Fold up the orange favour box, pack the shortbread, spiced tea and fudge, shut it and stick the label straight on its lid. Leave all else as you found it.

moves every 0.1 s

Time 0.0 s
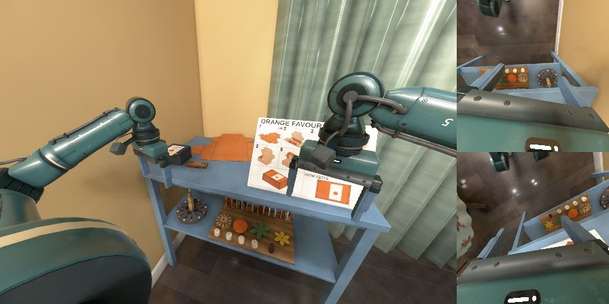C525 R551562314500600499418501557110e599525260 L446575354500600500418500557110e394552310 E535525

hold
R500498500 L500498500
R500494500e500494500 L500494500e500494500
R500487500e500487500 L500487500e500487500
R500482500e500482500 L500482500e500482500
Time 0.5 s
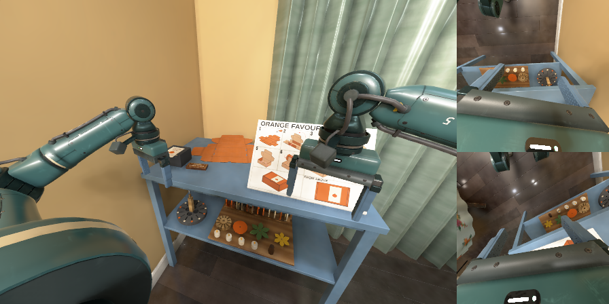C525 R551562314500600499418501557110e599526260 L446574354500600500418500557110e394552310 E535525

R500477500e499479500 L500477500e501479501
R500475500e499478500 L500475500e501478501
R500478500e500479500 L500478500e500479500
R500479500e500479500 L500479500e500479500
R500479500e500478500 L500479500e500479500
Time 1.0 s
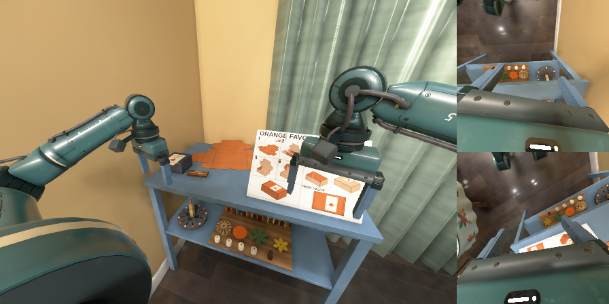C525 R551561314500600499418501557110e599526260 L446573354500600500418500557110e394552310 E535525

R500479500e500478500 L500479500e500479500
R500479500e500479500 L500479500e500479500
R500480500e500479500 L500480500e500479500
R500480500e500480500 L500480500e500480500
R500480500e500480500 L500480500e500480500
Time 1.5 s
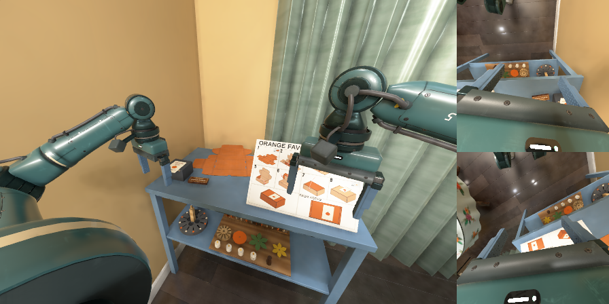C525 R551561314500600499418501557110e599525260 L446573354500600500418500557110e394552310 E535525

R500480500e500480500 L500480500e500480500
R500480500e500480500 L500480500e500479500
R500480500e500480500 L500480500e500480500
R500481500e500481500 L500481500e500481500
R500483500e501482500 L500483500e499482499
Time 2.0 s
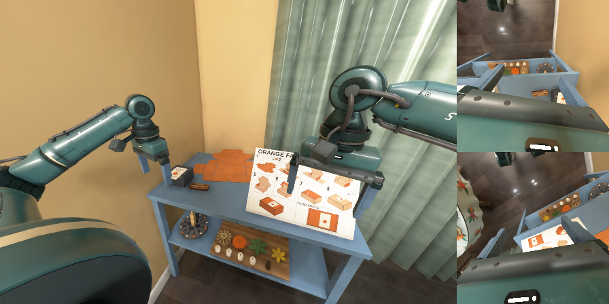C525 R551561314500600499418501557110e599525260 L446573354500600500418500557110e394552310 E535525

R500488500e502484500 L500488500e499483498
R500494500 L500494500e498490498
hold
hold
hold
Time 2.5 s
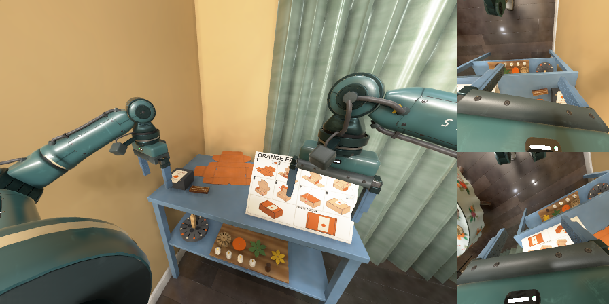C525 R551563314500600499418501557110e599525260 L446575354500600500418500557110e394551309 E535525

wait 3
L500500500
L501502500
L501503501500499499500
L501504501500498499500
L502505501500498499500
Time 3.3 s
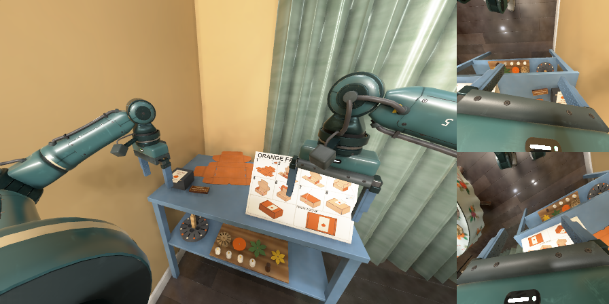C525 R551562314500600499418501557110e599525260 L446576354501600500417501555110e394552309 E535525

L503506501499498499500e501505500
L503507501499498498500e501508500
L504508502500498498500e501507500
L505510502500497498500e501507500
L506511502499497497500e501507500
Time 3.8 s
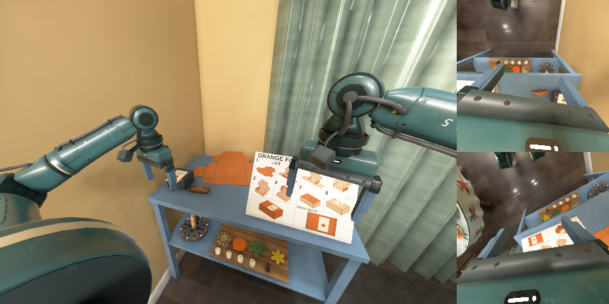C525 R551563314500600499418501557110e599525260 L448581355504600499415504552110e394555310 E535525

L508511502499497497500e501507501
L509512502499497497500e502507502
L510512502499498497500e503511502
L512513503500498496500e504509503
L515514502499498496500e504511503
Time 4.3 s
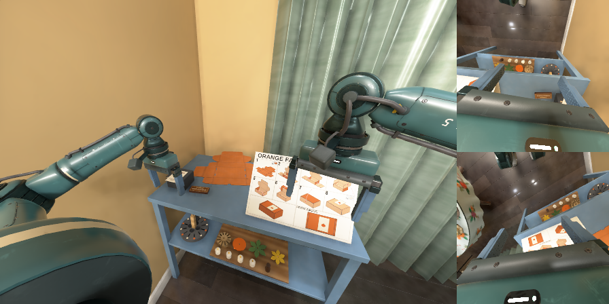C525 R551563314500600499418501557110e599525260 L453587356510599498413510548110e395559311 E535525

L517515502499498496500e506511505
L519513502499498496500e506508506
L520514501499499496500e508511507
L522513501500499496500e509509508
L524513501500500497500e510509509
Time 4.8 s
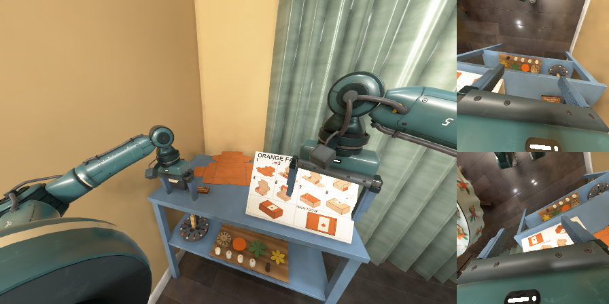C525 R551562314501600499418501557110e599525260 L464595357517599496412516545110e399564314 E535525

L526513500499500497500e511509510
L527511500500500497500e512506511
L528510500500501497500e511504511
L528509499500502497500e511502511
L527508498501502498500e512501511
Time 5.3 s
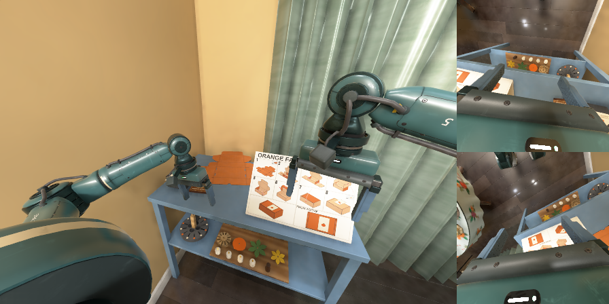C525 R551562314501600499418501557110e599525260 L478601356521598495414521546110e406567320 E535525

L528507498e512499512
L527506498502502499500e514497513
L525505498502503499500e513496512
L524504498502503499500e513493512
L522504498503502500500e513490512
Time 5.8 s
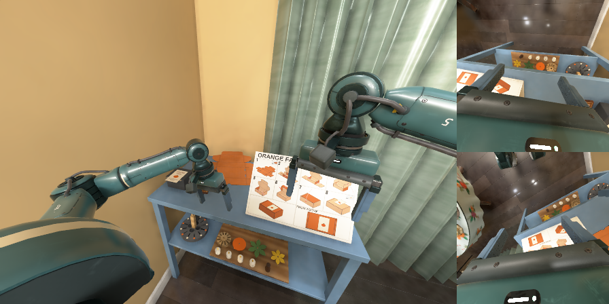C525 R551562314501600499418501557110e599525260 L493604355522597498416520550110e413566327 E535525

L520503498503502501500e512490511
L518503499503502501500e511489510
L516502500504502501500e510488509
L514502500504501502500e511489509
L512501500504501502500e510488508
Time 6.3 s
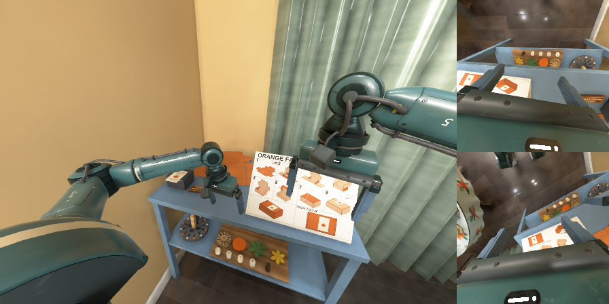C525 R551562314501600499418501557110e599525260 L502606355520598503417515554110e419560333 E535525

L510501501504501502500e509486507
L507501502504501502500e506488505
L505501503504501502500e505488504
L504500503504501502500e506488504
L504500503503500502500e505486504
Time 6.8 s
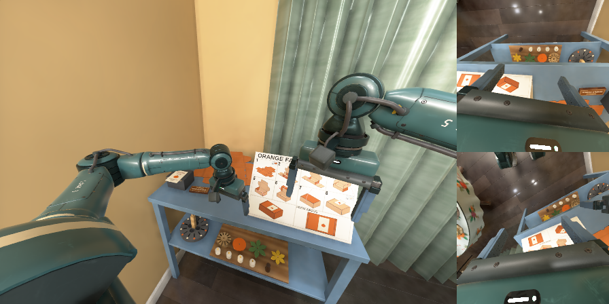C525 R551563314500600499418501557110e599525260 L506606356516598511418507557110e423553336 E535525

L502500503503500502500e504487503
L501499504503500502500e502490502
L500499504503500501500e503493502
L500500503502500501500e502494502
Re500499500 L500500502502500501500e502494501
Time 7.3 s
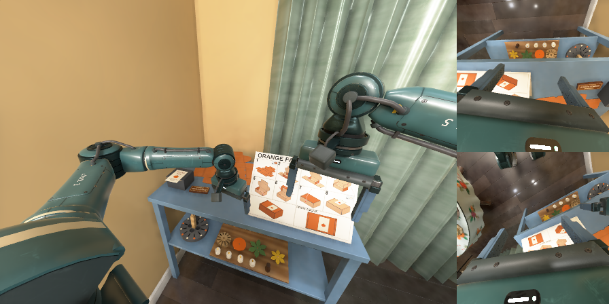C525 R551563314500600499418501557110e599525260 L506606358513598515418502557110e425548337 E535525

L500500502e501494500
L500500501501500501500
L500499501
hold
hold
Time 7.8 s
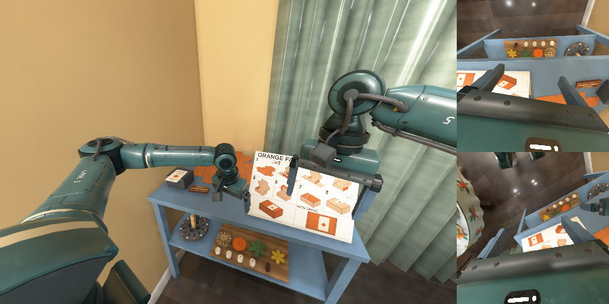C525 R551562314500600499418501557110e599525260 L506605358512598517418500557110e426546337 E535525

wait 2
R498501499500501502500
R495501499499503504500
R492501498498505507500e502499499
R489501497498507509500e504501498
R486501497498509512500e506502496
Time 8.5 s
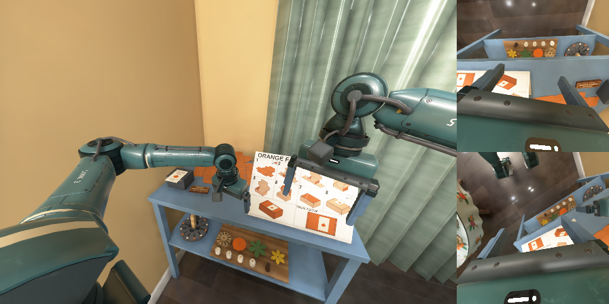C525 R548563313491600498422495563110e600526259 L506606358512598517418500557110e426546337 E535525

R483500496496511515500e506503496
R481497496495513516500e507503495
R479495496493515519500e508505495
R477491496491518522500e509505494
R476487497488520523500e510505492
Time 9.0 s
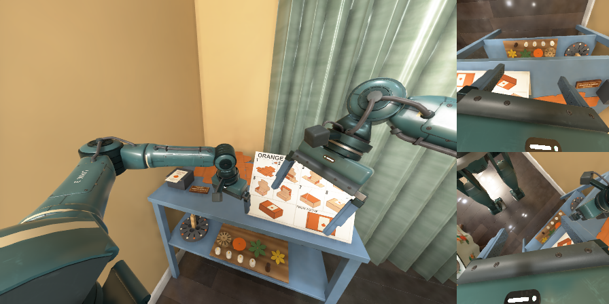C525 R537561311458591494446481582110e604528256 L506606358512598517418500557110e426546337 E535525

R475482499485523525500e510506492
R476476501483524527500e511507491
R480470504480526529500e513508489
R485464508476527531500e513509489
R492461513472527532500e512508489
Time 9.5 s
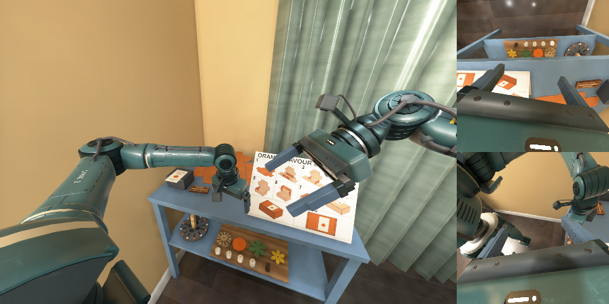C525 R525547313417556498497500600110e610531252 L506606358512598517418500557110e426546337 E535525

R499457519468528534500e512508488
R508455524465528535500e513509486
R518456529462527537500e512509487
R527458534461526539500e512507485
R536461538461526540500e511505485
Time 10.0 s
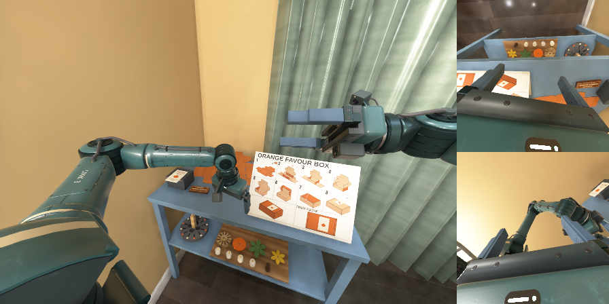C525 R531523327404501528521570568110e616535244 L506606358512598517418500557110e426546337 E535525

R540467539463525539500e510504485
R541476536466524536500e508501487
R540486532469523531500e506498489
R540495527470523528500e505495489
R538506521471522526500e505493488
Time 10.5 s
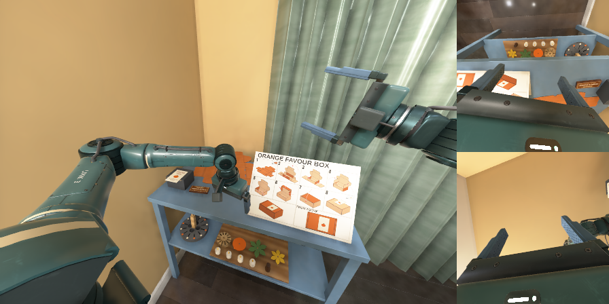C525 R553512345436481574481598509110e620534237 L506606358512598517418500557110e426546337 E535525

R538517516469522525500e504493489
R539527511468522524500e504493488
R541534504468522524500e504494488
R546540498468523523500e504493487
R550545492468525522500
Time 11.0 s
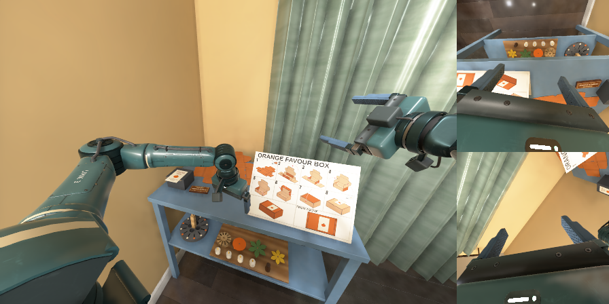C525 R575527350475513596436572474110e623531231 L506606358512598517418500557110e426546337 E535525

R556546485468528521500
R558545477469529521500
R556543470471529521500e503492485
R551539464473529519500e502491486
R544535458474529518500e502494487
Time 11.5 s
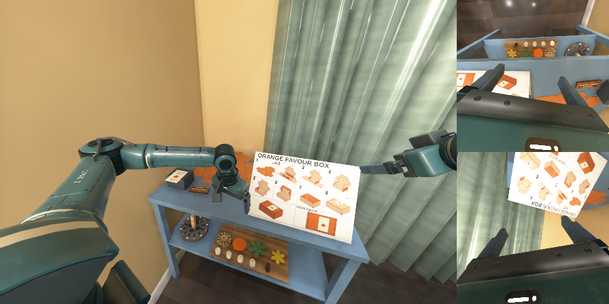C525 R605551336509561579404527490110e625528223 L506606358512598517418500557110e426546337 E535525

R536531454476527517500e502496488
R529527453477525515500e501495489
R521521454479522513500
R516516456480520512500
R512512458482518511500
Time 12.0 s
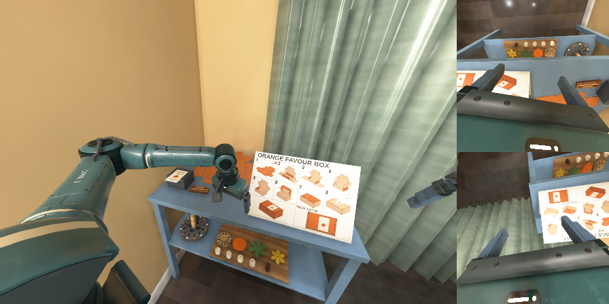C525 R619564311515590540404503529110e626526216 L506606358512598517418500557110e426546337 E535525

R508509462484516510500
R506507466486514508500
R504504471487511506500e499494494
R502502475489509505500e499495495
R501500480491507505500
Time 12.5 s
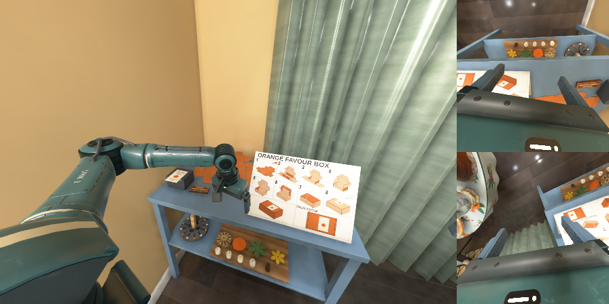C525 R622568293507599513414500551110e626525212 L506606358512598517418500557110e426546337 E535525

R501501485494505504500
R500500490496504502500 L500500500
R500500494
hold
R500500500499500500500
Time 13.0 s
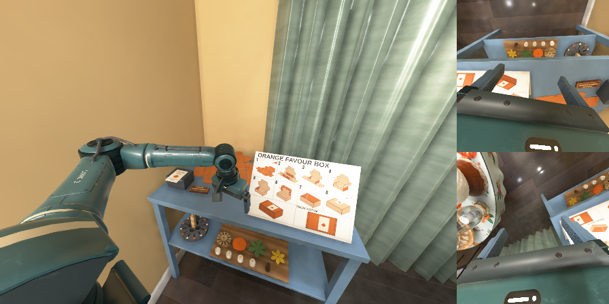C525 R622568288504600506418500557110e626525211 L506606358512598517418500557110e426546337 E535525

hold
hold
B501500501
B508502507
B519505517
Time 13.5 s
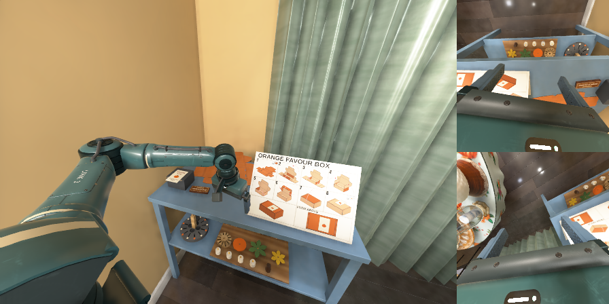C525 R622567288504600506418500557110e626525212 L506605359512598517418500557110e426546338 E535525

B531508527
B542511536
B550513544
B556515550
B561517554
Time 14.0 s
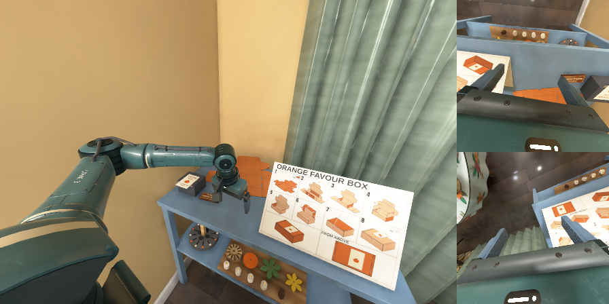C525 R622568288504600506418500557110e626525212 L506606359512598517418500557110e426546337 E535525

B562518555
B561518554
B558517552
B551514546
B543511539
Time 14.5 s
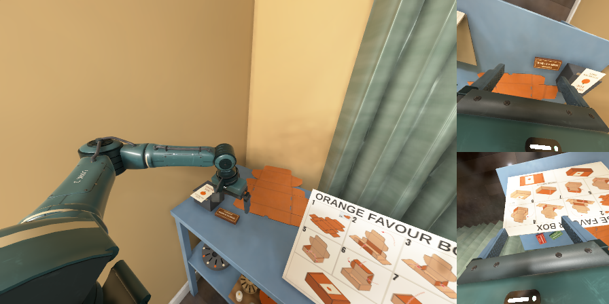C525 R622568288504600505418500557110e626525211 L506606358512598517418500557110e426546336 E535525

B534509531
B524506521
B512503511
hold
hold
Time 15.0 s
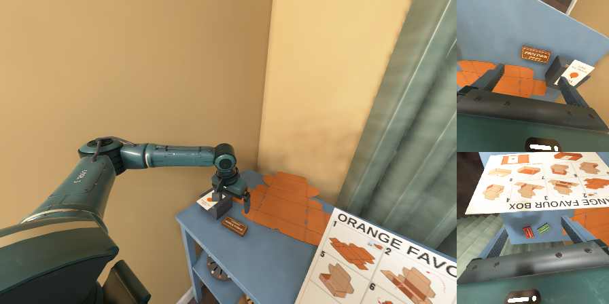C525 R622568288504600505418500557110e626525211 L506606358512598517418500557110e426546337 E535525

hold
hold
hold
hold
hold
E490508
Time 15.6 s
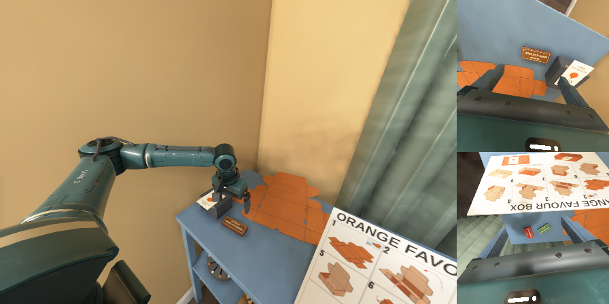C525 R622568288504600505418500557110e626525211 L506606358512598517418500557110e426546337 E535525

E465529
E433555
E407576
E400581
E416568
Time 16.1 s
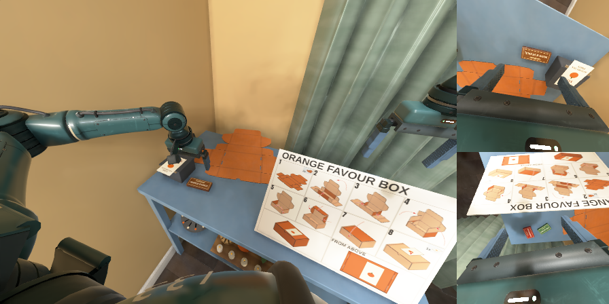C541 R596562326502600507403500526110e625519254 L464600354505598520404500526110e395540307 E515541

E448543
hold
hold
hold
hold
hold
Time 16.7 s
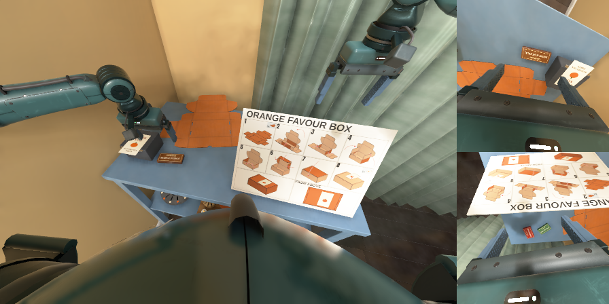C550 R577559342501600507400500508110e619517277 L442598346502598521400500509110e383538288 E505550

hold
R497501504500496502460 L501505503501485501466
R494502508500491505460 L503511505502469501500
R492503510500483510460 L504513507502463502500
R490503510499475514464 L504512507502464502500
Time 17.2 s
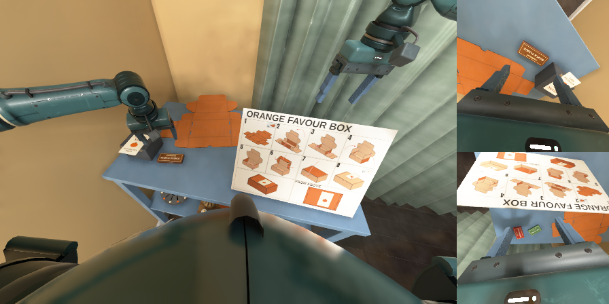C550 R575560345489599506401490490082e619519279 L443602348490597521406498466085e387539292 E505550

R490502509500471516500 L504512506502463502500e516503519
R490502508500470516500 L503512506503463501500e517502519
R490503506500471516500 L503512507503464501500
R489504504500470517500 L503513506502463502500
R489505503500470517500 L504513506502463502500
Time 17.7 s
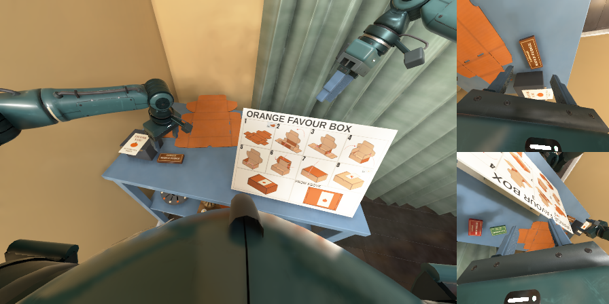C550 R569562349459591490429462440060e617526284 L445609351475596512450498414076e397542302 E505550

R490507501499470516500e487512515 L504512506502464502500
R490507498500471516500e486510516 L503510506502468501500
R491507496500472515500 L503509505502474501500
R493506495500479511500 L502507503501485501500
R495506496500487507500 L502504502501495500500
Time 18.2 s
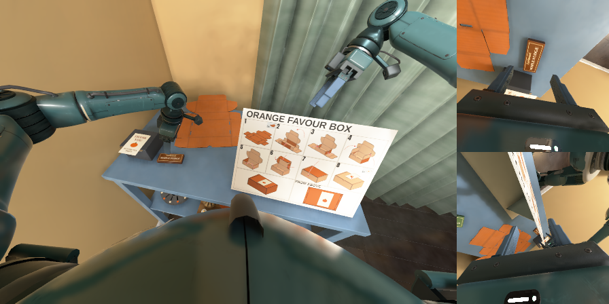C550 R564566347447579467475449418060e610533292 L447614354469595502493499400076e405546308 E505550

R497505497
R498503498500499501500
hold
hold
hold
R503511493 L490522501
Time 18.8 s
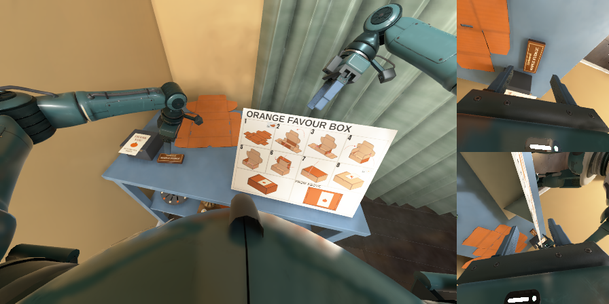C550 R564567347447578466478449417060e609534293 L447614354469595502492500400076e405546308 E505550

R506522485 L482542502e495514495
R501525485 L482547502e499517497
R493520490 L489539502e501514498
R491515494 L495530500
R494510496 L498520500
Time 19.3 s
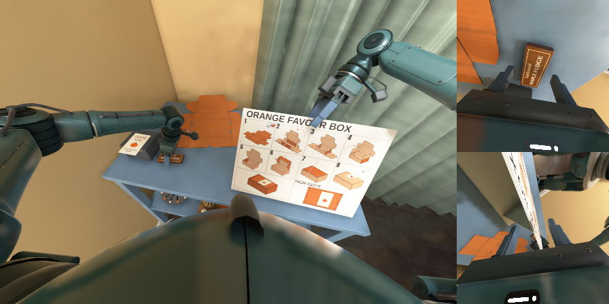C550 R562577341447578466478449417060e615539288 L440634355469595502492500400076e405554307 E505550

R497504497 L500509500
R499501499 L500503500
hold
R500500500500500500460 L500500500500500500460
R500500500500500500460 L500500500500500500460
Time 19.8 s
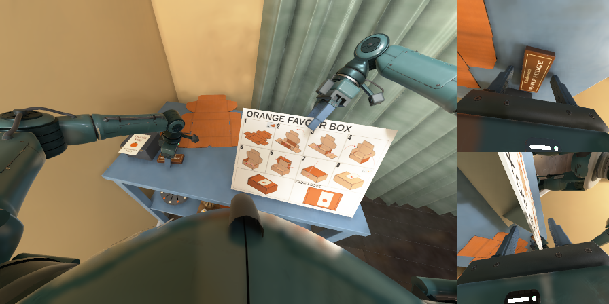C550 R562578340447578466478449417057e615540287 L440637355469595502492500400075e406555307 E505550

R500500500500500500460 L500500500500500500460
R500500500500500500460 L500500500500500500460
R500500500500500500461
hold
hold
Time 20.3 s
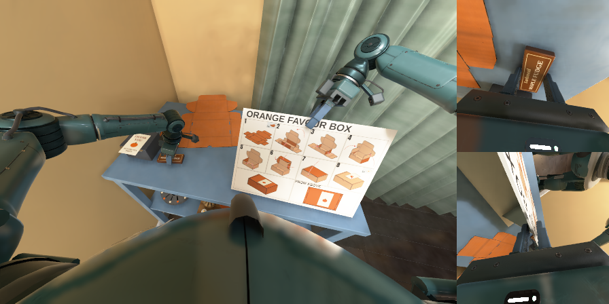C550 R562578340447578466478449417012e615540287 L440637355469595502492500400045e406555307 E505550

hold
hold
hold
hold
hold
R500489500
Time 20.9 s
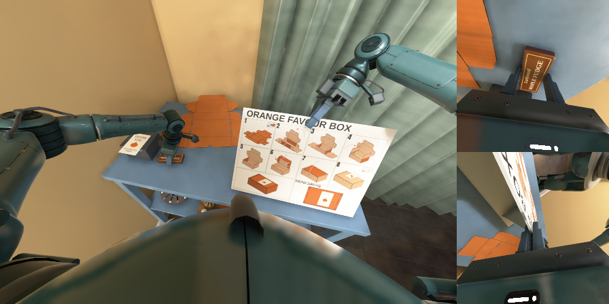C550 R562578340447578466478449417003e615539287 L440637355469595502492500400045e406555307 E505550

R501477500
R501470499e499485500
R502470497
R507474494500503500500
R512479490499506500500
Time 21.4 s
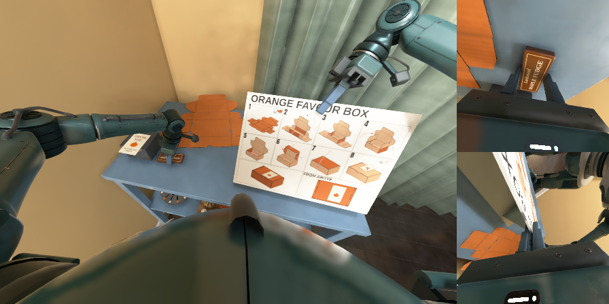C550 R564564338446578468475449418003e616533286 L440637355469595502492500400045e406555307 E505550

R516486487499513501500
R518492486500520501500
R521496485500523500500
R521498485499523500500
R521499485499523500500
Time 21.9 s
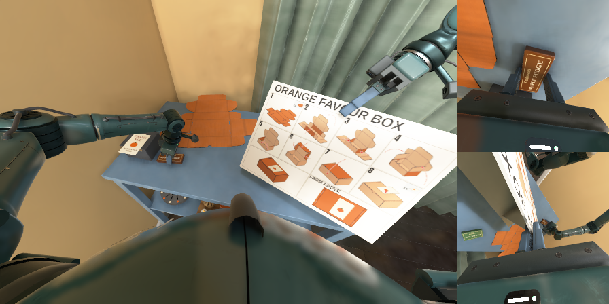C550 R574561330438578492446449433003e629534267 L440637355469595502492500400045e405555307 E505550

R521500485499522500500
R521500485499523500500
R521499485499523501500
R522499485499523501500
R523499485499523500500
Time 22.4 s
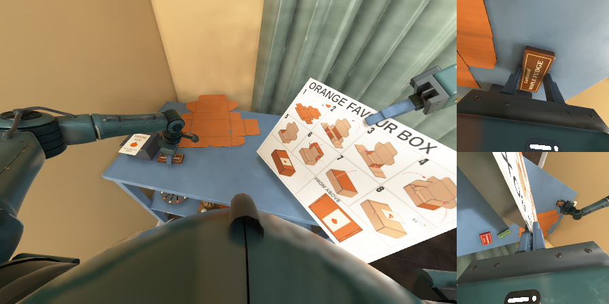C550 R586561322440578519422449464003e637537244 L440637355469595502492500400045e405555307 E505550

R523499485499523500500
R523499485499522501500
R523500484499522501500
R523500484499522501500
R523499485500522501500
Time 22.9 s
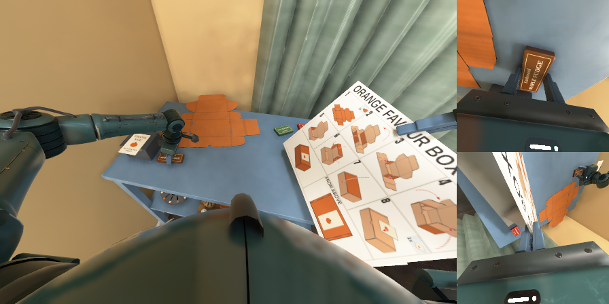C550 R599561314454578542414449500003e637540222 L440637355469595502492500400045e405555307 E505550

R524499485500522500500e493508466
R524500484499523500500e492510467
R524500483499521501500e491508470
R522501483500513501500e491507473
R520504483500504501500 L500496499
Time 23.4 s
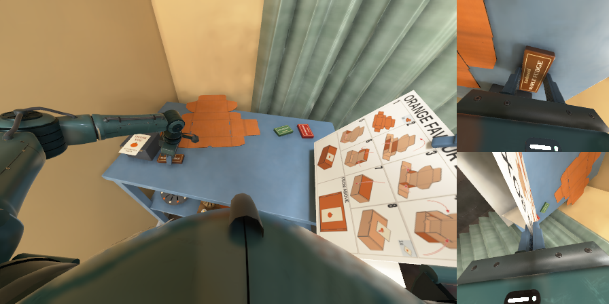C550 R612562305471578555419449529003e633544205 L440637355469595502492500400045e406555307 E505550

R518511485 L498476497
R515517487 L493457492
R509522491 L481463478
R503525496 L469480464
R500523499 L464498459e462492465
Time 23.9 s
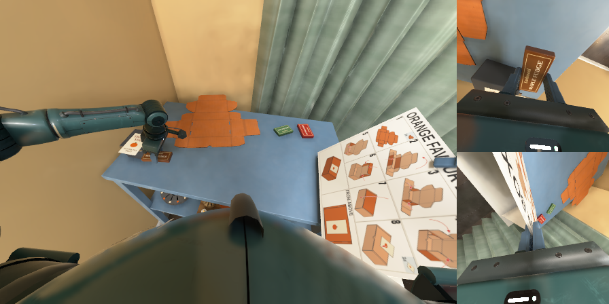C550 R617573300470578556419449529003e629546197 L431622344470595503491501400045e393549299 E505550

R500520499 L464510460499500500500e469497466
R500514499e498503497 L475524472e481505477
R500509500 L488533486e495510492
R500504501 L496530495500500501500e502509501
R500504500500501500532 L499520499500501501515
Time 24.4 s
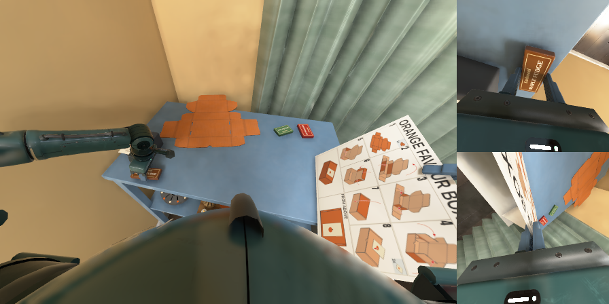C550 R617578300471578556419449529003e628547196 L422635333469595502491500400045e385551289 E505550

L500510500
hold
hold
L500500500
hold
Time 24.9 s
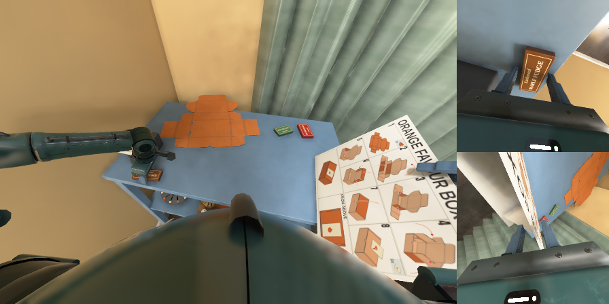C550 R617579300471578556419449529035e628546195 L421637334469595502491500400060e386552290 E505550

hold
hold
R504488492 L500473499
R508477484 L502447500501501500500
R510473480 L512441506502510501500
R506475483499499500525 L523450515502521503500e504481509
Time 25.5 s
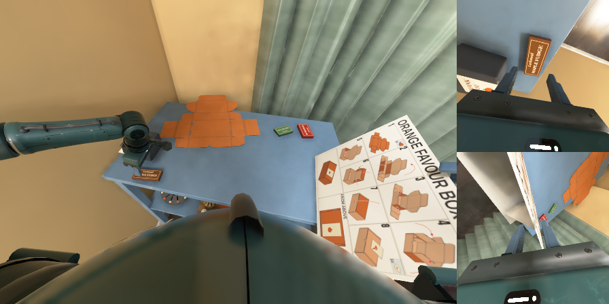C550 R620571295471578556419449529035e626547192 L424620335469595506485501401060e383546288 E505550

R481481500499498499500 L528470533503528504500
R454487516499498497500 L529489549504531504500
R441491523498496495500e518491533 L527501557504531504500
R440493525497495493500 L526504559504532504500e526500525
R444498529497494493500 L526504559505532504500e525499522
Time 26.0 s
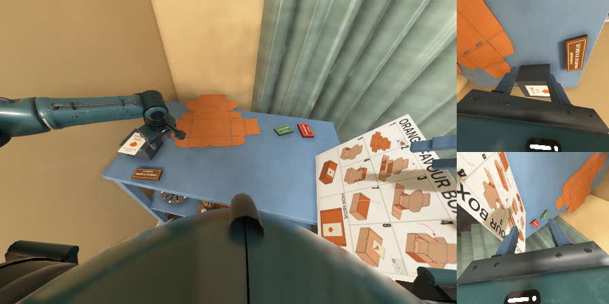C550 R598563301474582552414456526060e633543205 L438613359472592529435504425060e395543301 E505550

R445505533497494493500 L526505560505532504500
R450514538497494493500 L525505560505532504500
R455519542497494493500e502490580 L525506559505532504500
R460526544497495494500e492493579 L524513556505532504500
R465529545498495493500e485499573 L521522548505531503500
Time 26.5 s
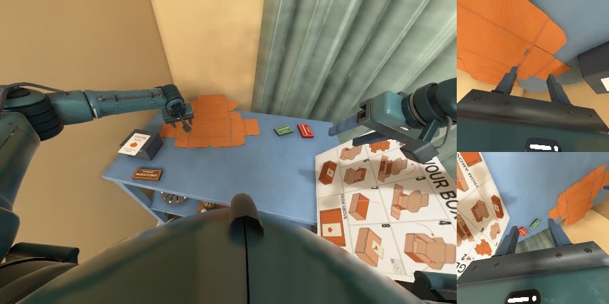C550 R572572322480588544407469519060e636537247 L452617391489587548403502475060e410546311 E505550

R466532546498494493500e478504569 L512533530504522502500
R467532546497494493500e473503563 L503539512502511501500
R468532546497494493500 L500535502501505500500
R468532547498494493500 L500524500
R467533546498494493500 L500512500501500500500
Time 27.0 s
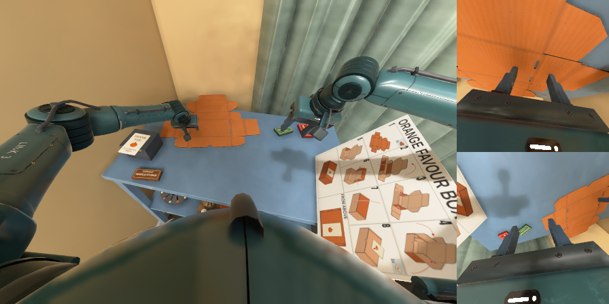C550 R553589347487592537402483509060e620540282 L456633398499585553400500497060e418556313 E505550

R468534545497495493500
R469538542497495492500
R471543538498494492500
R473549531498494493500e452517526
R476553524498495494500
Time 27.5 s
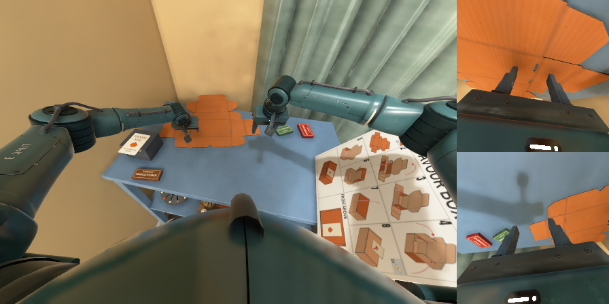C550 R535611368496595530400496499060e594548302 L456634398498585553400500497060e418557313 E505550

R480550517499497496500
R486544511
R491534507
R496523504
R499511503
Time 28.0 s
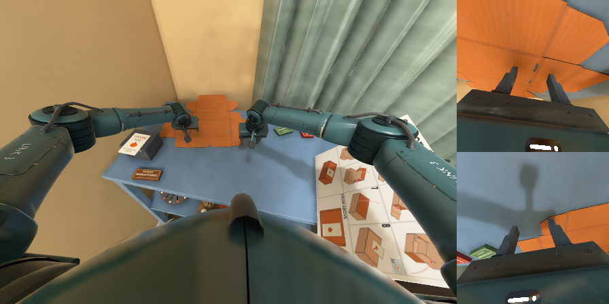C550 R527631373499596529400500496060e579559306 L456634398498585553400500497060e418557313 E505550

hold
hold
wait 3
R501500500
hold
hold
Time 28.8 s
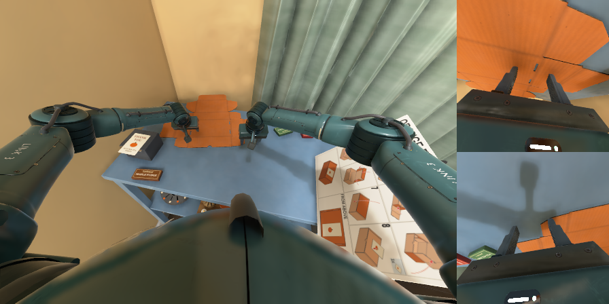C550 R527632374499596529400500496060e579559306 L456634398498585553400500497060e418557313 E505550

hold
L500504500
L500512500
L500515500
L500512500
L499513499
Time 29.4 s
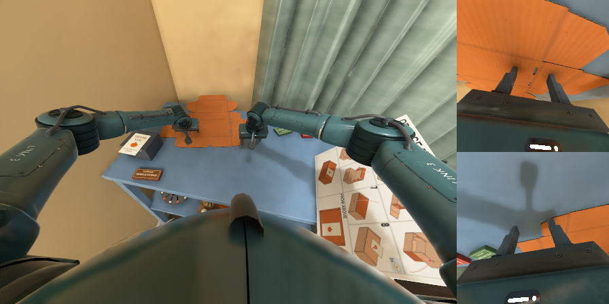C550 R527632374499595530400500496060e578559307 L455637399498584554400500497060e419559313 E505550

R500502501
hold
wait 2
L503513498498500500500
L508512495497500500500
L517512491495500500500
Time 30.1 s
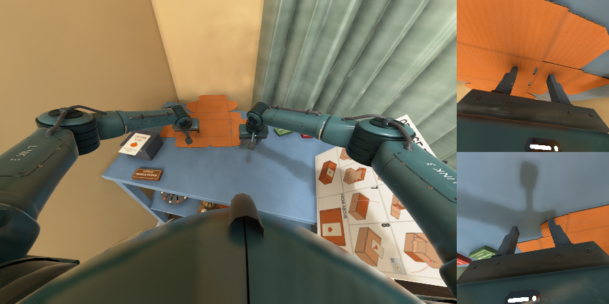C550 R527632374499596530400500496060e579559306 L457636399498585553400500496060e419559313 E505550

L528512487494500500500
L532513483494501500500
L531514481493501500500
L527513476492501500500
L520512471492501500500
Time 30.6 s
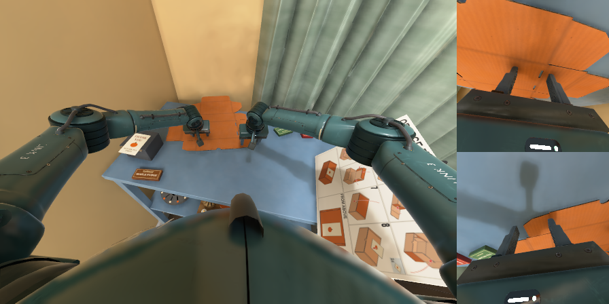C550 R527632374499596530400500496060e579559306 L469637391498588547400500496060e424559315 E505550

L514513466492501500500
L509514464493501500500
L506515463493501500500
L504516463492500500500
L504516463492500500500
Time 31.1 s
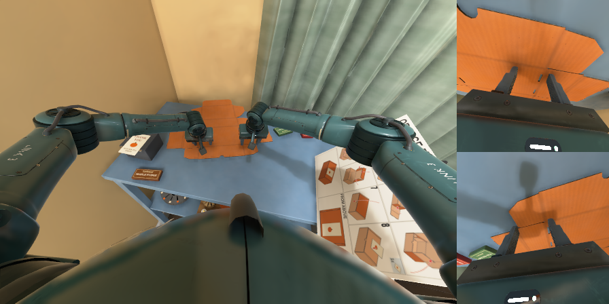C550 R527632374499596530400500496060e579559306 L473637376499592540400500496060e418558313 E505550

L506515462491500500500
L507514465491500500500
L506513471491501500500
L504512479
L502512487495500499500
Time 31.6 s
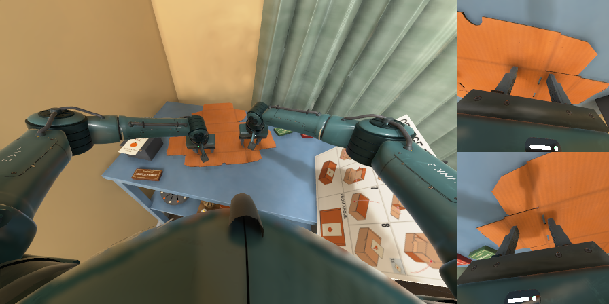C550 R527632374499596529400500496060e579559306 L476637365498594533400499497060e416558312 E505550

hold
hold
R500503501
R500513501 L500511493
R500523500 L500510493
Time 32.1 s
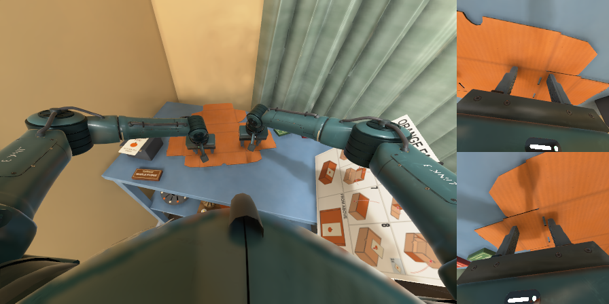C550 R527636374499596529400500496060e578561306 L476637364498595532400500496060e416558312 E505550

R499520500
R500513500
R500514500
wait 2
R500513496498501500500 L500510494495501500500
R500512490496501500500 L498511492494501499500
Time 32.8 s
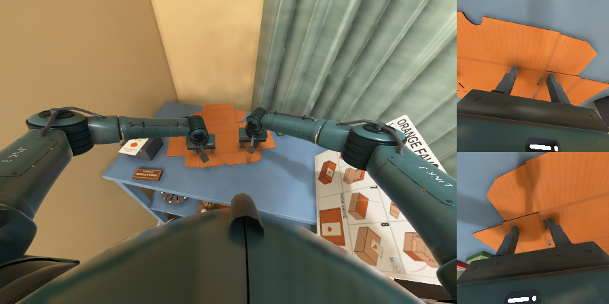C550 R527637374499595530400500496060e577562306 L476637364498595531400499496060e416558312 E505550

R499511479495501499500 L497511489493501499500
R499510467495500499500 L497511485493500499500
R502510462 L499511484494499499500
R506509462 L503511482
R509509462 L507510482
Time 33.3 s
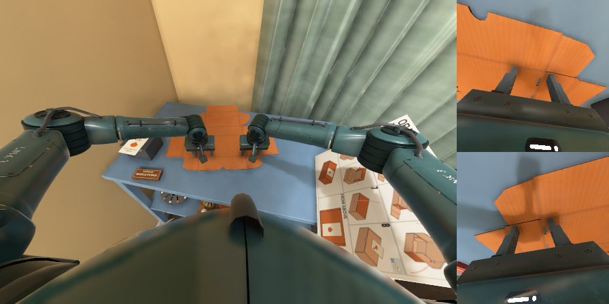C550 R528637360499596527400500496060e587562303 L476637359499597525400500497060e415558312 E505550

R512509465 L511510483
R514509466 L513510482
R514509466 L514509479
R512509468 L511509477
R508510474 L507508480
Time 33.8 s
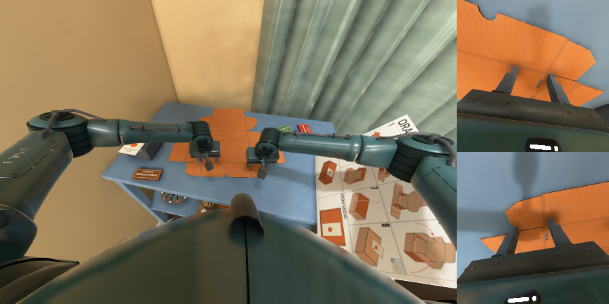C550 R533637345499596527400500496060e598563297 L482637351500597525400501496059e416559312 E505550

R505510481 L503508483498500501500
hold
hold
hold
R502500503497502499500
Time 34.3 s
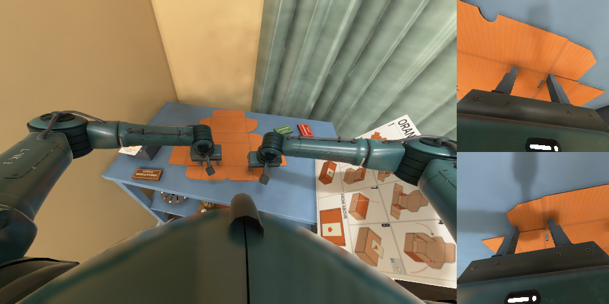C550 R534637341498596527400500496060e600563296 L483637348500597525400501497060e416560311 E505550

R501492511497504499500
R500492521498504499500
R499498522499503500500
R499505516499502500500
R500508508
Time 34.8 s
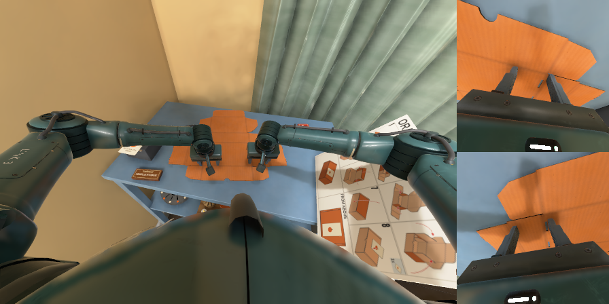C550 R534635349501597524400501502060e595562299 L483637347500597524400500497060e415560311 E505550

R500506503500501500500
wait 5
R499502501
hold
hold
hold
R499506501 L499508496
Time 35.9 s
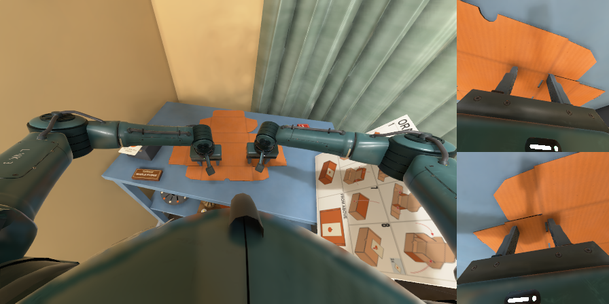C550 R534637350501597524400500503059e595563299 L483637347500597524400501497060e415560311 E505550

R499509500
L499509496
R500509500
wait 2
R501509497500500499500 L500510496
R503509491501500499500 L502510494
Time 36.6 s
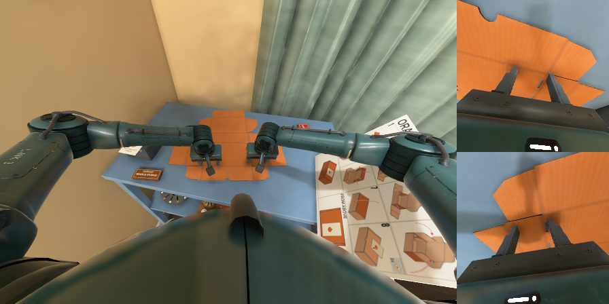C550 R534637350501597525400500502059e595563299 L483637348500597525400500497060e416560312 E505550

R506508482501500499500 L505509490499500501500
R509509471 L508509486
R510509465 L509509482
R510509463 L509508477
R507509463 L507508472
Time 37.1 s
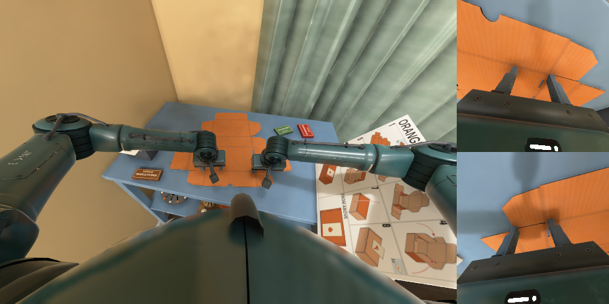C550 R538636336501596528400500503060e604564293 L487637340500597526400501497060e417561311 E505550

R504509463 L504507469
R499509467 L499507470
R496509472 L495507477
R495510480 L494507485
hold
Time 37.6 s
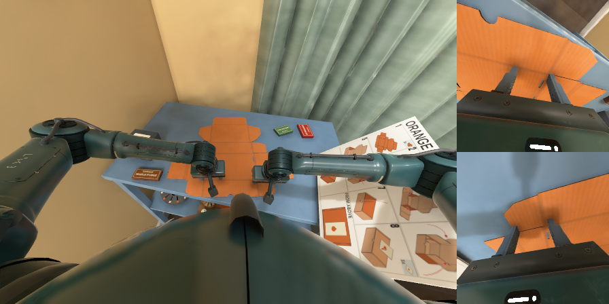C550 R537637325501596528400500503059e607566290 L486637330500597525400501497060e414563310 E505550

L497507496
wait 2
R500509493 L499507498
R502509491496499499500 L501508501499499502500
R501509489 L501508505
R498509486496499499500 L499508510
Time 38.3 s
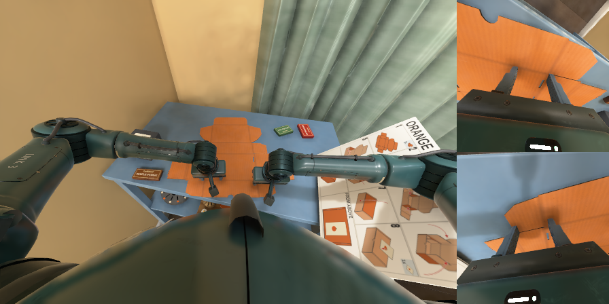C550 R537637324501596527400500503059e607566290 L487637330500597524400500498061e415563311 E505550

R495509485 L497507514500499502500
R492509487 L493507513
R492509489 L492508510
hold
hold
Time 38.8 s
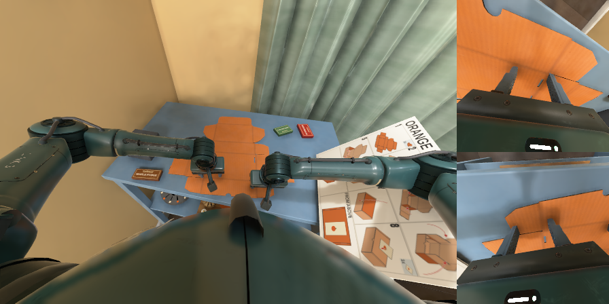C550 R534637321501596526400500503059e605567290 L486637333500597524400501498061e414562310 E505550

R498509494
hold
Re496497504
Re494486510
Re491477515
Re489475516
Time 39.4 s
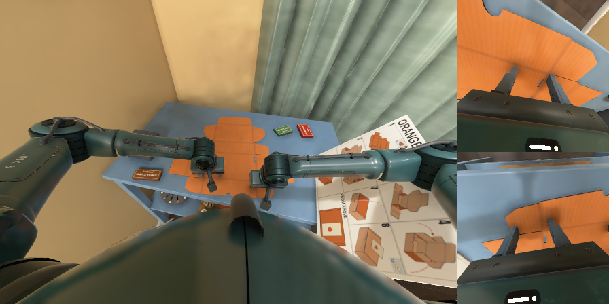C550 R534637321501596526400500504059e604561294 L486637333500597524400501498061e414562310 E505550

Re488476515
R497509494e487477514
Re484476514
hold
R498509495
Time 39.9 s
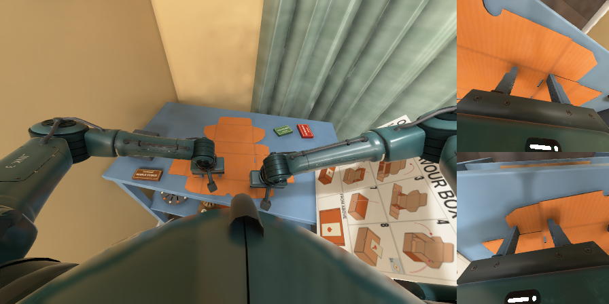C550 R534637321501596526400500504059e599548300 L486637333500597524400501498061e414562310 E505550

hold
hold
R498495495 L496494503
R497484499497499499531 L495482506500499502494
R496483524496501499500e492484506 L493481518501500500500
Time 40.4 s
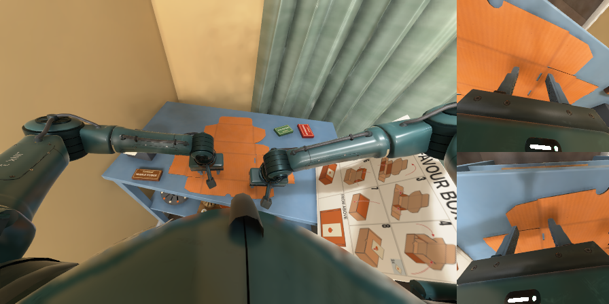C550 R534633321502597523400501503065e600546299 L484632335499597524400500498055e414560310 E505550

R493491543492502500500 L487490531501501499500
R491496555491502501500 L484497540500503498500e492491498
R491500555491502501500 L484497541500504498500e494490499
R493511549491502501500 L484496539501503498500
R494521541492502501500 L484497539501503498500
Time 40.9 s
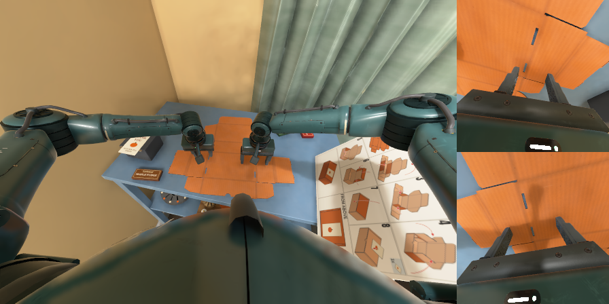C550 R530634348501600506400500507090e587546306 L476630356503597525400503503055e410556309 E505550

R498521524496501500500 L485498539501503497500
R500517509 L485499539501503497500
R502515501 L486507534501503498500
R502519500500501499500 L489517528500502499500
R502520499 L493521518
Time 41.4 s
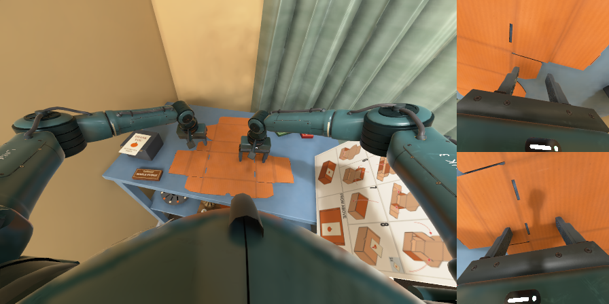C549 R529638354500600504400500507089e581552308 L469634374508596525400506507055e412558311 E505550

L498516507e505505501
L500509502e501500500
hold
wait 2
L500502502
L500503503
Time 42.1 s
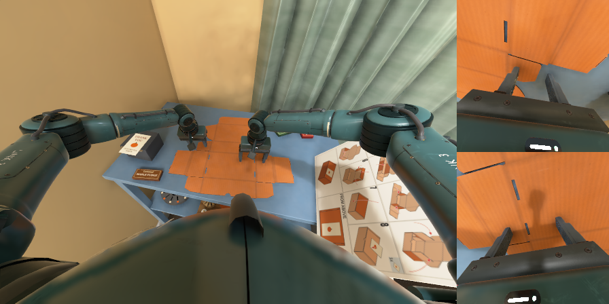C549 R529638354500600503400500507089e581552308 L469636375508596526400506507055e414559311 E505550

L500504504
hold
hold
L500503502
L500505502
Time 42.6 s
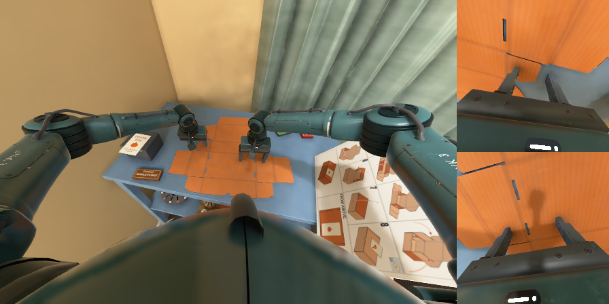C549 R529638354500600503400500507089e581552308 L469637375508596526400506507055e414560311 E505550

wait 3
L500504502
L500505502
hold
hold
L511504501
L520503500
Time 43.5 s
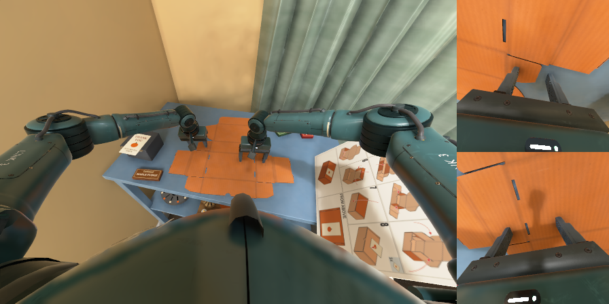C549 R529638354500600504400500508089e581552308 L470638375507596526400505507055e416560312 E505550

L519503500
L508502501
L505498501500502497500
L506492501499504496500
L508486501
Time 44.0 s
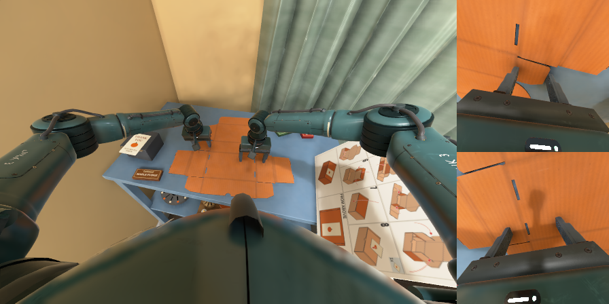C550 R529638353500600503400500508089e581552308 L473636375509596525401507509056e417560312 E505550

L511482501
L515480500
L520481500
L526484499500500497500e509491506
L529488499499501496500
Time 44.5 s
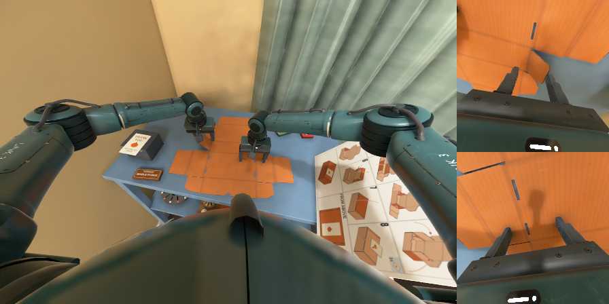C549 R529638354500600504400500508089e581552308 L480625374509596526401507509056e418555314 E505550

L532495498499501495500
L533502498
L530510499499500496500
L527513500
L521519500500500497500
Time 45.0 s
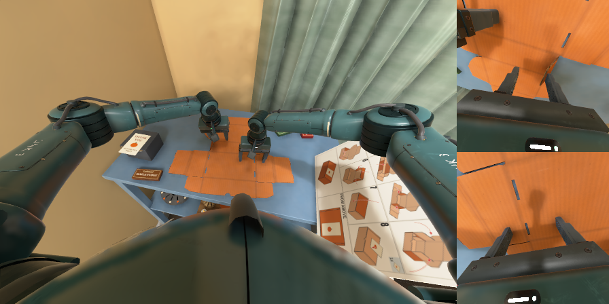C549 R529637354500600504400500508089e581552308 L495624372515596525401513510055e427557317 E505550

L517524500500500497500
L511524501499500497500
L507523502
L503516502500500498500e502504499
L499507502500501499500
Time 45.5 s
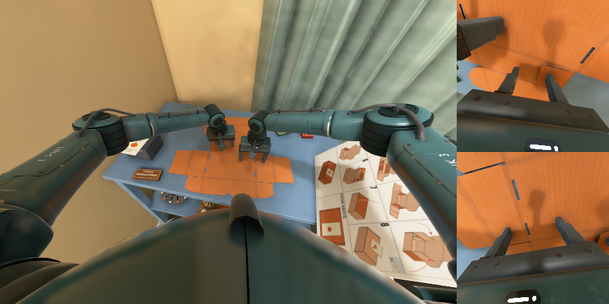C549 R529638354500600504400500508089e581552308 L501634372519595524402517510055e432562316 E505550

L493496501499508501500
L488489500499513503500
L491490501499509502500
L497498501
L500502502500501500500
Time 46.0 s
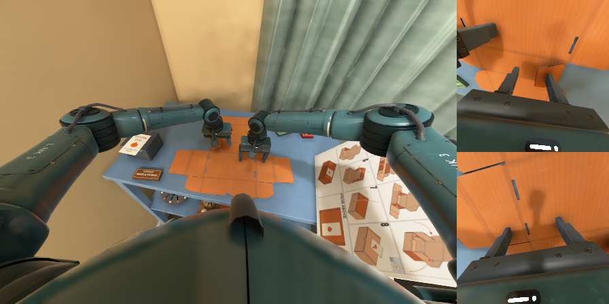C549 R529637354500600504400500508089e581552308 L497630371520596521404515522055e428559316 E505550

L500502502
hold
L499501502499501500460
L493494498499507502460
L488487494499514503460
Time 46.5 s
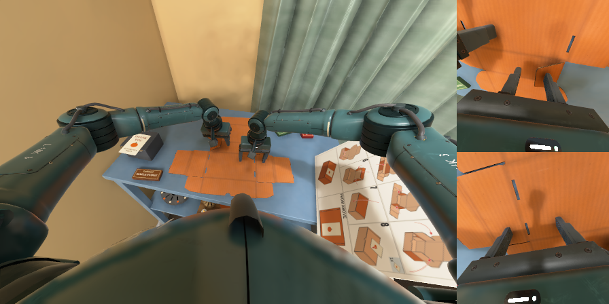C550 R529637353500600503400500508089e581552308 L496629371520596520405514527042e427559316 E505550

L488489486499517503460
L491495479499517504467
L494500476498517504500
L496503475498518504500
L497504474499518504500e490495497
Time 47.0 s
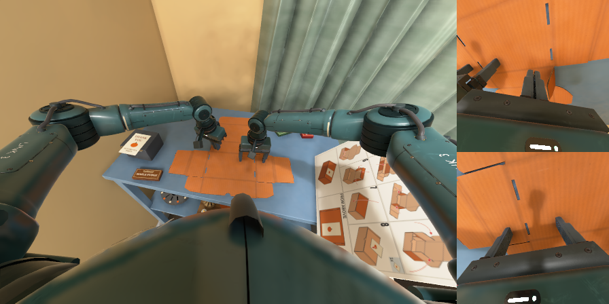C549 R529638354500600504400500508089e581552308 L491625359519597513418508557000e418556314 E505550

L497504475499517504500
L497504475498517504500
L497505475498517503500
L497505474499518503500
L496504475499517504500
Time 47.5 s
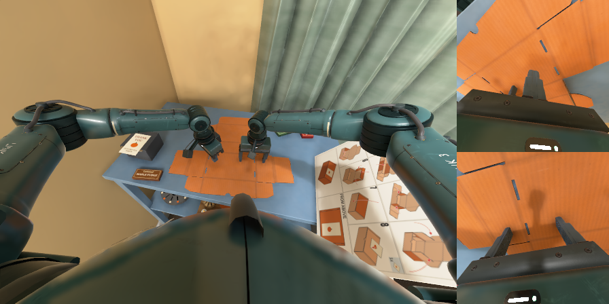C549 R529638354500600503400500508089e581552308 L490627344515599506440504580000e414555313 E505550

L497504475498517504500
L498504475498517504500
L499505475499517504500e500496501
L500505475499518504500
L501505475498518504500
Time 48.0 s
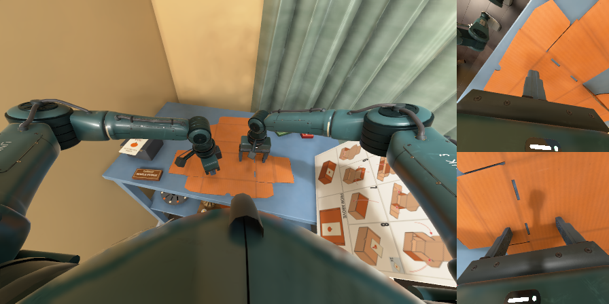C549 R529637354500600504400500508089e581552308 L489628329509600501469502595000e413553312 E505550

L501506475498517504500
L501506476499517504500
L501506476499517504500
L501507476498517503500
L501510477498516503500
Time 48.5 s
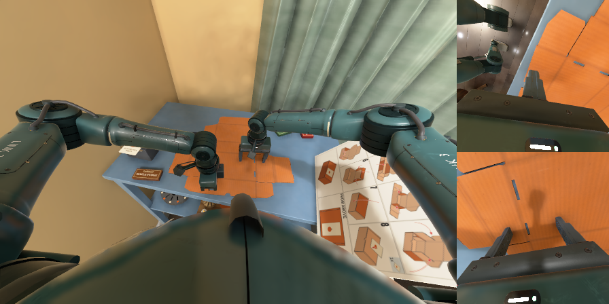C549 R529637354500600504400500508089e581552308 L489630314502600497502503600000e416554313 E505550

L502515483499509502500
L502520489500503501500e507508501
L501519495
L500515499
L500509502
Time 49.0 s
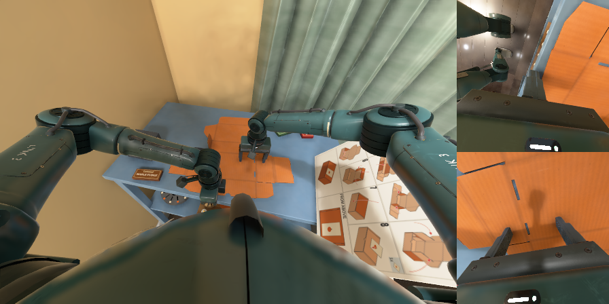C549 R529638354500600504400500508089e581552308 L489638308500600497510503599000e419558314 E505550

hold
hold
L500504510
L501502516
L501502517
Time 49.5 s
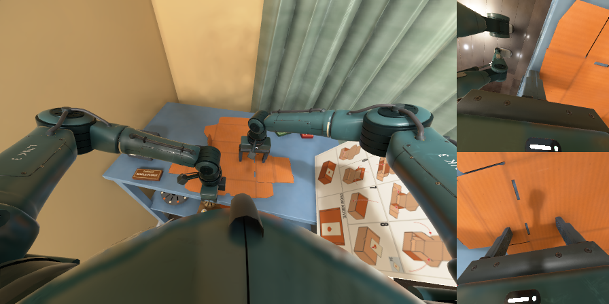C549 R529638354500600504400500508089e581552308 L490638311500600497510503599000e419558314 E505550

hold
L501497506
L501492507
L501485509
R502520499 L502479512
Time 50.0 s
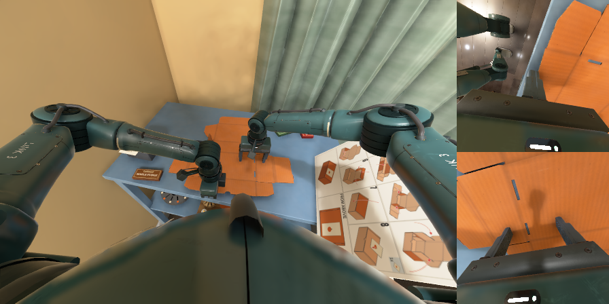C549 R529638354500600504400500508089e581552308 L489634312499600496510504599000e419556314 E505550

L502477516
L503476522
L504479528503500497500
L505483533504500495500
L505490537505500494500e495493499
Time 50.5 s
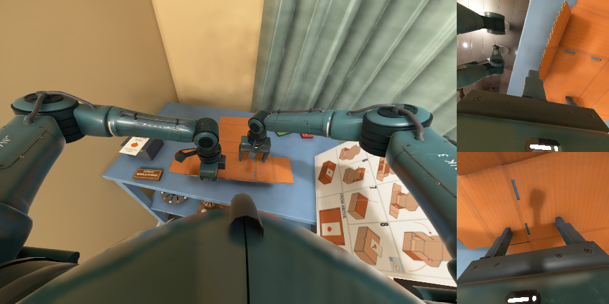C549 R529638354500600504400500509089e581552308 L490622323503600499511501599000e417550315 E505550

L505499539506499493500e497497499
L505510538505499494500e498503499
L504516534504500495500e500508499
L503522527504500495500e502512499
L502528522503500496500
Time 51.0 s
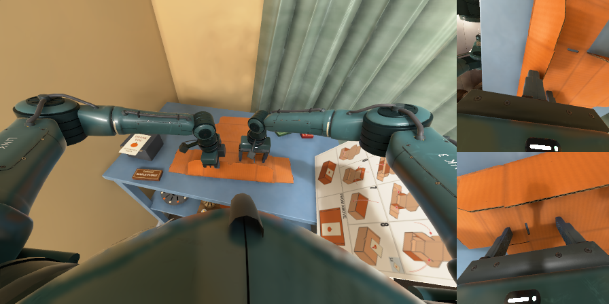C549 R529638354500600504400500509089e581552308 L492628338513599507510492599000e417552314 E505550

L501531515
L500530509
L500528505
R502520498 L499523502498499501500
L496507497497493501500
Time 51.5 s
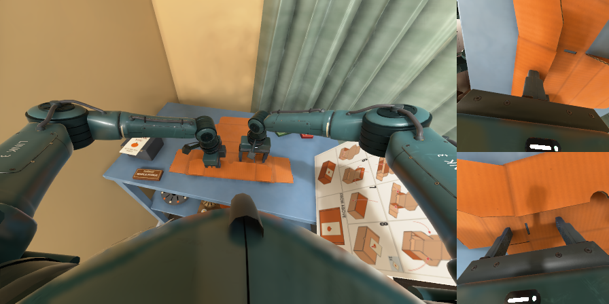C549 R529638354500600505400500509089e581552308 L493632342513599509509490599000e418555315 E505550

L493490492496487501500
L488476489496483501500
L484466490497483501500e482480495
L480468488497483502500e479478493
L475475484496483502500
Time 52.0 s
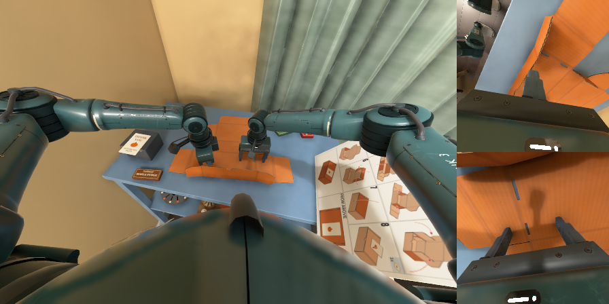C550 R529637354500600504400500509089e581552308 L485617334508599507479495598000e411547312 E505550

L473487478496483501500
L472497474497483502500
L473506473497484502500
L475513475497484502500
L482525485497483502500
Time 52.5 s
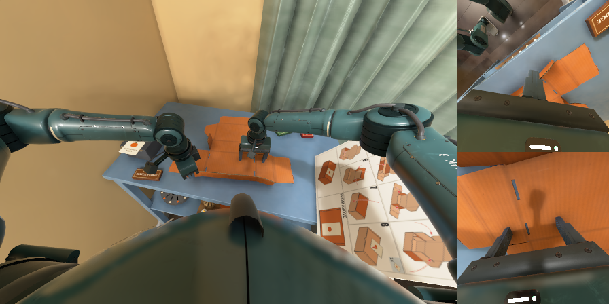C549 R529637354500600504400500509089e581552308 L471618320503600504450498586000e398547304 E505550

L492537497497483502500
L497542503497484502500
L499540504497485501500e509515504
L500525504498491501500e506509503
L500509503499497500500e503504501
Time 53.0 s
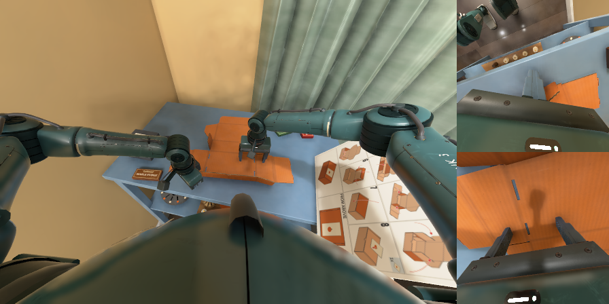C550 R529637354500600504400500509089e581552308 L469635320500600500431500572000e400555304 E505550

hold
L500501502500500500500
hold
L500501505500499500500
R502517498 L495500520500491500500
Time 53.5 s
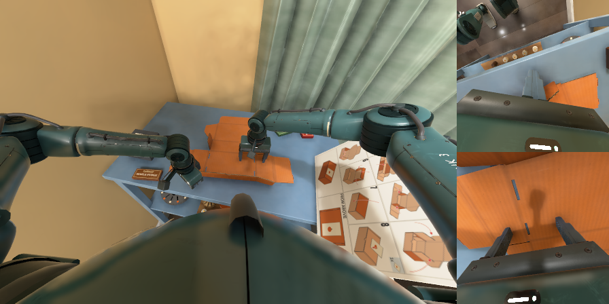C550 R529637354500600504400500509089e581552308 L469635321500600500429500570000e400555304 E505550

R502514498 L490499537499482500500
L494497540499478500500
L502494534500477500500
L510494527500477500500
L517494524500477500500
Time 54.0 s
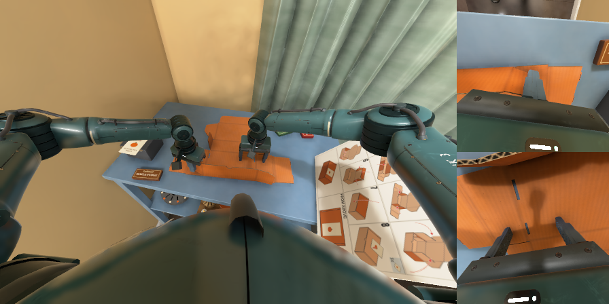C550 R529637354500600504400500510089e581552307 L468633338499600499406499535000e404555307 E505550

L525495519501478499500e521499513
L531496513501480498500
R498515494499498498500 L536499506501488498500
L540503500
L538507493
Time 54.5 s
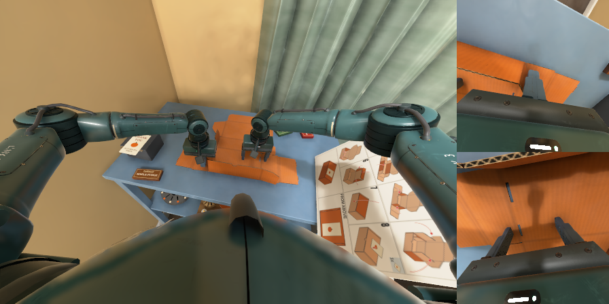C550 R531637355499600505400499509090e583552307 L480632342499600500400499510000e414556312 E505550

L537508488
R501501502500501501500 L493500504500499500500
L486497508
hold
hold
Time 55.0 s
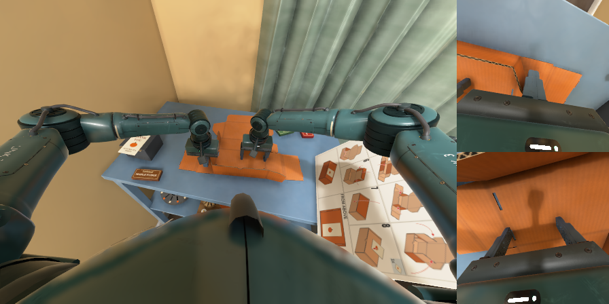C550 R530637354499600505400499510090e583552306 L480632342500600500400500509000e415557311 E505550

hold
hold
R511497502501500500480
R522493504
R529493506501501499500
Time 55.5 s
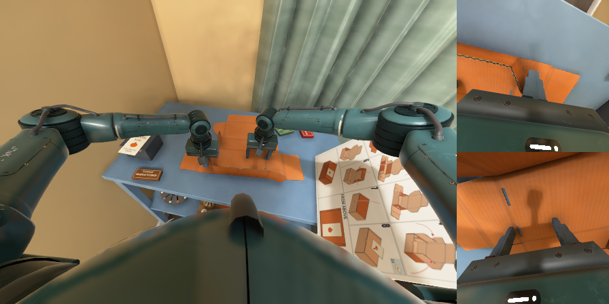C550 R536635355499600506400499510071e586551305 L480632342499600500400499509000e415557311 E505550

R531498507
R530504507501501499500
R527508506e511501495
R516511503
R505511502
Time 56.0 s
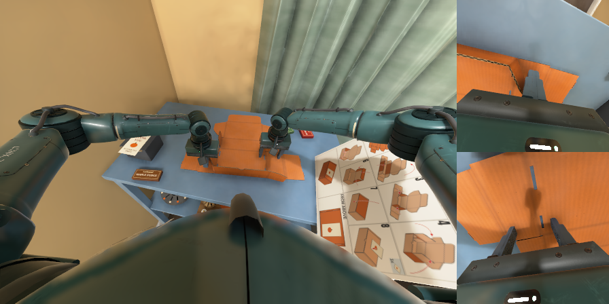C550 R549638358501600507401500511070e593551303 L480632342499600500400499509000e415557312 E505550

R500509500
R499509499
R493509495
R485509490
R478509486
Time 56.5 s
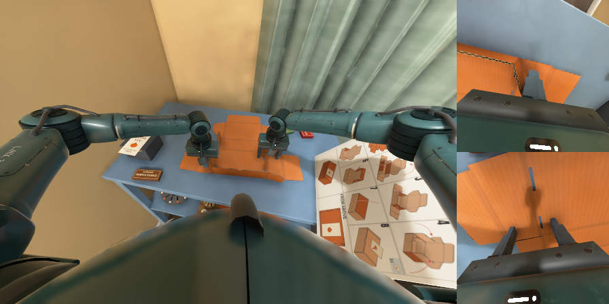C550 R546637357501600508401500511069e592551303 L480632342499600500400499509000e415557312 E505550

R477509484
R478510484
R479510484
R485511489
R492512493
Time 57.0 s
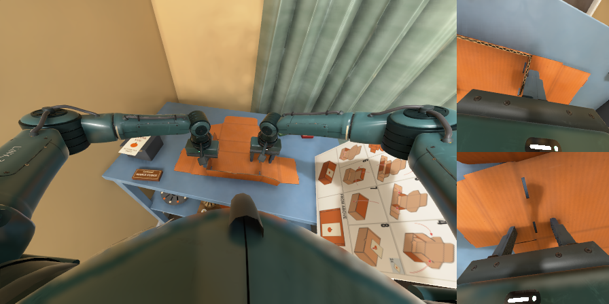C550 R538637353501600509401500512069e590551304 L480632342499600500400499509000e415557312 E505550

hold
hold
hold
L515499501500503500500
L530499501499505500500
L531503496
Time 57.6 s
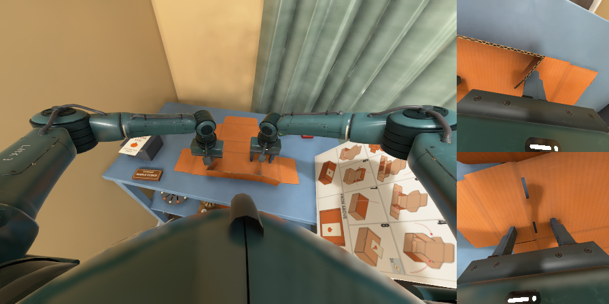C550 R538638353501600508401500512069e590551304 L486632342499600500401499513000e420558314 E505550

L523507489
L515508485
L511506485500500499540e506501502
Re495503502 L506503491500500499540e502499501
L502501498501500500540
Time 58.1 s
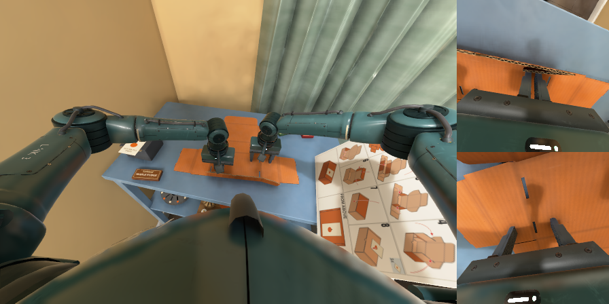C550 R538637353501600508401500511069e590551304 L494634335500600500401500514013e425559315 E505550

L499499502502500500540
R497512495499500500500 L499497505504500499540
L497495509508500499540
L494494511512500499540
L491494514515500498500
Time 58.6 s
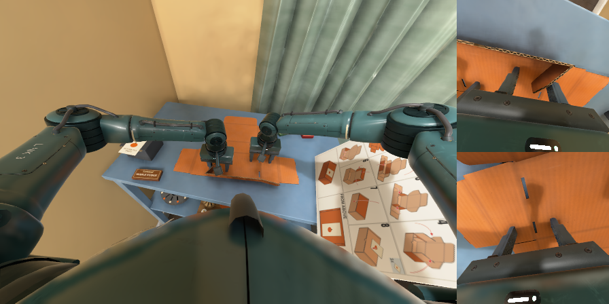C550 R538637352501600509401500511069e589550304 L493632338501599512401499514058e422558314 E505550

L487494517517500497500
L485495519518500497500
L485497520518500498500
L488501518517500498500
L492506515515500498500e492504495
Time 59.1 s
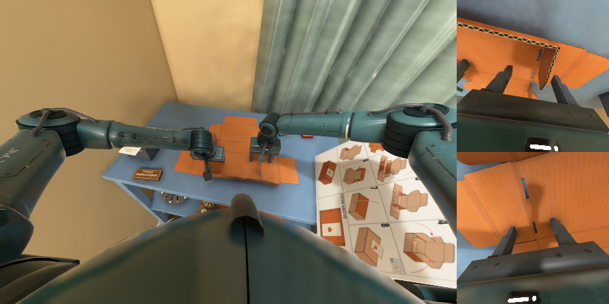C550 R538637352501600509401500511069e590550304 L486630348506590543401500514080e413558311 E505550

L496512510509500499500
L499515506
L500516503501500500500
L500513502
L500512505
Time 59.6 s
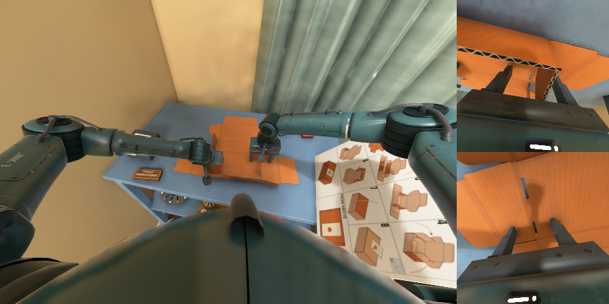C550 R538637353501600509401500511069e589550305 L486635351507586551401500514080e413561310 E505550

L500513509
L501512512
L501512512
L500513507
L499515501
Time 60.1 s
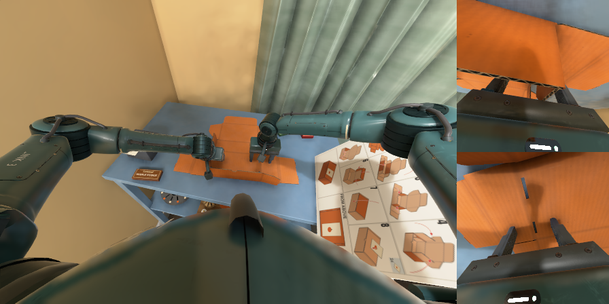C550 R538637353501600509401500511069e589550305 L486637356507586550401500514079e415561311 E505550

L498518498
L498521498
L498522498
hold
hold
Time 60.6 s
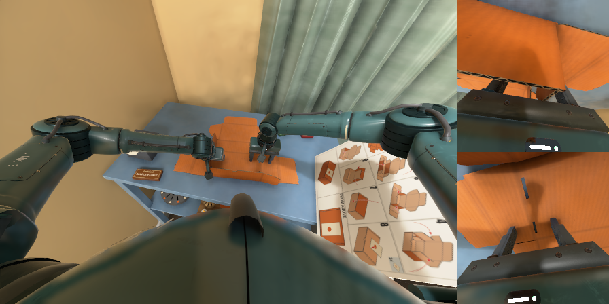C549 R538638353501600509401500511069e589551305 L487637357507586550401500514079e415562311 E505550

R497498495497500500460 L499515498
R497483494497500500460 L500510498
R500464495499500500460 L500509501e503502501
R503455490499500500460 L500509504
R504457483498501500460e518473493 L501509506
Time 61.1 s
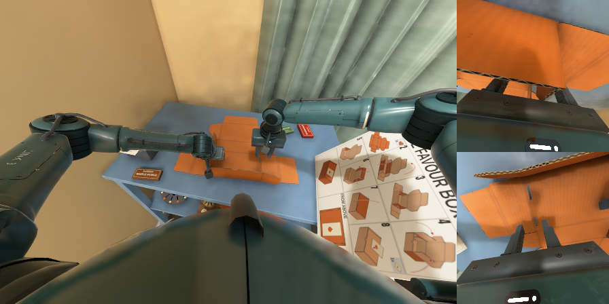C550 R538622348501600507401500511033e594543303 L487636357508586550401500515079e415561311 E505550

R505464476498501500463e519476490 L500509508
R505478465498500500500e520481488 L500512507
R505494455498500500500 L499515504
R505503452497501500500 L498518502
R505508455 L498521502
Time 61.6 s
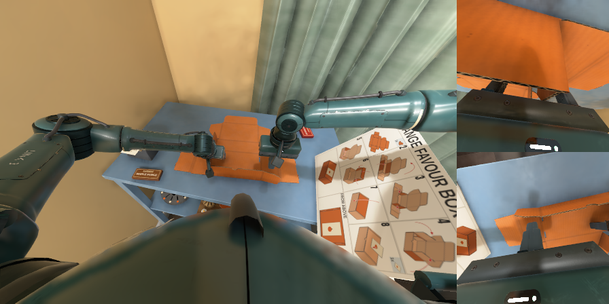C549 R540614326501600504401500512000e605535297 L487636359508586551401500514079e416561312 E505550

R504522465497500500500
R502536478 L498522502
R501546490497500500500e496523503
R500546498e492522505
R500530502e495514503
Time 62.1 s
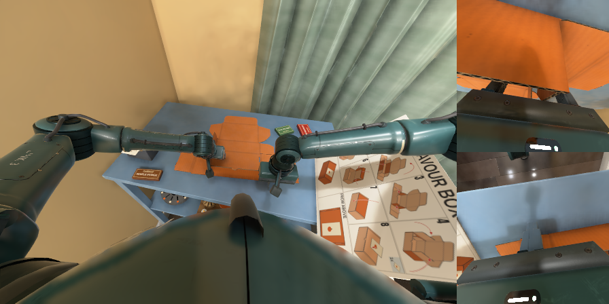C549 R541634317501600501401501512000e606545297 L487637359508586551401500514079e416561312 E505550

hold
hold
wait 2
R500502503
R500502504
R500502505
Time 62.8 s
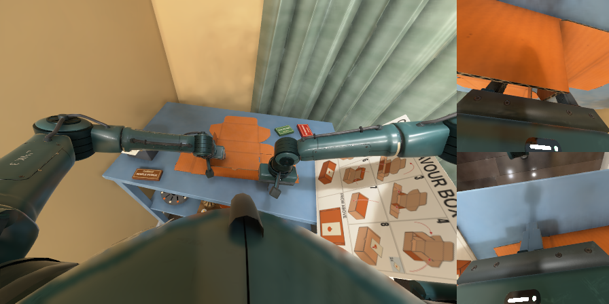C549 R541634317501600501401500512000e605546297 L487636359508586551401500514079e416561312 E505550

hold
hold
R501501504
R507502511
R514502520
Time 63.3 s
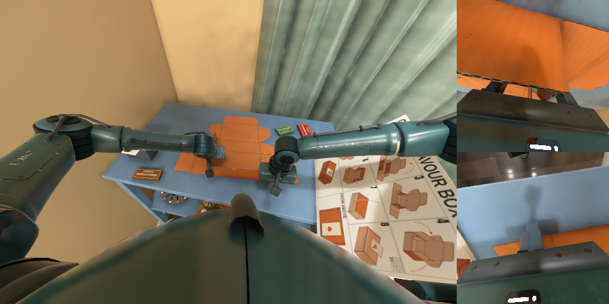C549 R543634319501600501401500512000e606546297 L487636359508586551401500514079e416561312 E505550

R512500527
R506497531
R497495531
R489494528e484496511
R481495524e478497514
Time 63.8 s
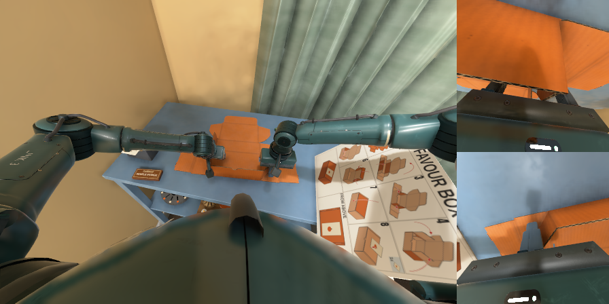C549 R544632333500600501401500512000e602545299 L487637359508586551401500514079e416561312 E505550

R477498518
R476502511
R475504506
R475507500
R477508495
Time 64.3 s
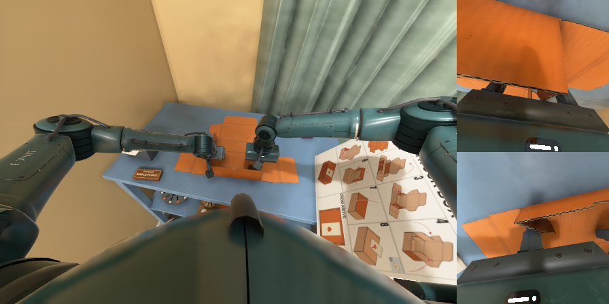C549 R531632337501600501401501512000e591547305 L487637359508586551401500514079e416561312 E505550

R481508492
R486506490
R492505493
hold
hold
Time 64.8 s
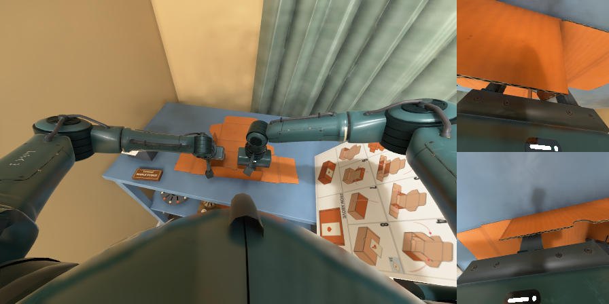C549 R525634334501600502401501513000e588549306 L487637359508586551401500515079e416561312 E505550

R498504499e498499501
R509501512501500501500e506497498
R520497528504500502500e512494496
R524494543506500502500
R520494546506500502540
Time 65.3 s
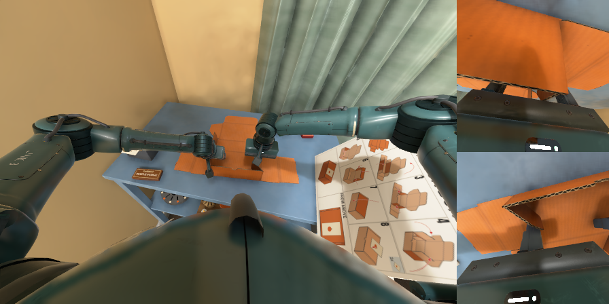C549 R532631347498600508401497513000e591547305 L487636359508586551401500515079e416561312 E505550

R521496541506500501540
R527499535507500501540
R531500533508501501540
R530501531509501501536e514500493
R526510528508500502500e509503495
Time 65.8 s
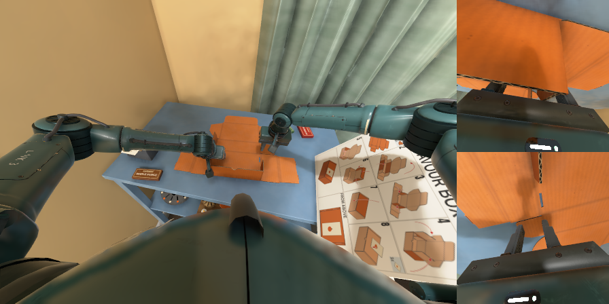C549 R547630364496597523401493513041e596547302 L487636359508586551401500515079e416561312 E505550

R522519524506500501500
R513521514504500500500
R503517505
R500509503
hold
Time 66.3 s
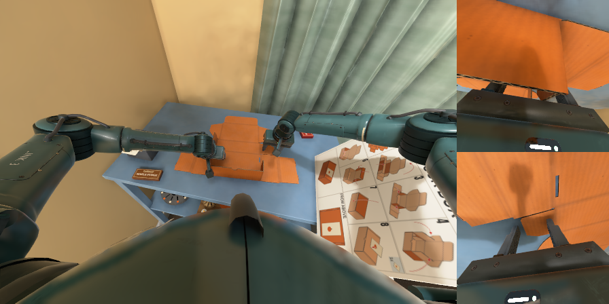C549 R552637368496596528401492512055e597551302 L488637359508586551401500515079e416561312 E505550

R500504502
hold
R499504502
R494503504499500501500
R489503505
R491503504
R496502503
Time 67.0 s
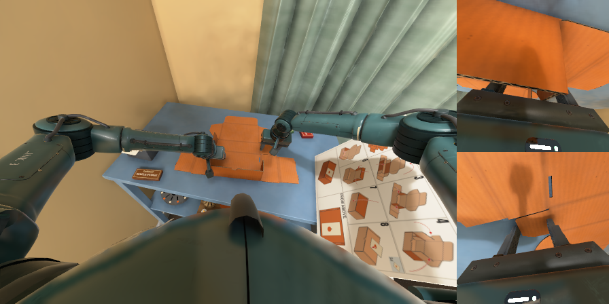C549 R550637369496596527401492512056e595552303 L487637359508586551401500515079e416561312 E505550

R497498503
R497493503500501501500
R495486503
R492482503
R487481504
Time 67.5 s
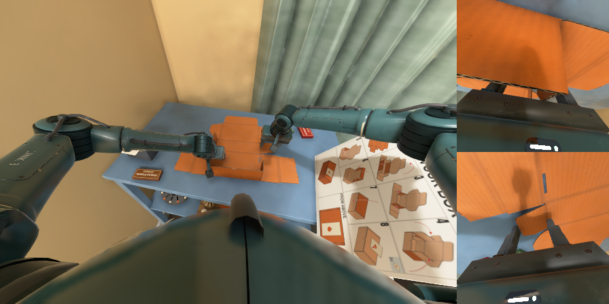C549 R548631369496596527401492513056e596549303 L487637359508586551401500515079e416561312 E505550

R483482504
R477484505e489488506
R472487506500499503500
R471493506500500503500
R472498506500500503500
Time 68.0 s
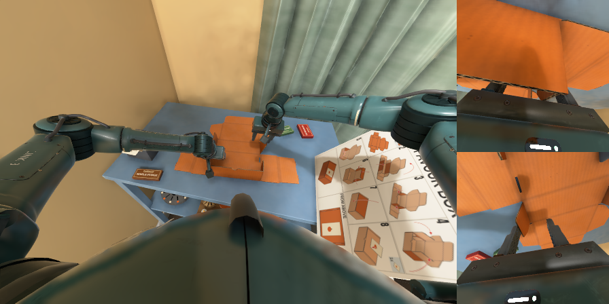C549 R537622371494596528401490513055e590545306 L488637359508586551401500515079e416561312 E505550

R472505506500500503500
R474513506500500503500
R478520505
R484524505500500502500
R490526504500500503500
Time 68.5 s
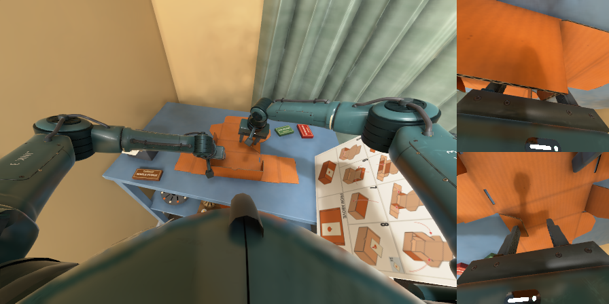C549 R524628372489595528402485513055e581551308 L488637359508586551401500515079e416561312 E505550

R494524503
R497516503500500501500e495506500
R501507503499500500495e497500501
R509496504497500499500e503495500
R517489505494499498495e504492501
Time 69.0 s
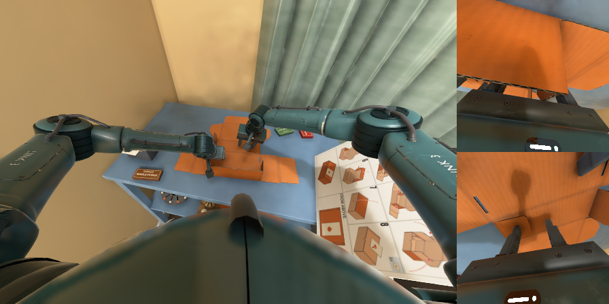C549 R524633373488596527402484513050e579553308 L488637359508586551401500515079e416561312 E505550

R526488505492499496500
R530493504492499495495
R530500504492499494500
R528505505491499494495
R519508506492500494500
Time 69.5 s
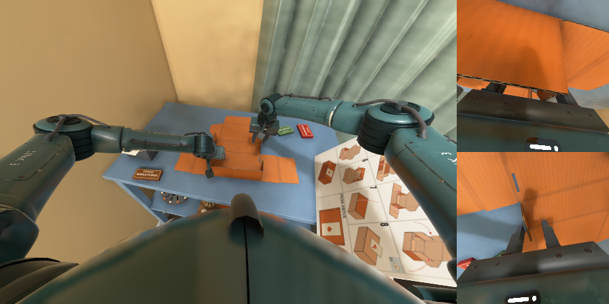C549 R539630374497599513401495513035e579552308 L487637359508586551401500515079e416561312 E505550

R511507507494500496495
R503505505497500498500
R501504503499500499495
hold
R500503503500500500495
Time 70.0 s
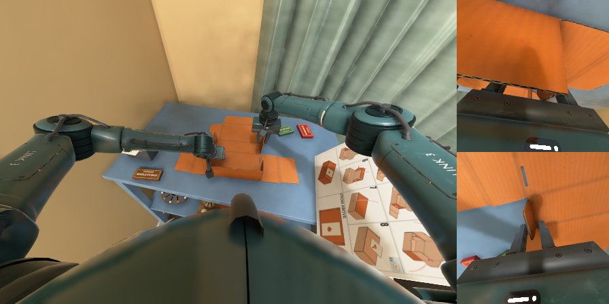C549 R542631375501600508401500513025e575553309 L487637359508586551401500515079e416561312 E505550

hold
R500502502499500500495
hold
R500503502500500500495
hold
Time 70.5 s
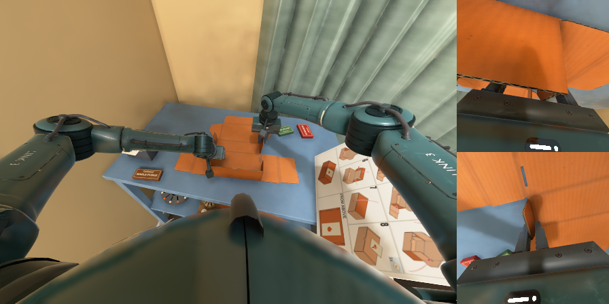C549 R542631375501600508401500513010e575553309 L488637359508586551401500515079e416561312 E505550

R501503503500500500497
hold
R501502503499500500497
hold
hold
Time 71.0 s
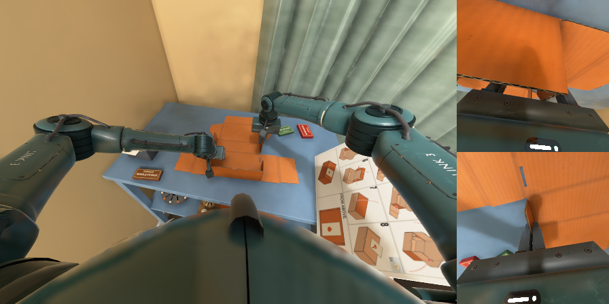C549 R541631375500600508401499513002e575553309 L488637359508586551401500515079e416561312 E505550

hold
R501498499
R501494495499500499505
R500491491
R499491488
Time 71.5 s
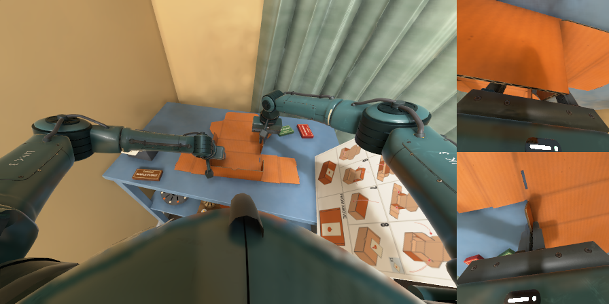C550 R541628373500600509401499514003e579551308 L488637359509586551401501516079e416561312 E505550

R498493488498500499500
R498494487e509488499
R498495486e510490498
R497496485e511493497
R497498484e510495497
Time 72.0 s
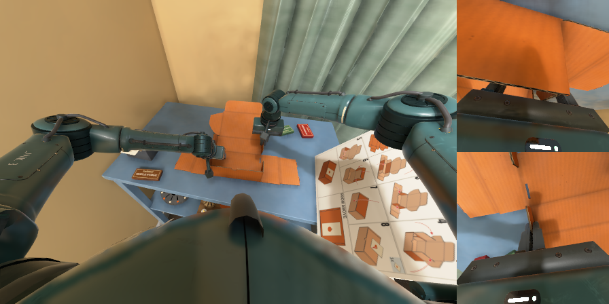C550 R541625366501599510401500514003e585546307 L488636359510585551401501517080e416561312 E505550

R496498484e507495498
R496500484
R496502484 L495522501
R496504489
R497503494
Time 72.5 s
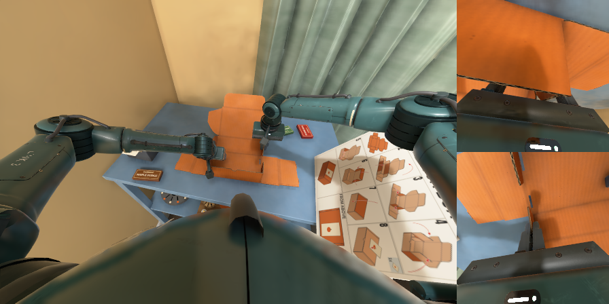C550 R540625361501600510401500515003e589546306 L488637359509585551401500517080e416562312 E505550

hold
hold
R497503497497499500490
R497503497499499500500
R497504495504499499500
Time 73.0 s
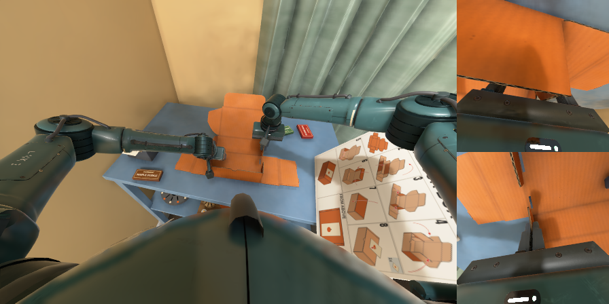C550 R540625360502599511401500515002e589546306 L488637359509585551401500517080e416562312 E505550

R497504492509498498500
R497506490511498497500
R497507489512499497500
R496508489511499497500e505495498
R497509489511498497500
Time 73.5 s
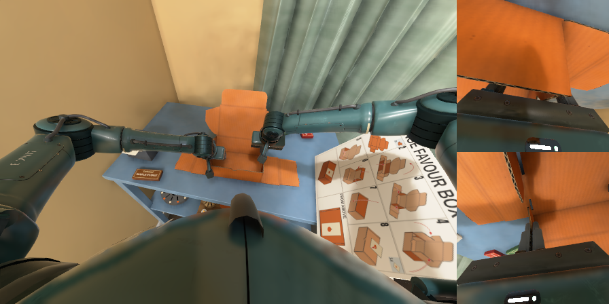C549 R539625357506593537401501515002e594542304 L488636359509585551401500517080e416561312 E505550

R497510489511498497500
R497511489510499497500
R497513490510499497500
R497514490510499497500
R497515491510499497500
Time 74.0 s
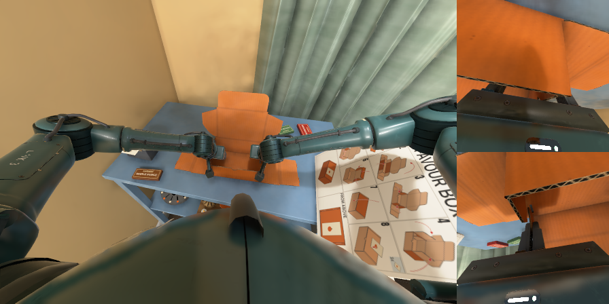C549 R539627353511578561401501515002e596545303 L488636359509585551401500516080e416561312 E505550

R497515492509499498500 L495520501
R497514494504498498500 L495513501
R498511496499498499500 L495506501499497501471
L496503500
L496502501500498501460
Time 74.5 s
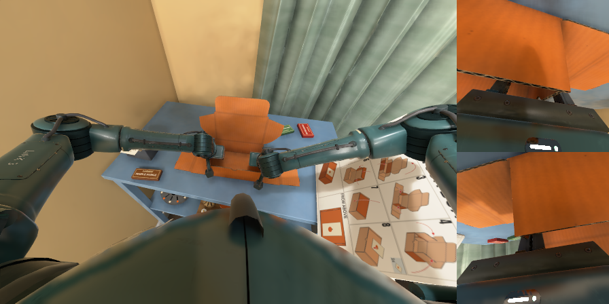C550 R538628350511572568401502515002e595549302 L487636358508586551401500515066e416561311 E505550

L498502501500499501460
L499502501500499500460
L500502500500499500460
L500502500500500500460
L500502500500500500466
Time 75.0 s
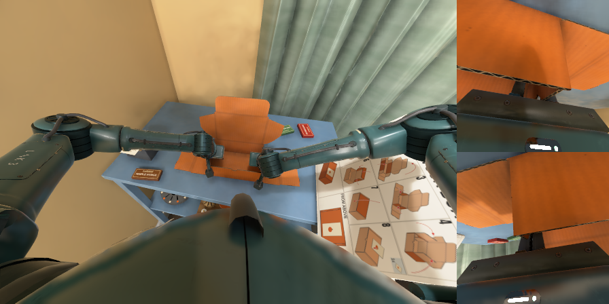C550 R538629350511572568401501515002e595549302 L487636358507586550401500514021e416561311 E505550

hold
hold
hold
hold
R498508499497499499512 L499503501
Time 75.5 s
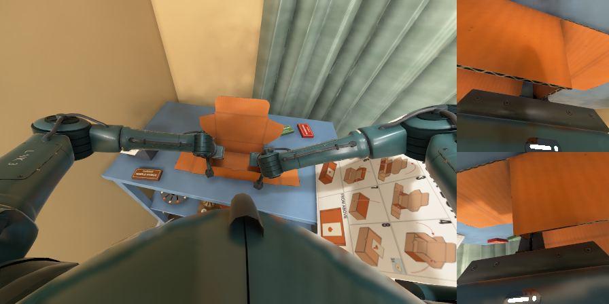C550 R538629350511572568401501515002e595549302 L487636358507586550401500514003e416561311 E505550

L499506501
R499504500 L499510501
R500492498e502490500 L499515500e504504500
R500478498e503482500 L499518500
R499470499e505479499 L498519500
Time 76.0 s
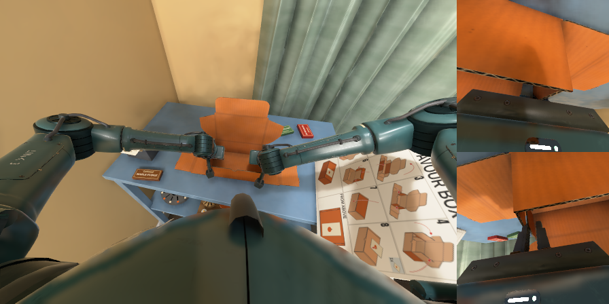C549 R538624350511574567401503514014e595546303 L488637359507586551401500514003e417561312 E505550

R502471498499500500500e508480497
R514475493497500501500
R527481488494501501500
R535490489489501501500
R538500491485501501486e532484475
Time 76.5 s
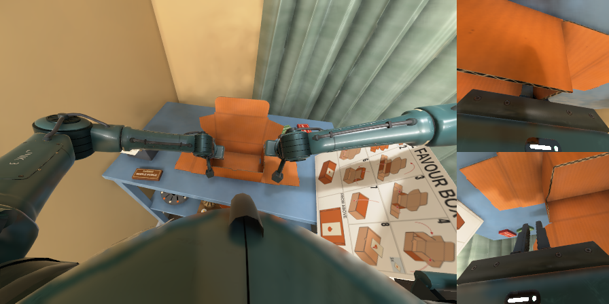C550 R550612344510581557401502514014e607536295 L487636359507586551401500514003e416561312 E505550

R540507494484501502500e528487475
R540512496484501502500e522493478
R539518496484501502500
R536522496484502502500
R533527497483502502500
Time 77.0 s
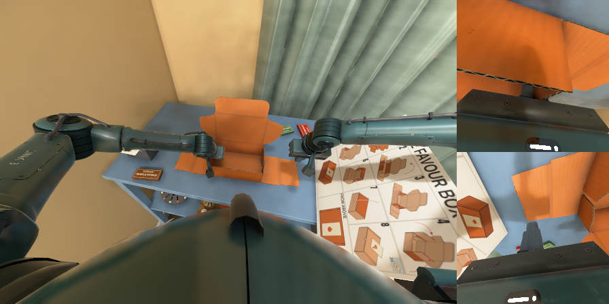C550 R570621340508595531401503516000e619534284 L487636359507586551401500514003e416561312 E505550

R529531498484501502500
R524536498487501502500
R517537499491500501500e498521503 Le503507499
R509529500495500500500e498519502
R502518501
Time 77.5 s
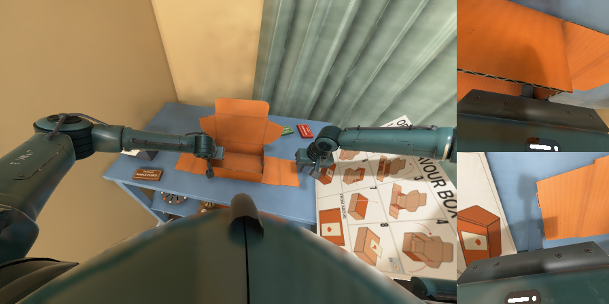C550 R580638339506599514401503517000e619543284 L487637358507586551401500514003e416561312 E505550

R500509502
hold
hold
R487492496498500500500
R474481491496500501500
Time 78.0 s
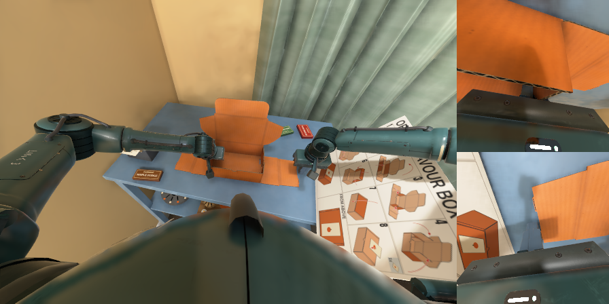C550 R576636337505599512401503516000e618544285 L487637359507586551401500514003e416561312 E505550

R468475489496500502500
R469476488496500501500
R466481488496500501500e489488511
R463488489496500502500
R461498489496500502500
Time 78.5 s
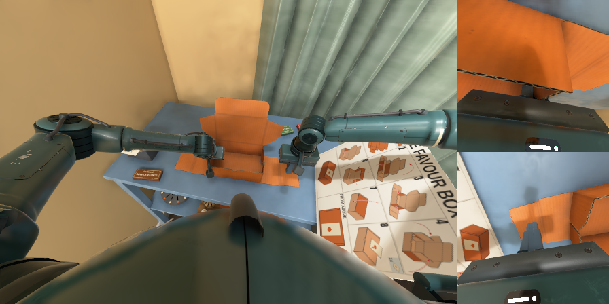C550 R558625330502600506401501517000e614538290 L487637359507586551401500514003e417561312 E505550

R463509490496500501500
R470523494496500501500
R480531499496500502500
R487522511e484511511
R488508522
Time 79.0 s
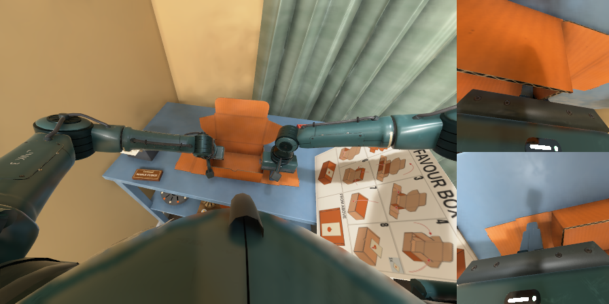C550 R545635331500600501401500516000e604544298 L487637359507586551401500514003e416561312 E505550

R484501525
R479501520
R475501513
R473501506
R473501499
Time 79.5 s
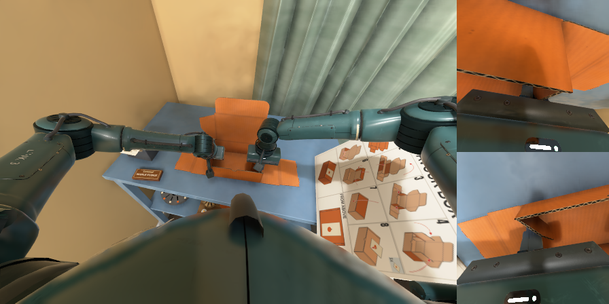C550 R532634337500600500401500516000e592547304 L487637359507586551401500514003e417561312 E505550

R476502494
R481502490e488499505
R487502489e493498503
R492501493e496497502
R496501497e498498501
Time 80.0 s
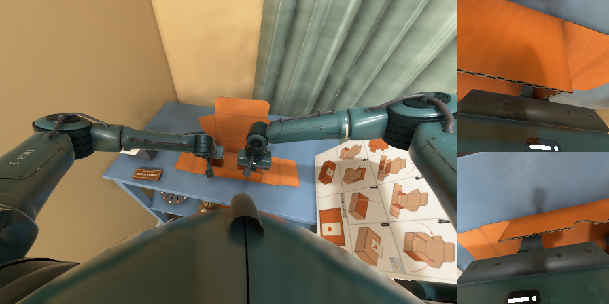C550 R525634332500600501401500517000e587546306 L487636358507586551401500514003e416560312 E505550

Re500500500
R499498500
R502483505
R507466509500500500500
R512458512501500499500
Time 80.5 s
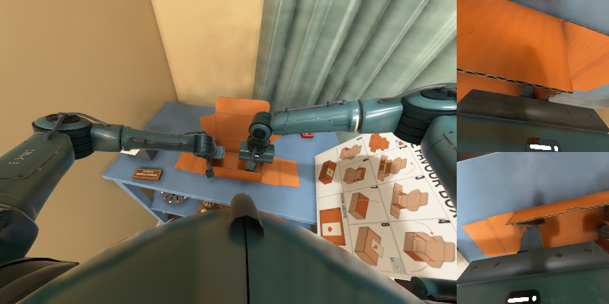C550 R527624334500600501401500517000e589542306 L488636359508586551401500515003e416560312 E505550

R517461512502500499500
R528473509502500499500e521479489
R539488506502500499500
R544498503502500499500
R546503502502500499500
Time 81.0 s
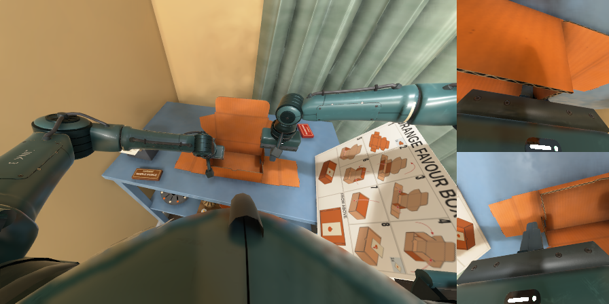C550 R545614337502600506401501517000e603533298 L487636359508586551401500515003e416560312 E505550

R546505501502500498500
R545507501502500498500
R544514503502500498500e525502478
R541521504502500499500e519505482
R538526506502500499500
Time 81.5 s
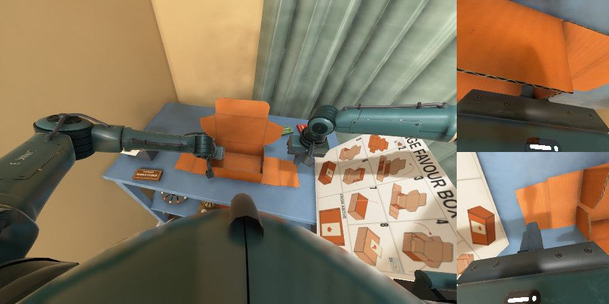C550 R569621337504599511401502517000e617536287 L488637359508586551401500514003e417561312 E505550

R534530506502500499500
R528536506502500499500
R520538505
R511530503
R503518502500500499500
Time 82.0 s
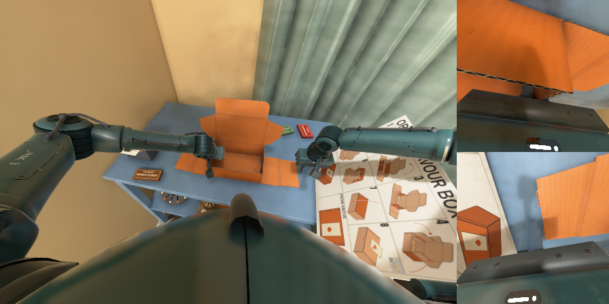C550 R580638339505599513401503516000e620544283 L487637358508586551401500514003e416561312 E505550

hold
hold
Re498496503
Re497491504
R499504502e495488507
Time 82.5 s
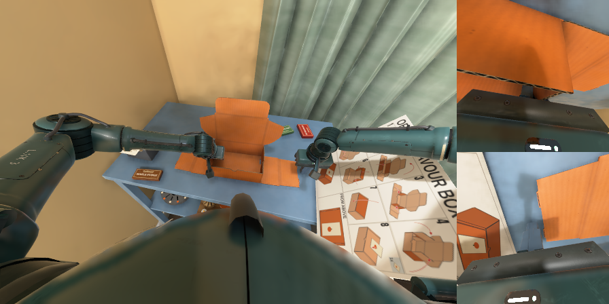C550 R580638339506599514401504516000e619543285 L488637359508586551401500514003e417561312 E505550

Re493485508
Re493487507
hold
hold
hold
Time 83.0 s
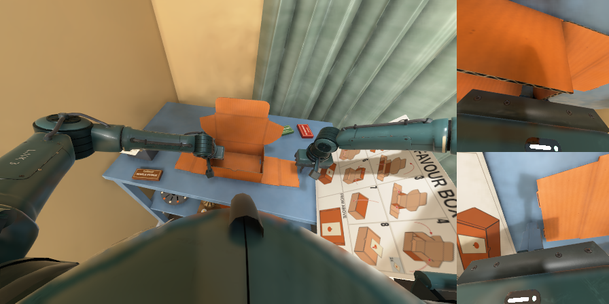C549 R580638339506599514401504516000e616538288 L488636359508586551401500514003e417561312 E505550

R492503503
R486503504e497509504
R487503504
R493502502500500501500
R495496502501501503500e505503496
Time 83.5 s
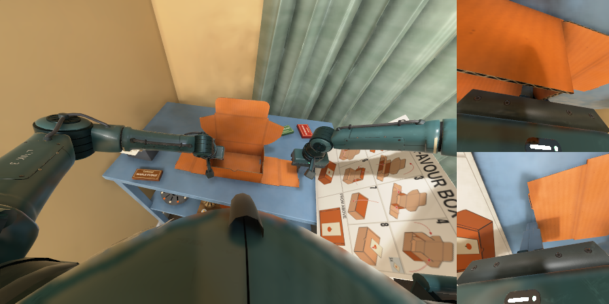C550 R577638339506599514402504517000e615540288 L487637359508586551401500514003e416561312 E505550

R495488502501501505500e511503490
R492479503501500508500e513500486
R488475503501500510500e512496486
R483471504502500512500e511493486
R478470504502500514540e509493488
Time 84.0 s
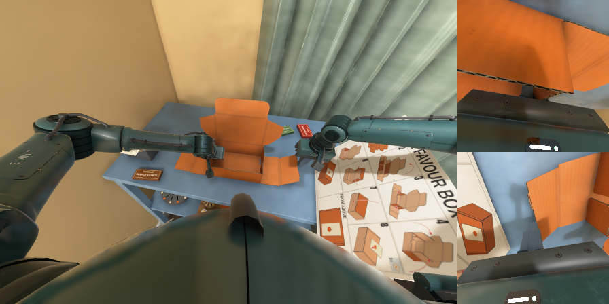C549 R572625340491598516402488518000e621539281 L487637359508586551401500514003e416561312 E505550

R475473504502500514540e508495489
R474476504502499514540e505497493
R476482504502499512540
R480488505502500509540
R482493504501500505540
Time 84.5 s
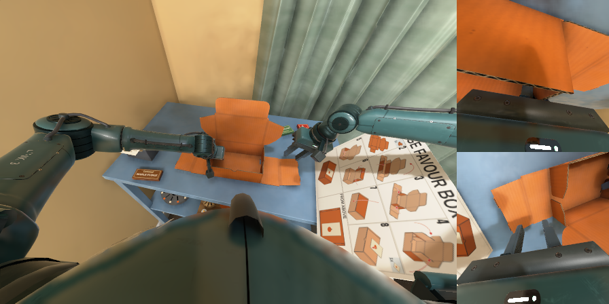C550 R560614341471594520407468516042e624537278 L488637359508586551401500514003e416561312 E505550

R483494504500500503540
R487498504
R492501503
hold
R499501502
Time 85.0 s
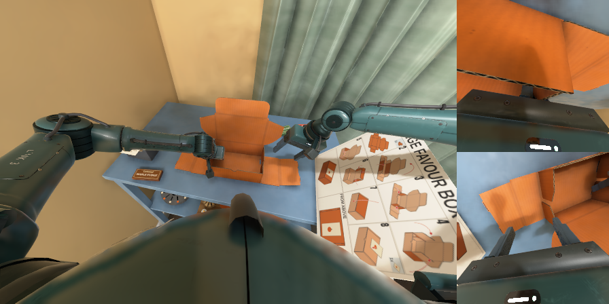C550 R555613342470593520407466516078e622537281 L488637359508586551401500514003e416561312 E505550

hold
hold
R517505499499500497460
R535510496498500492460
R541516495498500488460e506496491
R538522495497500486460
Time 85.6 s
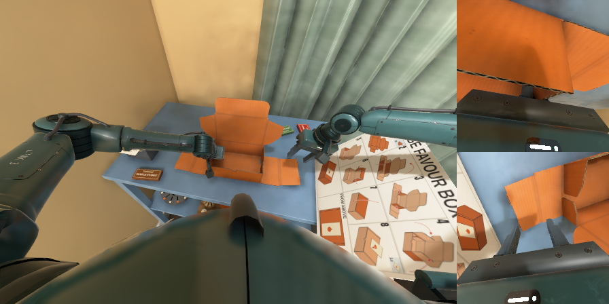C550 R569617340482597518404479517050e624537277 L487636359508586551401500514003e416561312 E505550

R534527496497501485460
R530531497497501485460
R520537499497500486463
R509540500498500489500
R503532501499500493500
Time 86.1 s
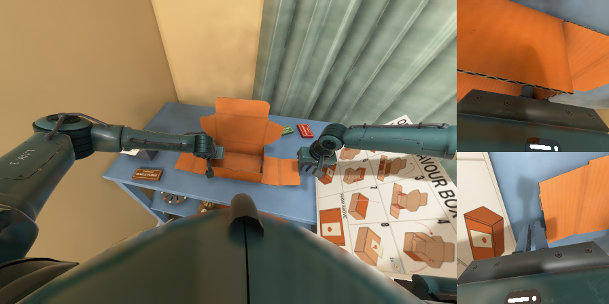C550 R580635338505599514402503518005e621541282 L488636358508586551401500514003e416561312 E505550

R500518502e494505507
R500509502e496501505
hold
hold
hold
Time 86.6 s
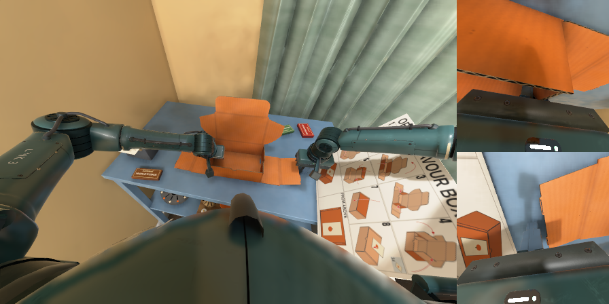C550 R580637338506599514402504518000e619541285 L488636359508586551401500514003e416560312 E505550

R492503503
R486503504
R487503504
R493502502499500501500
R496495502500500503500
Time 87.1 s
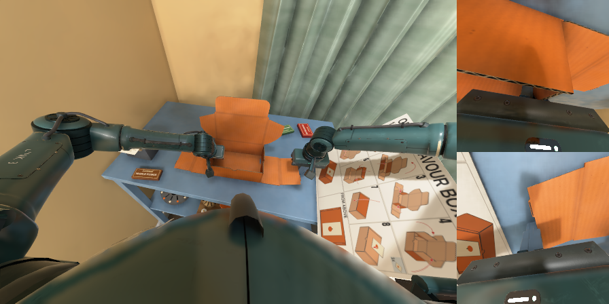C550 R576637338506599513402504518000e617541287 L488636359508586551401500514003e416560312 E505550

R496487502500500505500
R495480503501500507500
R492477503501500509500
R487473504502500511500
R482472504502500512540e509491488
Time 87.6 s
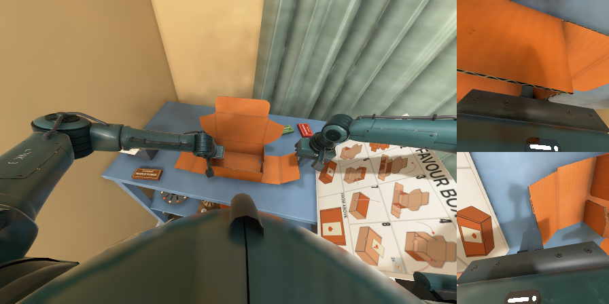C550 R571624339490598517402487518000e622538281 L488636359508586551401500514003e416560312 E505550

R479474505502500513540e506494492
R477478506502500513540e505497493
R479484506501500511540e503498496
R480488505501500509540
R481492505501500506540
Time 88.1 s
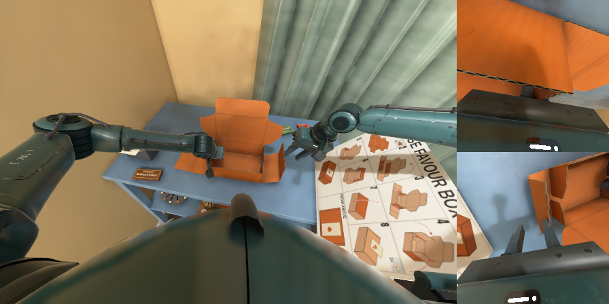C550 R560614341471594520407468517041e624537278 L487637359508586551401500514003e416561312 E505550

R483496505500500503540
R487499504500499501532
R492501503
R496502503
R498502502
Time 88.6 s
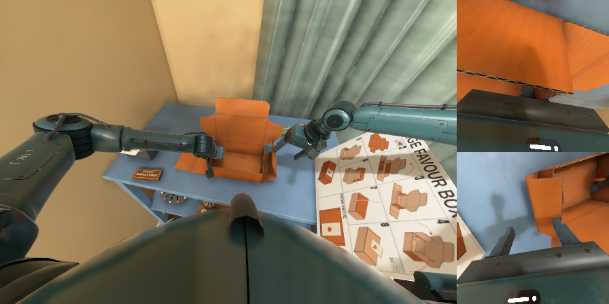C550 R555613342469593520407466516077e622537281 L488637359508586551401500514003e416561312 E505550

hold
hold
R491507503501500507500
R481511505502500514500
R477514506502500517500
R476514506502500517500
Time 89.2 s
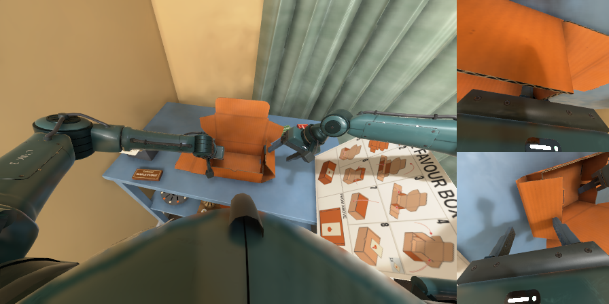C550 R549616343454586523414450515078e622543280 L487637359508586551401500514003e416561312 E505550

R478516506503500517500
R479516506503500515494e497520501
R482510508505504505500e493502509
R482503511507507494489e488486517
R482500511507507488500e483482522
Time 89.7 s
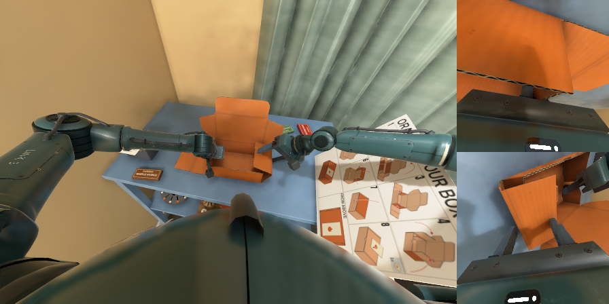C550 R538621346443576533424437514066e619547283 L487636359508586551401500514003e416561312 E505550

R485503509506506485494e480486523
R492508508505506483500
R499512508505505482493
R503515507504504482500
R504517506504503482493
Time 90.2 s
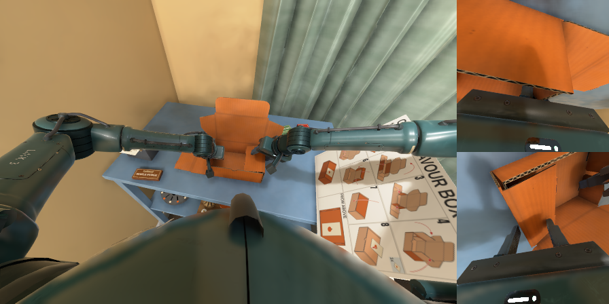C550 R534624349472585545409462516054e609545294 L488636359508586551401500514003e416561312 E505550

R505517505503503481500
R506518504501502481493
R508519503501501481500e474503516
R509519503501501482494e475504514
R507515502501501487500e483504509
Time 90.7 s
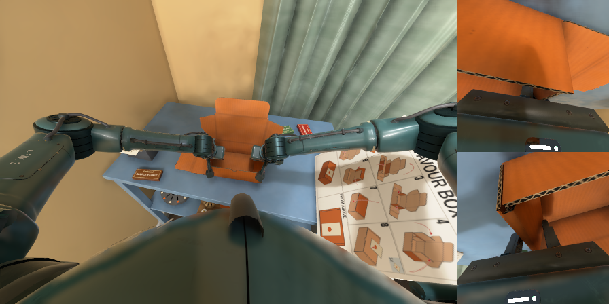C550 R537633351503587549402493517035e597548302 L488637359508586551401500514003e417561312 E505550

R505510501500501492465e490503505
R506507501e496501502
R509506500e500500500
R510505500
R508505500
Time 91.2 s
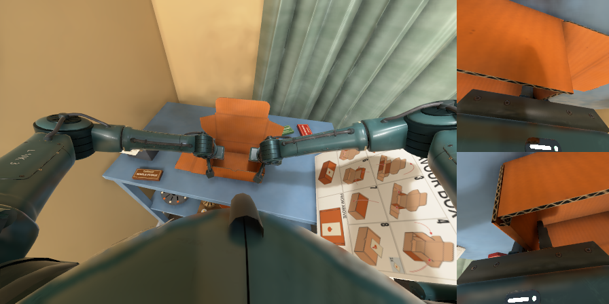C549 R538633351507586551402498518016e595547303 L488637359508586551401500514003e417561312 E505550

R506504501
R503502501
hold
hold
R502509502499500500505
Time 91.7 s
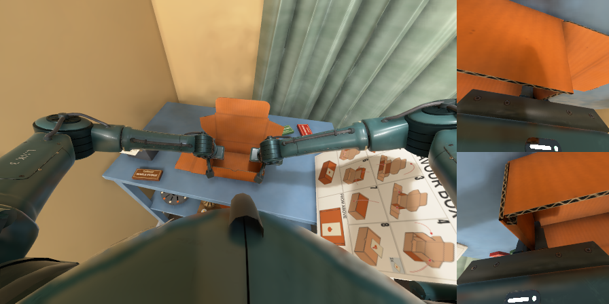C550 R539633350509586550402500518009e595547303 L488637359508586551401500515003e417561312 E505550

R501516502
R501523502
R501526502499500500505
R501523501
hold
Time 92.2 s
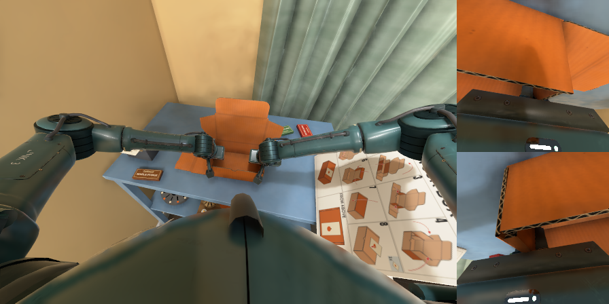C549 R538636351509587549402500518010e594550304 L488637359508586551401500514003e417561313 E505550

R501520502500500500500
hold
hold
R501516502501500500490 L499508499500499501511
R501513502 L500500499
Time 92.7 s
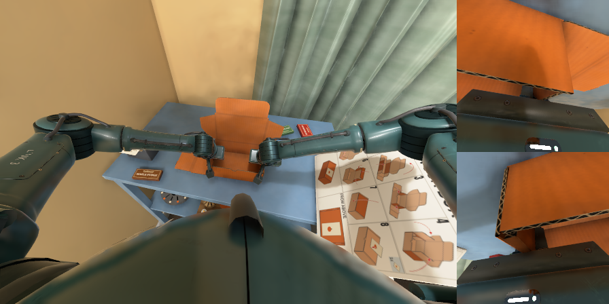C550 R539636350509587549402500518009e594549303 L488636358507586551401500514008e417561312 E505550

R501512502e497503501 L501498499
L501495500
L500481498
L499466494
L499459492
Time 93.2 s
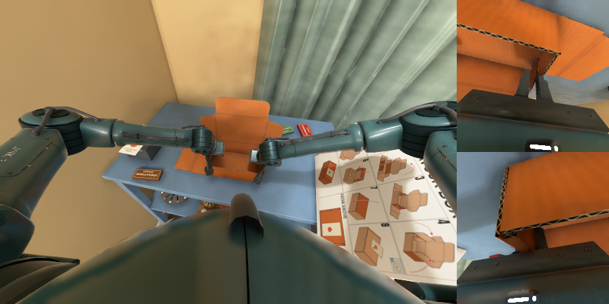C550 R539636350509587549402500518009e594548303 L487625355507586551401500514014e414557312 E505550

L496461493499500500500e488477499
L480469498497501501500
L464479503494501502486
L455493507490501502500
L452504509488501503500
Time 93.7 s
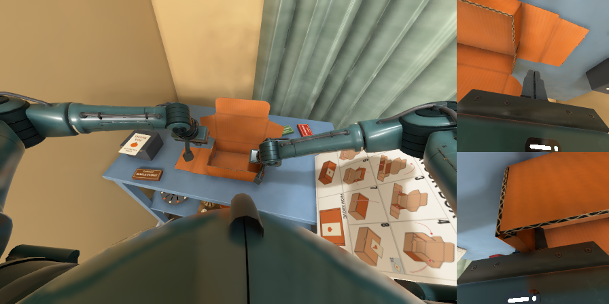C550 R539636350509587549402500518009e594548303 L471613356505591542401499515000e402547307 E505550

L453513511487501503500e479494485
L456519511487501503500e487496490
L458527510487501503500
L463534509487501503500
L471541507489501503500
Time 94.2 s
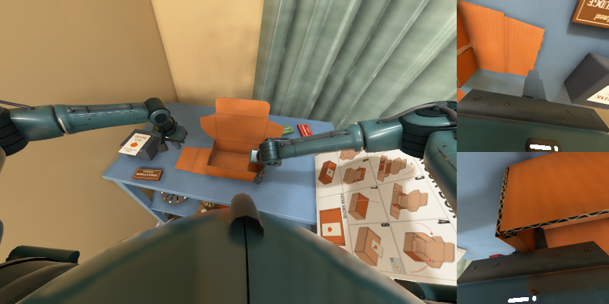C550 R539636350509587549402500518009e594548303 L449626360501598519402497518000e396548302 E505550

L479542505492501503500
L488532503
L496519502
L500509501500500500500
hold
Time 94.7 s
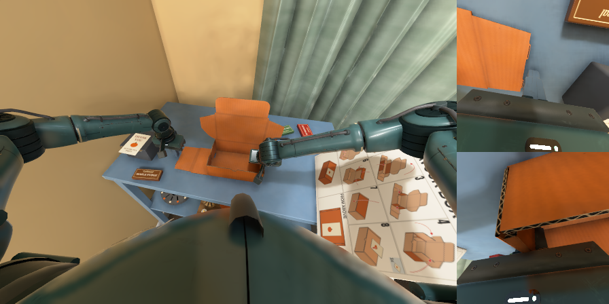C550 R539636350509587549402500518009e594548303 L445638361499599514402496519000e398554303 E505550

hold
hold
hold
L500501502
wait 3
L500502501
L500504501
hold
hold
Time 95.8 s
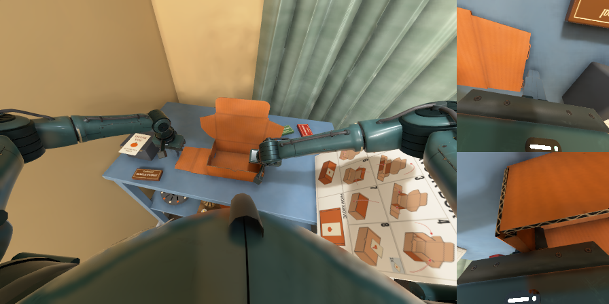C550 R539636350509587549402500518009e594548303 L445638361499599515402496519000e398554303 E505550

L508502500
L515501498
L513501499
L507500500
L507494500499501497500e499495500
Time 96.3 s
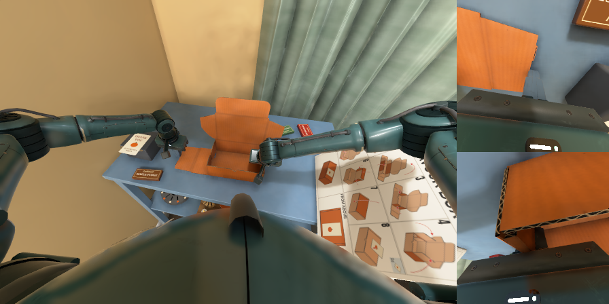C550 R539636350509587549402500518009e594548303 L447638360498599515402495518000e400554304 E505550

L508486500499501494500e495491498
L511479499498501492500
L514476499498501490500
L519473498497501488500
L523471497497501486540
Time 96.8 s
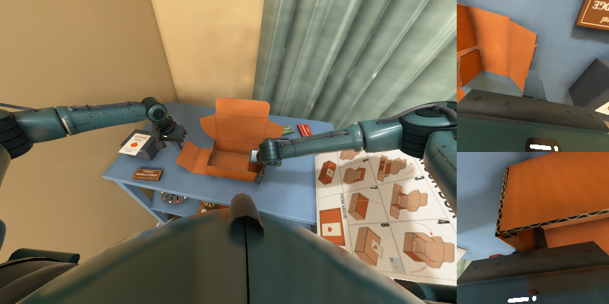C550 R539636350509587549402500518009e594548303 L453625359514598511402511519000e396550302 E505550

L525473496497500485540
L525478496497500486540
L523483496497501488540
L520488497498501491540
L519492498499500495540
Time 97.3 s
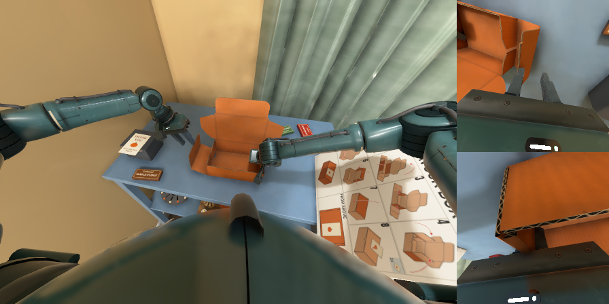C550 R539636350509587549402500518009e594548303 L464614357534594507407532518039e394549300 E505550

L518495498499500497540
L513498499500500498535
L508500500
Le502498502
L502502501
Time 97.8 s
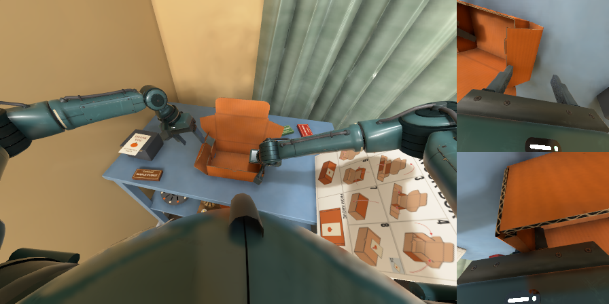C550 R539636350509587549402500518009e594548303 L469613356536593508408534518078e396549302 E505550

hold
hold
L509506499498500493500
L519511498496501486500
L523513497496501483500
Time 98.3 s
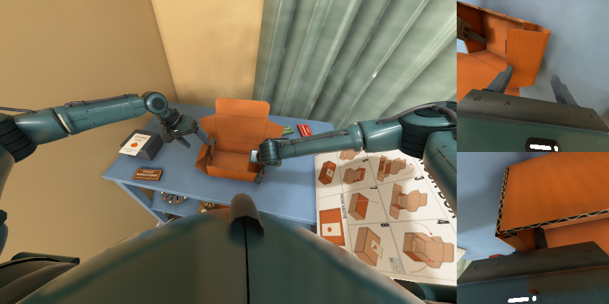C550 R539636350509587549402500518009e594548303 L474616355548588504413547517078e396552301 E505550

L524513497497500483500
L522516497497500484500
L521516498498500486494
L520510501503496493500e502506500
L520503503509493502491e501492504
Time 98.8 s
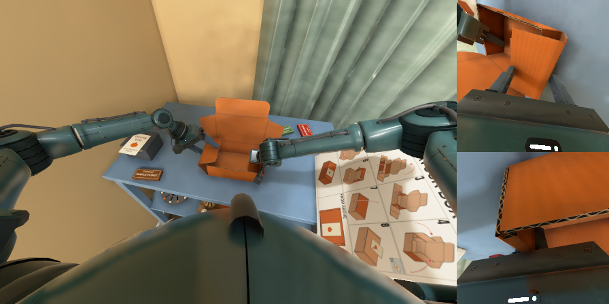C550 R539636350509587549402500518009e594548303 L486621354565575507425564514068e398561300 E505550

L519500503511493509500
L517503503510494513494
L511508505511495514500
L504511506511495514493
L500515506510496515500
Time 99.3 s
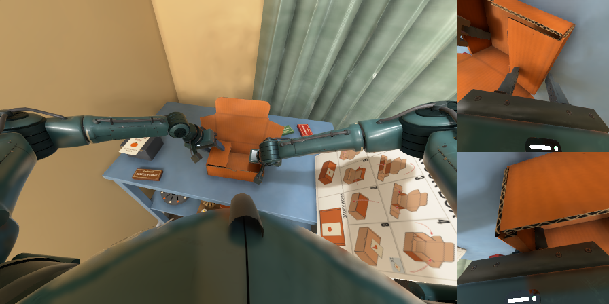C550 R539636350509587549402500518009e594548303 L491623355544585530410541517054e403555306 E505550

L500517506509497516492
L498519506509498516500
L497520505508499516494
L493521505507499517500
L492521505507499516493
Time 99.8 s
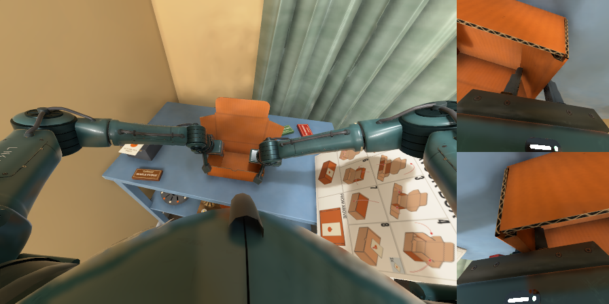C550 R538636350509587549402500518009e594548303 L490632357517588545402510519038e412557311 E505550

L492516505506499512500
L494510504503499507465
R501512502501500500500 L495505503
L493504503
L494503503
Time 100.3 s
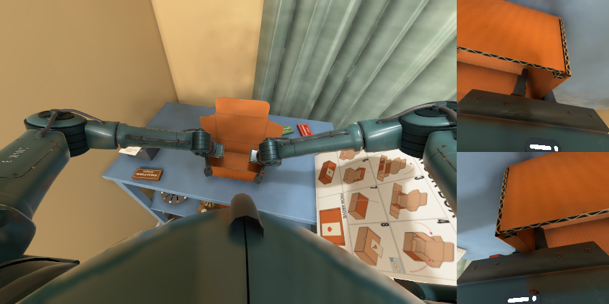C550 R539636350509587549402500518009e594548303 L488633358511586549402502519019e415558312 E505550

L495502503500500503500
L497502502
L500500501
hold
hold
hold
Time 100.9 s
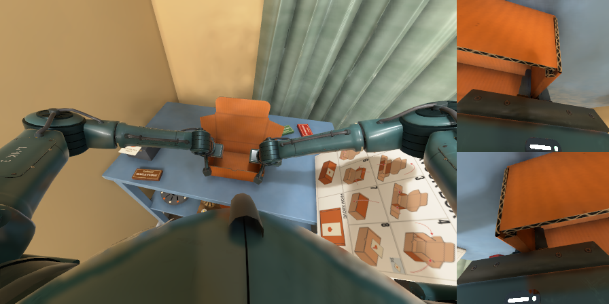C550 R539636350509587549402500518009e594548303 L487633358509587549402500519009e415558312 E505550

L500508500500500500505
L500515499
L500521499e504507500
L500526499
L500524498498501500505
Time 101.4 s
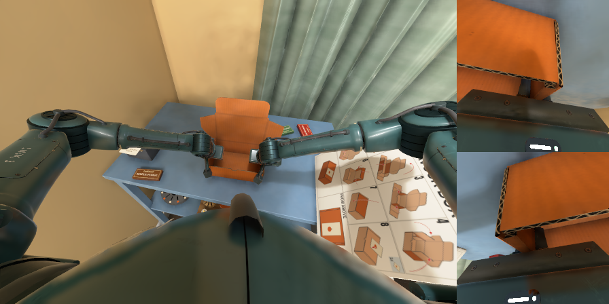C549 R539636351509587549402500518009e594548304 L487636358509586550402500518010e416559313 E505550

L499521499
hold
hold
R502504502501500500521 L501507501500500500521
R502497501 L502498503
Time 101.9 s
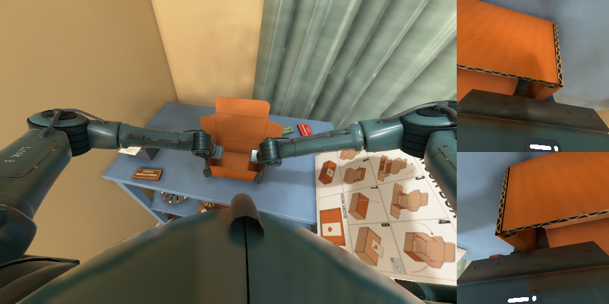C550 R539635350509587548402501518018e594548302 L487636357508588547402500519023e416558312 E505550

R502496502 L502494504
R501494500 L500493501
R498480491 L498479492
R496463483e509477497 L497464483e485481497
R496456479e510472496 L496456479e485476497
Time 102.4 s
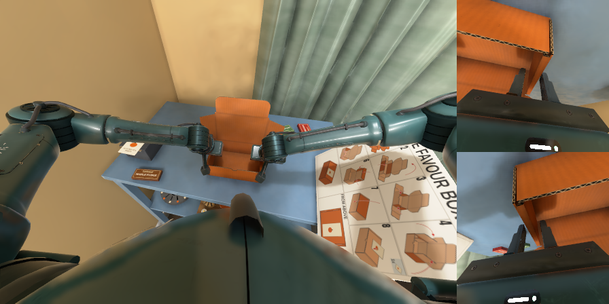C550 R538623345509586550402500518030e597543301 L487624352509587549402500519031e412554311 E505550

R498456478500500500540e510473494 L495455478499498499470e486477496
R507456481498498500540e518472487 L492454478493487495500e484478494
R518458484496496500540e527472479 L486454475487475490500e484480492
R535473488496495500532e537481469 L477462469484469488500e476485486
R548489491496495500500e543492461 L469472464483468488500e467490479
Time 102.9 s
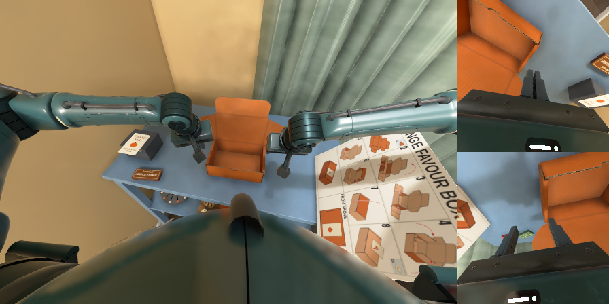C550 R549604336506588546401501512066e610529292 L478601338507593535403514481000e402543307 E505550

R553498493495496500500e543499456 L464479462483468488500e464494470
R555502496496496500500e539502454 L462482460483468487500e459495464
R552504506496495501500e528504461 L461483459482468487500
R547505520496495500500 L464484462483470488500
R535506535496496500500 L478491477489481493500
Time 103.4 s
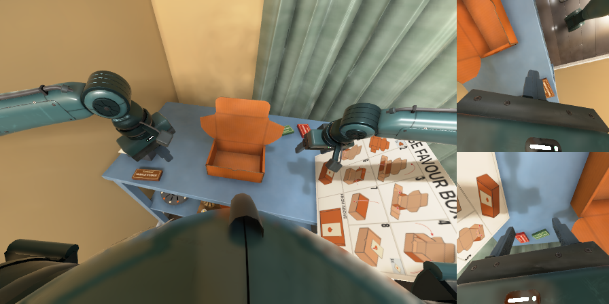C550 R576606341502592540400500503076e627530271 L459591319515598512433519428000e382540286 E505550

R523507546496496500500 L492498492
R517507552496495500500
R513506550496495500500e480502528
R507503531e484500521
hold
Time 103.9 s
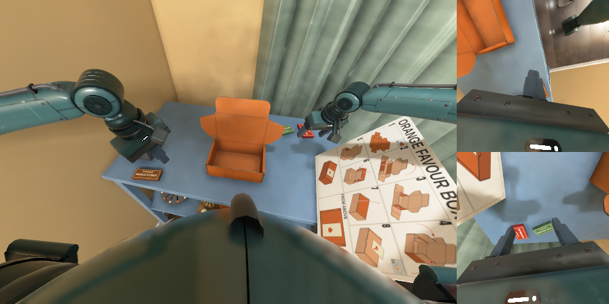C550 R583608362499594534400500497076e620531282 L458591317515598510435518426000e380540283 E505550

hold
hold
hold
L500500500
R500500499
R500500498 L500499499
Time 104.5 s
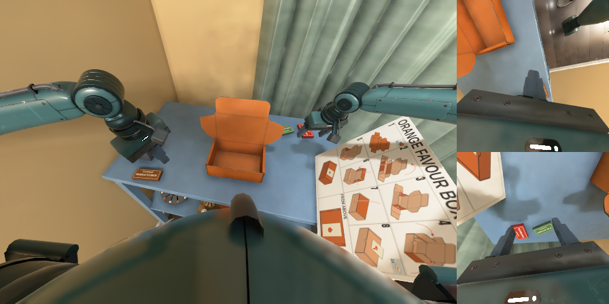C550 R583608362499594534400500497076e620531282 L458591317515598510435518426000e380540283 E505550

L500499499
R500500499
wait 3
R501500500 B500500501
R502500499 B500500502
R503500498500501500500 B500499504
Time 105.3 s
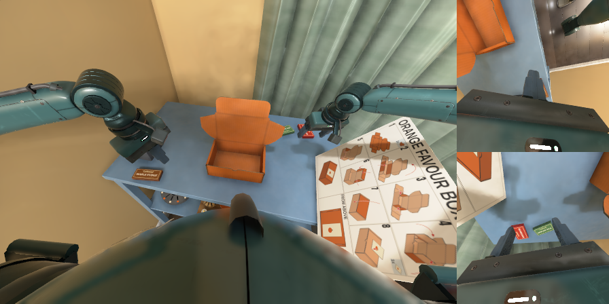C550 R584608361499594534400500497076e620531281 L458591317515598510435518426000e380540283 E505550

R504500497 B499499505
R505501497500501500500 B499499507
R506500496500502500500 B499498508
R507500496500502500500 B499498510
R508500495500502500500 B499498511
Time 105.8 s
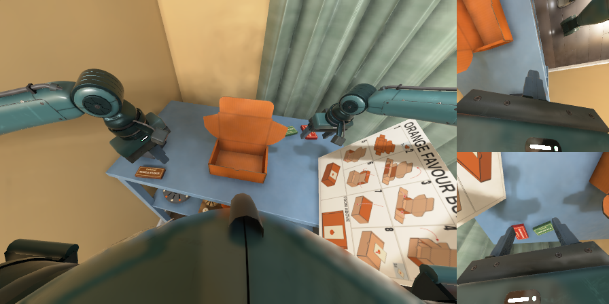C550 R586608359500594534400500500076e622531279 L458591317516598510435518426000e380540283 E505550

R509500494500502500500 B499497512
R509500494500503500500 B499497513
R511501493500503500500 B499497514
R511500492500503500500 B499497516
R512500492500503500500 B498497517
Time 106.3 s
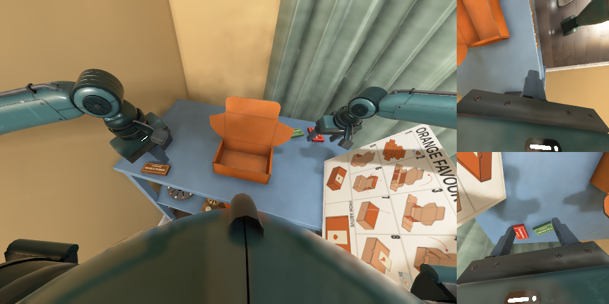C550 R592608356502594534400500505076e625531274 L458591317516598510435518426000e380540283 E505550

R513500491500504500500 B498496518
R513500490500504500500 B498496519
R513500490500504500500 B498496520
R514500489500504500500 B498496520
R514500488500504500500 B498495521
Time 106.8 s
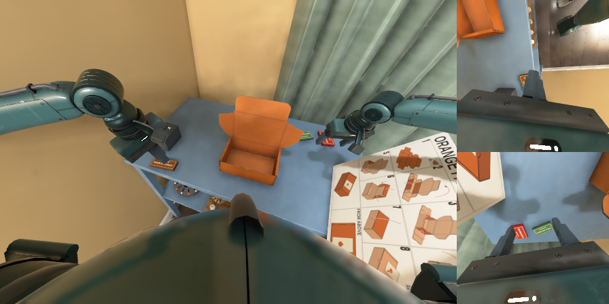C550 R599608350504594535401500512076e629532268 L458591317516598510435518426000e380540283 E505550

R514501487500504500500 B498495522
R515501487500504500500e506498486 B498495523
R515500487499505500500e506500486 B498496523
R514499487500505500500e506502485 B498495524
R514500485500505500500 B498495524
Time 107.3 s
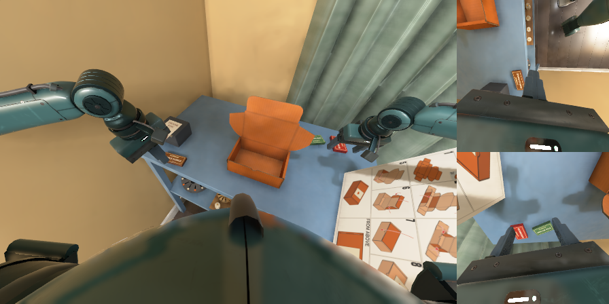C550 R607608343507594534402500521076e633533259 L458591317516598510435518426000e380540283 E505550

R515500485500505500500 B498495524
R515500485500505500500 B498495524
R514500485500505500500 B498495525
R514501484500505500500 B497495525
R514500484500504500500 B497495525
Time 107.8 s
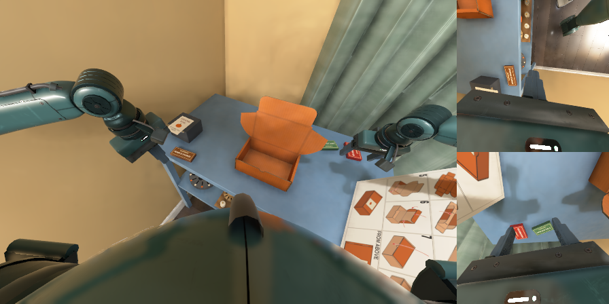C550 R615608335510594533404500530076e636535249 L458590317516598510435518426000e380540283 E505550

R513500484500504500500 B498495525
R512500484500505500500 B498495525
R512500484499505500500 B498495524
R512500484499505500500 B498495523
R512500484500505500500 B498495523
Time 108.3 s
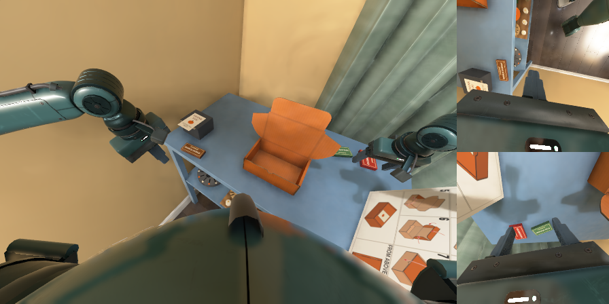C550 R622608326513594532407500538076e638539239 L458590317516598510435518426000e380540283 E505550

R511501485500504500500 L500500500 B498495522
R510500485500504500500 B498496521
R509500485500504500500 B498496520
R508500485500504500500 B498496520
R508501486500504499500 B498496519
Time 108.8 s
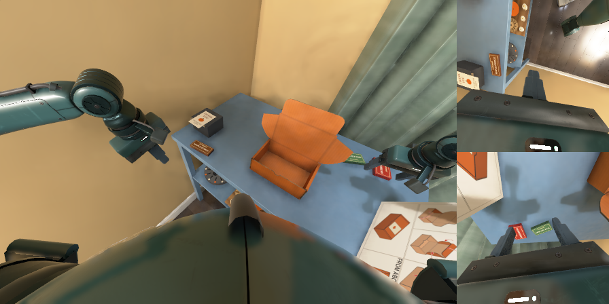C550 R627608318515594531411500545076e638542229 L458590317516598510435518426000e380540283 E505550

R508501486500504499500 B498496518
R507500487500503500500 B499496517
R507500488500503500500 B499497516
R506500490499503500500 B499497515
R505500490 B498497513
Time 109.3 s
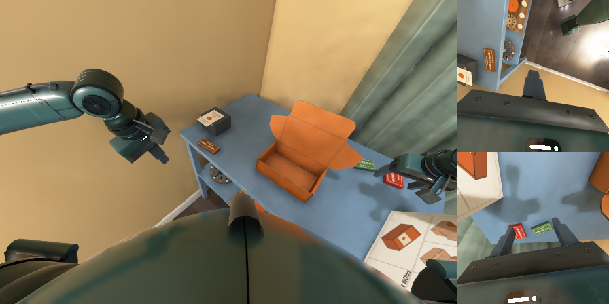C550 R631608311518594530414501551076e637544222 L458590317516598510435518426000e380540283 E505550

R504500491500502500500 B498497512
R504500492 B499498511
R503500493500502500500e498506490 B500498510
R503500494500502500500 B500499508
R503500495 B499499507
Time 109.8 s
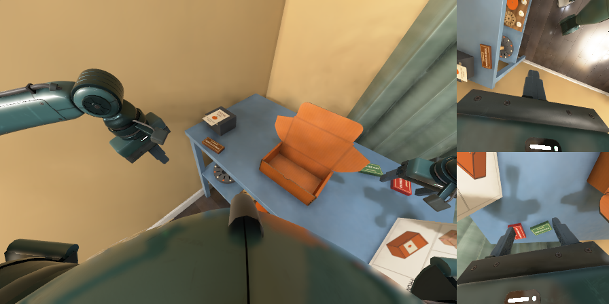C550 R633608306519594529415500553076e636547217 L458591317516598510435518426000e380540283 E505550

R502500496500501500500 B499499505
R501500497 B499499504
hold
R500500499
hold
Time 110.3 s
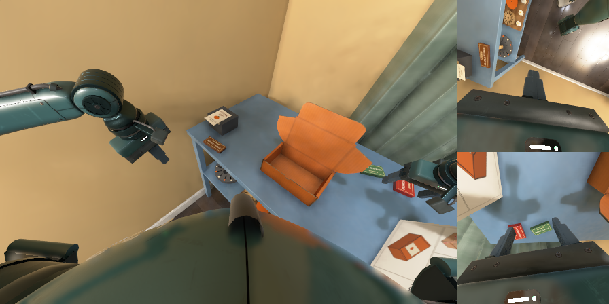C550 R633608305519594529416500554076e635548216 L458591317515598510435518426000e380540283 E505550

hold
hold
E491501
E467503
E436506
E409509
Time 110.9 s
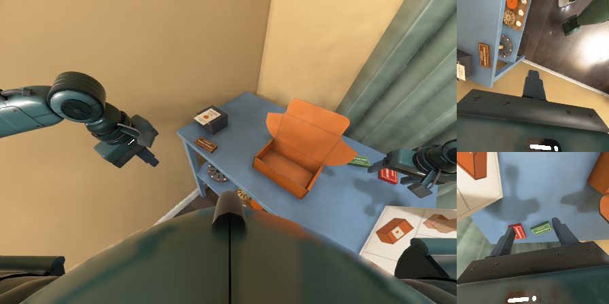C550 R624608320516594531410500544076e637547231 L449590312514598512444518419000e375540269 E498550

E399510
E410509
E439506
hold
hold
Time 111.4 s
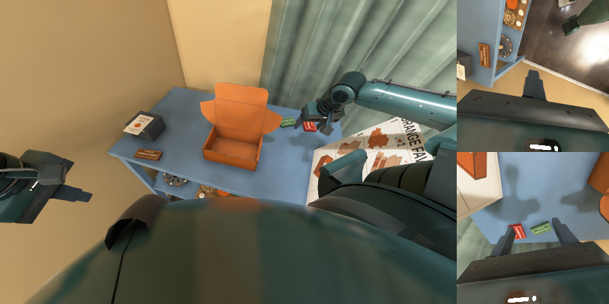C553 R578607362502594535400500504076e626547286 L421590283508598517482518403000e371539214 E474553

hold
hold
hold
hold
R515503519499501500497
R530507538498502500497
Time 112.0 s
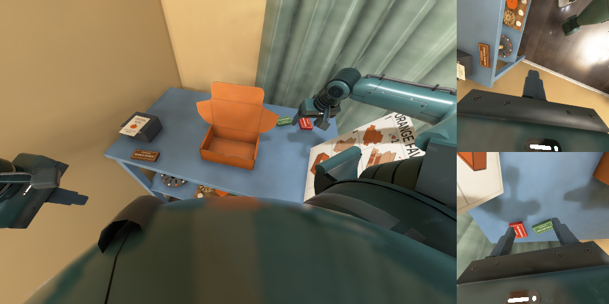C553 R581608369502594534400500504073e625546289 L420590282508598517483518403000e372539213 E473553

R536509545498503501500
R536508543498503500500
R532506539499502500500
R526505533499502500500
R520504524
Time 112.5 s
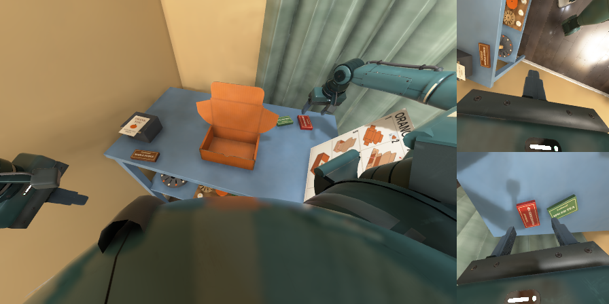C553 R597612389502595530400500508073e619541302 L420590282508598517483518403000e371539212 E473553

R513503516
R507502508
hold
hold
hold
R502521511
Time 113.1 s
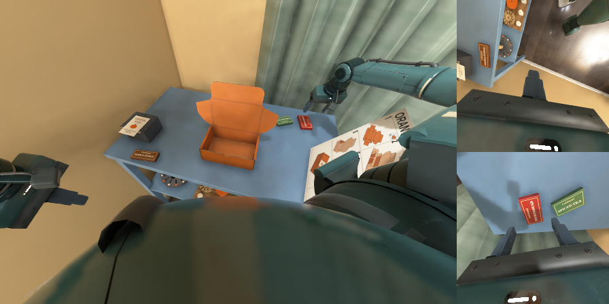C553 R600613392503595531400500508073e617540305 L420590282508598517483518403000e371539212 E473553

R504542520
R503546519
R502540512
R500529505
R500519502
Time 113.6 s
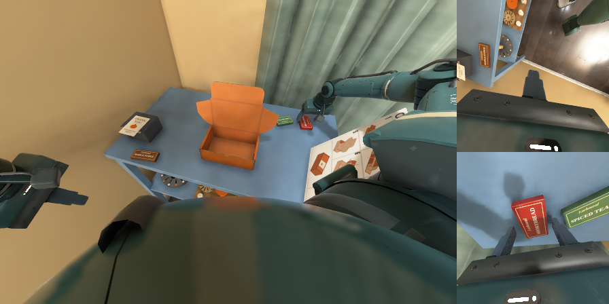C553 R601633399503595531400500508073e607542318 L420590282508598517483518403000e371539212 E473553

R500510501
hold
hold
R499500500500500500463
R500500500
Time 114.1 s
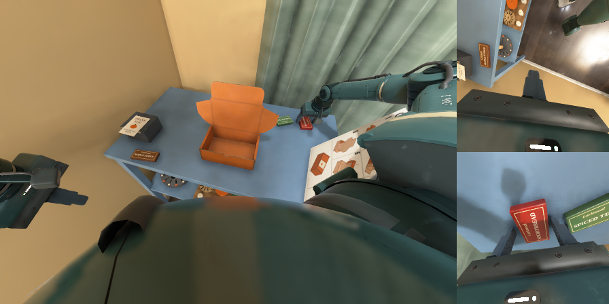C553 R601636399503595531400500508068e605543319 L420590282508598517483518403000e371539213 E473553

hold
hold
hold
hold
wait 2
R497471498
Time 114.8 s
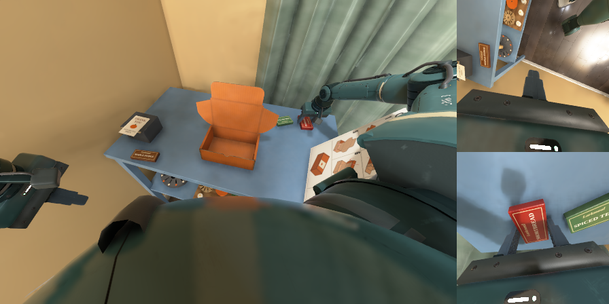C553 R601636399503595531400500508055e605543319 L420590282508598517483518403000e371539212 E473553

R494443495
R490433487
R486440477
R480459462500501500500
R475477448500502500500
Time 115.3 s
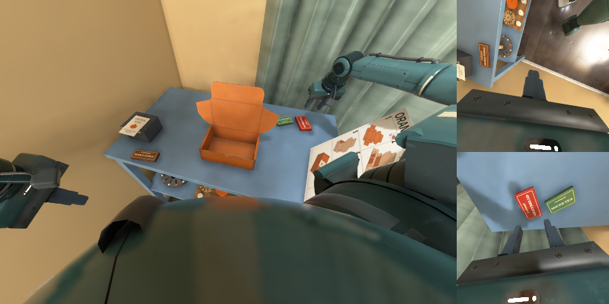C553 R594607389503595531400500509040e618540303 L420590282508598517483518403000e372539212 E473553

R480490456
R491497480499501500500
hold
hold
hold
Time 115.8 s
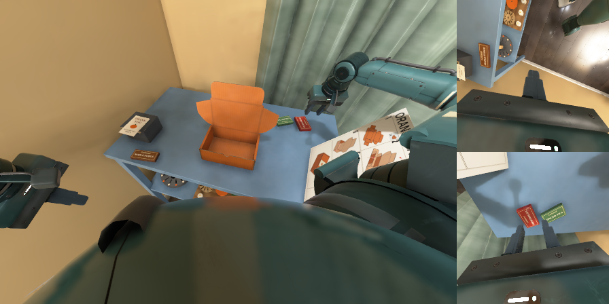C553 R589604378503595531401500510036e622542295 L420590282508598517483518403000e371539212 E473553

R508511513500497500540
R515522527500493500540
R517528531500491500540
R516530528500492500533
R512534520500495500500
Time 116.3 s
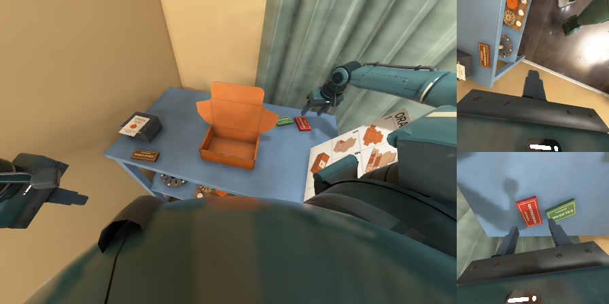C553 R596616390500595530400500499065e617540305 L420590282508598517483518403000e371539212 E473553

R507538512501497500500
R503538506
R501533501
R500524500500500500500
R500516500
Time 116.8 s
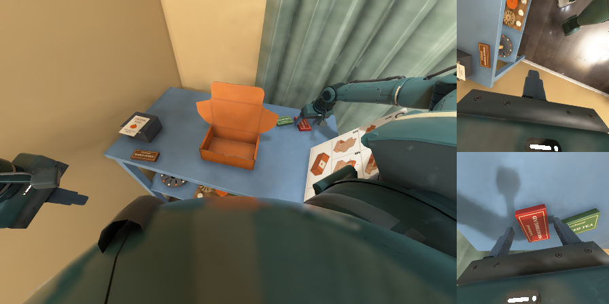C553 R598633393499595531400500497080e611542313 L420590282508598517483518403000e371539212 E473553

R500507500
hold
R500500500
R500500500500500500460
R500500500500500500460
R500500500500500500460
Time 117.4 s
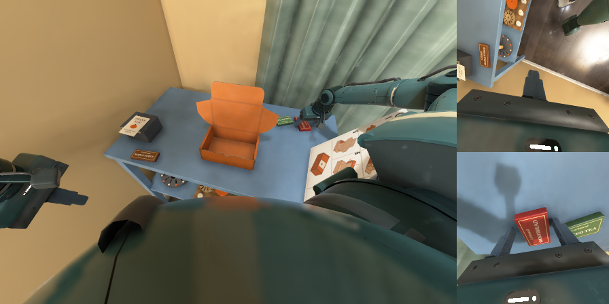C553 R598635393499595531400500497072e610543314 L420590282508598517483518403000e371539212 E473553

R500500500500500500464
hold
hold
hold
hold
R497475498
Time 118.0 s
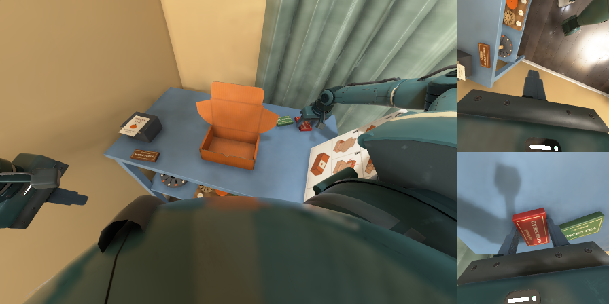C553 R598635393499595531400500497055e610543314 L420590282508598517483518403000e371539213 E473553

R494450495
R491440489
R488446481
R483461467500501500500
R479477454500503500500
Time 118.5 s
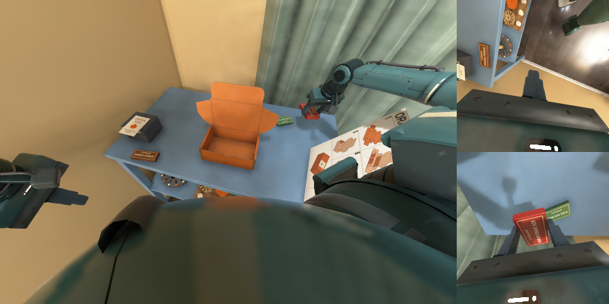C553 R592610384499595531400500497055e620541299 L420590282508598517483518403000e371539212 E473553

R476489447500504500500
R476497445499504500500
R476501443499505500500e510509468
R475501443500505500500
R474501444500505501500
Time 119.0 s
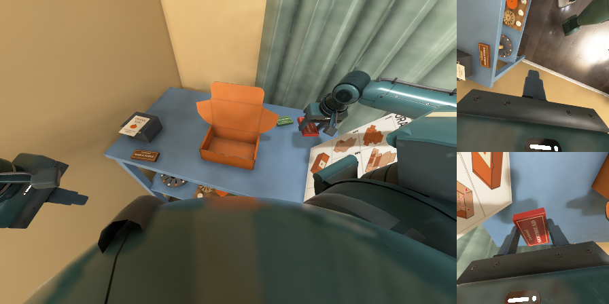C553 R579607355502595532400500506055e627545282 L420590282508598517483518403000e371539213 E473553

R471501446499505501500
R462500457499505500500
R452500469499505500500
R445499488499505500500
R442499503500505500500
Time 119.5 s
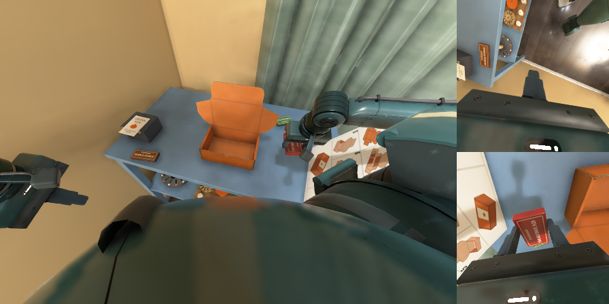C553 R557607336505595531401500515055e623542293 L420590282508598517483518403000e371539213 E473553

R441499511500505500500
R441498513500505501500
R440498513500505501500e440484559
R441498512500504501500e437485548
R441497513500503500500e439491538
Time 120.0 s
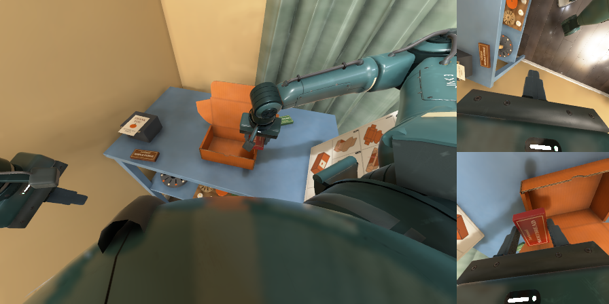C553 R525606343508595530403500525055e593534329 L420589282508598517483518403000e372539213 E473553

R441499513e438494530
R443506513
R446514513
R461533511
R478547509
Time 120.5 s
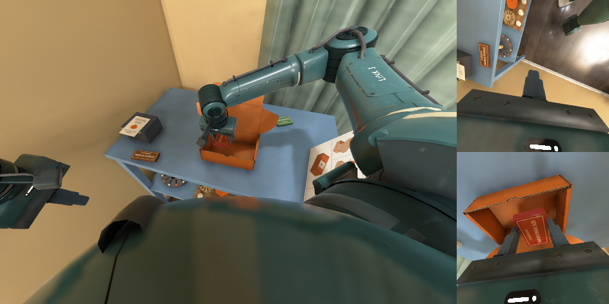C553 R496614350509595529404501526055e563538340 L421590282508598517483518403000e372539213 E473553

R491550506e483525501
R499543504e491520500 Le500502500
R502532502e496516499
R502522501500500500513e498513499
R501510501e499503500
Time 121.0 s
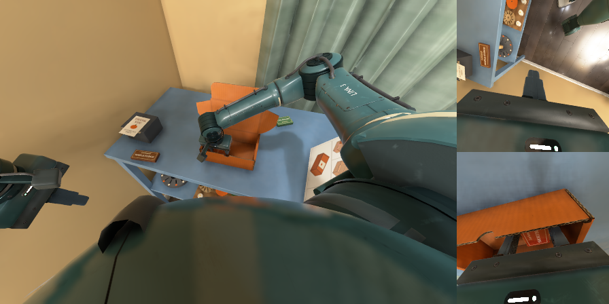C553 R494634351508595529403500526058e557548340 L420590282508598517483518403000e371539212 E473553

Re500501500
R500500500
hold
hold
hold
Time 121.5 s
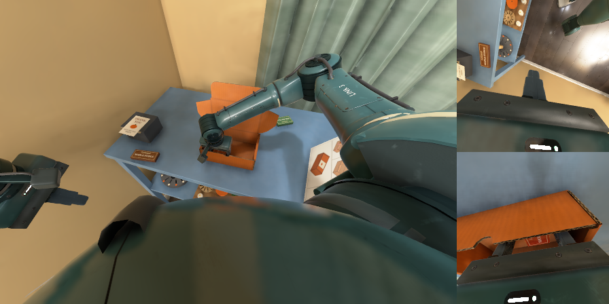C553 R494635351508595529403500526068e557548340 L420590282508598517483518403000e371539212 E473553

R499472498
R500446495
R509437492e520466499 Le499500500
R522444490e530467496
R539460490500500500500
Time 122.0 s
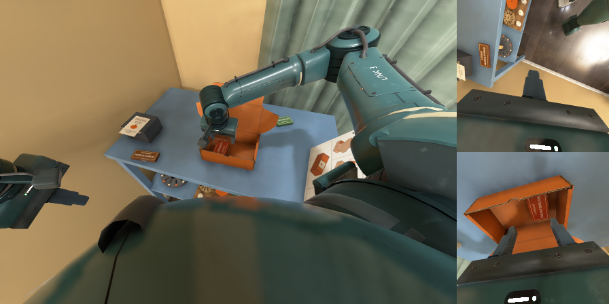C553 R500610348507595530403499526068e565537340 L421590282508598517483518403000e372540212 E473553

R555479489500500500516
R564492489
R564497489
R565500489500500499500
R565500489
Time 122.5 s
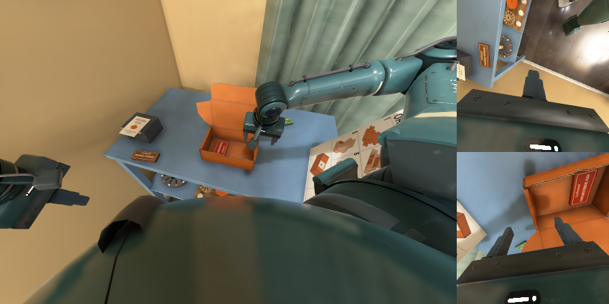C553 R534606342507595530403499526084e600536324 L420591282508598517483518403000e371540212 E473553

R564499489
R564499490e553517429
R563499498500505499500e541519428
R562500508500510499500e526518439
R552500526499517500500
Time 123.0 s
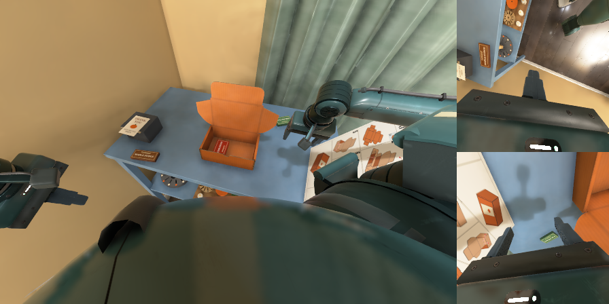C553 R568605342510595529406499535084e625544288 L420590282508598517483518403000e371539213 E473553

R541500543499523500500
R532500556500526499500
R525500560500527499500
R518501562500527500500
R509503562500526500500
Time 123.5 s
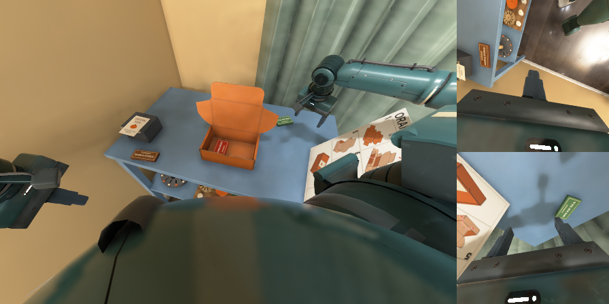C553 R583605372522595520434500575084e619540301 L420590282508598517483518403000e371539213 E473553

R494508562501527499500
R478512557501526499500
R469513546501523500500e445495550
R467512536501519500500e448499539
R474508526501514500500e458501527
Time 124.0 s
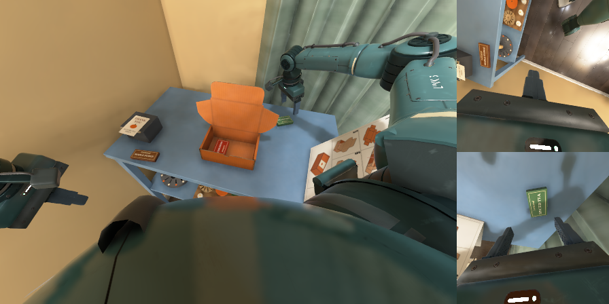C553 R571611397529595509470500596084e593536329 L420590282508598517483518403000e372539212 E473553

R482507516501509500500e472503516
R491504508501505500500e486505508
Re496503502
R499500500
hold
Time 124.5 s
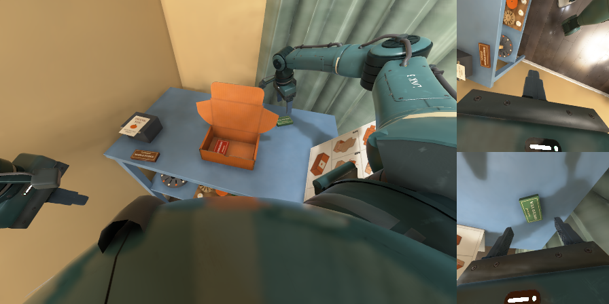C553 R568613400530595507477500597084e586538333 L420590282508598517483518403000e371539213 E473553

R501503500
R509521502
R517540504
R516545504
R510539502
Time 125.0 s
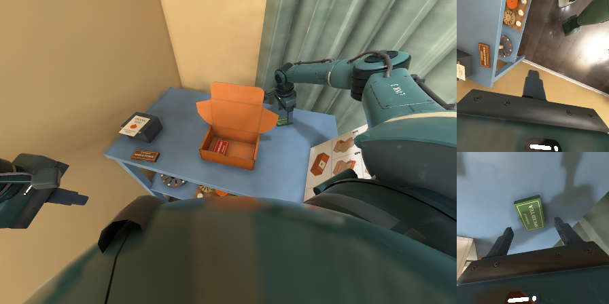C553 R574628402530595507477500597084e584545334 L420590282508598517483518403000e371539212 E473553

R504529501
R501520501
R500510500
hold
hold
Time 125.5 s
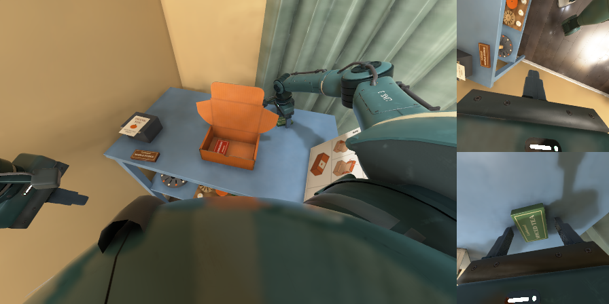C553 R575636402530595507477500597084e581550334 L420590282508598517483518403000e371539212 E473553

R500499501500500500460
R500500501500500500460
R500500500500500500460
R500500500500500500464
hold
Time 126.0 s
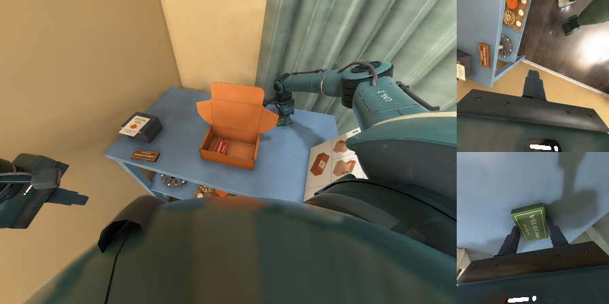C553 R575636402530595507477500597053e581550334 L420590282508598517483518403000e371539213 E473553

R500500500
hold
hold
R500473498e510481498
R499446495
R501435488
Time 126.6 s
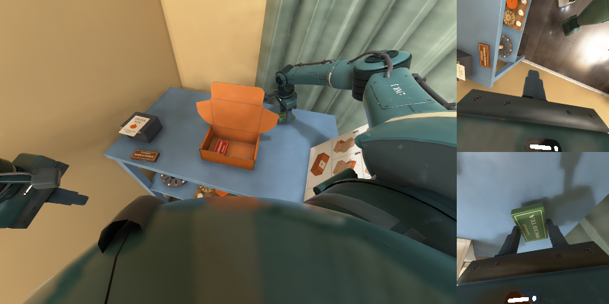C553 R574624401530595508476499597053e586543333 L420590282508598517483518403000e372539212 E473553

R504441480499499499500
R509456466499492499500
R513473452499485500500
R512487442500481500500
R506494437500479500500
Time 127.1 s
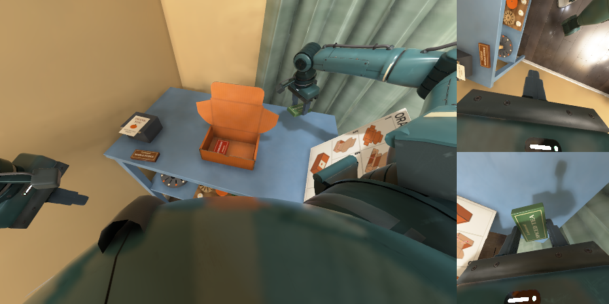C553 R579604381528595514458499591052e609537315 L420590282508598517483518403000e371539213 E473553

R497498436499478500500
R489500437499478500500
R483501437499478500500
R478500439499479500500e514512467
R466500450499479500500
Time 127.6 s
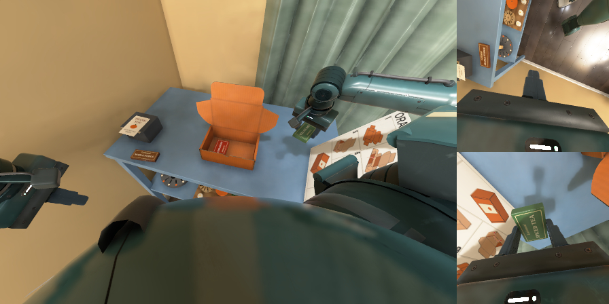C553 R572603347520595523426500567052e623543293 L420590282508598517483518403000e371539213 E473553

R452500464500478500500
R444501487499478499500
R439501505499478500500
R437500515499481501500
R437500517500485501500e450482554
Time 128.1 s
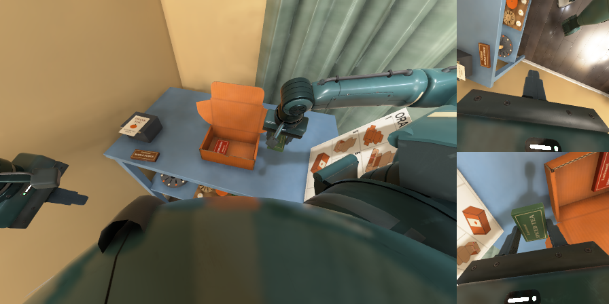C553 R542603342511595529406500533052e610537315 L420590282508598517483518403000e371539212 E473553

R439507517500491500500e442485550
R443516517e441493542
R458535513e453509529
R477551509e469520517
R490555505e479522510 Le499501500
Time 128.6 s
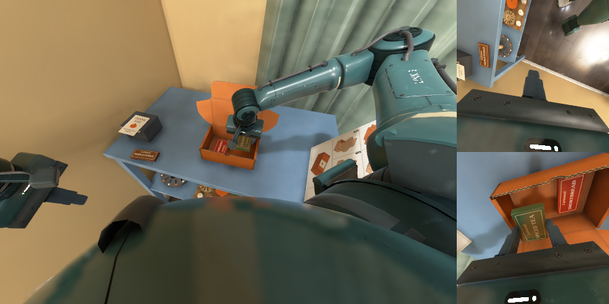C553 R518617349509595529403501526052e583536334 L421589282508598517483518403000e372539213 E473553

R497547503e488521505
R500536501e493515503
R501525501501500501514
R501512501
R501504500
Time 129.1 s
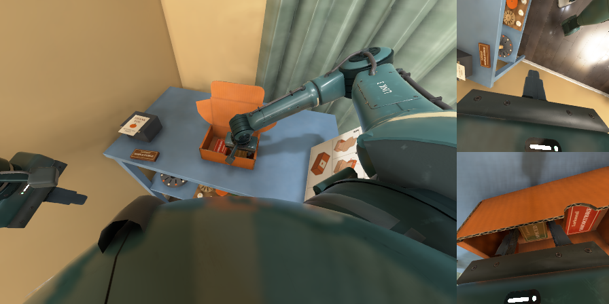C553 R517634350508595530403500525065e578544336 L420589282508598517483518403000e371539212 E473553

hold
R500498500
R500483497
R499465494
R498456491
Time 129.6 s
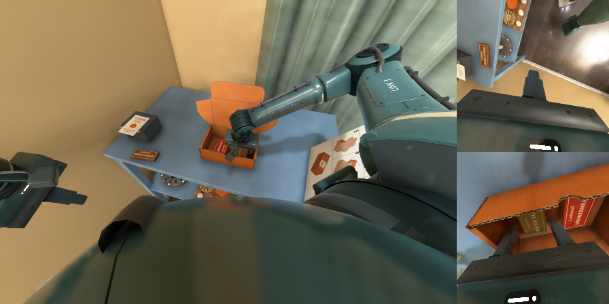C553 R517626349507595530403499525066e580541335 L420589282508598517483518403000e371539212 E473553

R498456491e506479497
R498456492e505478497
R498458493e504480497
R499473495e502488498
Re501496499
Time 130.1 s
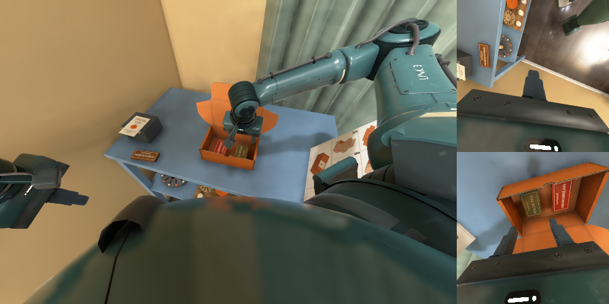C553 R516606345507595530403499526066e583533334 L420590282508598517483518403000e371539213 E473553

R500500500
hold
hold
hold
B500500498
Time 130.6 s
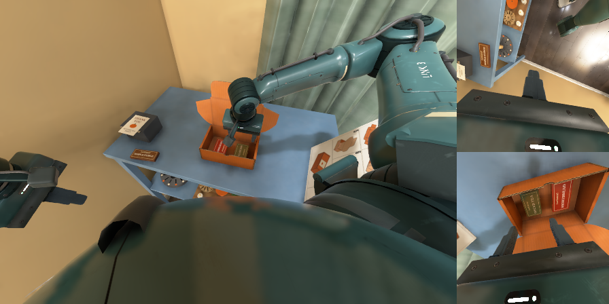C553 R516605345508595530403500526066e583531334 L420589282508598517483518403000e371539212 E473553

B501501489
B502503476
R500500500 B503505462
B503506451
B504506441
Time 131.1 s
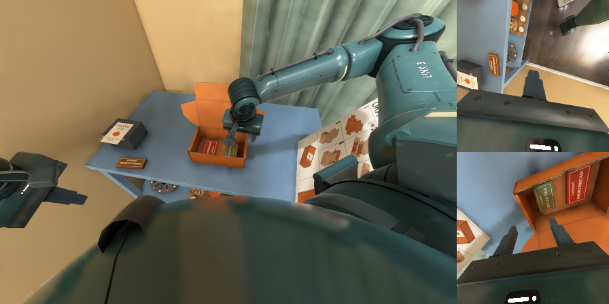C553 R516605345508595530403500526066e581531335 L421589282508598517483518403000e372539210 E473553

B505507433
B505508428
B505508426
B505508426
B505508429
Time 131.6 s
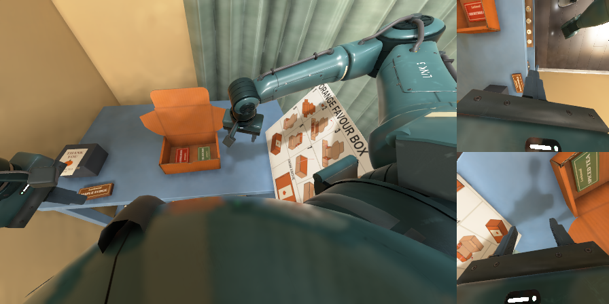C553 R516605345508595530403500526066e581531336 L420589282508598517483518403000e372539209 E473553

B505508433
B504507441
B503505451
B502504462
B502503475
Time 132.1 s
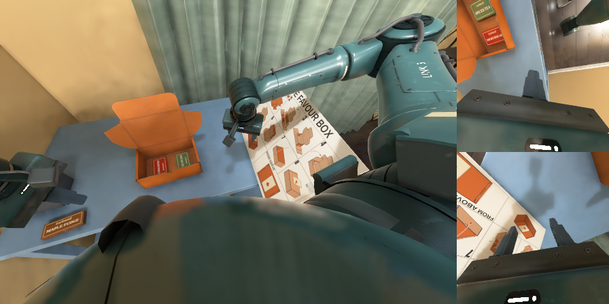C553 R516605345508595530403499526066e582531334 L420589282508598517483518403000e372539211 E473553

B501501489
hold
hold
hold
hold
hold
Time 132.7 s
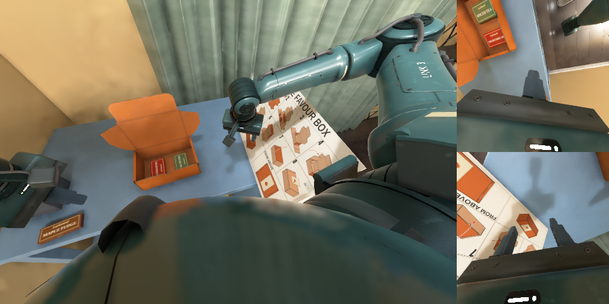C553 R516605345508595530403500526066e583531334 L420589282508598517483518403000e372539213 E473553

E514500
E542502
E575503
E599505
E606505
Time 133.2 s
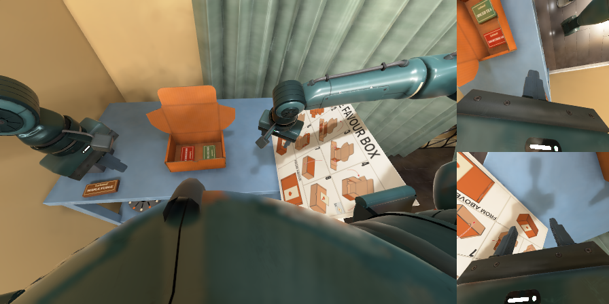C554 R550605335517595526416500554066e611531304 L440589305513598514454518413000e372539254 E491554

E592504
E561503
hold
hold
hold
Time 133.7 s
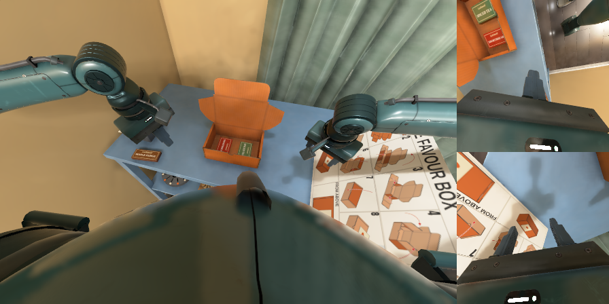C554 R575604319523595521434500575066e626531273 L461588320516598510432518429000e382539289 E507554

hold
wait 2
L483511510499491504540
L466523519498482508540
L459528523498478510540
L460527523498478510540
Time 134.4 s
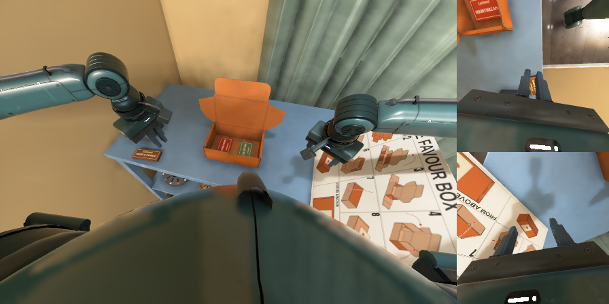C554 R575604319523595521434500575066e626531272 L450596326504599510448511415016e381541287 E507554

L460527522498478510540
L460526522498479510539
L465523520498481509500
L471520516499484507500
L479514512500490504500e501499502
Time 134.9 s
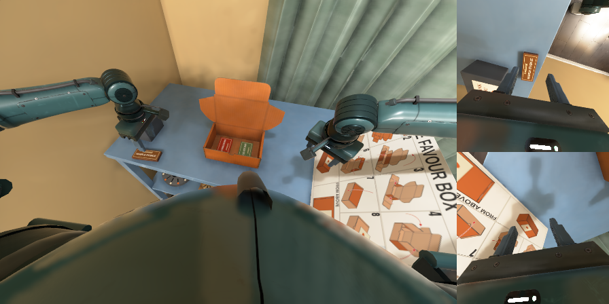C554 R575604319523595521434500575066e626531272 L430610337485599504481501402061e382544288 E507554

L486509508500496502500e501499501
L493503504
hold
hold
L500500500
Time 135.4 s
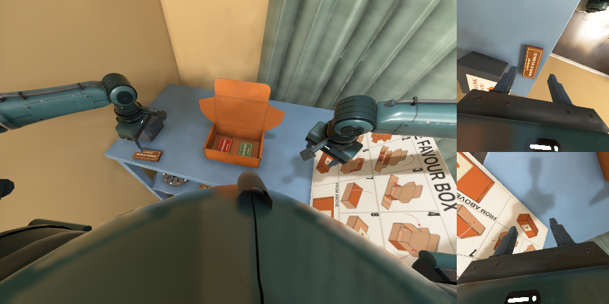C554 R575605319523595521434500575066e626531273 L427613339483599503485500401064e381544288 E507554

L499502501
L492514502
L486527502
L483534502
L486534503500499500500
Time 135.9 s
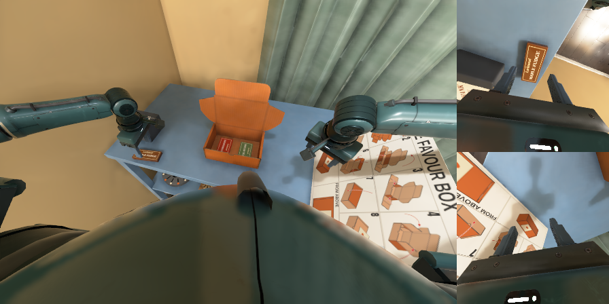C554 R575605319523595521434500575066e626531272 L421624340483599503485500401064e381547287 E507554

L491530502
L495526501
L498520500
L499513500
L500507500
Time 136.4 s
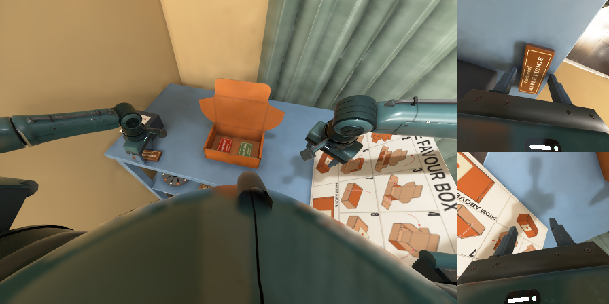C554 R575605319523595521434500575066e626531272 L419635341483599503485500401064e382551287 E507554

hold
hold
L500499500500500500462
hold
hold
hold
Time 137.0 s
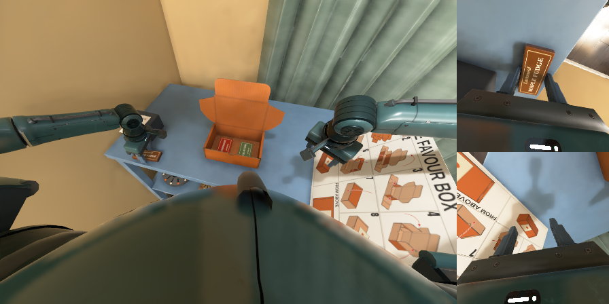C554 R575605319523595521434500575066e626531272 L419636341483599503485500401046e382551288 E507554

hold
hold
hold
hold
L502474498e495488496
L504447495e491480491
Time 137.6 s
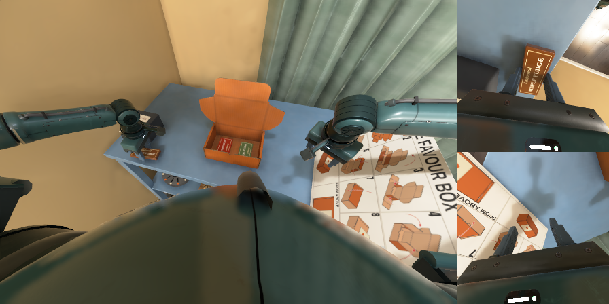C554 R575605319523595521434500575066e626531272 L419628340483599503485501401045e382549287 E507554

L509436494
L517442494499501501500
L534455498499502501500
L550471501500502500500
L560485503500502500500e529497539
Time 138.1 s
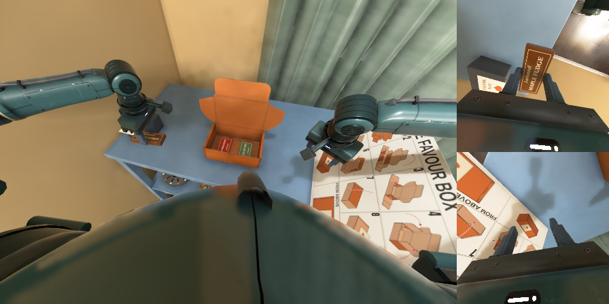C554 R575604319523595521434500575066e626531272 L437604339483599503483500401045e384543291 E507554

L562495504500502500500
L562498505500502500500
L563499504500503500500
L563499504500503500500e549503534
L563499504e552501530
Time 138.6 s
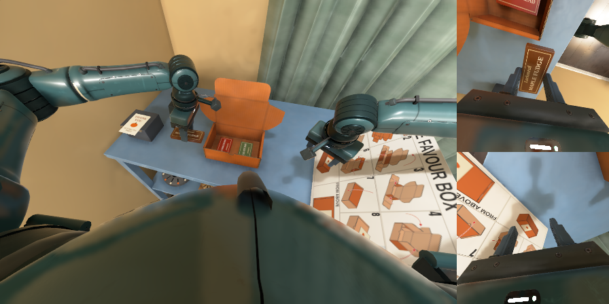C554 R575604319523595521434500575066e626531272 L471603341482598503479500402045e407544312 E507554

L562498505500502499500e553500525
L563499505501503499500e554501520
L563503505e558503516
L559510504e555507510
L546528504e546516504
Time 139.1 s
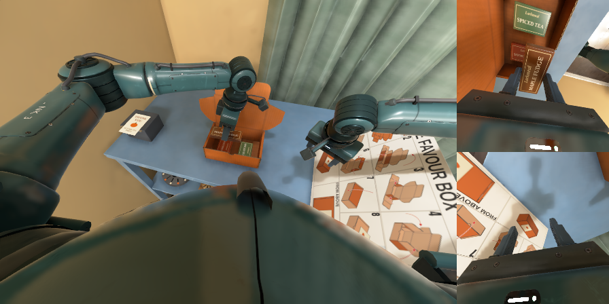C554 R575604319523595521434500575066e625531272 L504606343483598504476500403045e438546322 E507554

L530545504e532523499
L515550504e520525497
L504545503e509522496
L499534502
L499523501500500500513
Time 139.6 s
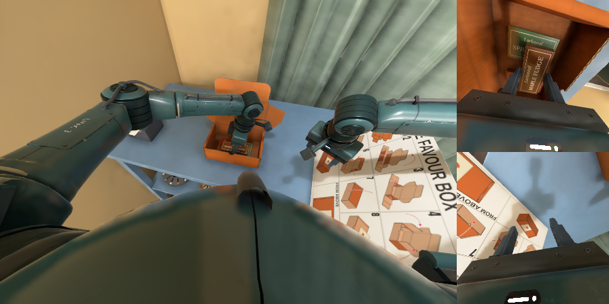C554 R575605319523595521434500575066e626531272 L510629345483598504476500403046e449557321 E507554

L500512501
hold
hold
L499495500500500499482
L499474498499500495500
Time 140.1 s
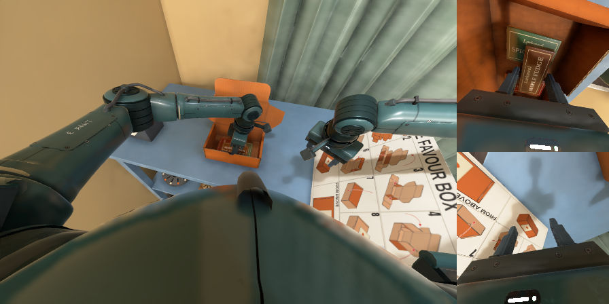C554 R575605319523595521434500575066e626531272 L510629344484599504476500403049e449558321 E507554

L498450495498500492500
L493440495497500490500e470473504
R497498502501502501514 L488439497497500490500
R480490515505511506500 L478443503497500490500
R462481530509520510500 L469447508497500490500
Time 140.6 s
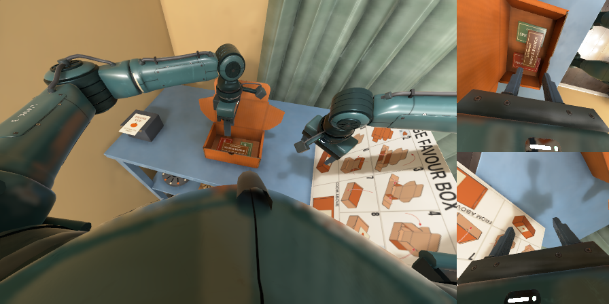C554 R569601324520595523443492582080e624530275 L502598344503600500476501403040e432546322 E507554

R460479541511525512500 L463452512496500490500
R469480549512526514500e477495525 L461453514497501489500
R485483557512526514500 L462453515497501490500
R498486561512525513500 L469455518497500490500e476484489
R505489563511523512500 L495463526497500490500
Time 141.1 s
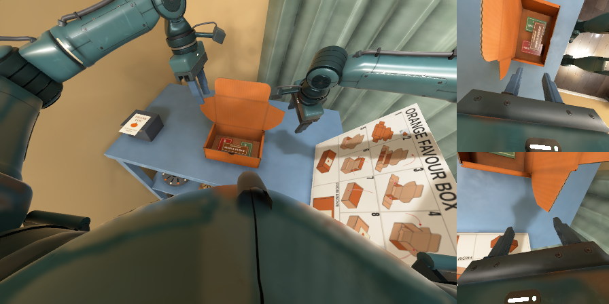C554 R559592353512593536491465593080e613530288 L484573354523597495476500403040e413539315 E507554

R507490559510520511500 L522472533497500490500
R506494537506512507500 L536484531497500492500
R503498514 L537492525498500493500
L528496516499500495500
L519497511500500496500
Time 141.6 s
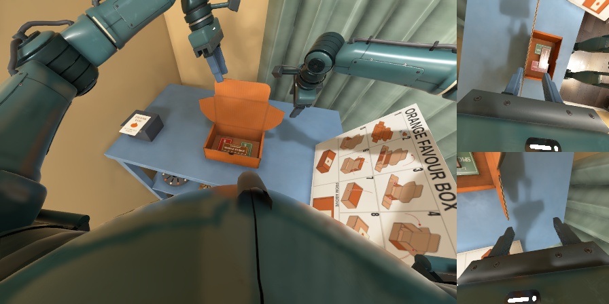C554 R561590366510591541508459591080e609532291 L500566367535593490476499403040e429536321 E507554

L510499507
hold
L501501500
hold
hold
L500500500
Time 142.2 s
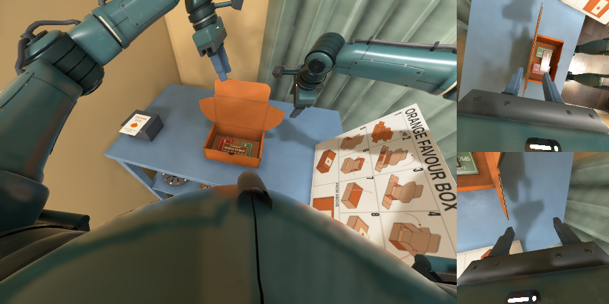C554 R561590366510591541508458591080e609532291 L502566368536593490476500403040e432536322 E507554

Re498491500
Re497484500
Re495479500
Re494478500
Re492477500
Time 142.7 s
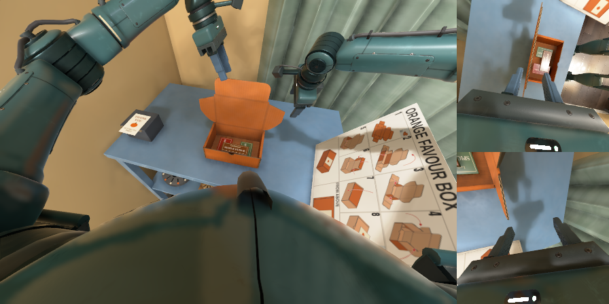C554 R561590366510591541508458591080e607523291 L502565368536593490476500403040e432535322 E507554

Re492479500
hold
hold
L501503500500500500482
L507518499
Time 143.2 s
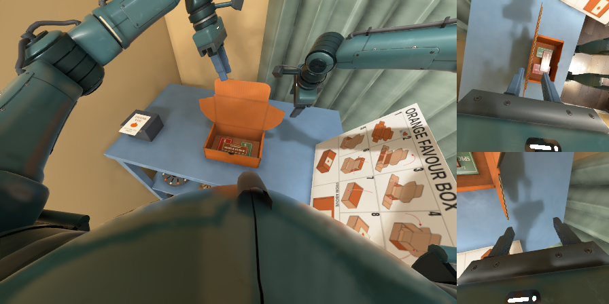C554 R561590366510591541508458591080e605518291 L502567368536593491476500403032e432536322 E507554

L512533498501499500478
L513534498
L510526499500500500482e503511500
L505513499e501502500
L501504499e498500499
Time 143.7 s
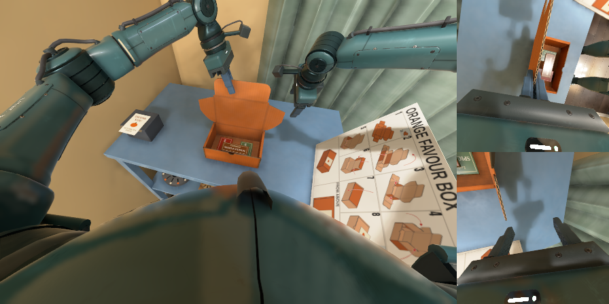C554 R561590366510591541508458591080e605518291 L507579367536593491476500403003e433541322 E507554

hold
L501502502500500500500
L503504513504500499500
L506507523508500498500
L506510525512500497500
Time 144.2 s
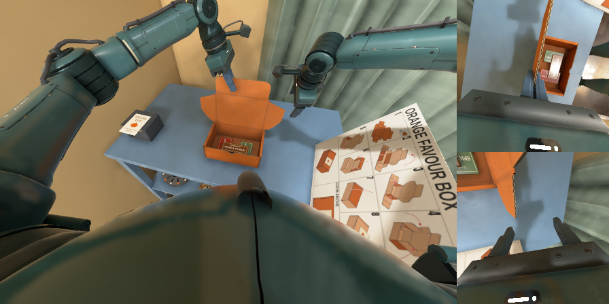C554 R561590366510591541508458591080e605518291 L509580373538592498476508403002e435542322 E507554

L505512521517499496500
L502513511525499494500
L500512501530499493500
L498512496533500493500
L498512495534500493500
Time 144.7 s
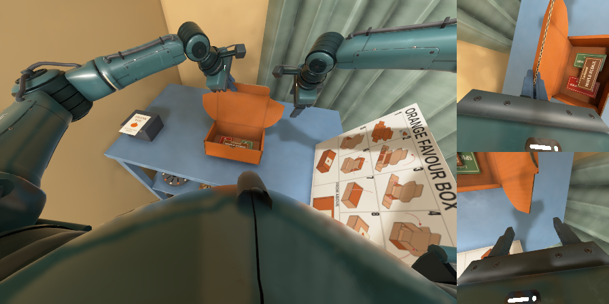C554 R561590366510591541508458591080e605518291 L510582376549574545482560422002e419548318 E507554

L498512495533500493500
L499512495531501493500
L500512496529502493500e488554475
L500512497528502493500e497569467
L500512498528501493500e504568461
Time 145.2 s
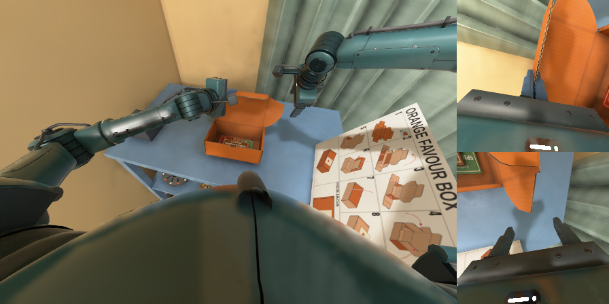C554 R561590366510591541508458591080e605518291 L509584374557527578494596472002e409573304 E507554

L500511499527501494500e512563457
L501510499527501494500e527568447
L499510499519500496500e528552454
L497509500507499499500e515523476
L497504499492499502500e489487511
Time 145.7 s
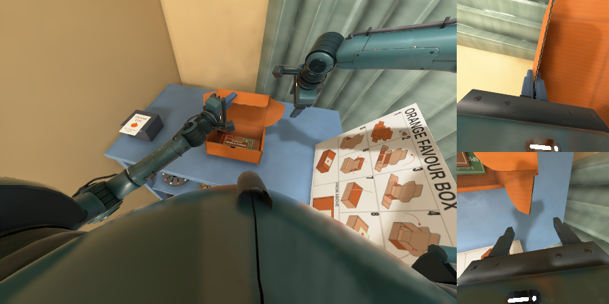C554 R561590366510591541508458591080e605518292 L510586373559494581502600506002e419601283 E507554

L497500497478499505500e471459536
L496497492470499507528
L494495485468500508500
L492492479469501508500
L491490475477501506500
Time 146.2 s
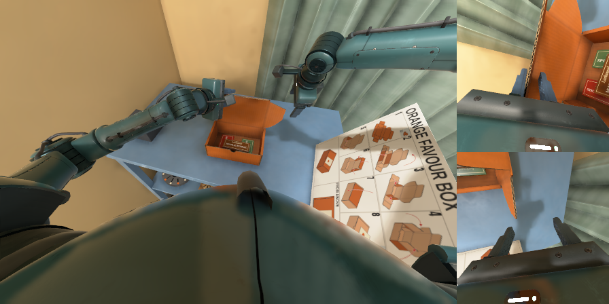C554 R561590366510591541508458591080e605518291 L507582366556543571489589455029e408578301 E507554

L487487473485500504500e487476506
L479480469492500502500e478479496
L470478468496500502500e470480487
L455489478496499504500e462477477
L444504491493498507540e458474470
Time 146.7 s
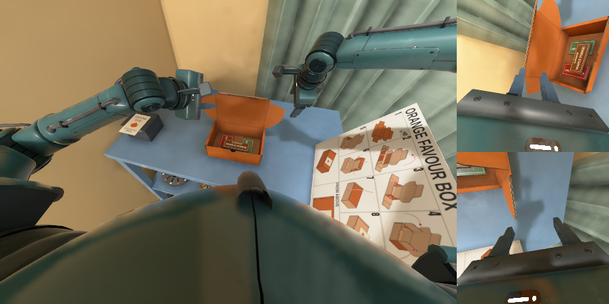C554 R561590366510591541508458591080e605518291 L490575352552556565484581443030e395566297 E507554

L441514502490497512540
L444518511488496515540
L451523523487495516540
L463524535486495517500
L488519546486495516500
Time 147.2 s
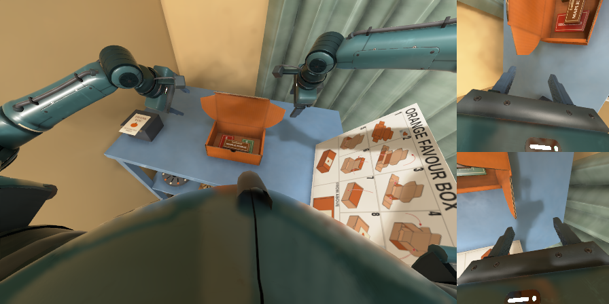C554 R561590366510591541508458591080e605518291 L465586364528581552470559425071e388558292 E507554

L510513554487495516500e554499554
L522509557490496514500e563494553
L523506551493497510500e558492540
L514503530497498505500e535495521
L504500510e511498506
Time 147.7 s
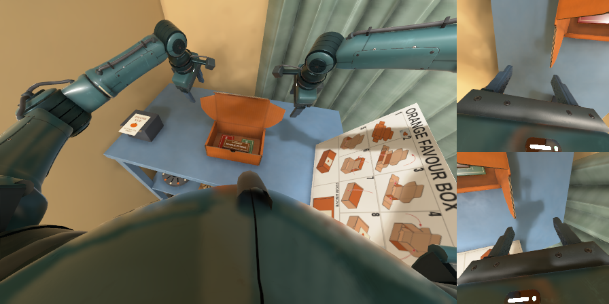C554 R561590366510591541508458591080e605518291 L473590386510591540465541416080e414556314 E507554

hold
hold
hold
hold
L501500500
hold
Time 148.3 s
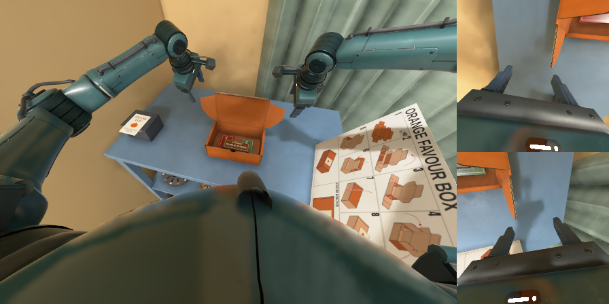C554 R561590366510591541508458591080e605518291 L473590387510591541465542416080e414556314 E507554

hold
R499500502 L502501502
R496501511 L509501506
R493502519500499500500 L515501509500499500500
R491502514 L514501505
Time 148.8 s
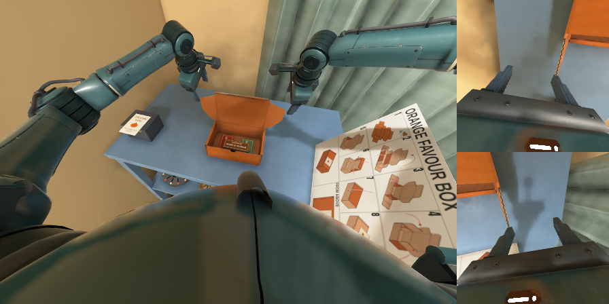C554 R559591371510591541507459591080e602520294 L478591389510591541466542416080e418556316 E507554

R490501502 L510501496
R489499492501498499500 L506500488500502501500
R487499486500496499500 L506500482500504501500
R483499483500494501500e501493497 L509499478500506499500
R479498483501493503500 L511499476500508497500
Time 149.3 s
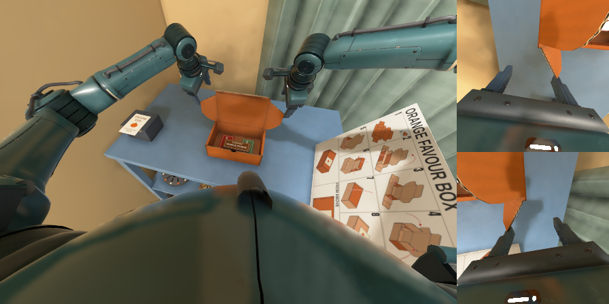C554 R553591365508591541500459591080e601518294 L480591381511591541459542419080e417557315 E507554

R476499484502490503500 L515500475500510497500
R473500487501487504500 L518501476499513496500
R471501491499486505500 L523502479497514496500e499502499
R471502495497487506500 L524503483495514496500e504500502
R475503500497489506500 L523503489494511496500
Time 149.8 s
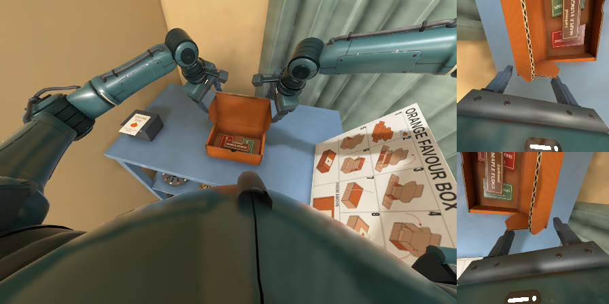C554 R539591360491591540482459589080e601519294 L490591371525591532444541428080e415559314 E507554

R481503502497492505480 L518504493495508496480
R490505499498496503500 L509506495
R497508496500499502500 L500508495499501499500
R501509493 L496509494
R502512491e503500498 L496510493
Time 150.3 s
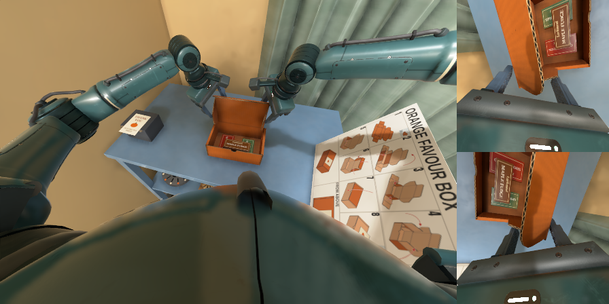C554 R536594359485591538479460589061e601522295 L493595367529591528441540430077e415561313 E507554

R499516485503500499500 L495515486503500499500
R496520478507500498500 L494518479507500498500
R495521477508500498500 L494520478508500498500
R495519481507501498500e504514501 L495521481507500499500
R496518484507501499500e505521501 L497520484507500499500
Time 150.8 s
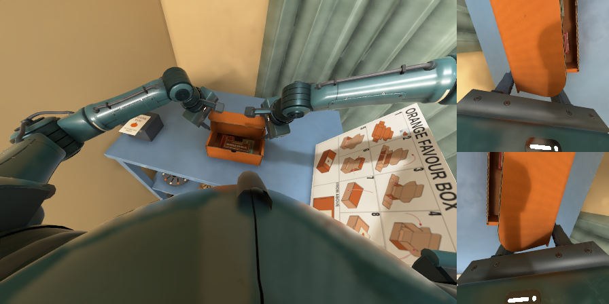C554 R534604348489587548478450584060e603525295 L490604358532587539442550435061e406567306 E507554

R496517485507500499500e507527500 L497519485506500498500
R496516486506500499500e505529500 L497518485505500499500
R497516488e505527499 L497517487503500500500
R499513490494500501500e505520498 L497514490494500501500
R500509492486500502500 L496510492486500503500
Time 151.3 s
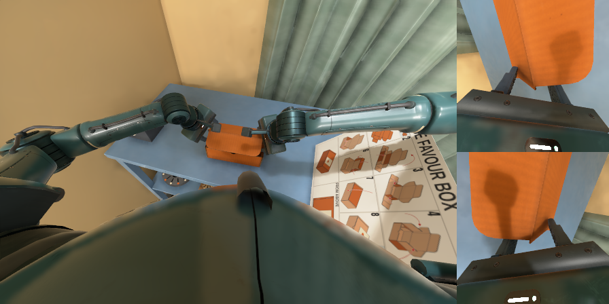C554 R532612341489586549478449583061e606538294 L489612351533586539443551436061e401571300 E507554

R500507493482500504500 L496508494482500505500
R500507494481500505500 L496508495480500505500
R500507494481500505500 L497508495480500505500
R501506495482500504500 L497507496482500505500
R500504497488500503500 L498505498488500503500
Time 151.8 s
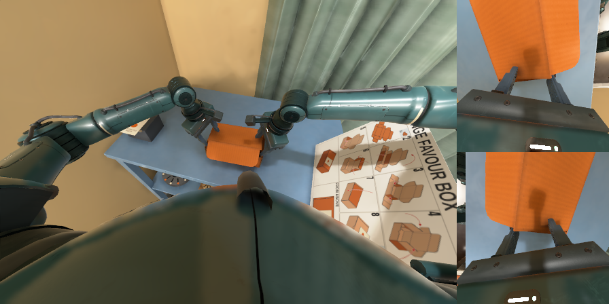C554 R532615338481596519481477595060e606539294 L487615348526596510439524424060e407569305 E507554

R500502499495500501500 L498503499494499502500
hold
hold
R502483497497503499500e500487500 L496484499498496503500e500489506
R503466494495507498500e500476499 L494466497496493505500
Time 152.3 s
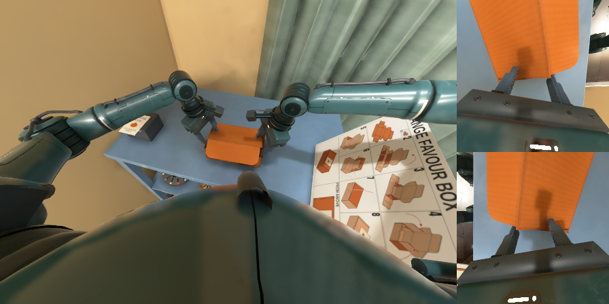C554 R533610337482597515484482597060e606537294 L486610347522597506442518420060e409567307 E507554

R503458494495509497500 L494457496497492505500
R504459494495509497500 L494459496497491504500
R504459494495508497500 L494459497496491505500
R504462498495508498500 L497462496496492505486
R505475522498506500500 L510476496498495504500
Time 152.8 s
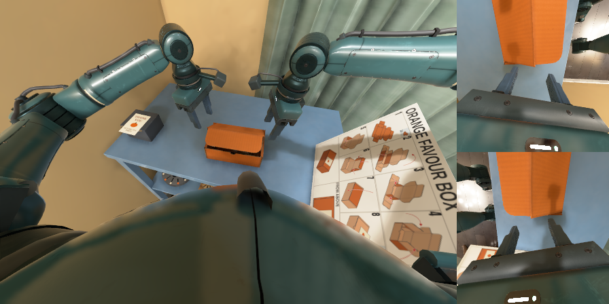C554 R535589336488599509499491600060e606525293 L484589345513599503454509412054e411557312 E507554

R506489548502504503540 L524493496499499504500
R508495561505504507540e489506509 L531501497499501505500e529487515
R509495562507505509540e491507507 L531502497499500505500e528484514
R508496561509506510535e490511508 L530502496499500504500e531490512
R506500560509506510500e487516510 L530504495499501504500
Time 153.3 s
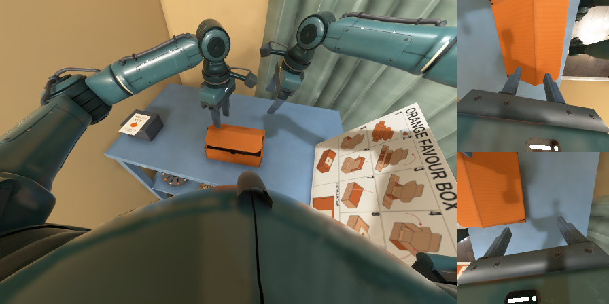C554 R539586368476595521510481598098e600529297 L500589343505600501453503412046e426552319 E507554

R499514554509506510500e485520510 L531505496499501504500
R490529543509506510500 L528505496500500504500e529488507
R481542529508505508500 L517503497e515488504
R476549517507504506500
R472554512 L500500500
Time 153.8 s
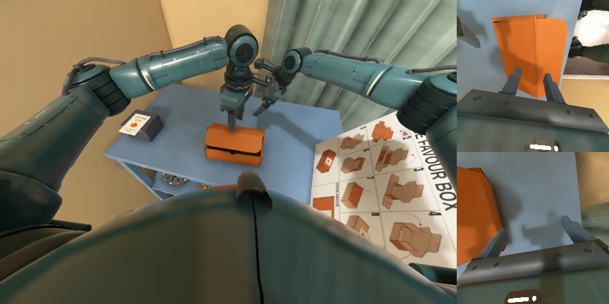C554 R531605385465587535522472593110e591542303 L509591342500600500453500412046e438548322 E507554

R473552510
R483533506
R494512501
hold
hold
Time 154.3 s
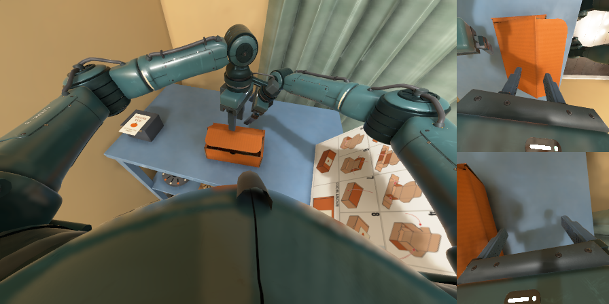C554 R525616387465587535522471593110e582551305 L509591342500600500453500412046e438548322 E507554

R498501495500499500500 L498517489506499499500
R497501490 L496531479513498497500
R497500488500499500500 L497527487516499497500
R496499489 L500515501515500497500
R498500493 L502509508509500498500
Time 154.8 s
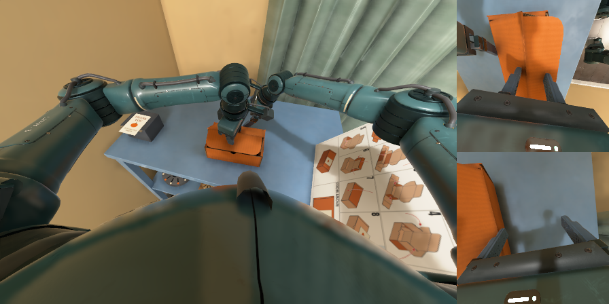C554 R524616382465587535521471593109e586550304 L509602337505597523455522414046e431554320 E507554

L502508510
R499501499500499500500 L502507511
L502507511
L503507511
L503508511
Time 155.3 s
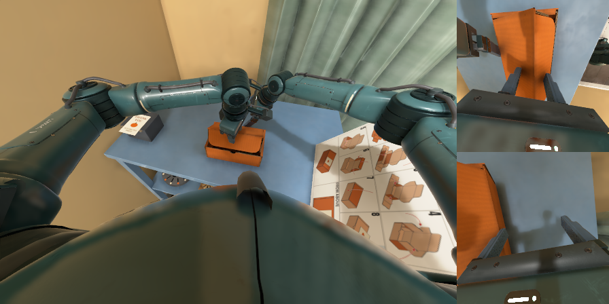C554 R524616382465587535520470593109e586550304 L510605342505597523455523414047e432556320 E507554

L502509506
L500511500
L500512497
L499513496500500499506
L499515494497500500500e499503499
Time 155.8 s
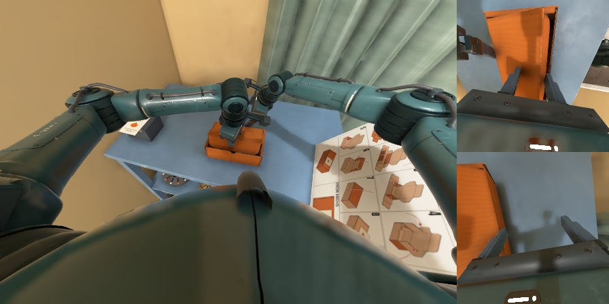C554 R524616382464587535520470593109e586550304 L509610341506597523455523414053e432558319 E507554

L498516492494500502514e502505499
L498514490490501503500e504506499
L497513489487501503500e504506499
L497511492487500503500e506504500
L498510495488500503500
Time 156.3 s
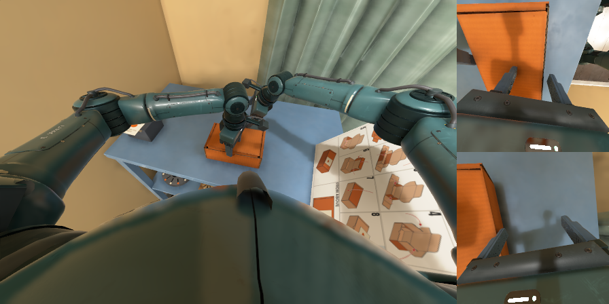C554 R524616382464587535520471593110e586550304 L508617336501600505454504411063e433561319 E507554

L499509497
L500509498
L500506499499500500500
hold
hold
hold
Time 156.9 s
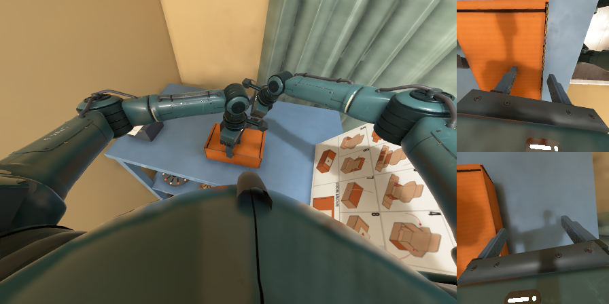C554 R524616382464587535520471593110e586550304 L508619336501600501454501411062e435562319 E507554

hold
R510476495500497496500e510479499 L494491502
R520455487500494492500e522463494 L488478505
R529458471500492490500 L484469507
R533477455500492490460 L481471506
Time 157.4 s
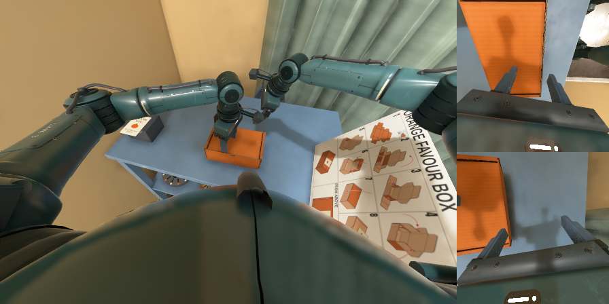C554 R533603373471590532508469595110e595540301 L503611338500600500454500411062e431559319 E507554

R536491448500492490460 L478475506
R535496445500492489460 L475478505
R535497444500492489461e537485468 L471483504
R536498444500492490500e536486464 L468487503500502501483
R536498444499492490500e531491464 L468491502500513507500
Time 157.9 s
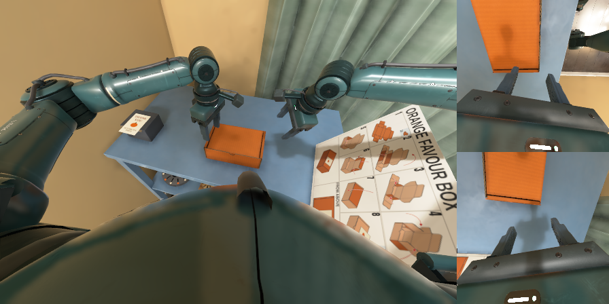C554 R551599343484594531489467594067e617531284 L487599341499600501451500413053e418553316 E507554

R533498448499492490500e527494465 L468494501500525514500
R521500466499495493500 L467497500500531518500e495478501
R507500488 L467496501500531517500e493472500
Re500499500 L466496501499531517500e492470498
L466496501499531518500e491473496
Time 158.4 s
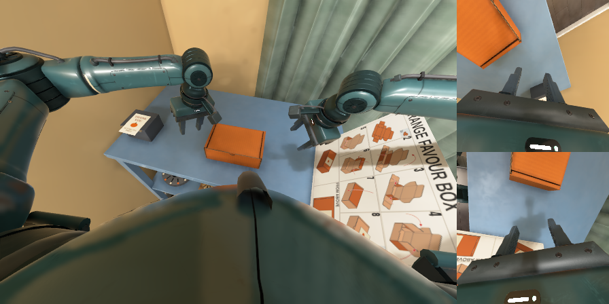C554 R558598332489595529481469593060e624529274 L469597341470595510414478453045e414541316 E507554

L466496501500531517500e489474494
L466496502500531517500e486480492
L465496503500531517500e484487490
L466496504500531517500e482491488
L465496506500531517500e477492484
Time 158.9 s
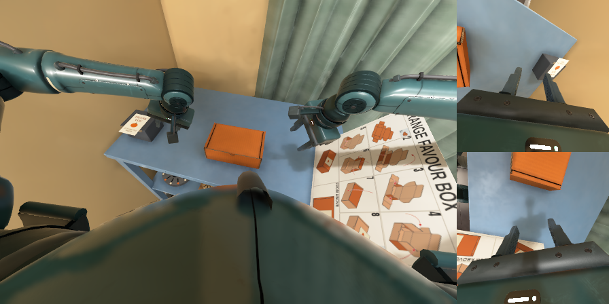C554 R558598332490595529481470593060e624529274 L451595343455582534414450506045e405531311 E507554

L466496507500531517500e475493481
L465496507500531517500
R500500500 L465496507500531517500
L464496507500531517500
L464495506500531517500
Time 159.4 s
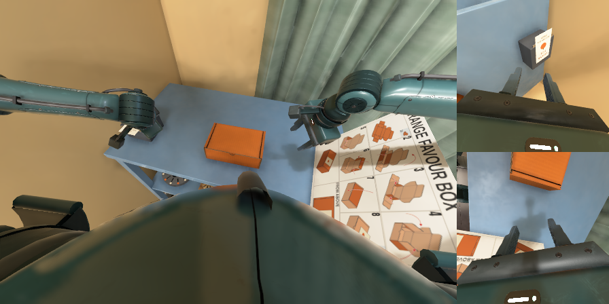C554 R558598332489595529481470593060e624529274 L431593347459568561451427548045e388529296 E507554

L464496504500531517500e460518442
L465497503500531517500e462526432
L464499503500531518500
L464503503500530517500
L468513501500524513500
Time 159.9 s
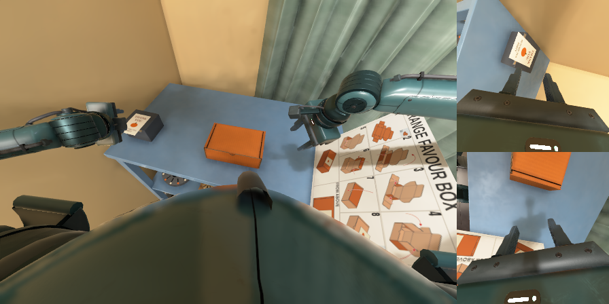C554 R558598332489595529481470593060e624529274 L412593348480558579506421560045e370540260 E507554

L474520499500516509500
L483523499500508505500
L491522498e499497500
L496518498e500495505
L499512498
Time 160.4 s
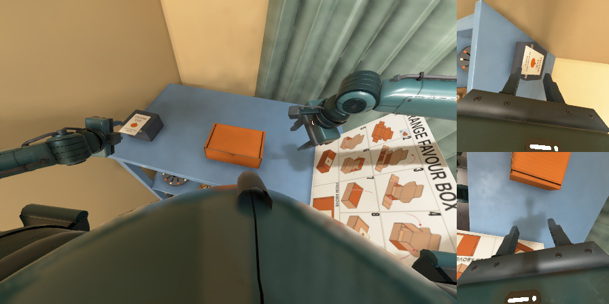C554 R558599332490595529481470593060e624529274 L406604347485557581518421559045e369542251 E507554

L499506499
hold
L500500500
hold
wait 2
L497511511
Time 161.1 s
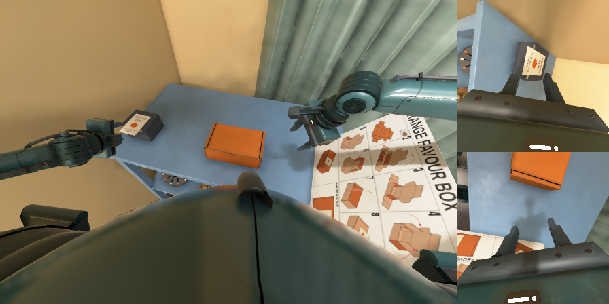C554 R558599332490595529481470593060e624529274 L405605348485557581517421559045e369542251 E507554

L494521522500501500500
L494522525
L495517521
L497511515
L498507510500500500475e504502510
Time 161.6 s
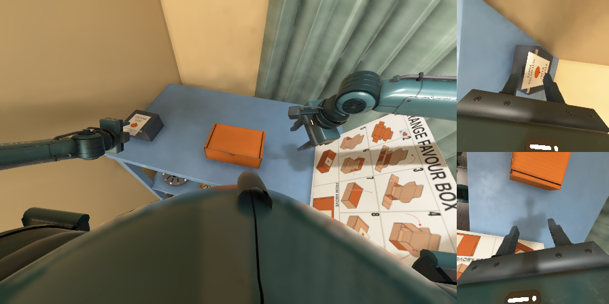C554 R558599332490595529481470593060e624529274 L403615359486557581518421559045e371541265 E507554

L499502505e501503503
L500497501
L500496500
L500497502501500500500
hold
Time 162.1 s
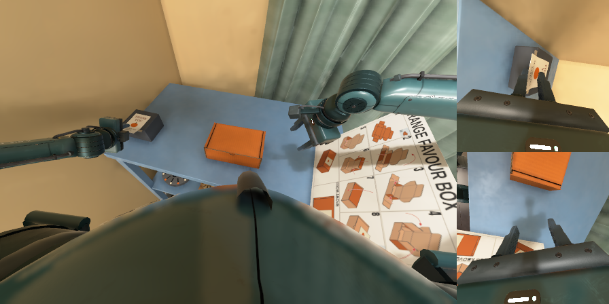C554 R558598332490595529481470593060e624529274 L402614359485557581518421559021e371542265 E507554

L501500503501500500479
hold
hold
hold
hold
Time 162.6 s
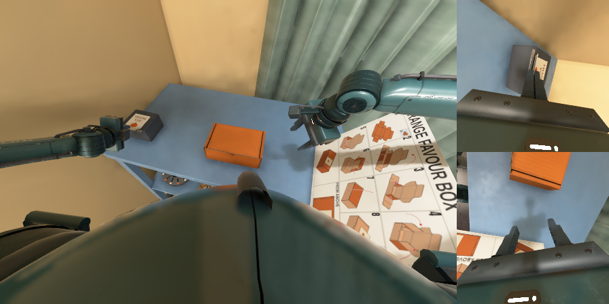C554 R558598332490595529481470593060e624529274 L403614360486556581518421558000e371542266 E507554

L499502498499500500500
hold
hold
L500489499
L501474502
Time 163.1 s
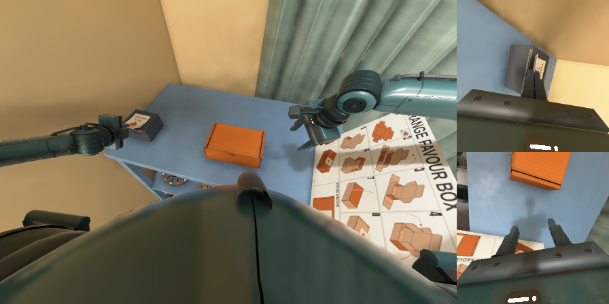C554 R558598332490595529481470593060e624529274 L403610360486557581518421559000e371542265 E507554

L504456506
L512446509
L531456504
L550474497
L561490492500499500500
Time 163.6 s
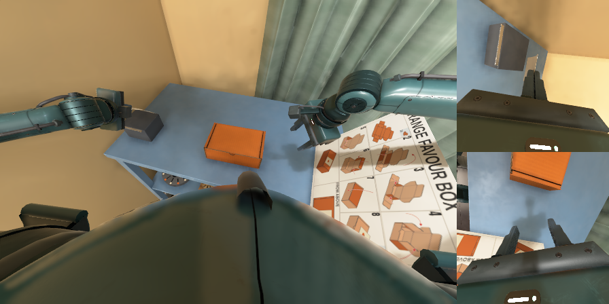C554 R558598332490595529481470593060e624529274 L419590361485557581518421559000e372539267 E507554

L565498490
L565501490500499500500e528496558
L566502489500499500500e538495562
L565502489500499500500e546499561
L564501489500499500500e553503557
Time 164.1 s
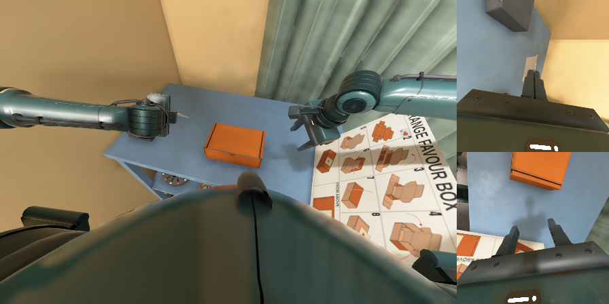C554 R558598332490595529481470593060e624529274 L454591355484557581517421559000e389538298 E507554

L564501489500499500500e559505551
L565501489500499500500e566506545
L565501489500499500500
L565501488500499500500
L565502488
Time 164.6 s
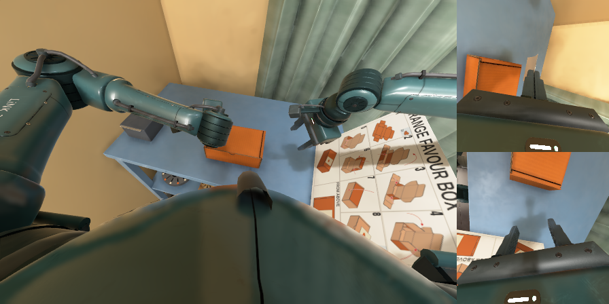C554 R558598332490595529481470593060e624529274 L489591349482557580515421559000e424542320 E507554

L564501489e570503512
L558502490500500500500e567487506
L547504491e557478501
L531508494e538482498
L517511497e520496498
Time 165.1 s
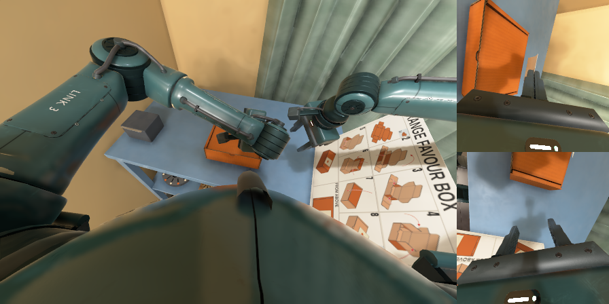C554 R558599332490595529481470593060e624529274 L514595344481557580515421559000e456538323 E507554

L507507499e508502499
Le501502500
L500500500
hold
L500501500
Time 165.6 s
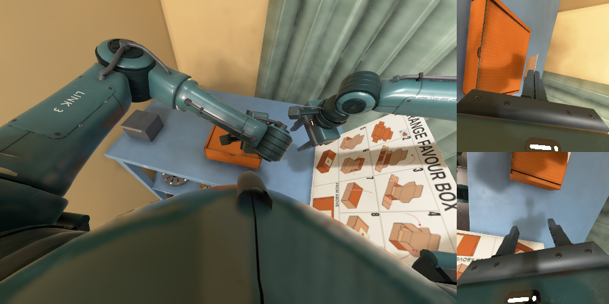C554 R558599332490595529481470593060e624529274 L515596344481557580515421560000e458539322 E507554

L500505500
L500509500
L500511499
L499512497
L498515492
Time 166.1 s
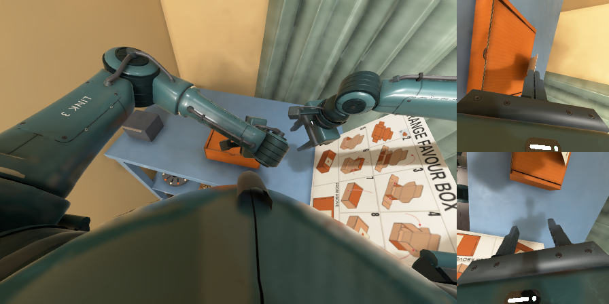C554 R558599332490595529481470593060e624529274 L515601343481557580515421560000e459542322 E507554

L497519488
L497520489
L498519491e506510498
L498518494
L499515496
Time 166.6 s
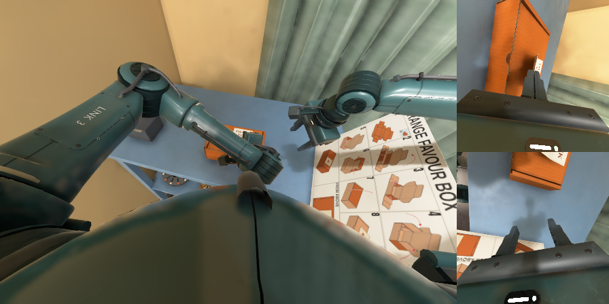C554 R558598332490595529481470593060e624529274 L513611338481557580515421559000e461547321 E507554

L499508498
L500502499500500500514
hold
L500499500499500500500
L500498500496499501500
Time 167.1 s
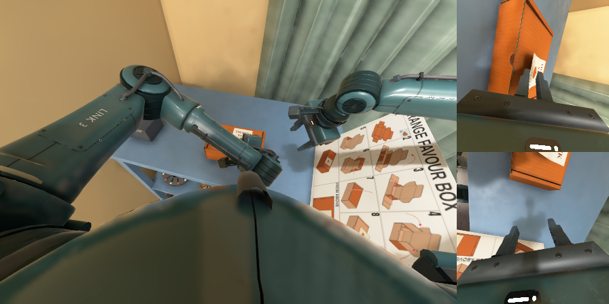C554 R558598332490595529481470593060e624529274 L513612338481558579515422561014e461549321 E507554

L500498499493499502500
L499498494490500502500
L497497487489501502500
L496494482493500501500e498488502
L495491481497500501500e504483501
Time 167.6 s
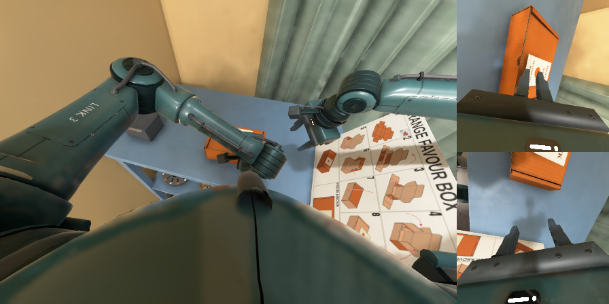C554 R558598332490595529481470593060e624529274 L512609332479568570517432571014e459545322 E507554

L497494487499500501500e505488500
hold
hold
L500500500
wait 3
L500500499
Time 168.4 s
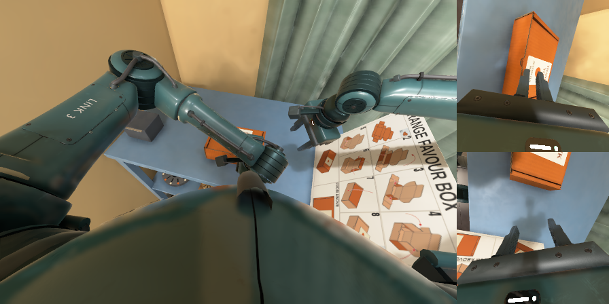C554 R558598332490595529481470593060e624529274 L511609329479569570518433572014e460543322 E507554

hold
hold
hold
L501496521500500500506
L502493542501500500500
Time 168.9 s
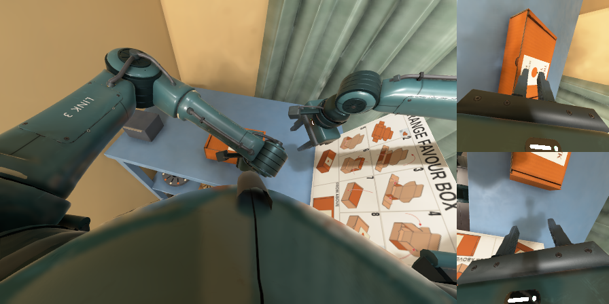C554 R558598332490595529481470593060e624529274 L512608335478568570518433572020e459542322 E507554

L505498549
L509504549501500499500
L511509548502500499500e506503499
L511511545e510504498
L507515527
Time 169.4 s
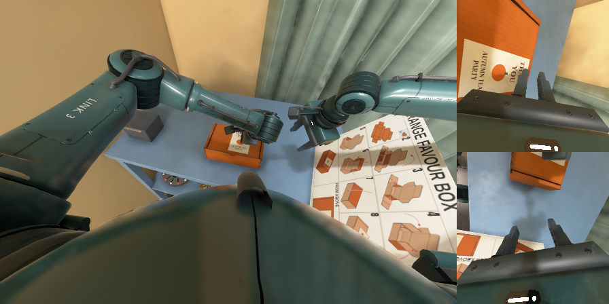C554 R558599332490595529481470593060e624530274 L516612360478567571517431570020e460543322 E507554

L502518509
L501513500
L500504499
L500495499
L500487497
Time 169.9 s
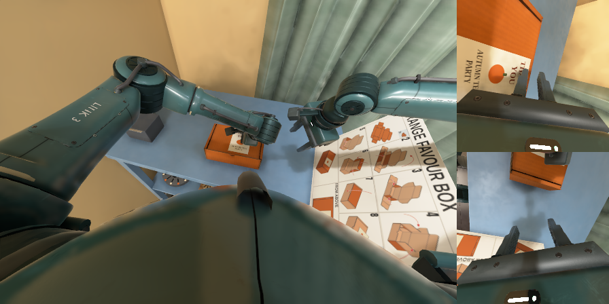C554 R558600332490595529481470593060e624530274 L517614361479567571517431570020e461545321 E507554

L497489486
L494499476
L495511482
L498517494
L500512500
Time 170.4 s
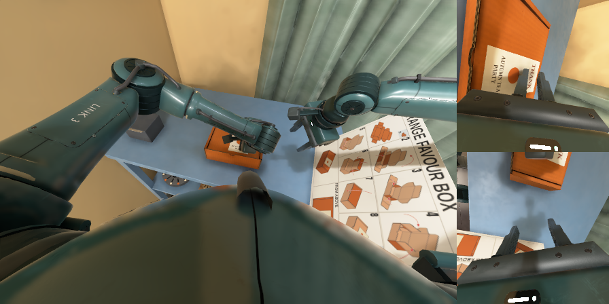C554 R558599332490595529481470593060e624530274 L515615354479566572517430570019e459546322 E507554

L500504500500500500500
L500495500
L499487497e498488502
L497489487
L495499477
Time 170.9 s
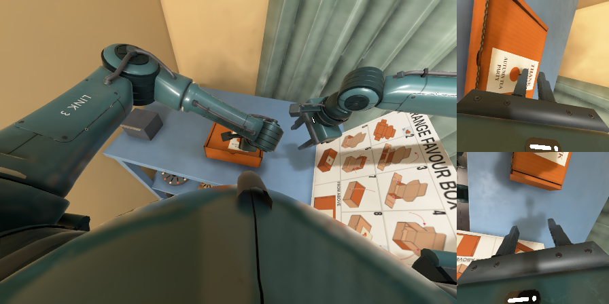C554 R558597332489595529481470593060e624529274 L514609350479567572517430570020e458541322 E507554

L496510484
L498517494
L500513500
L500504500
L500495500
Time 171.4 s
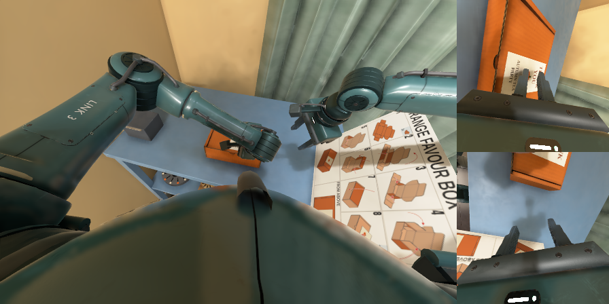C554 R558597332490595529481470593060e624529274 L513613347479566572517430569020e459544322 E507554

L500487498
L497489487
L494499476
L496511482
L499517494e506508498
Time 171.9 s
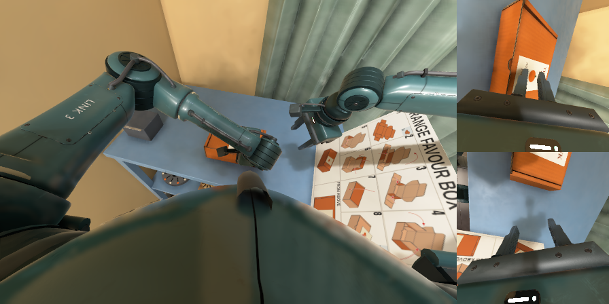C554 R558597332490595529481470593060e624529274 L512613340479567571517431570020e458544322 E507554

L500513500
L500505500
L499496500
L497485500499500500540
L487475499500500500540
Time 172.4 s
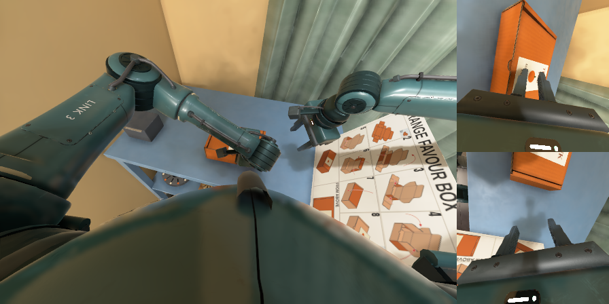C554 R558599332490595529481470593060e624529274 L511611340479567572517430570026e458544322 E507554

L475471500500500500540
L466476506500500500539
L462482512
L461487516e458482497
L461488518e459483494
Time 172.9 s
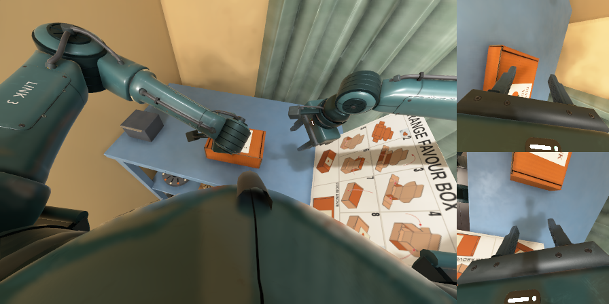C554 R558598332489595529481470593060e624529274 L492600345479566572517430570070e438534323 E507554

L462488518e460485491
L462488518
L461488519
L464489517
L477493510
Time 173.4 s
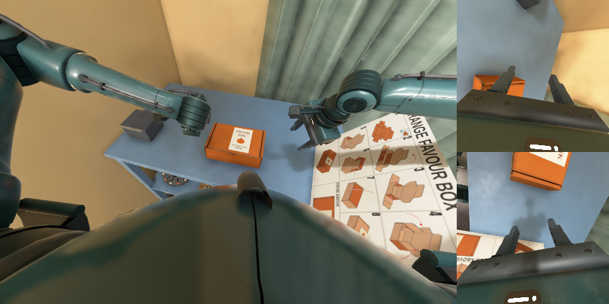C554 R558598332490595529481470593060e624529274 L472594354479567572517430570070e416527316 E507554

hold
L500500501
hold
hold
hold
R500476500500499500500 L508507486497489490530
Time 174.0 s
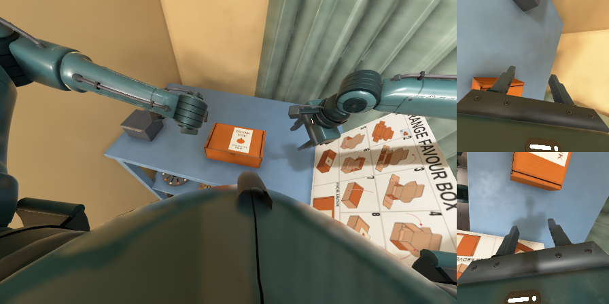C554 R558598332490595529481470593060e624529274 L471593355479566572517430570070e414527315 E507554

R500451500501498500500 L516514472495479481500e512515508
R500439501505493498500 L519516466494475477500e514517508
R501443500507489497500 L518516467494475477500
R507444496508487496500 L519517466493474476500
R515450491508486496500 L520517467494475477500
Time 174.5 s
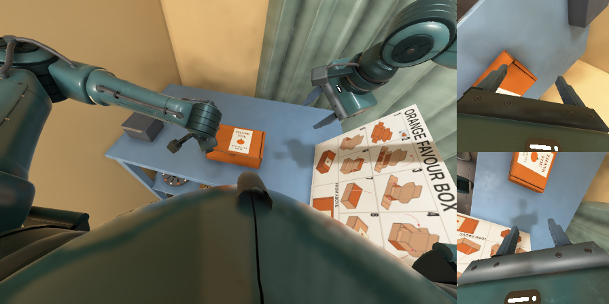C554 R560570331488593536466462586060e627520267 L481603338481582554458444571100e419538318 E507554

R528466482508486497500 L521517468494475477500
R540482473508486497500 L523519470494475477500
R545494469508487496500 L524522477494475477500
R546499468508487496500 L526525484494475477500e503529497
R547500468508486496500 L527529493494475477500e502528496
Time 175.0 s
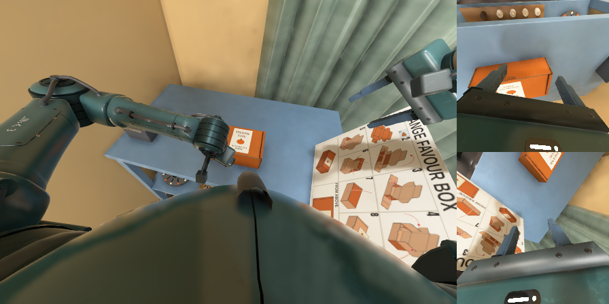C554 R580559318484587547443453567060e637531238 L493613324497593538412479544100e422553318 E507554

R547500468508486496500 L527530500495478479500e502529494
R546500468508487496500 L525529505497487487500
R546500468508487496500e486538446 L523527509499495495500
R547500467508486496500e482538453 L518517519502499498500
R545501469507487497500e481532462 L511506528505501499500
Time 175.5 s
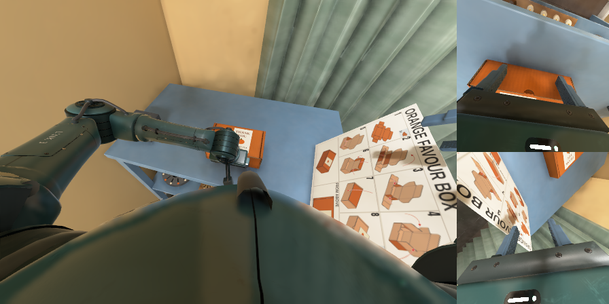C554 R605559300476580555425449542060e632552205 L506627328508594534403500523100e427564316 E507554

R541506474505492498500e483523471 L507501534506501499500
R532511483502496498500e489514484 L507500535506500499500
R518515495 L508500534506500498500
R506514503 L509499535506500498500
R500509504 L508500534506500499500
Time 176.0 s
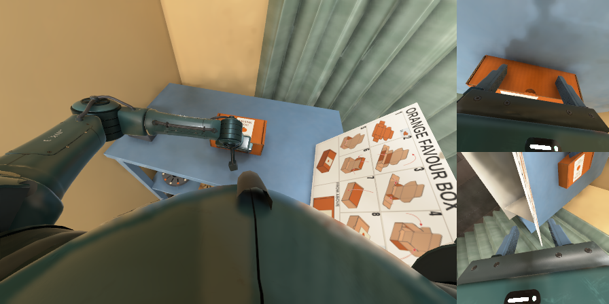C554 R619563293474578557421449533060e627558196 L511627346511589544403500524100e431563318 E507554

L508500533506500499500
L508500533506500498500e509497502
L508500533506500498500
R500500501 L507499530505500499500
L505500525504500499500
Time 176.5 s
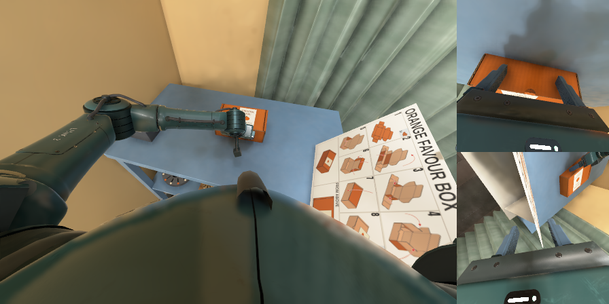C554 R619565293474578557421449534060e626558196 L515628363513584553403500524100e437563319 E507554

L504500518504501499500
L500498509
L485487490498500498500
L469476473494500497500e457484497
L457471468492501497500e447480492
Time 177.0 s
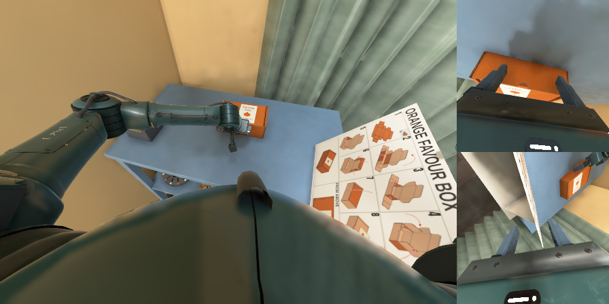C554 R619565293474578557421449534060e626558196 L509622363516584552403503524100e429560318 E507554

L452471471492501498500e444480486
L450472475492500498500e444480480
L448473477491500497500e446478475
L447473478491501497500
L447472478491501498500
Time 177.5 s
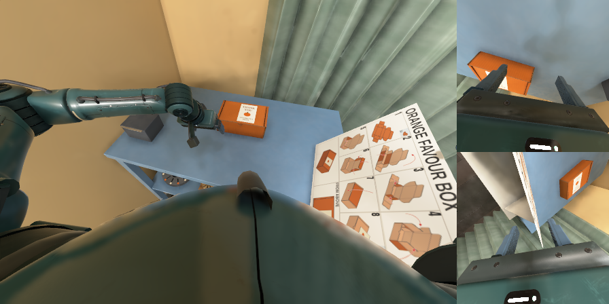C554 R619565293474578557421449534060e627558196 L482607350521590539404512524100e399549306 E507554

L448472478491501498500
L452474479492501497500
L471484486
L489495495
hold
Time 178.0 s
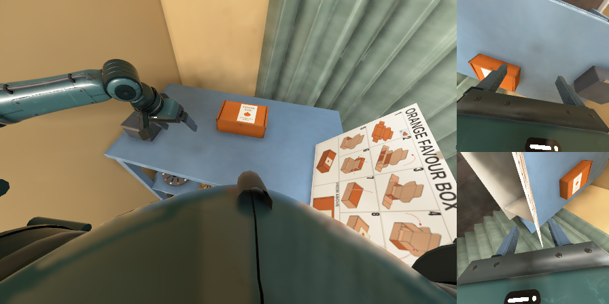C554 R619565293474578557421449534060e627558196 L463596342525592530405518524100e383543291 E507554

L500501500
R498502499
R492511498
R486521498
R487523503e495506494
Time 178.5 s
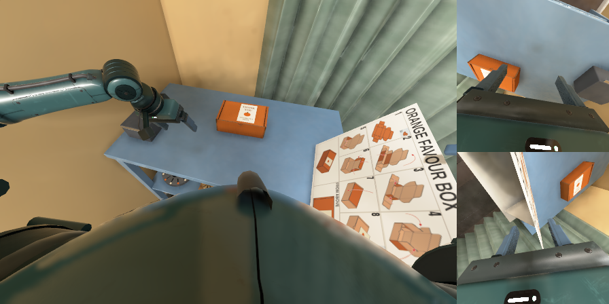C554 R616569293474578557421449534060e625559194 L463596342524592530404517524100e383543291 E507554

R491520509e499504499
R495515510
R497510507 L500500500
R498504503
R499501501
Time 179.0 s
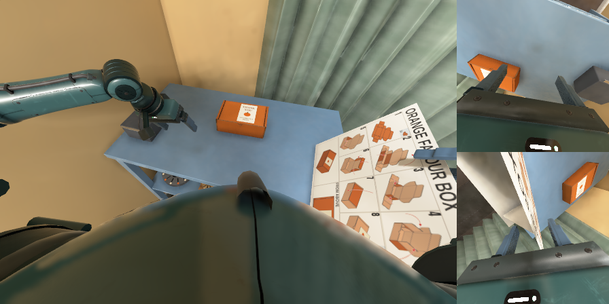C554 R613576296474578557421449534060e625559194 L463596342524592530404517524100e383543291 E507554

hold
R500500500500500500460
R500500500500500500460
R500500500500500500460
R500500500500500500460
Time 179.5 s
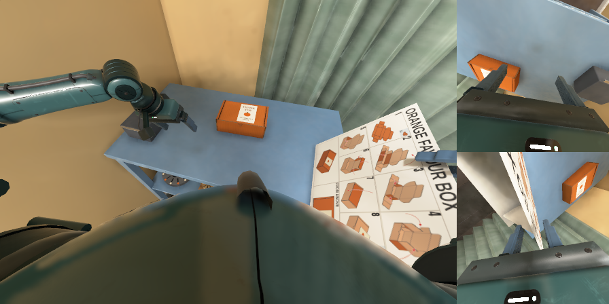C554 R612577296474578557421449534037e625559194 L463596342524592530404517524100e383543291 E507554

R500500500500500500463
hold
hold
hold
hold
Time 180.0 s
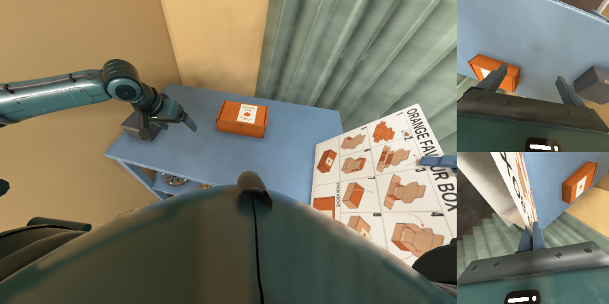C554 R612576296474578557421449533003e625559194 L463596342524592530404517524100e384543291 E507554

hold
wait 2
R501486500
R501472500
R500464500e508496512
R499464500
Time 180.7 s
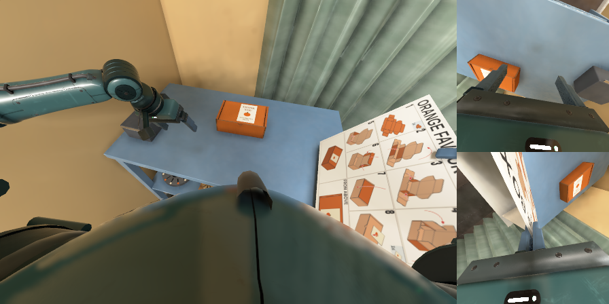C554 R613567296474579556421450534003e628557198 L463596342524592530404517524100e383543291 E507554

R499464501501498501500
R497466503501494501500
R490471507501487500500
R482476512501480500500
R477484517501477500500
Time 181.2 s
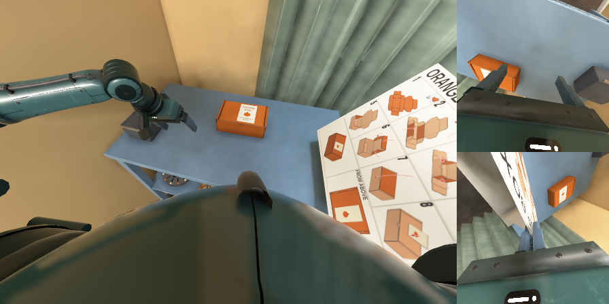C554 R608550299463578550416449518003e634549209 L463596342524592530404517524100e383543291 E507554

R474492521501477501500
R473498521501477501500
R473499521500477500500
R474499521500477500500
R474499520500477500500
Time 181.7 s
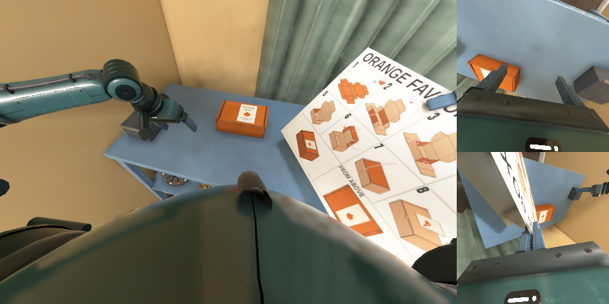C554 R594548311445578529417449479003e638536227 L463596342524592530404517524100e383543291 E507554

R475500520500478501500
R475499520500478500500e495477540
R475499520500477500500e492477540
R475499520500477500500
R475499520500477501500
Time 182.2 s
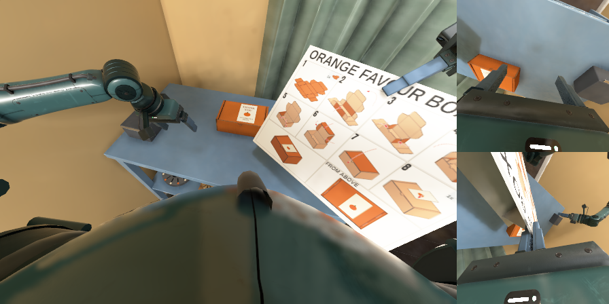C554 R580549322437578503434449445003e634524250 L463596342524592530404517524100e383543291 E507554

R476499520500478500500
R477499519500478500500
R476499520500477500500
R477501520500477501500
R478504520500479501500e468494541
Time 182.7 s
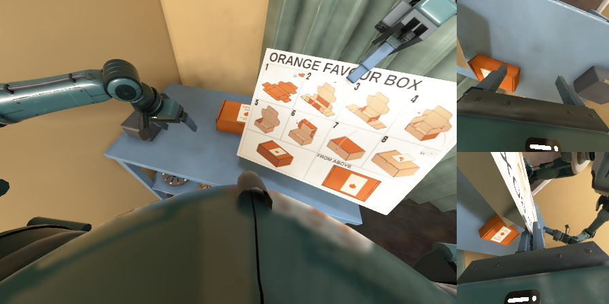C554 R567549333442578476464449422003e621519275 L463596342524592530404517524100e383543291 E507554

R480511519500487500500
R484519515
R490527509
R496532504
R499534501
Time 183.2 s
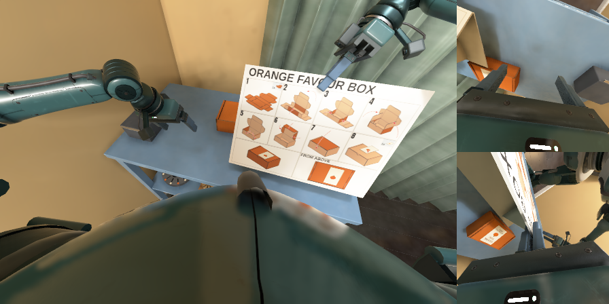C554 R560560340446578470473449418003e614523285 L463596342524592530404517524100e383543291 E507554

R500533500e502512501
R501528500e501509501
R500523500e501508500
R500517500
R500511500
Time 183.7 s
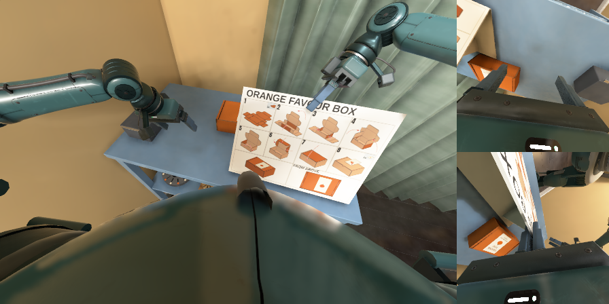C554 R560575340446578470473449418003e615528285 L463596342524592530404517524100e383543291 E507554

R500505500
R500502499499500501532
R500500499499500500500
hold
hold
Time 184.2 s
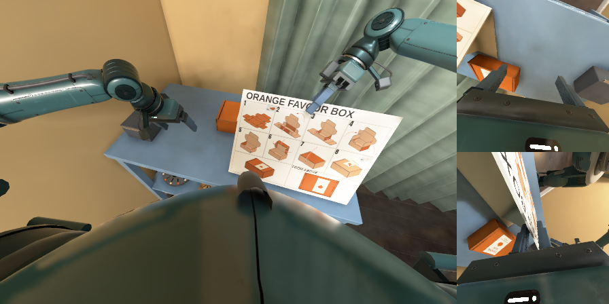C554 R560577339445578469473449418022e615529285 L463596342524592530404517524100e383543291 E507554

hold
hold
R501499501
R508489505
R515478508
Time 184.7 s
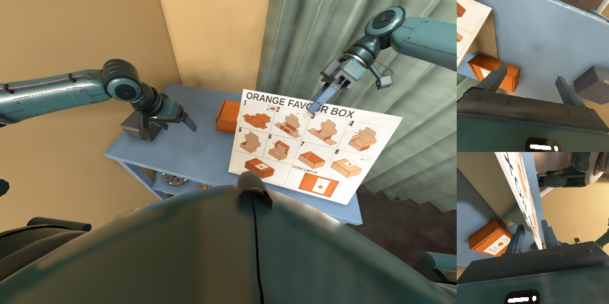C554 R562575340445578469473449419035e615528286 L463596342524592530404517524100e383543291 E507554

R518473510
R518473507
R515474487e510487487
R513475466e525487468
R512475456e529491461
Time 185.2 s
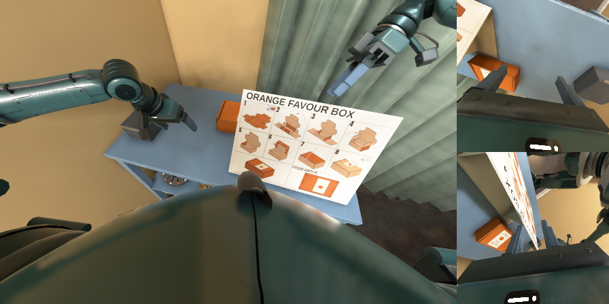C554 R570560336445578469473449419035e618523280 L463596342524592530404517524100e383543291 E507554

R511476457e525494463
R506485473
hold
hold
hold
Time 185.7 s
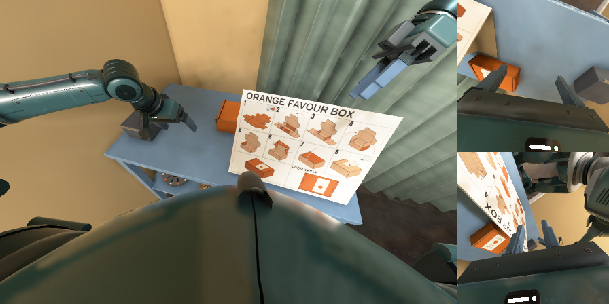C554 R573554325445578469473449419035e625521270 L463596342524592530404517524100e383543291 E507554

R500500499
hold
R500500500
hold
hold
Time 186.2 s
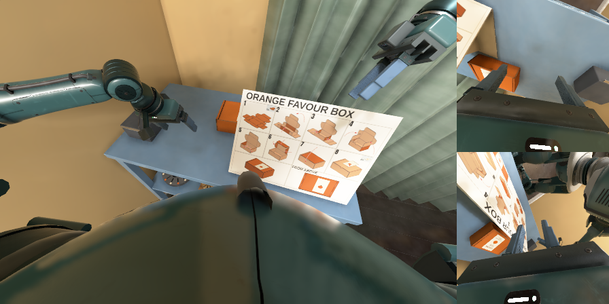C554 R573554324445578469473449419035e625521270 L463596342524592530404517524100e383543291 E507554

hold
hold
hold
hold
hold
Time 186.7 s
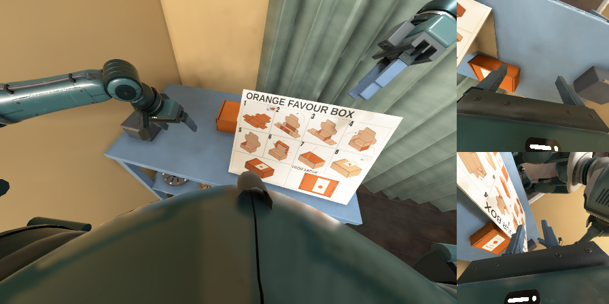C554 R573554325445578469473449419035e625521270 L463596342524592530404517524100e383543291 E507554

done
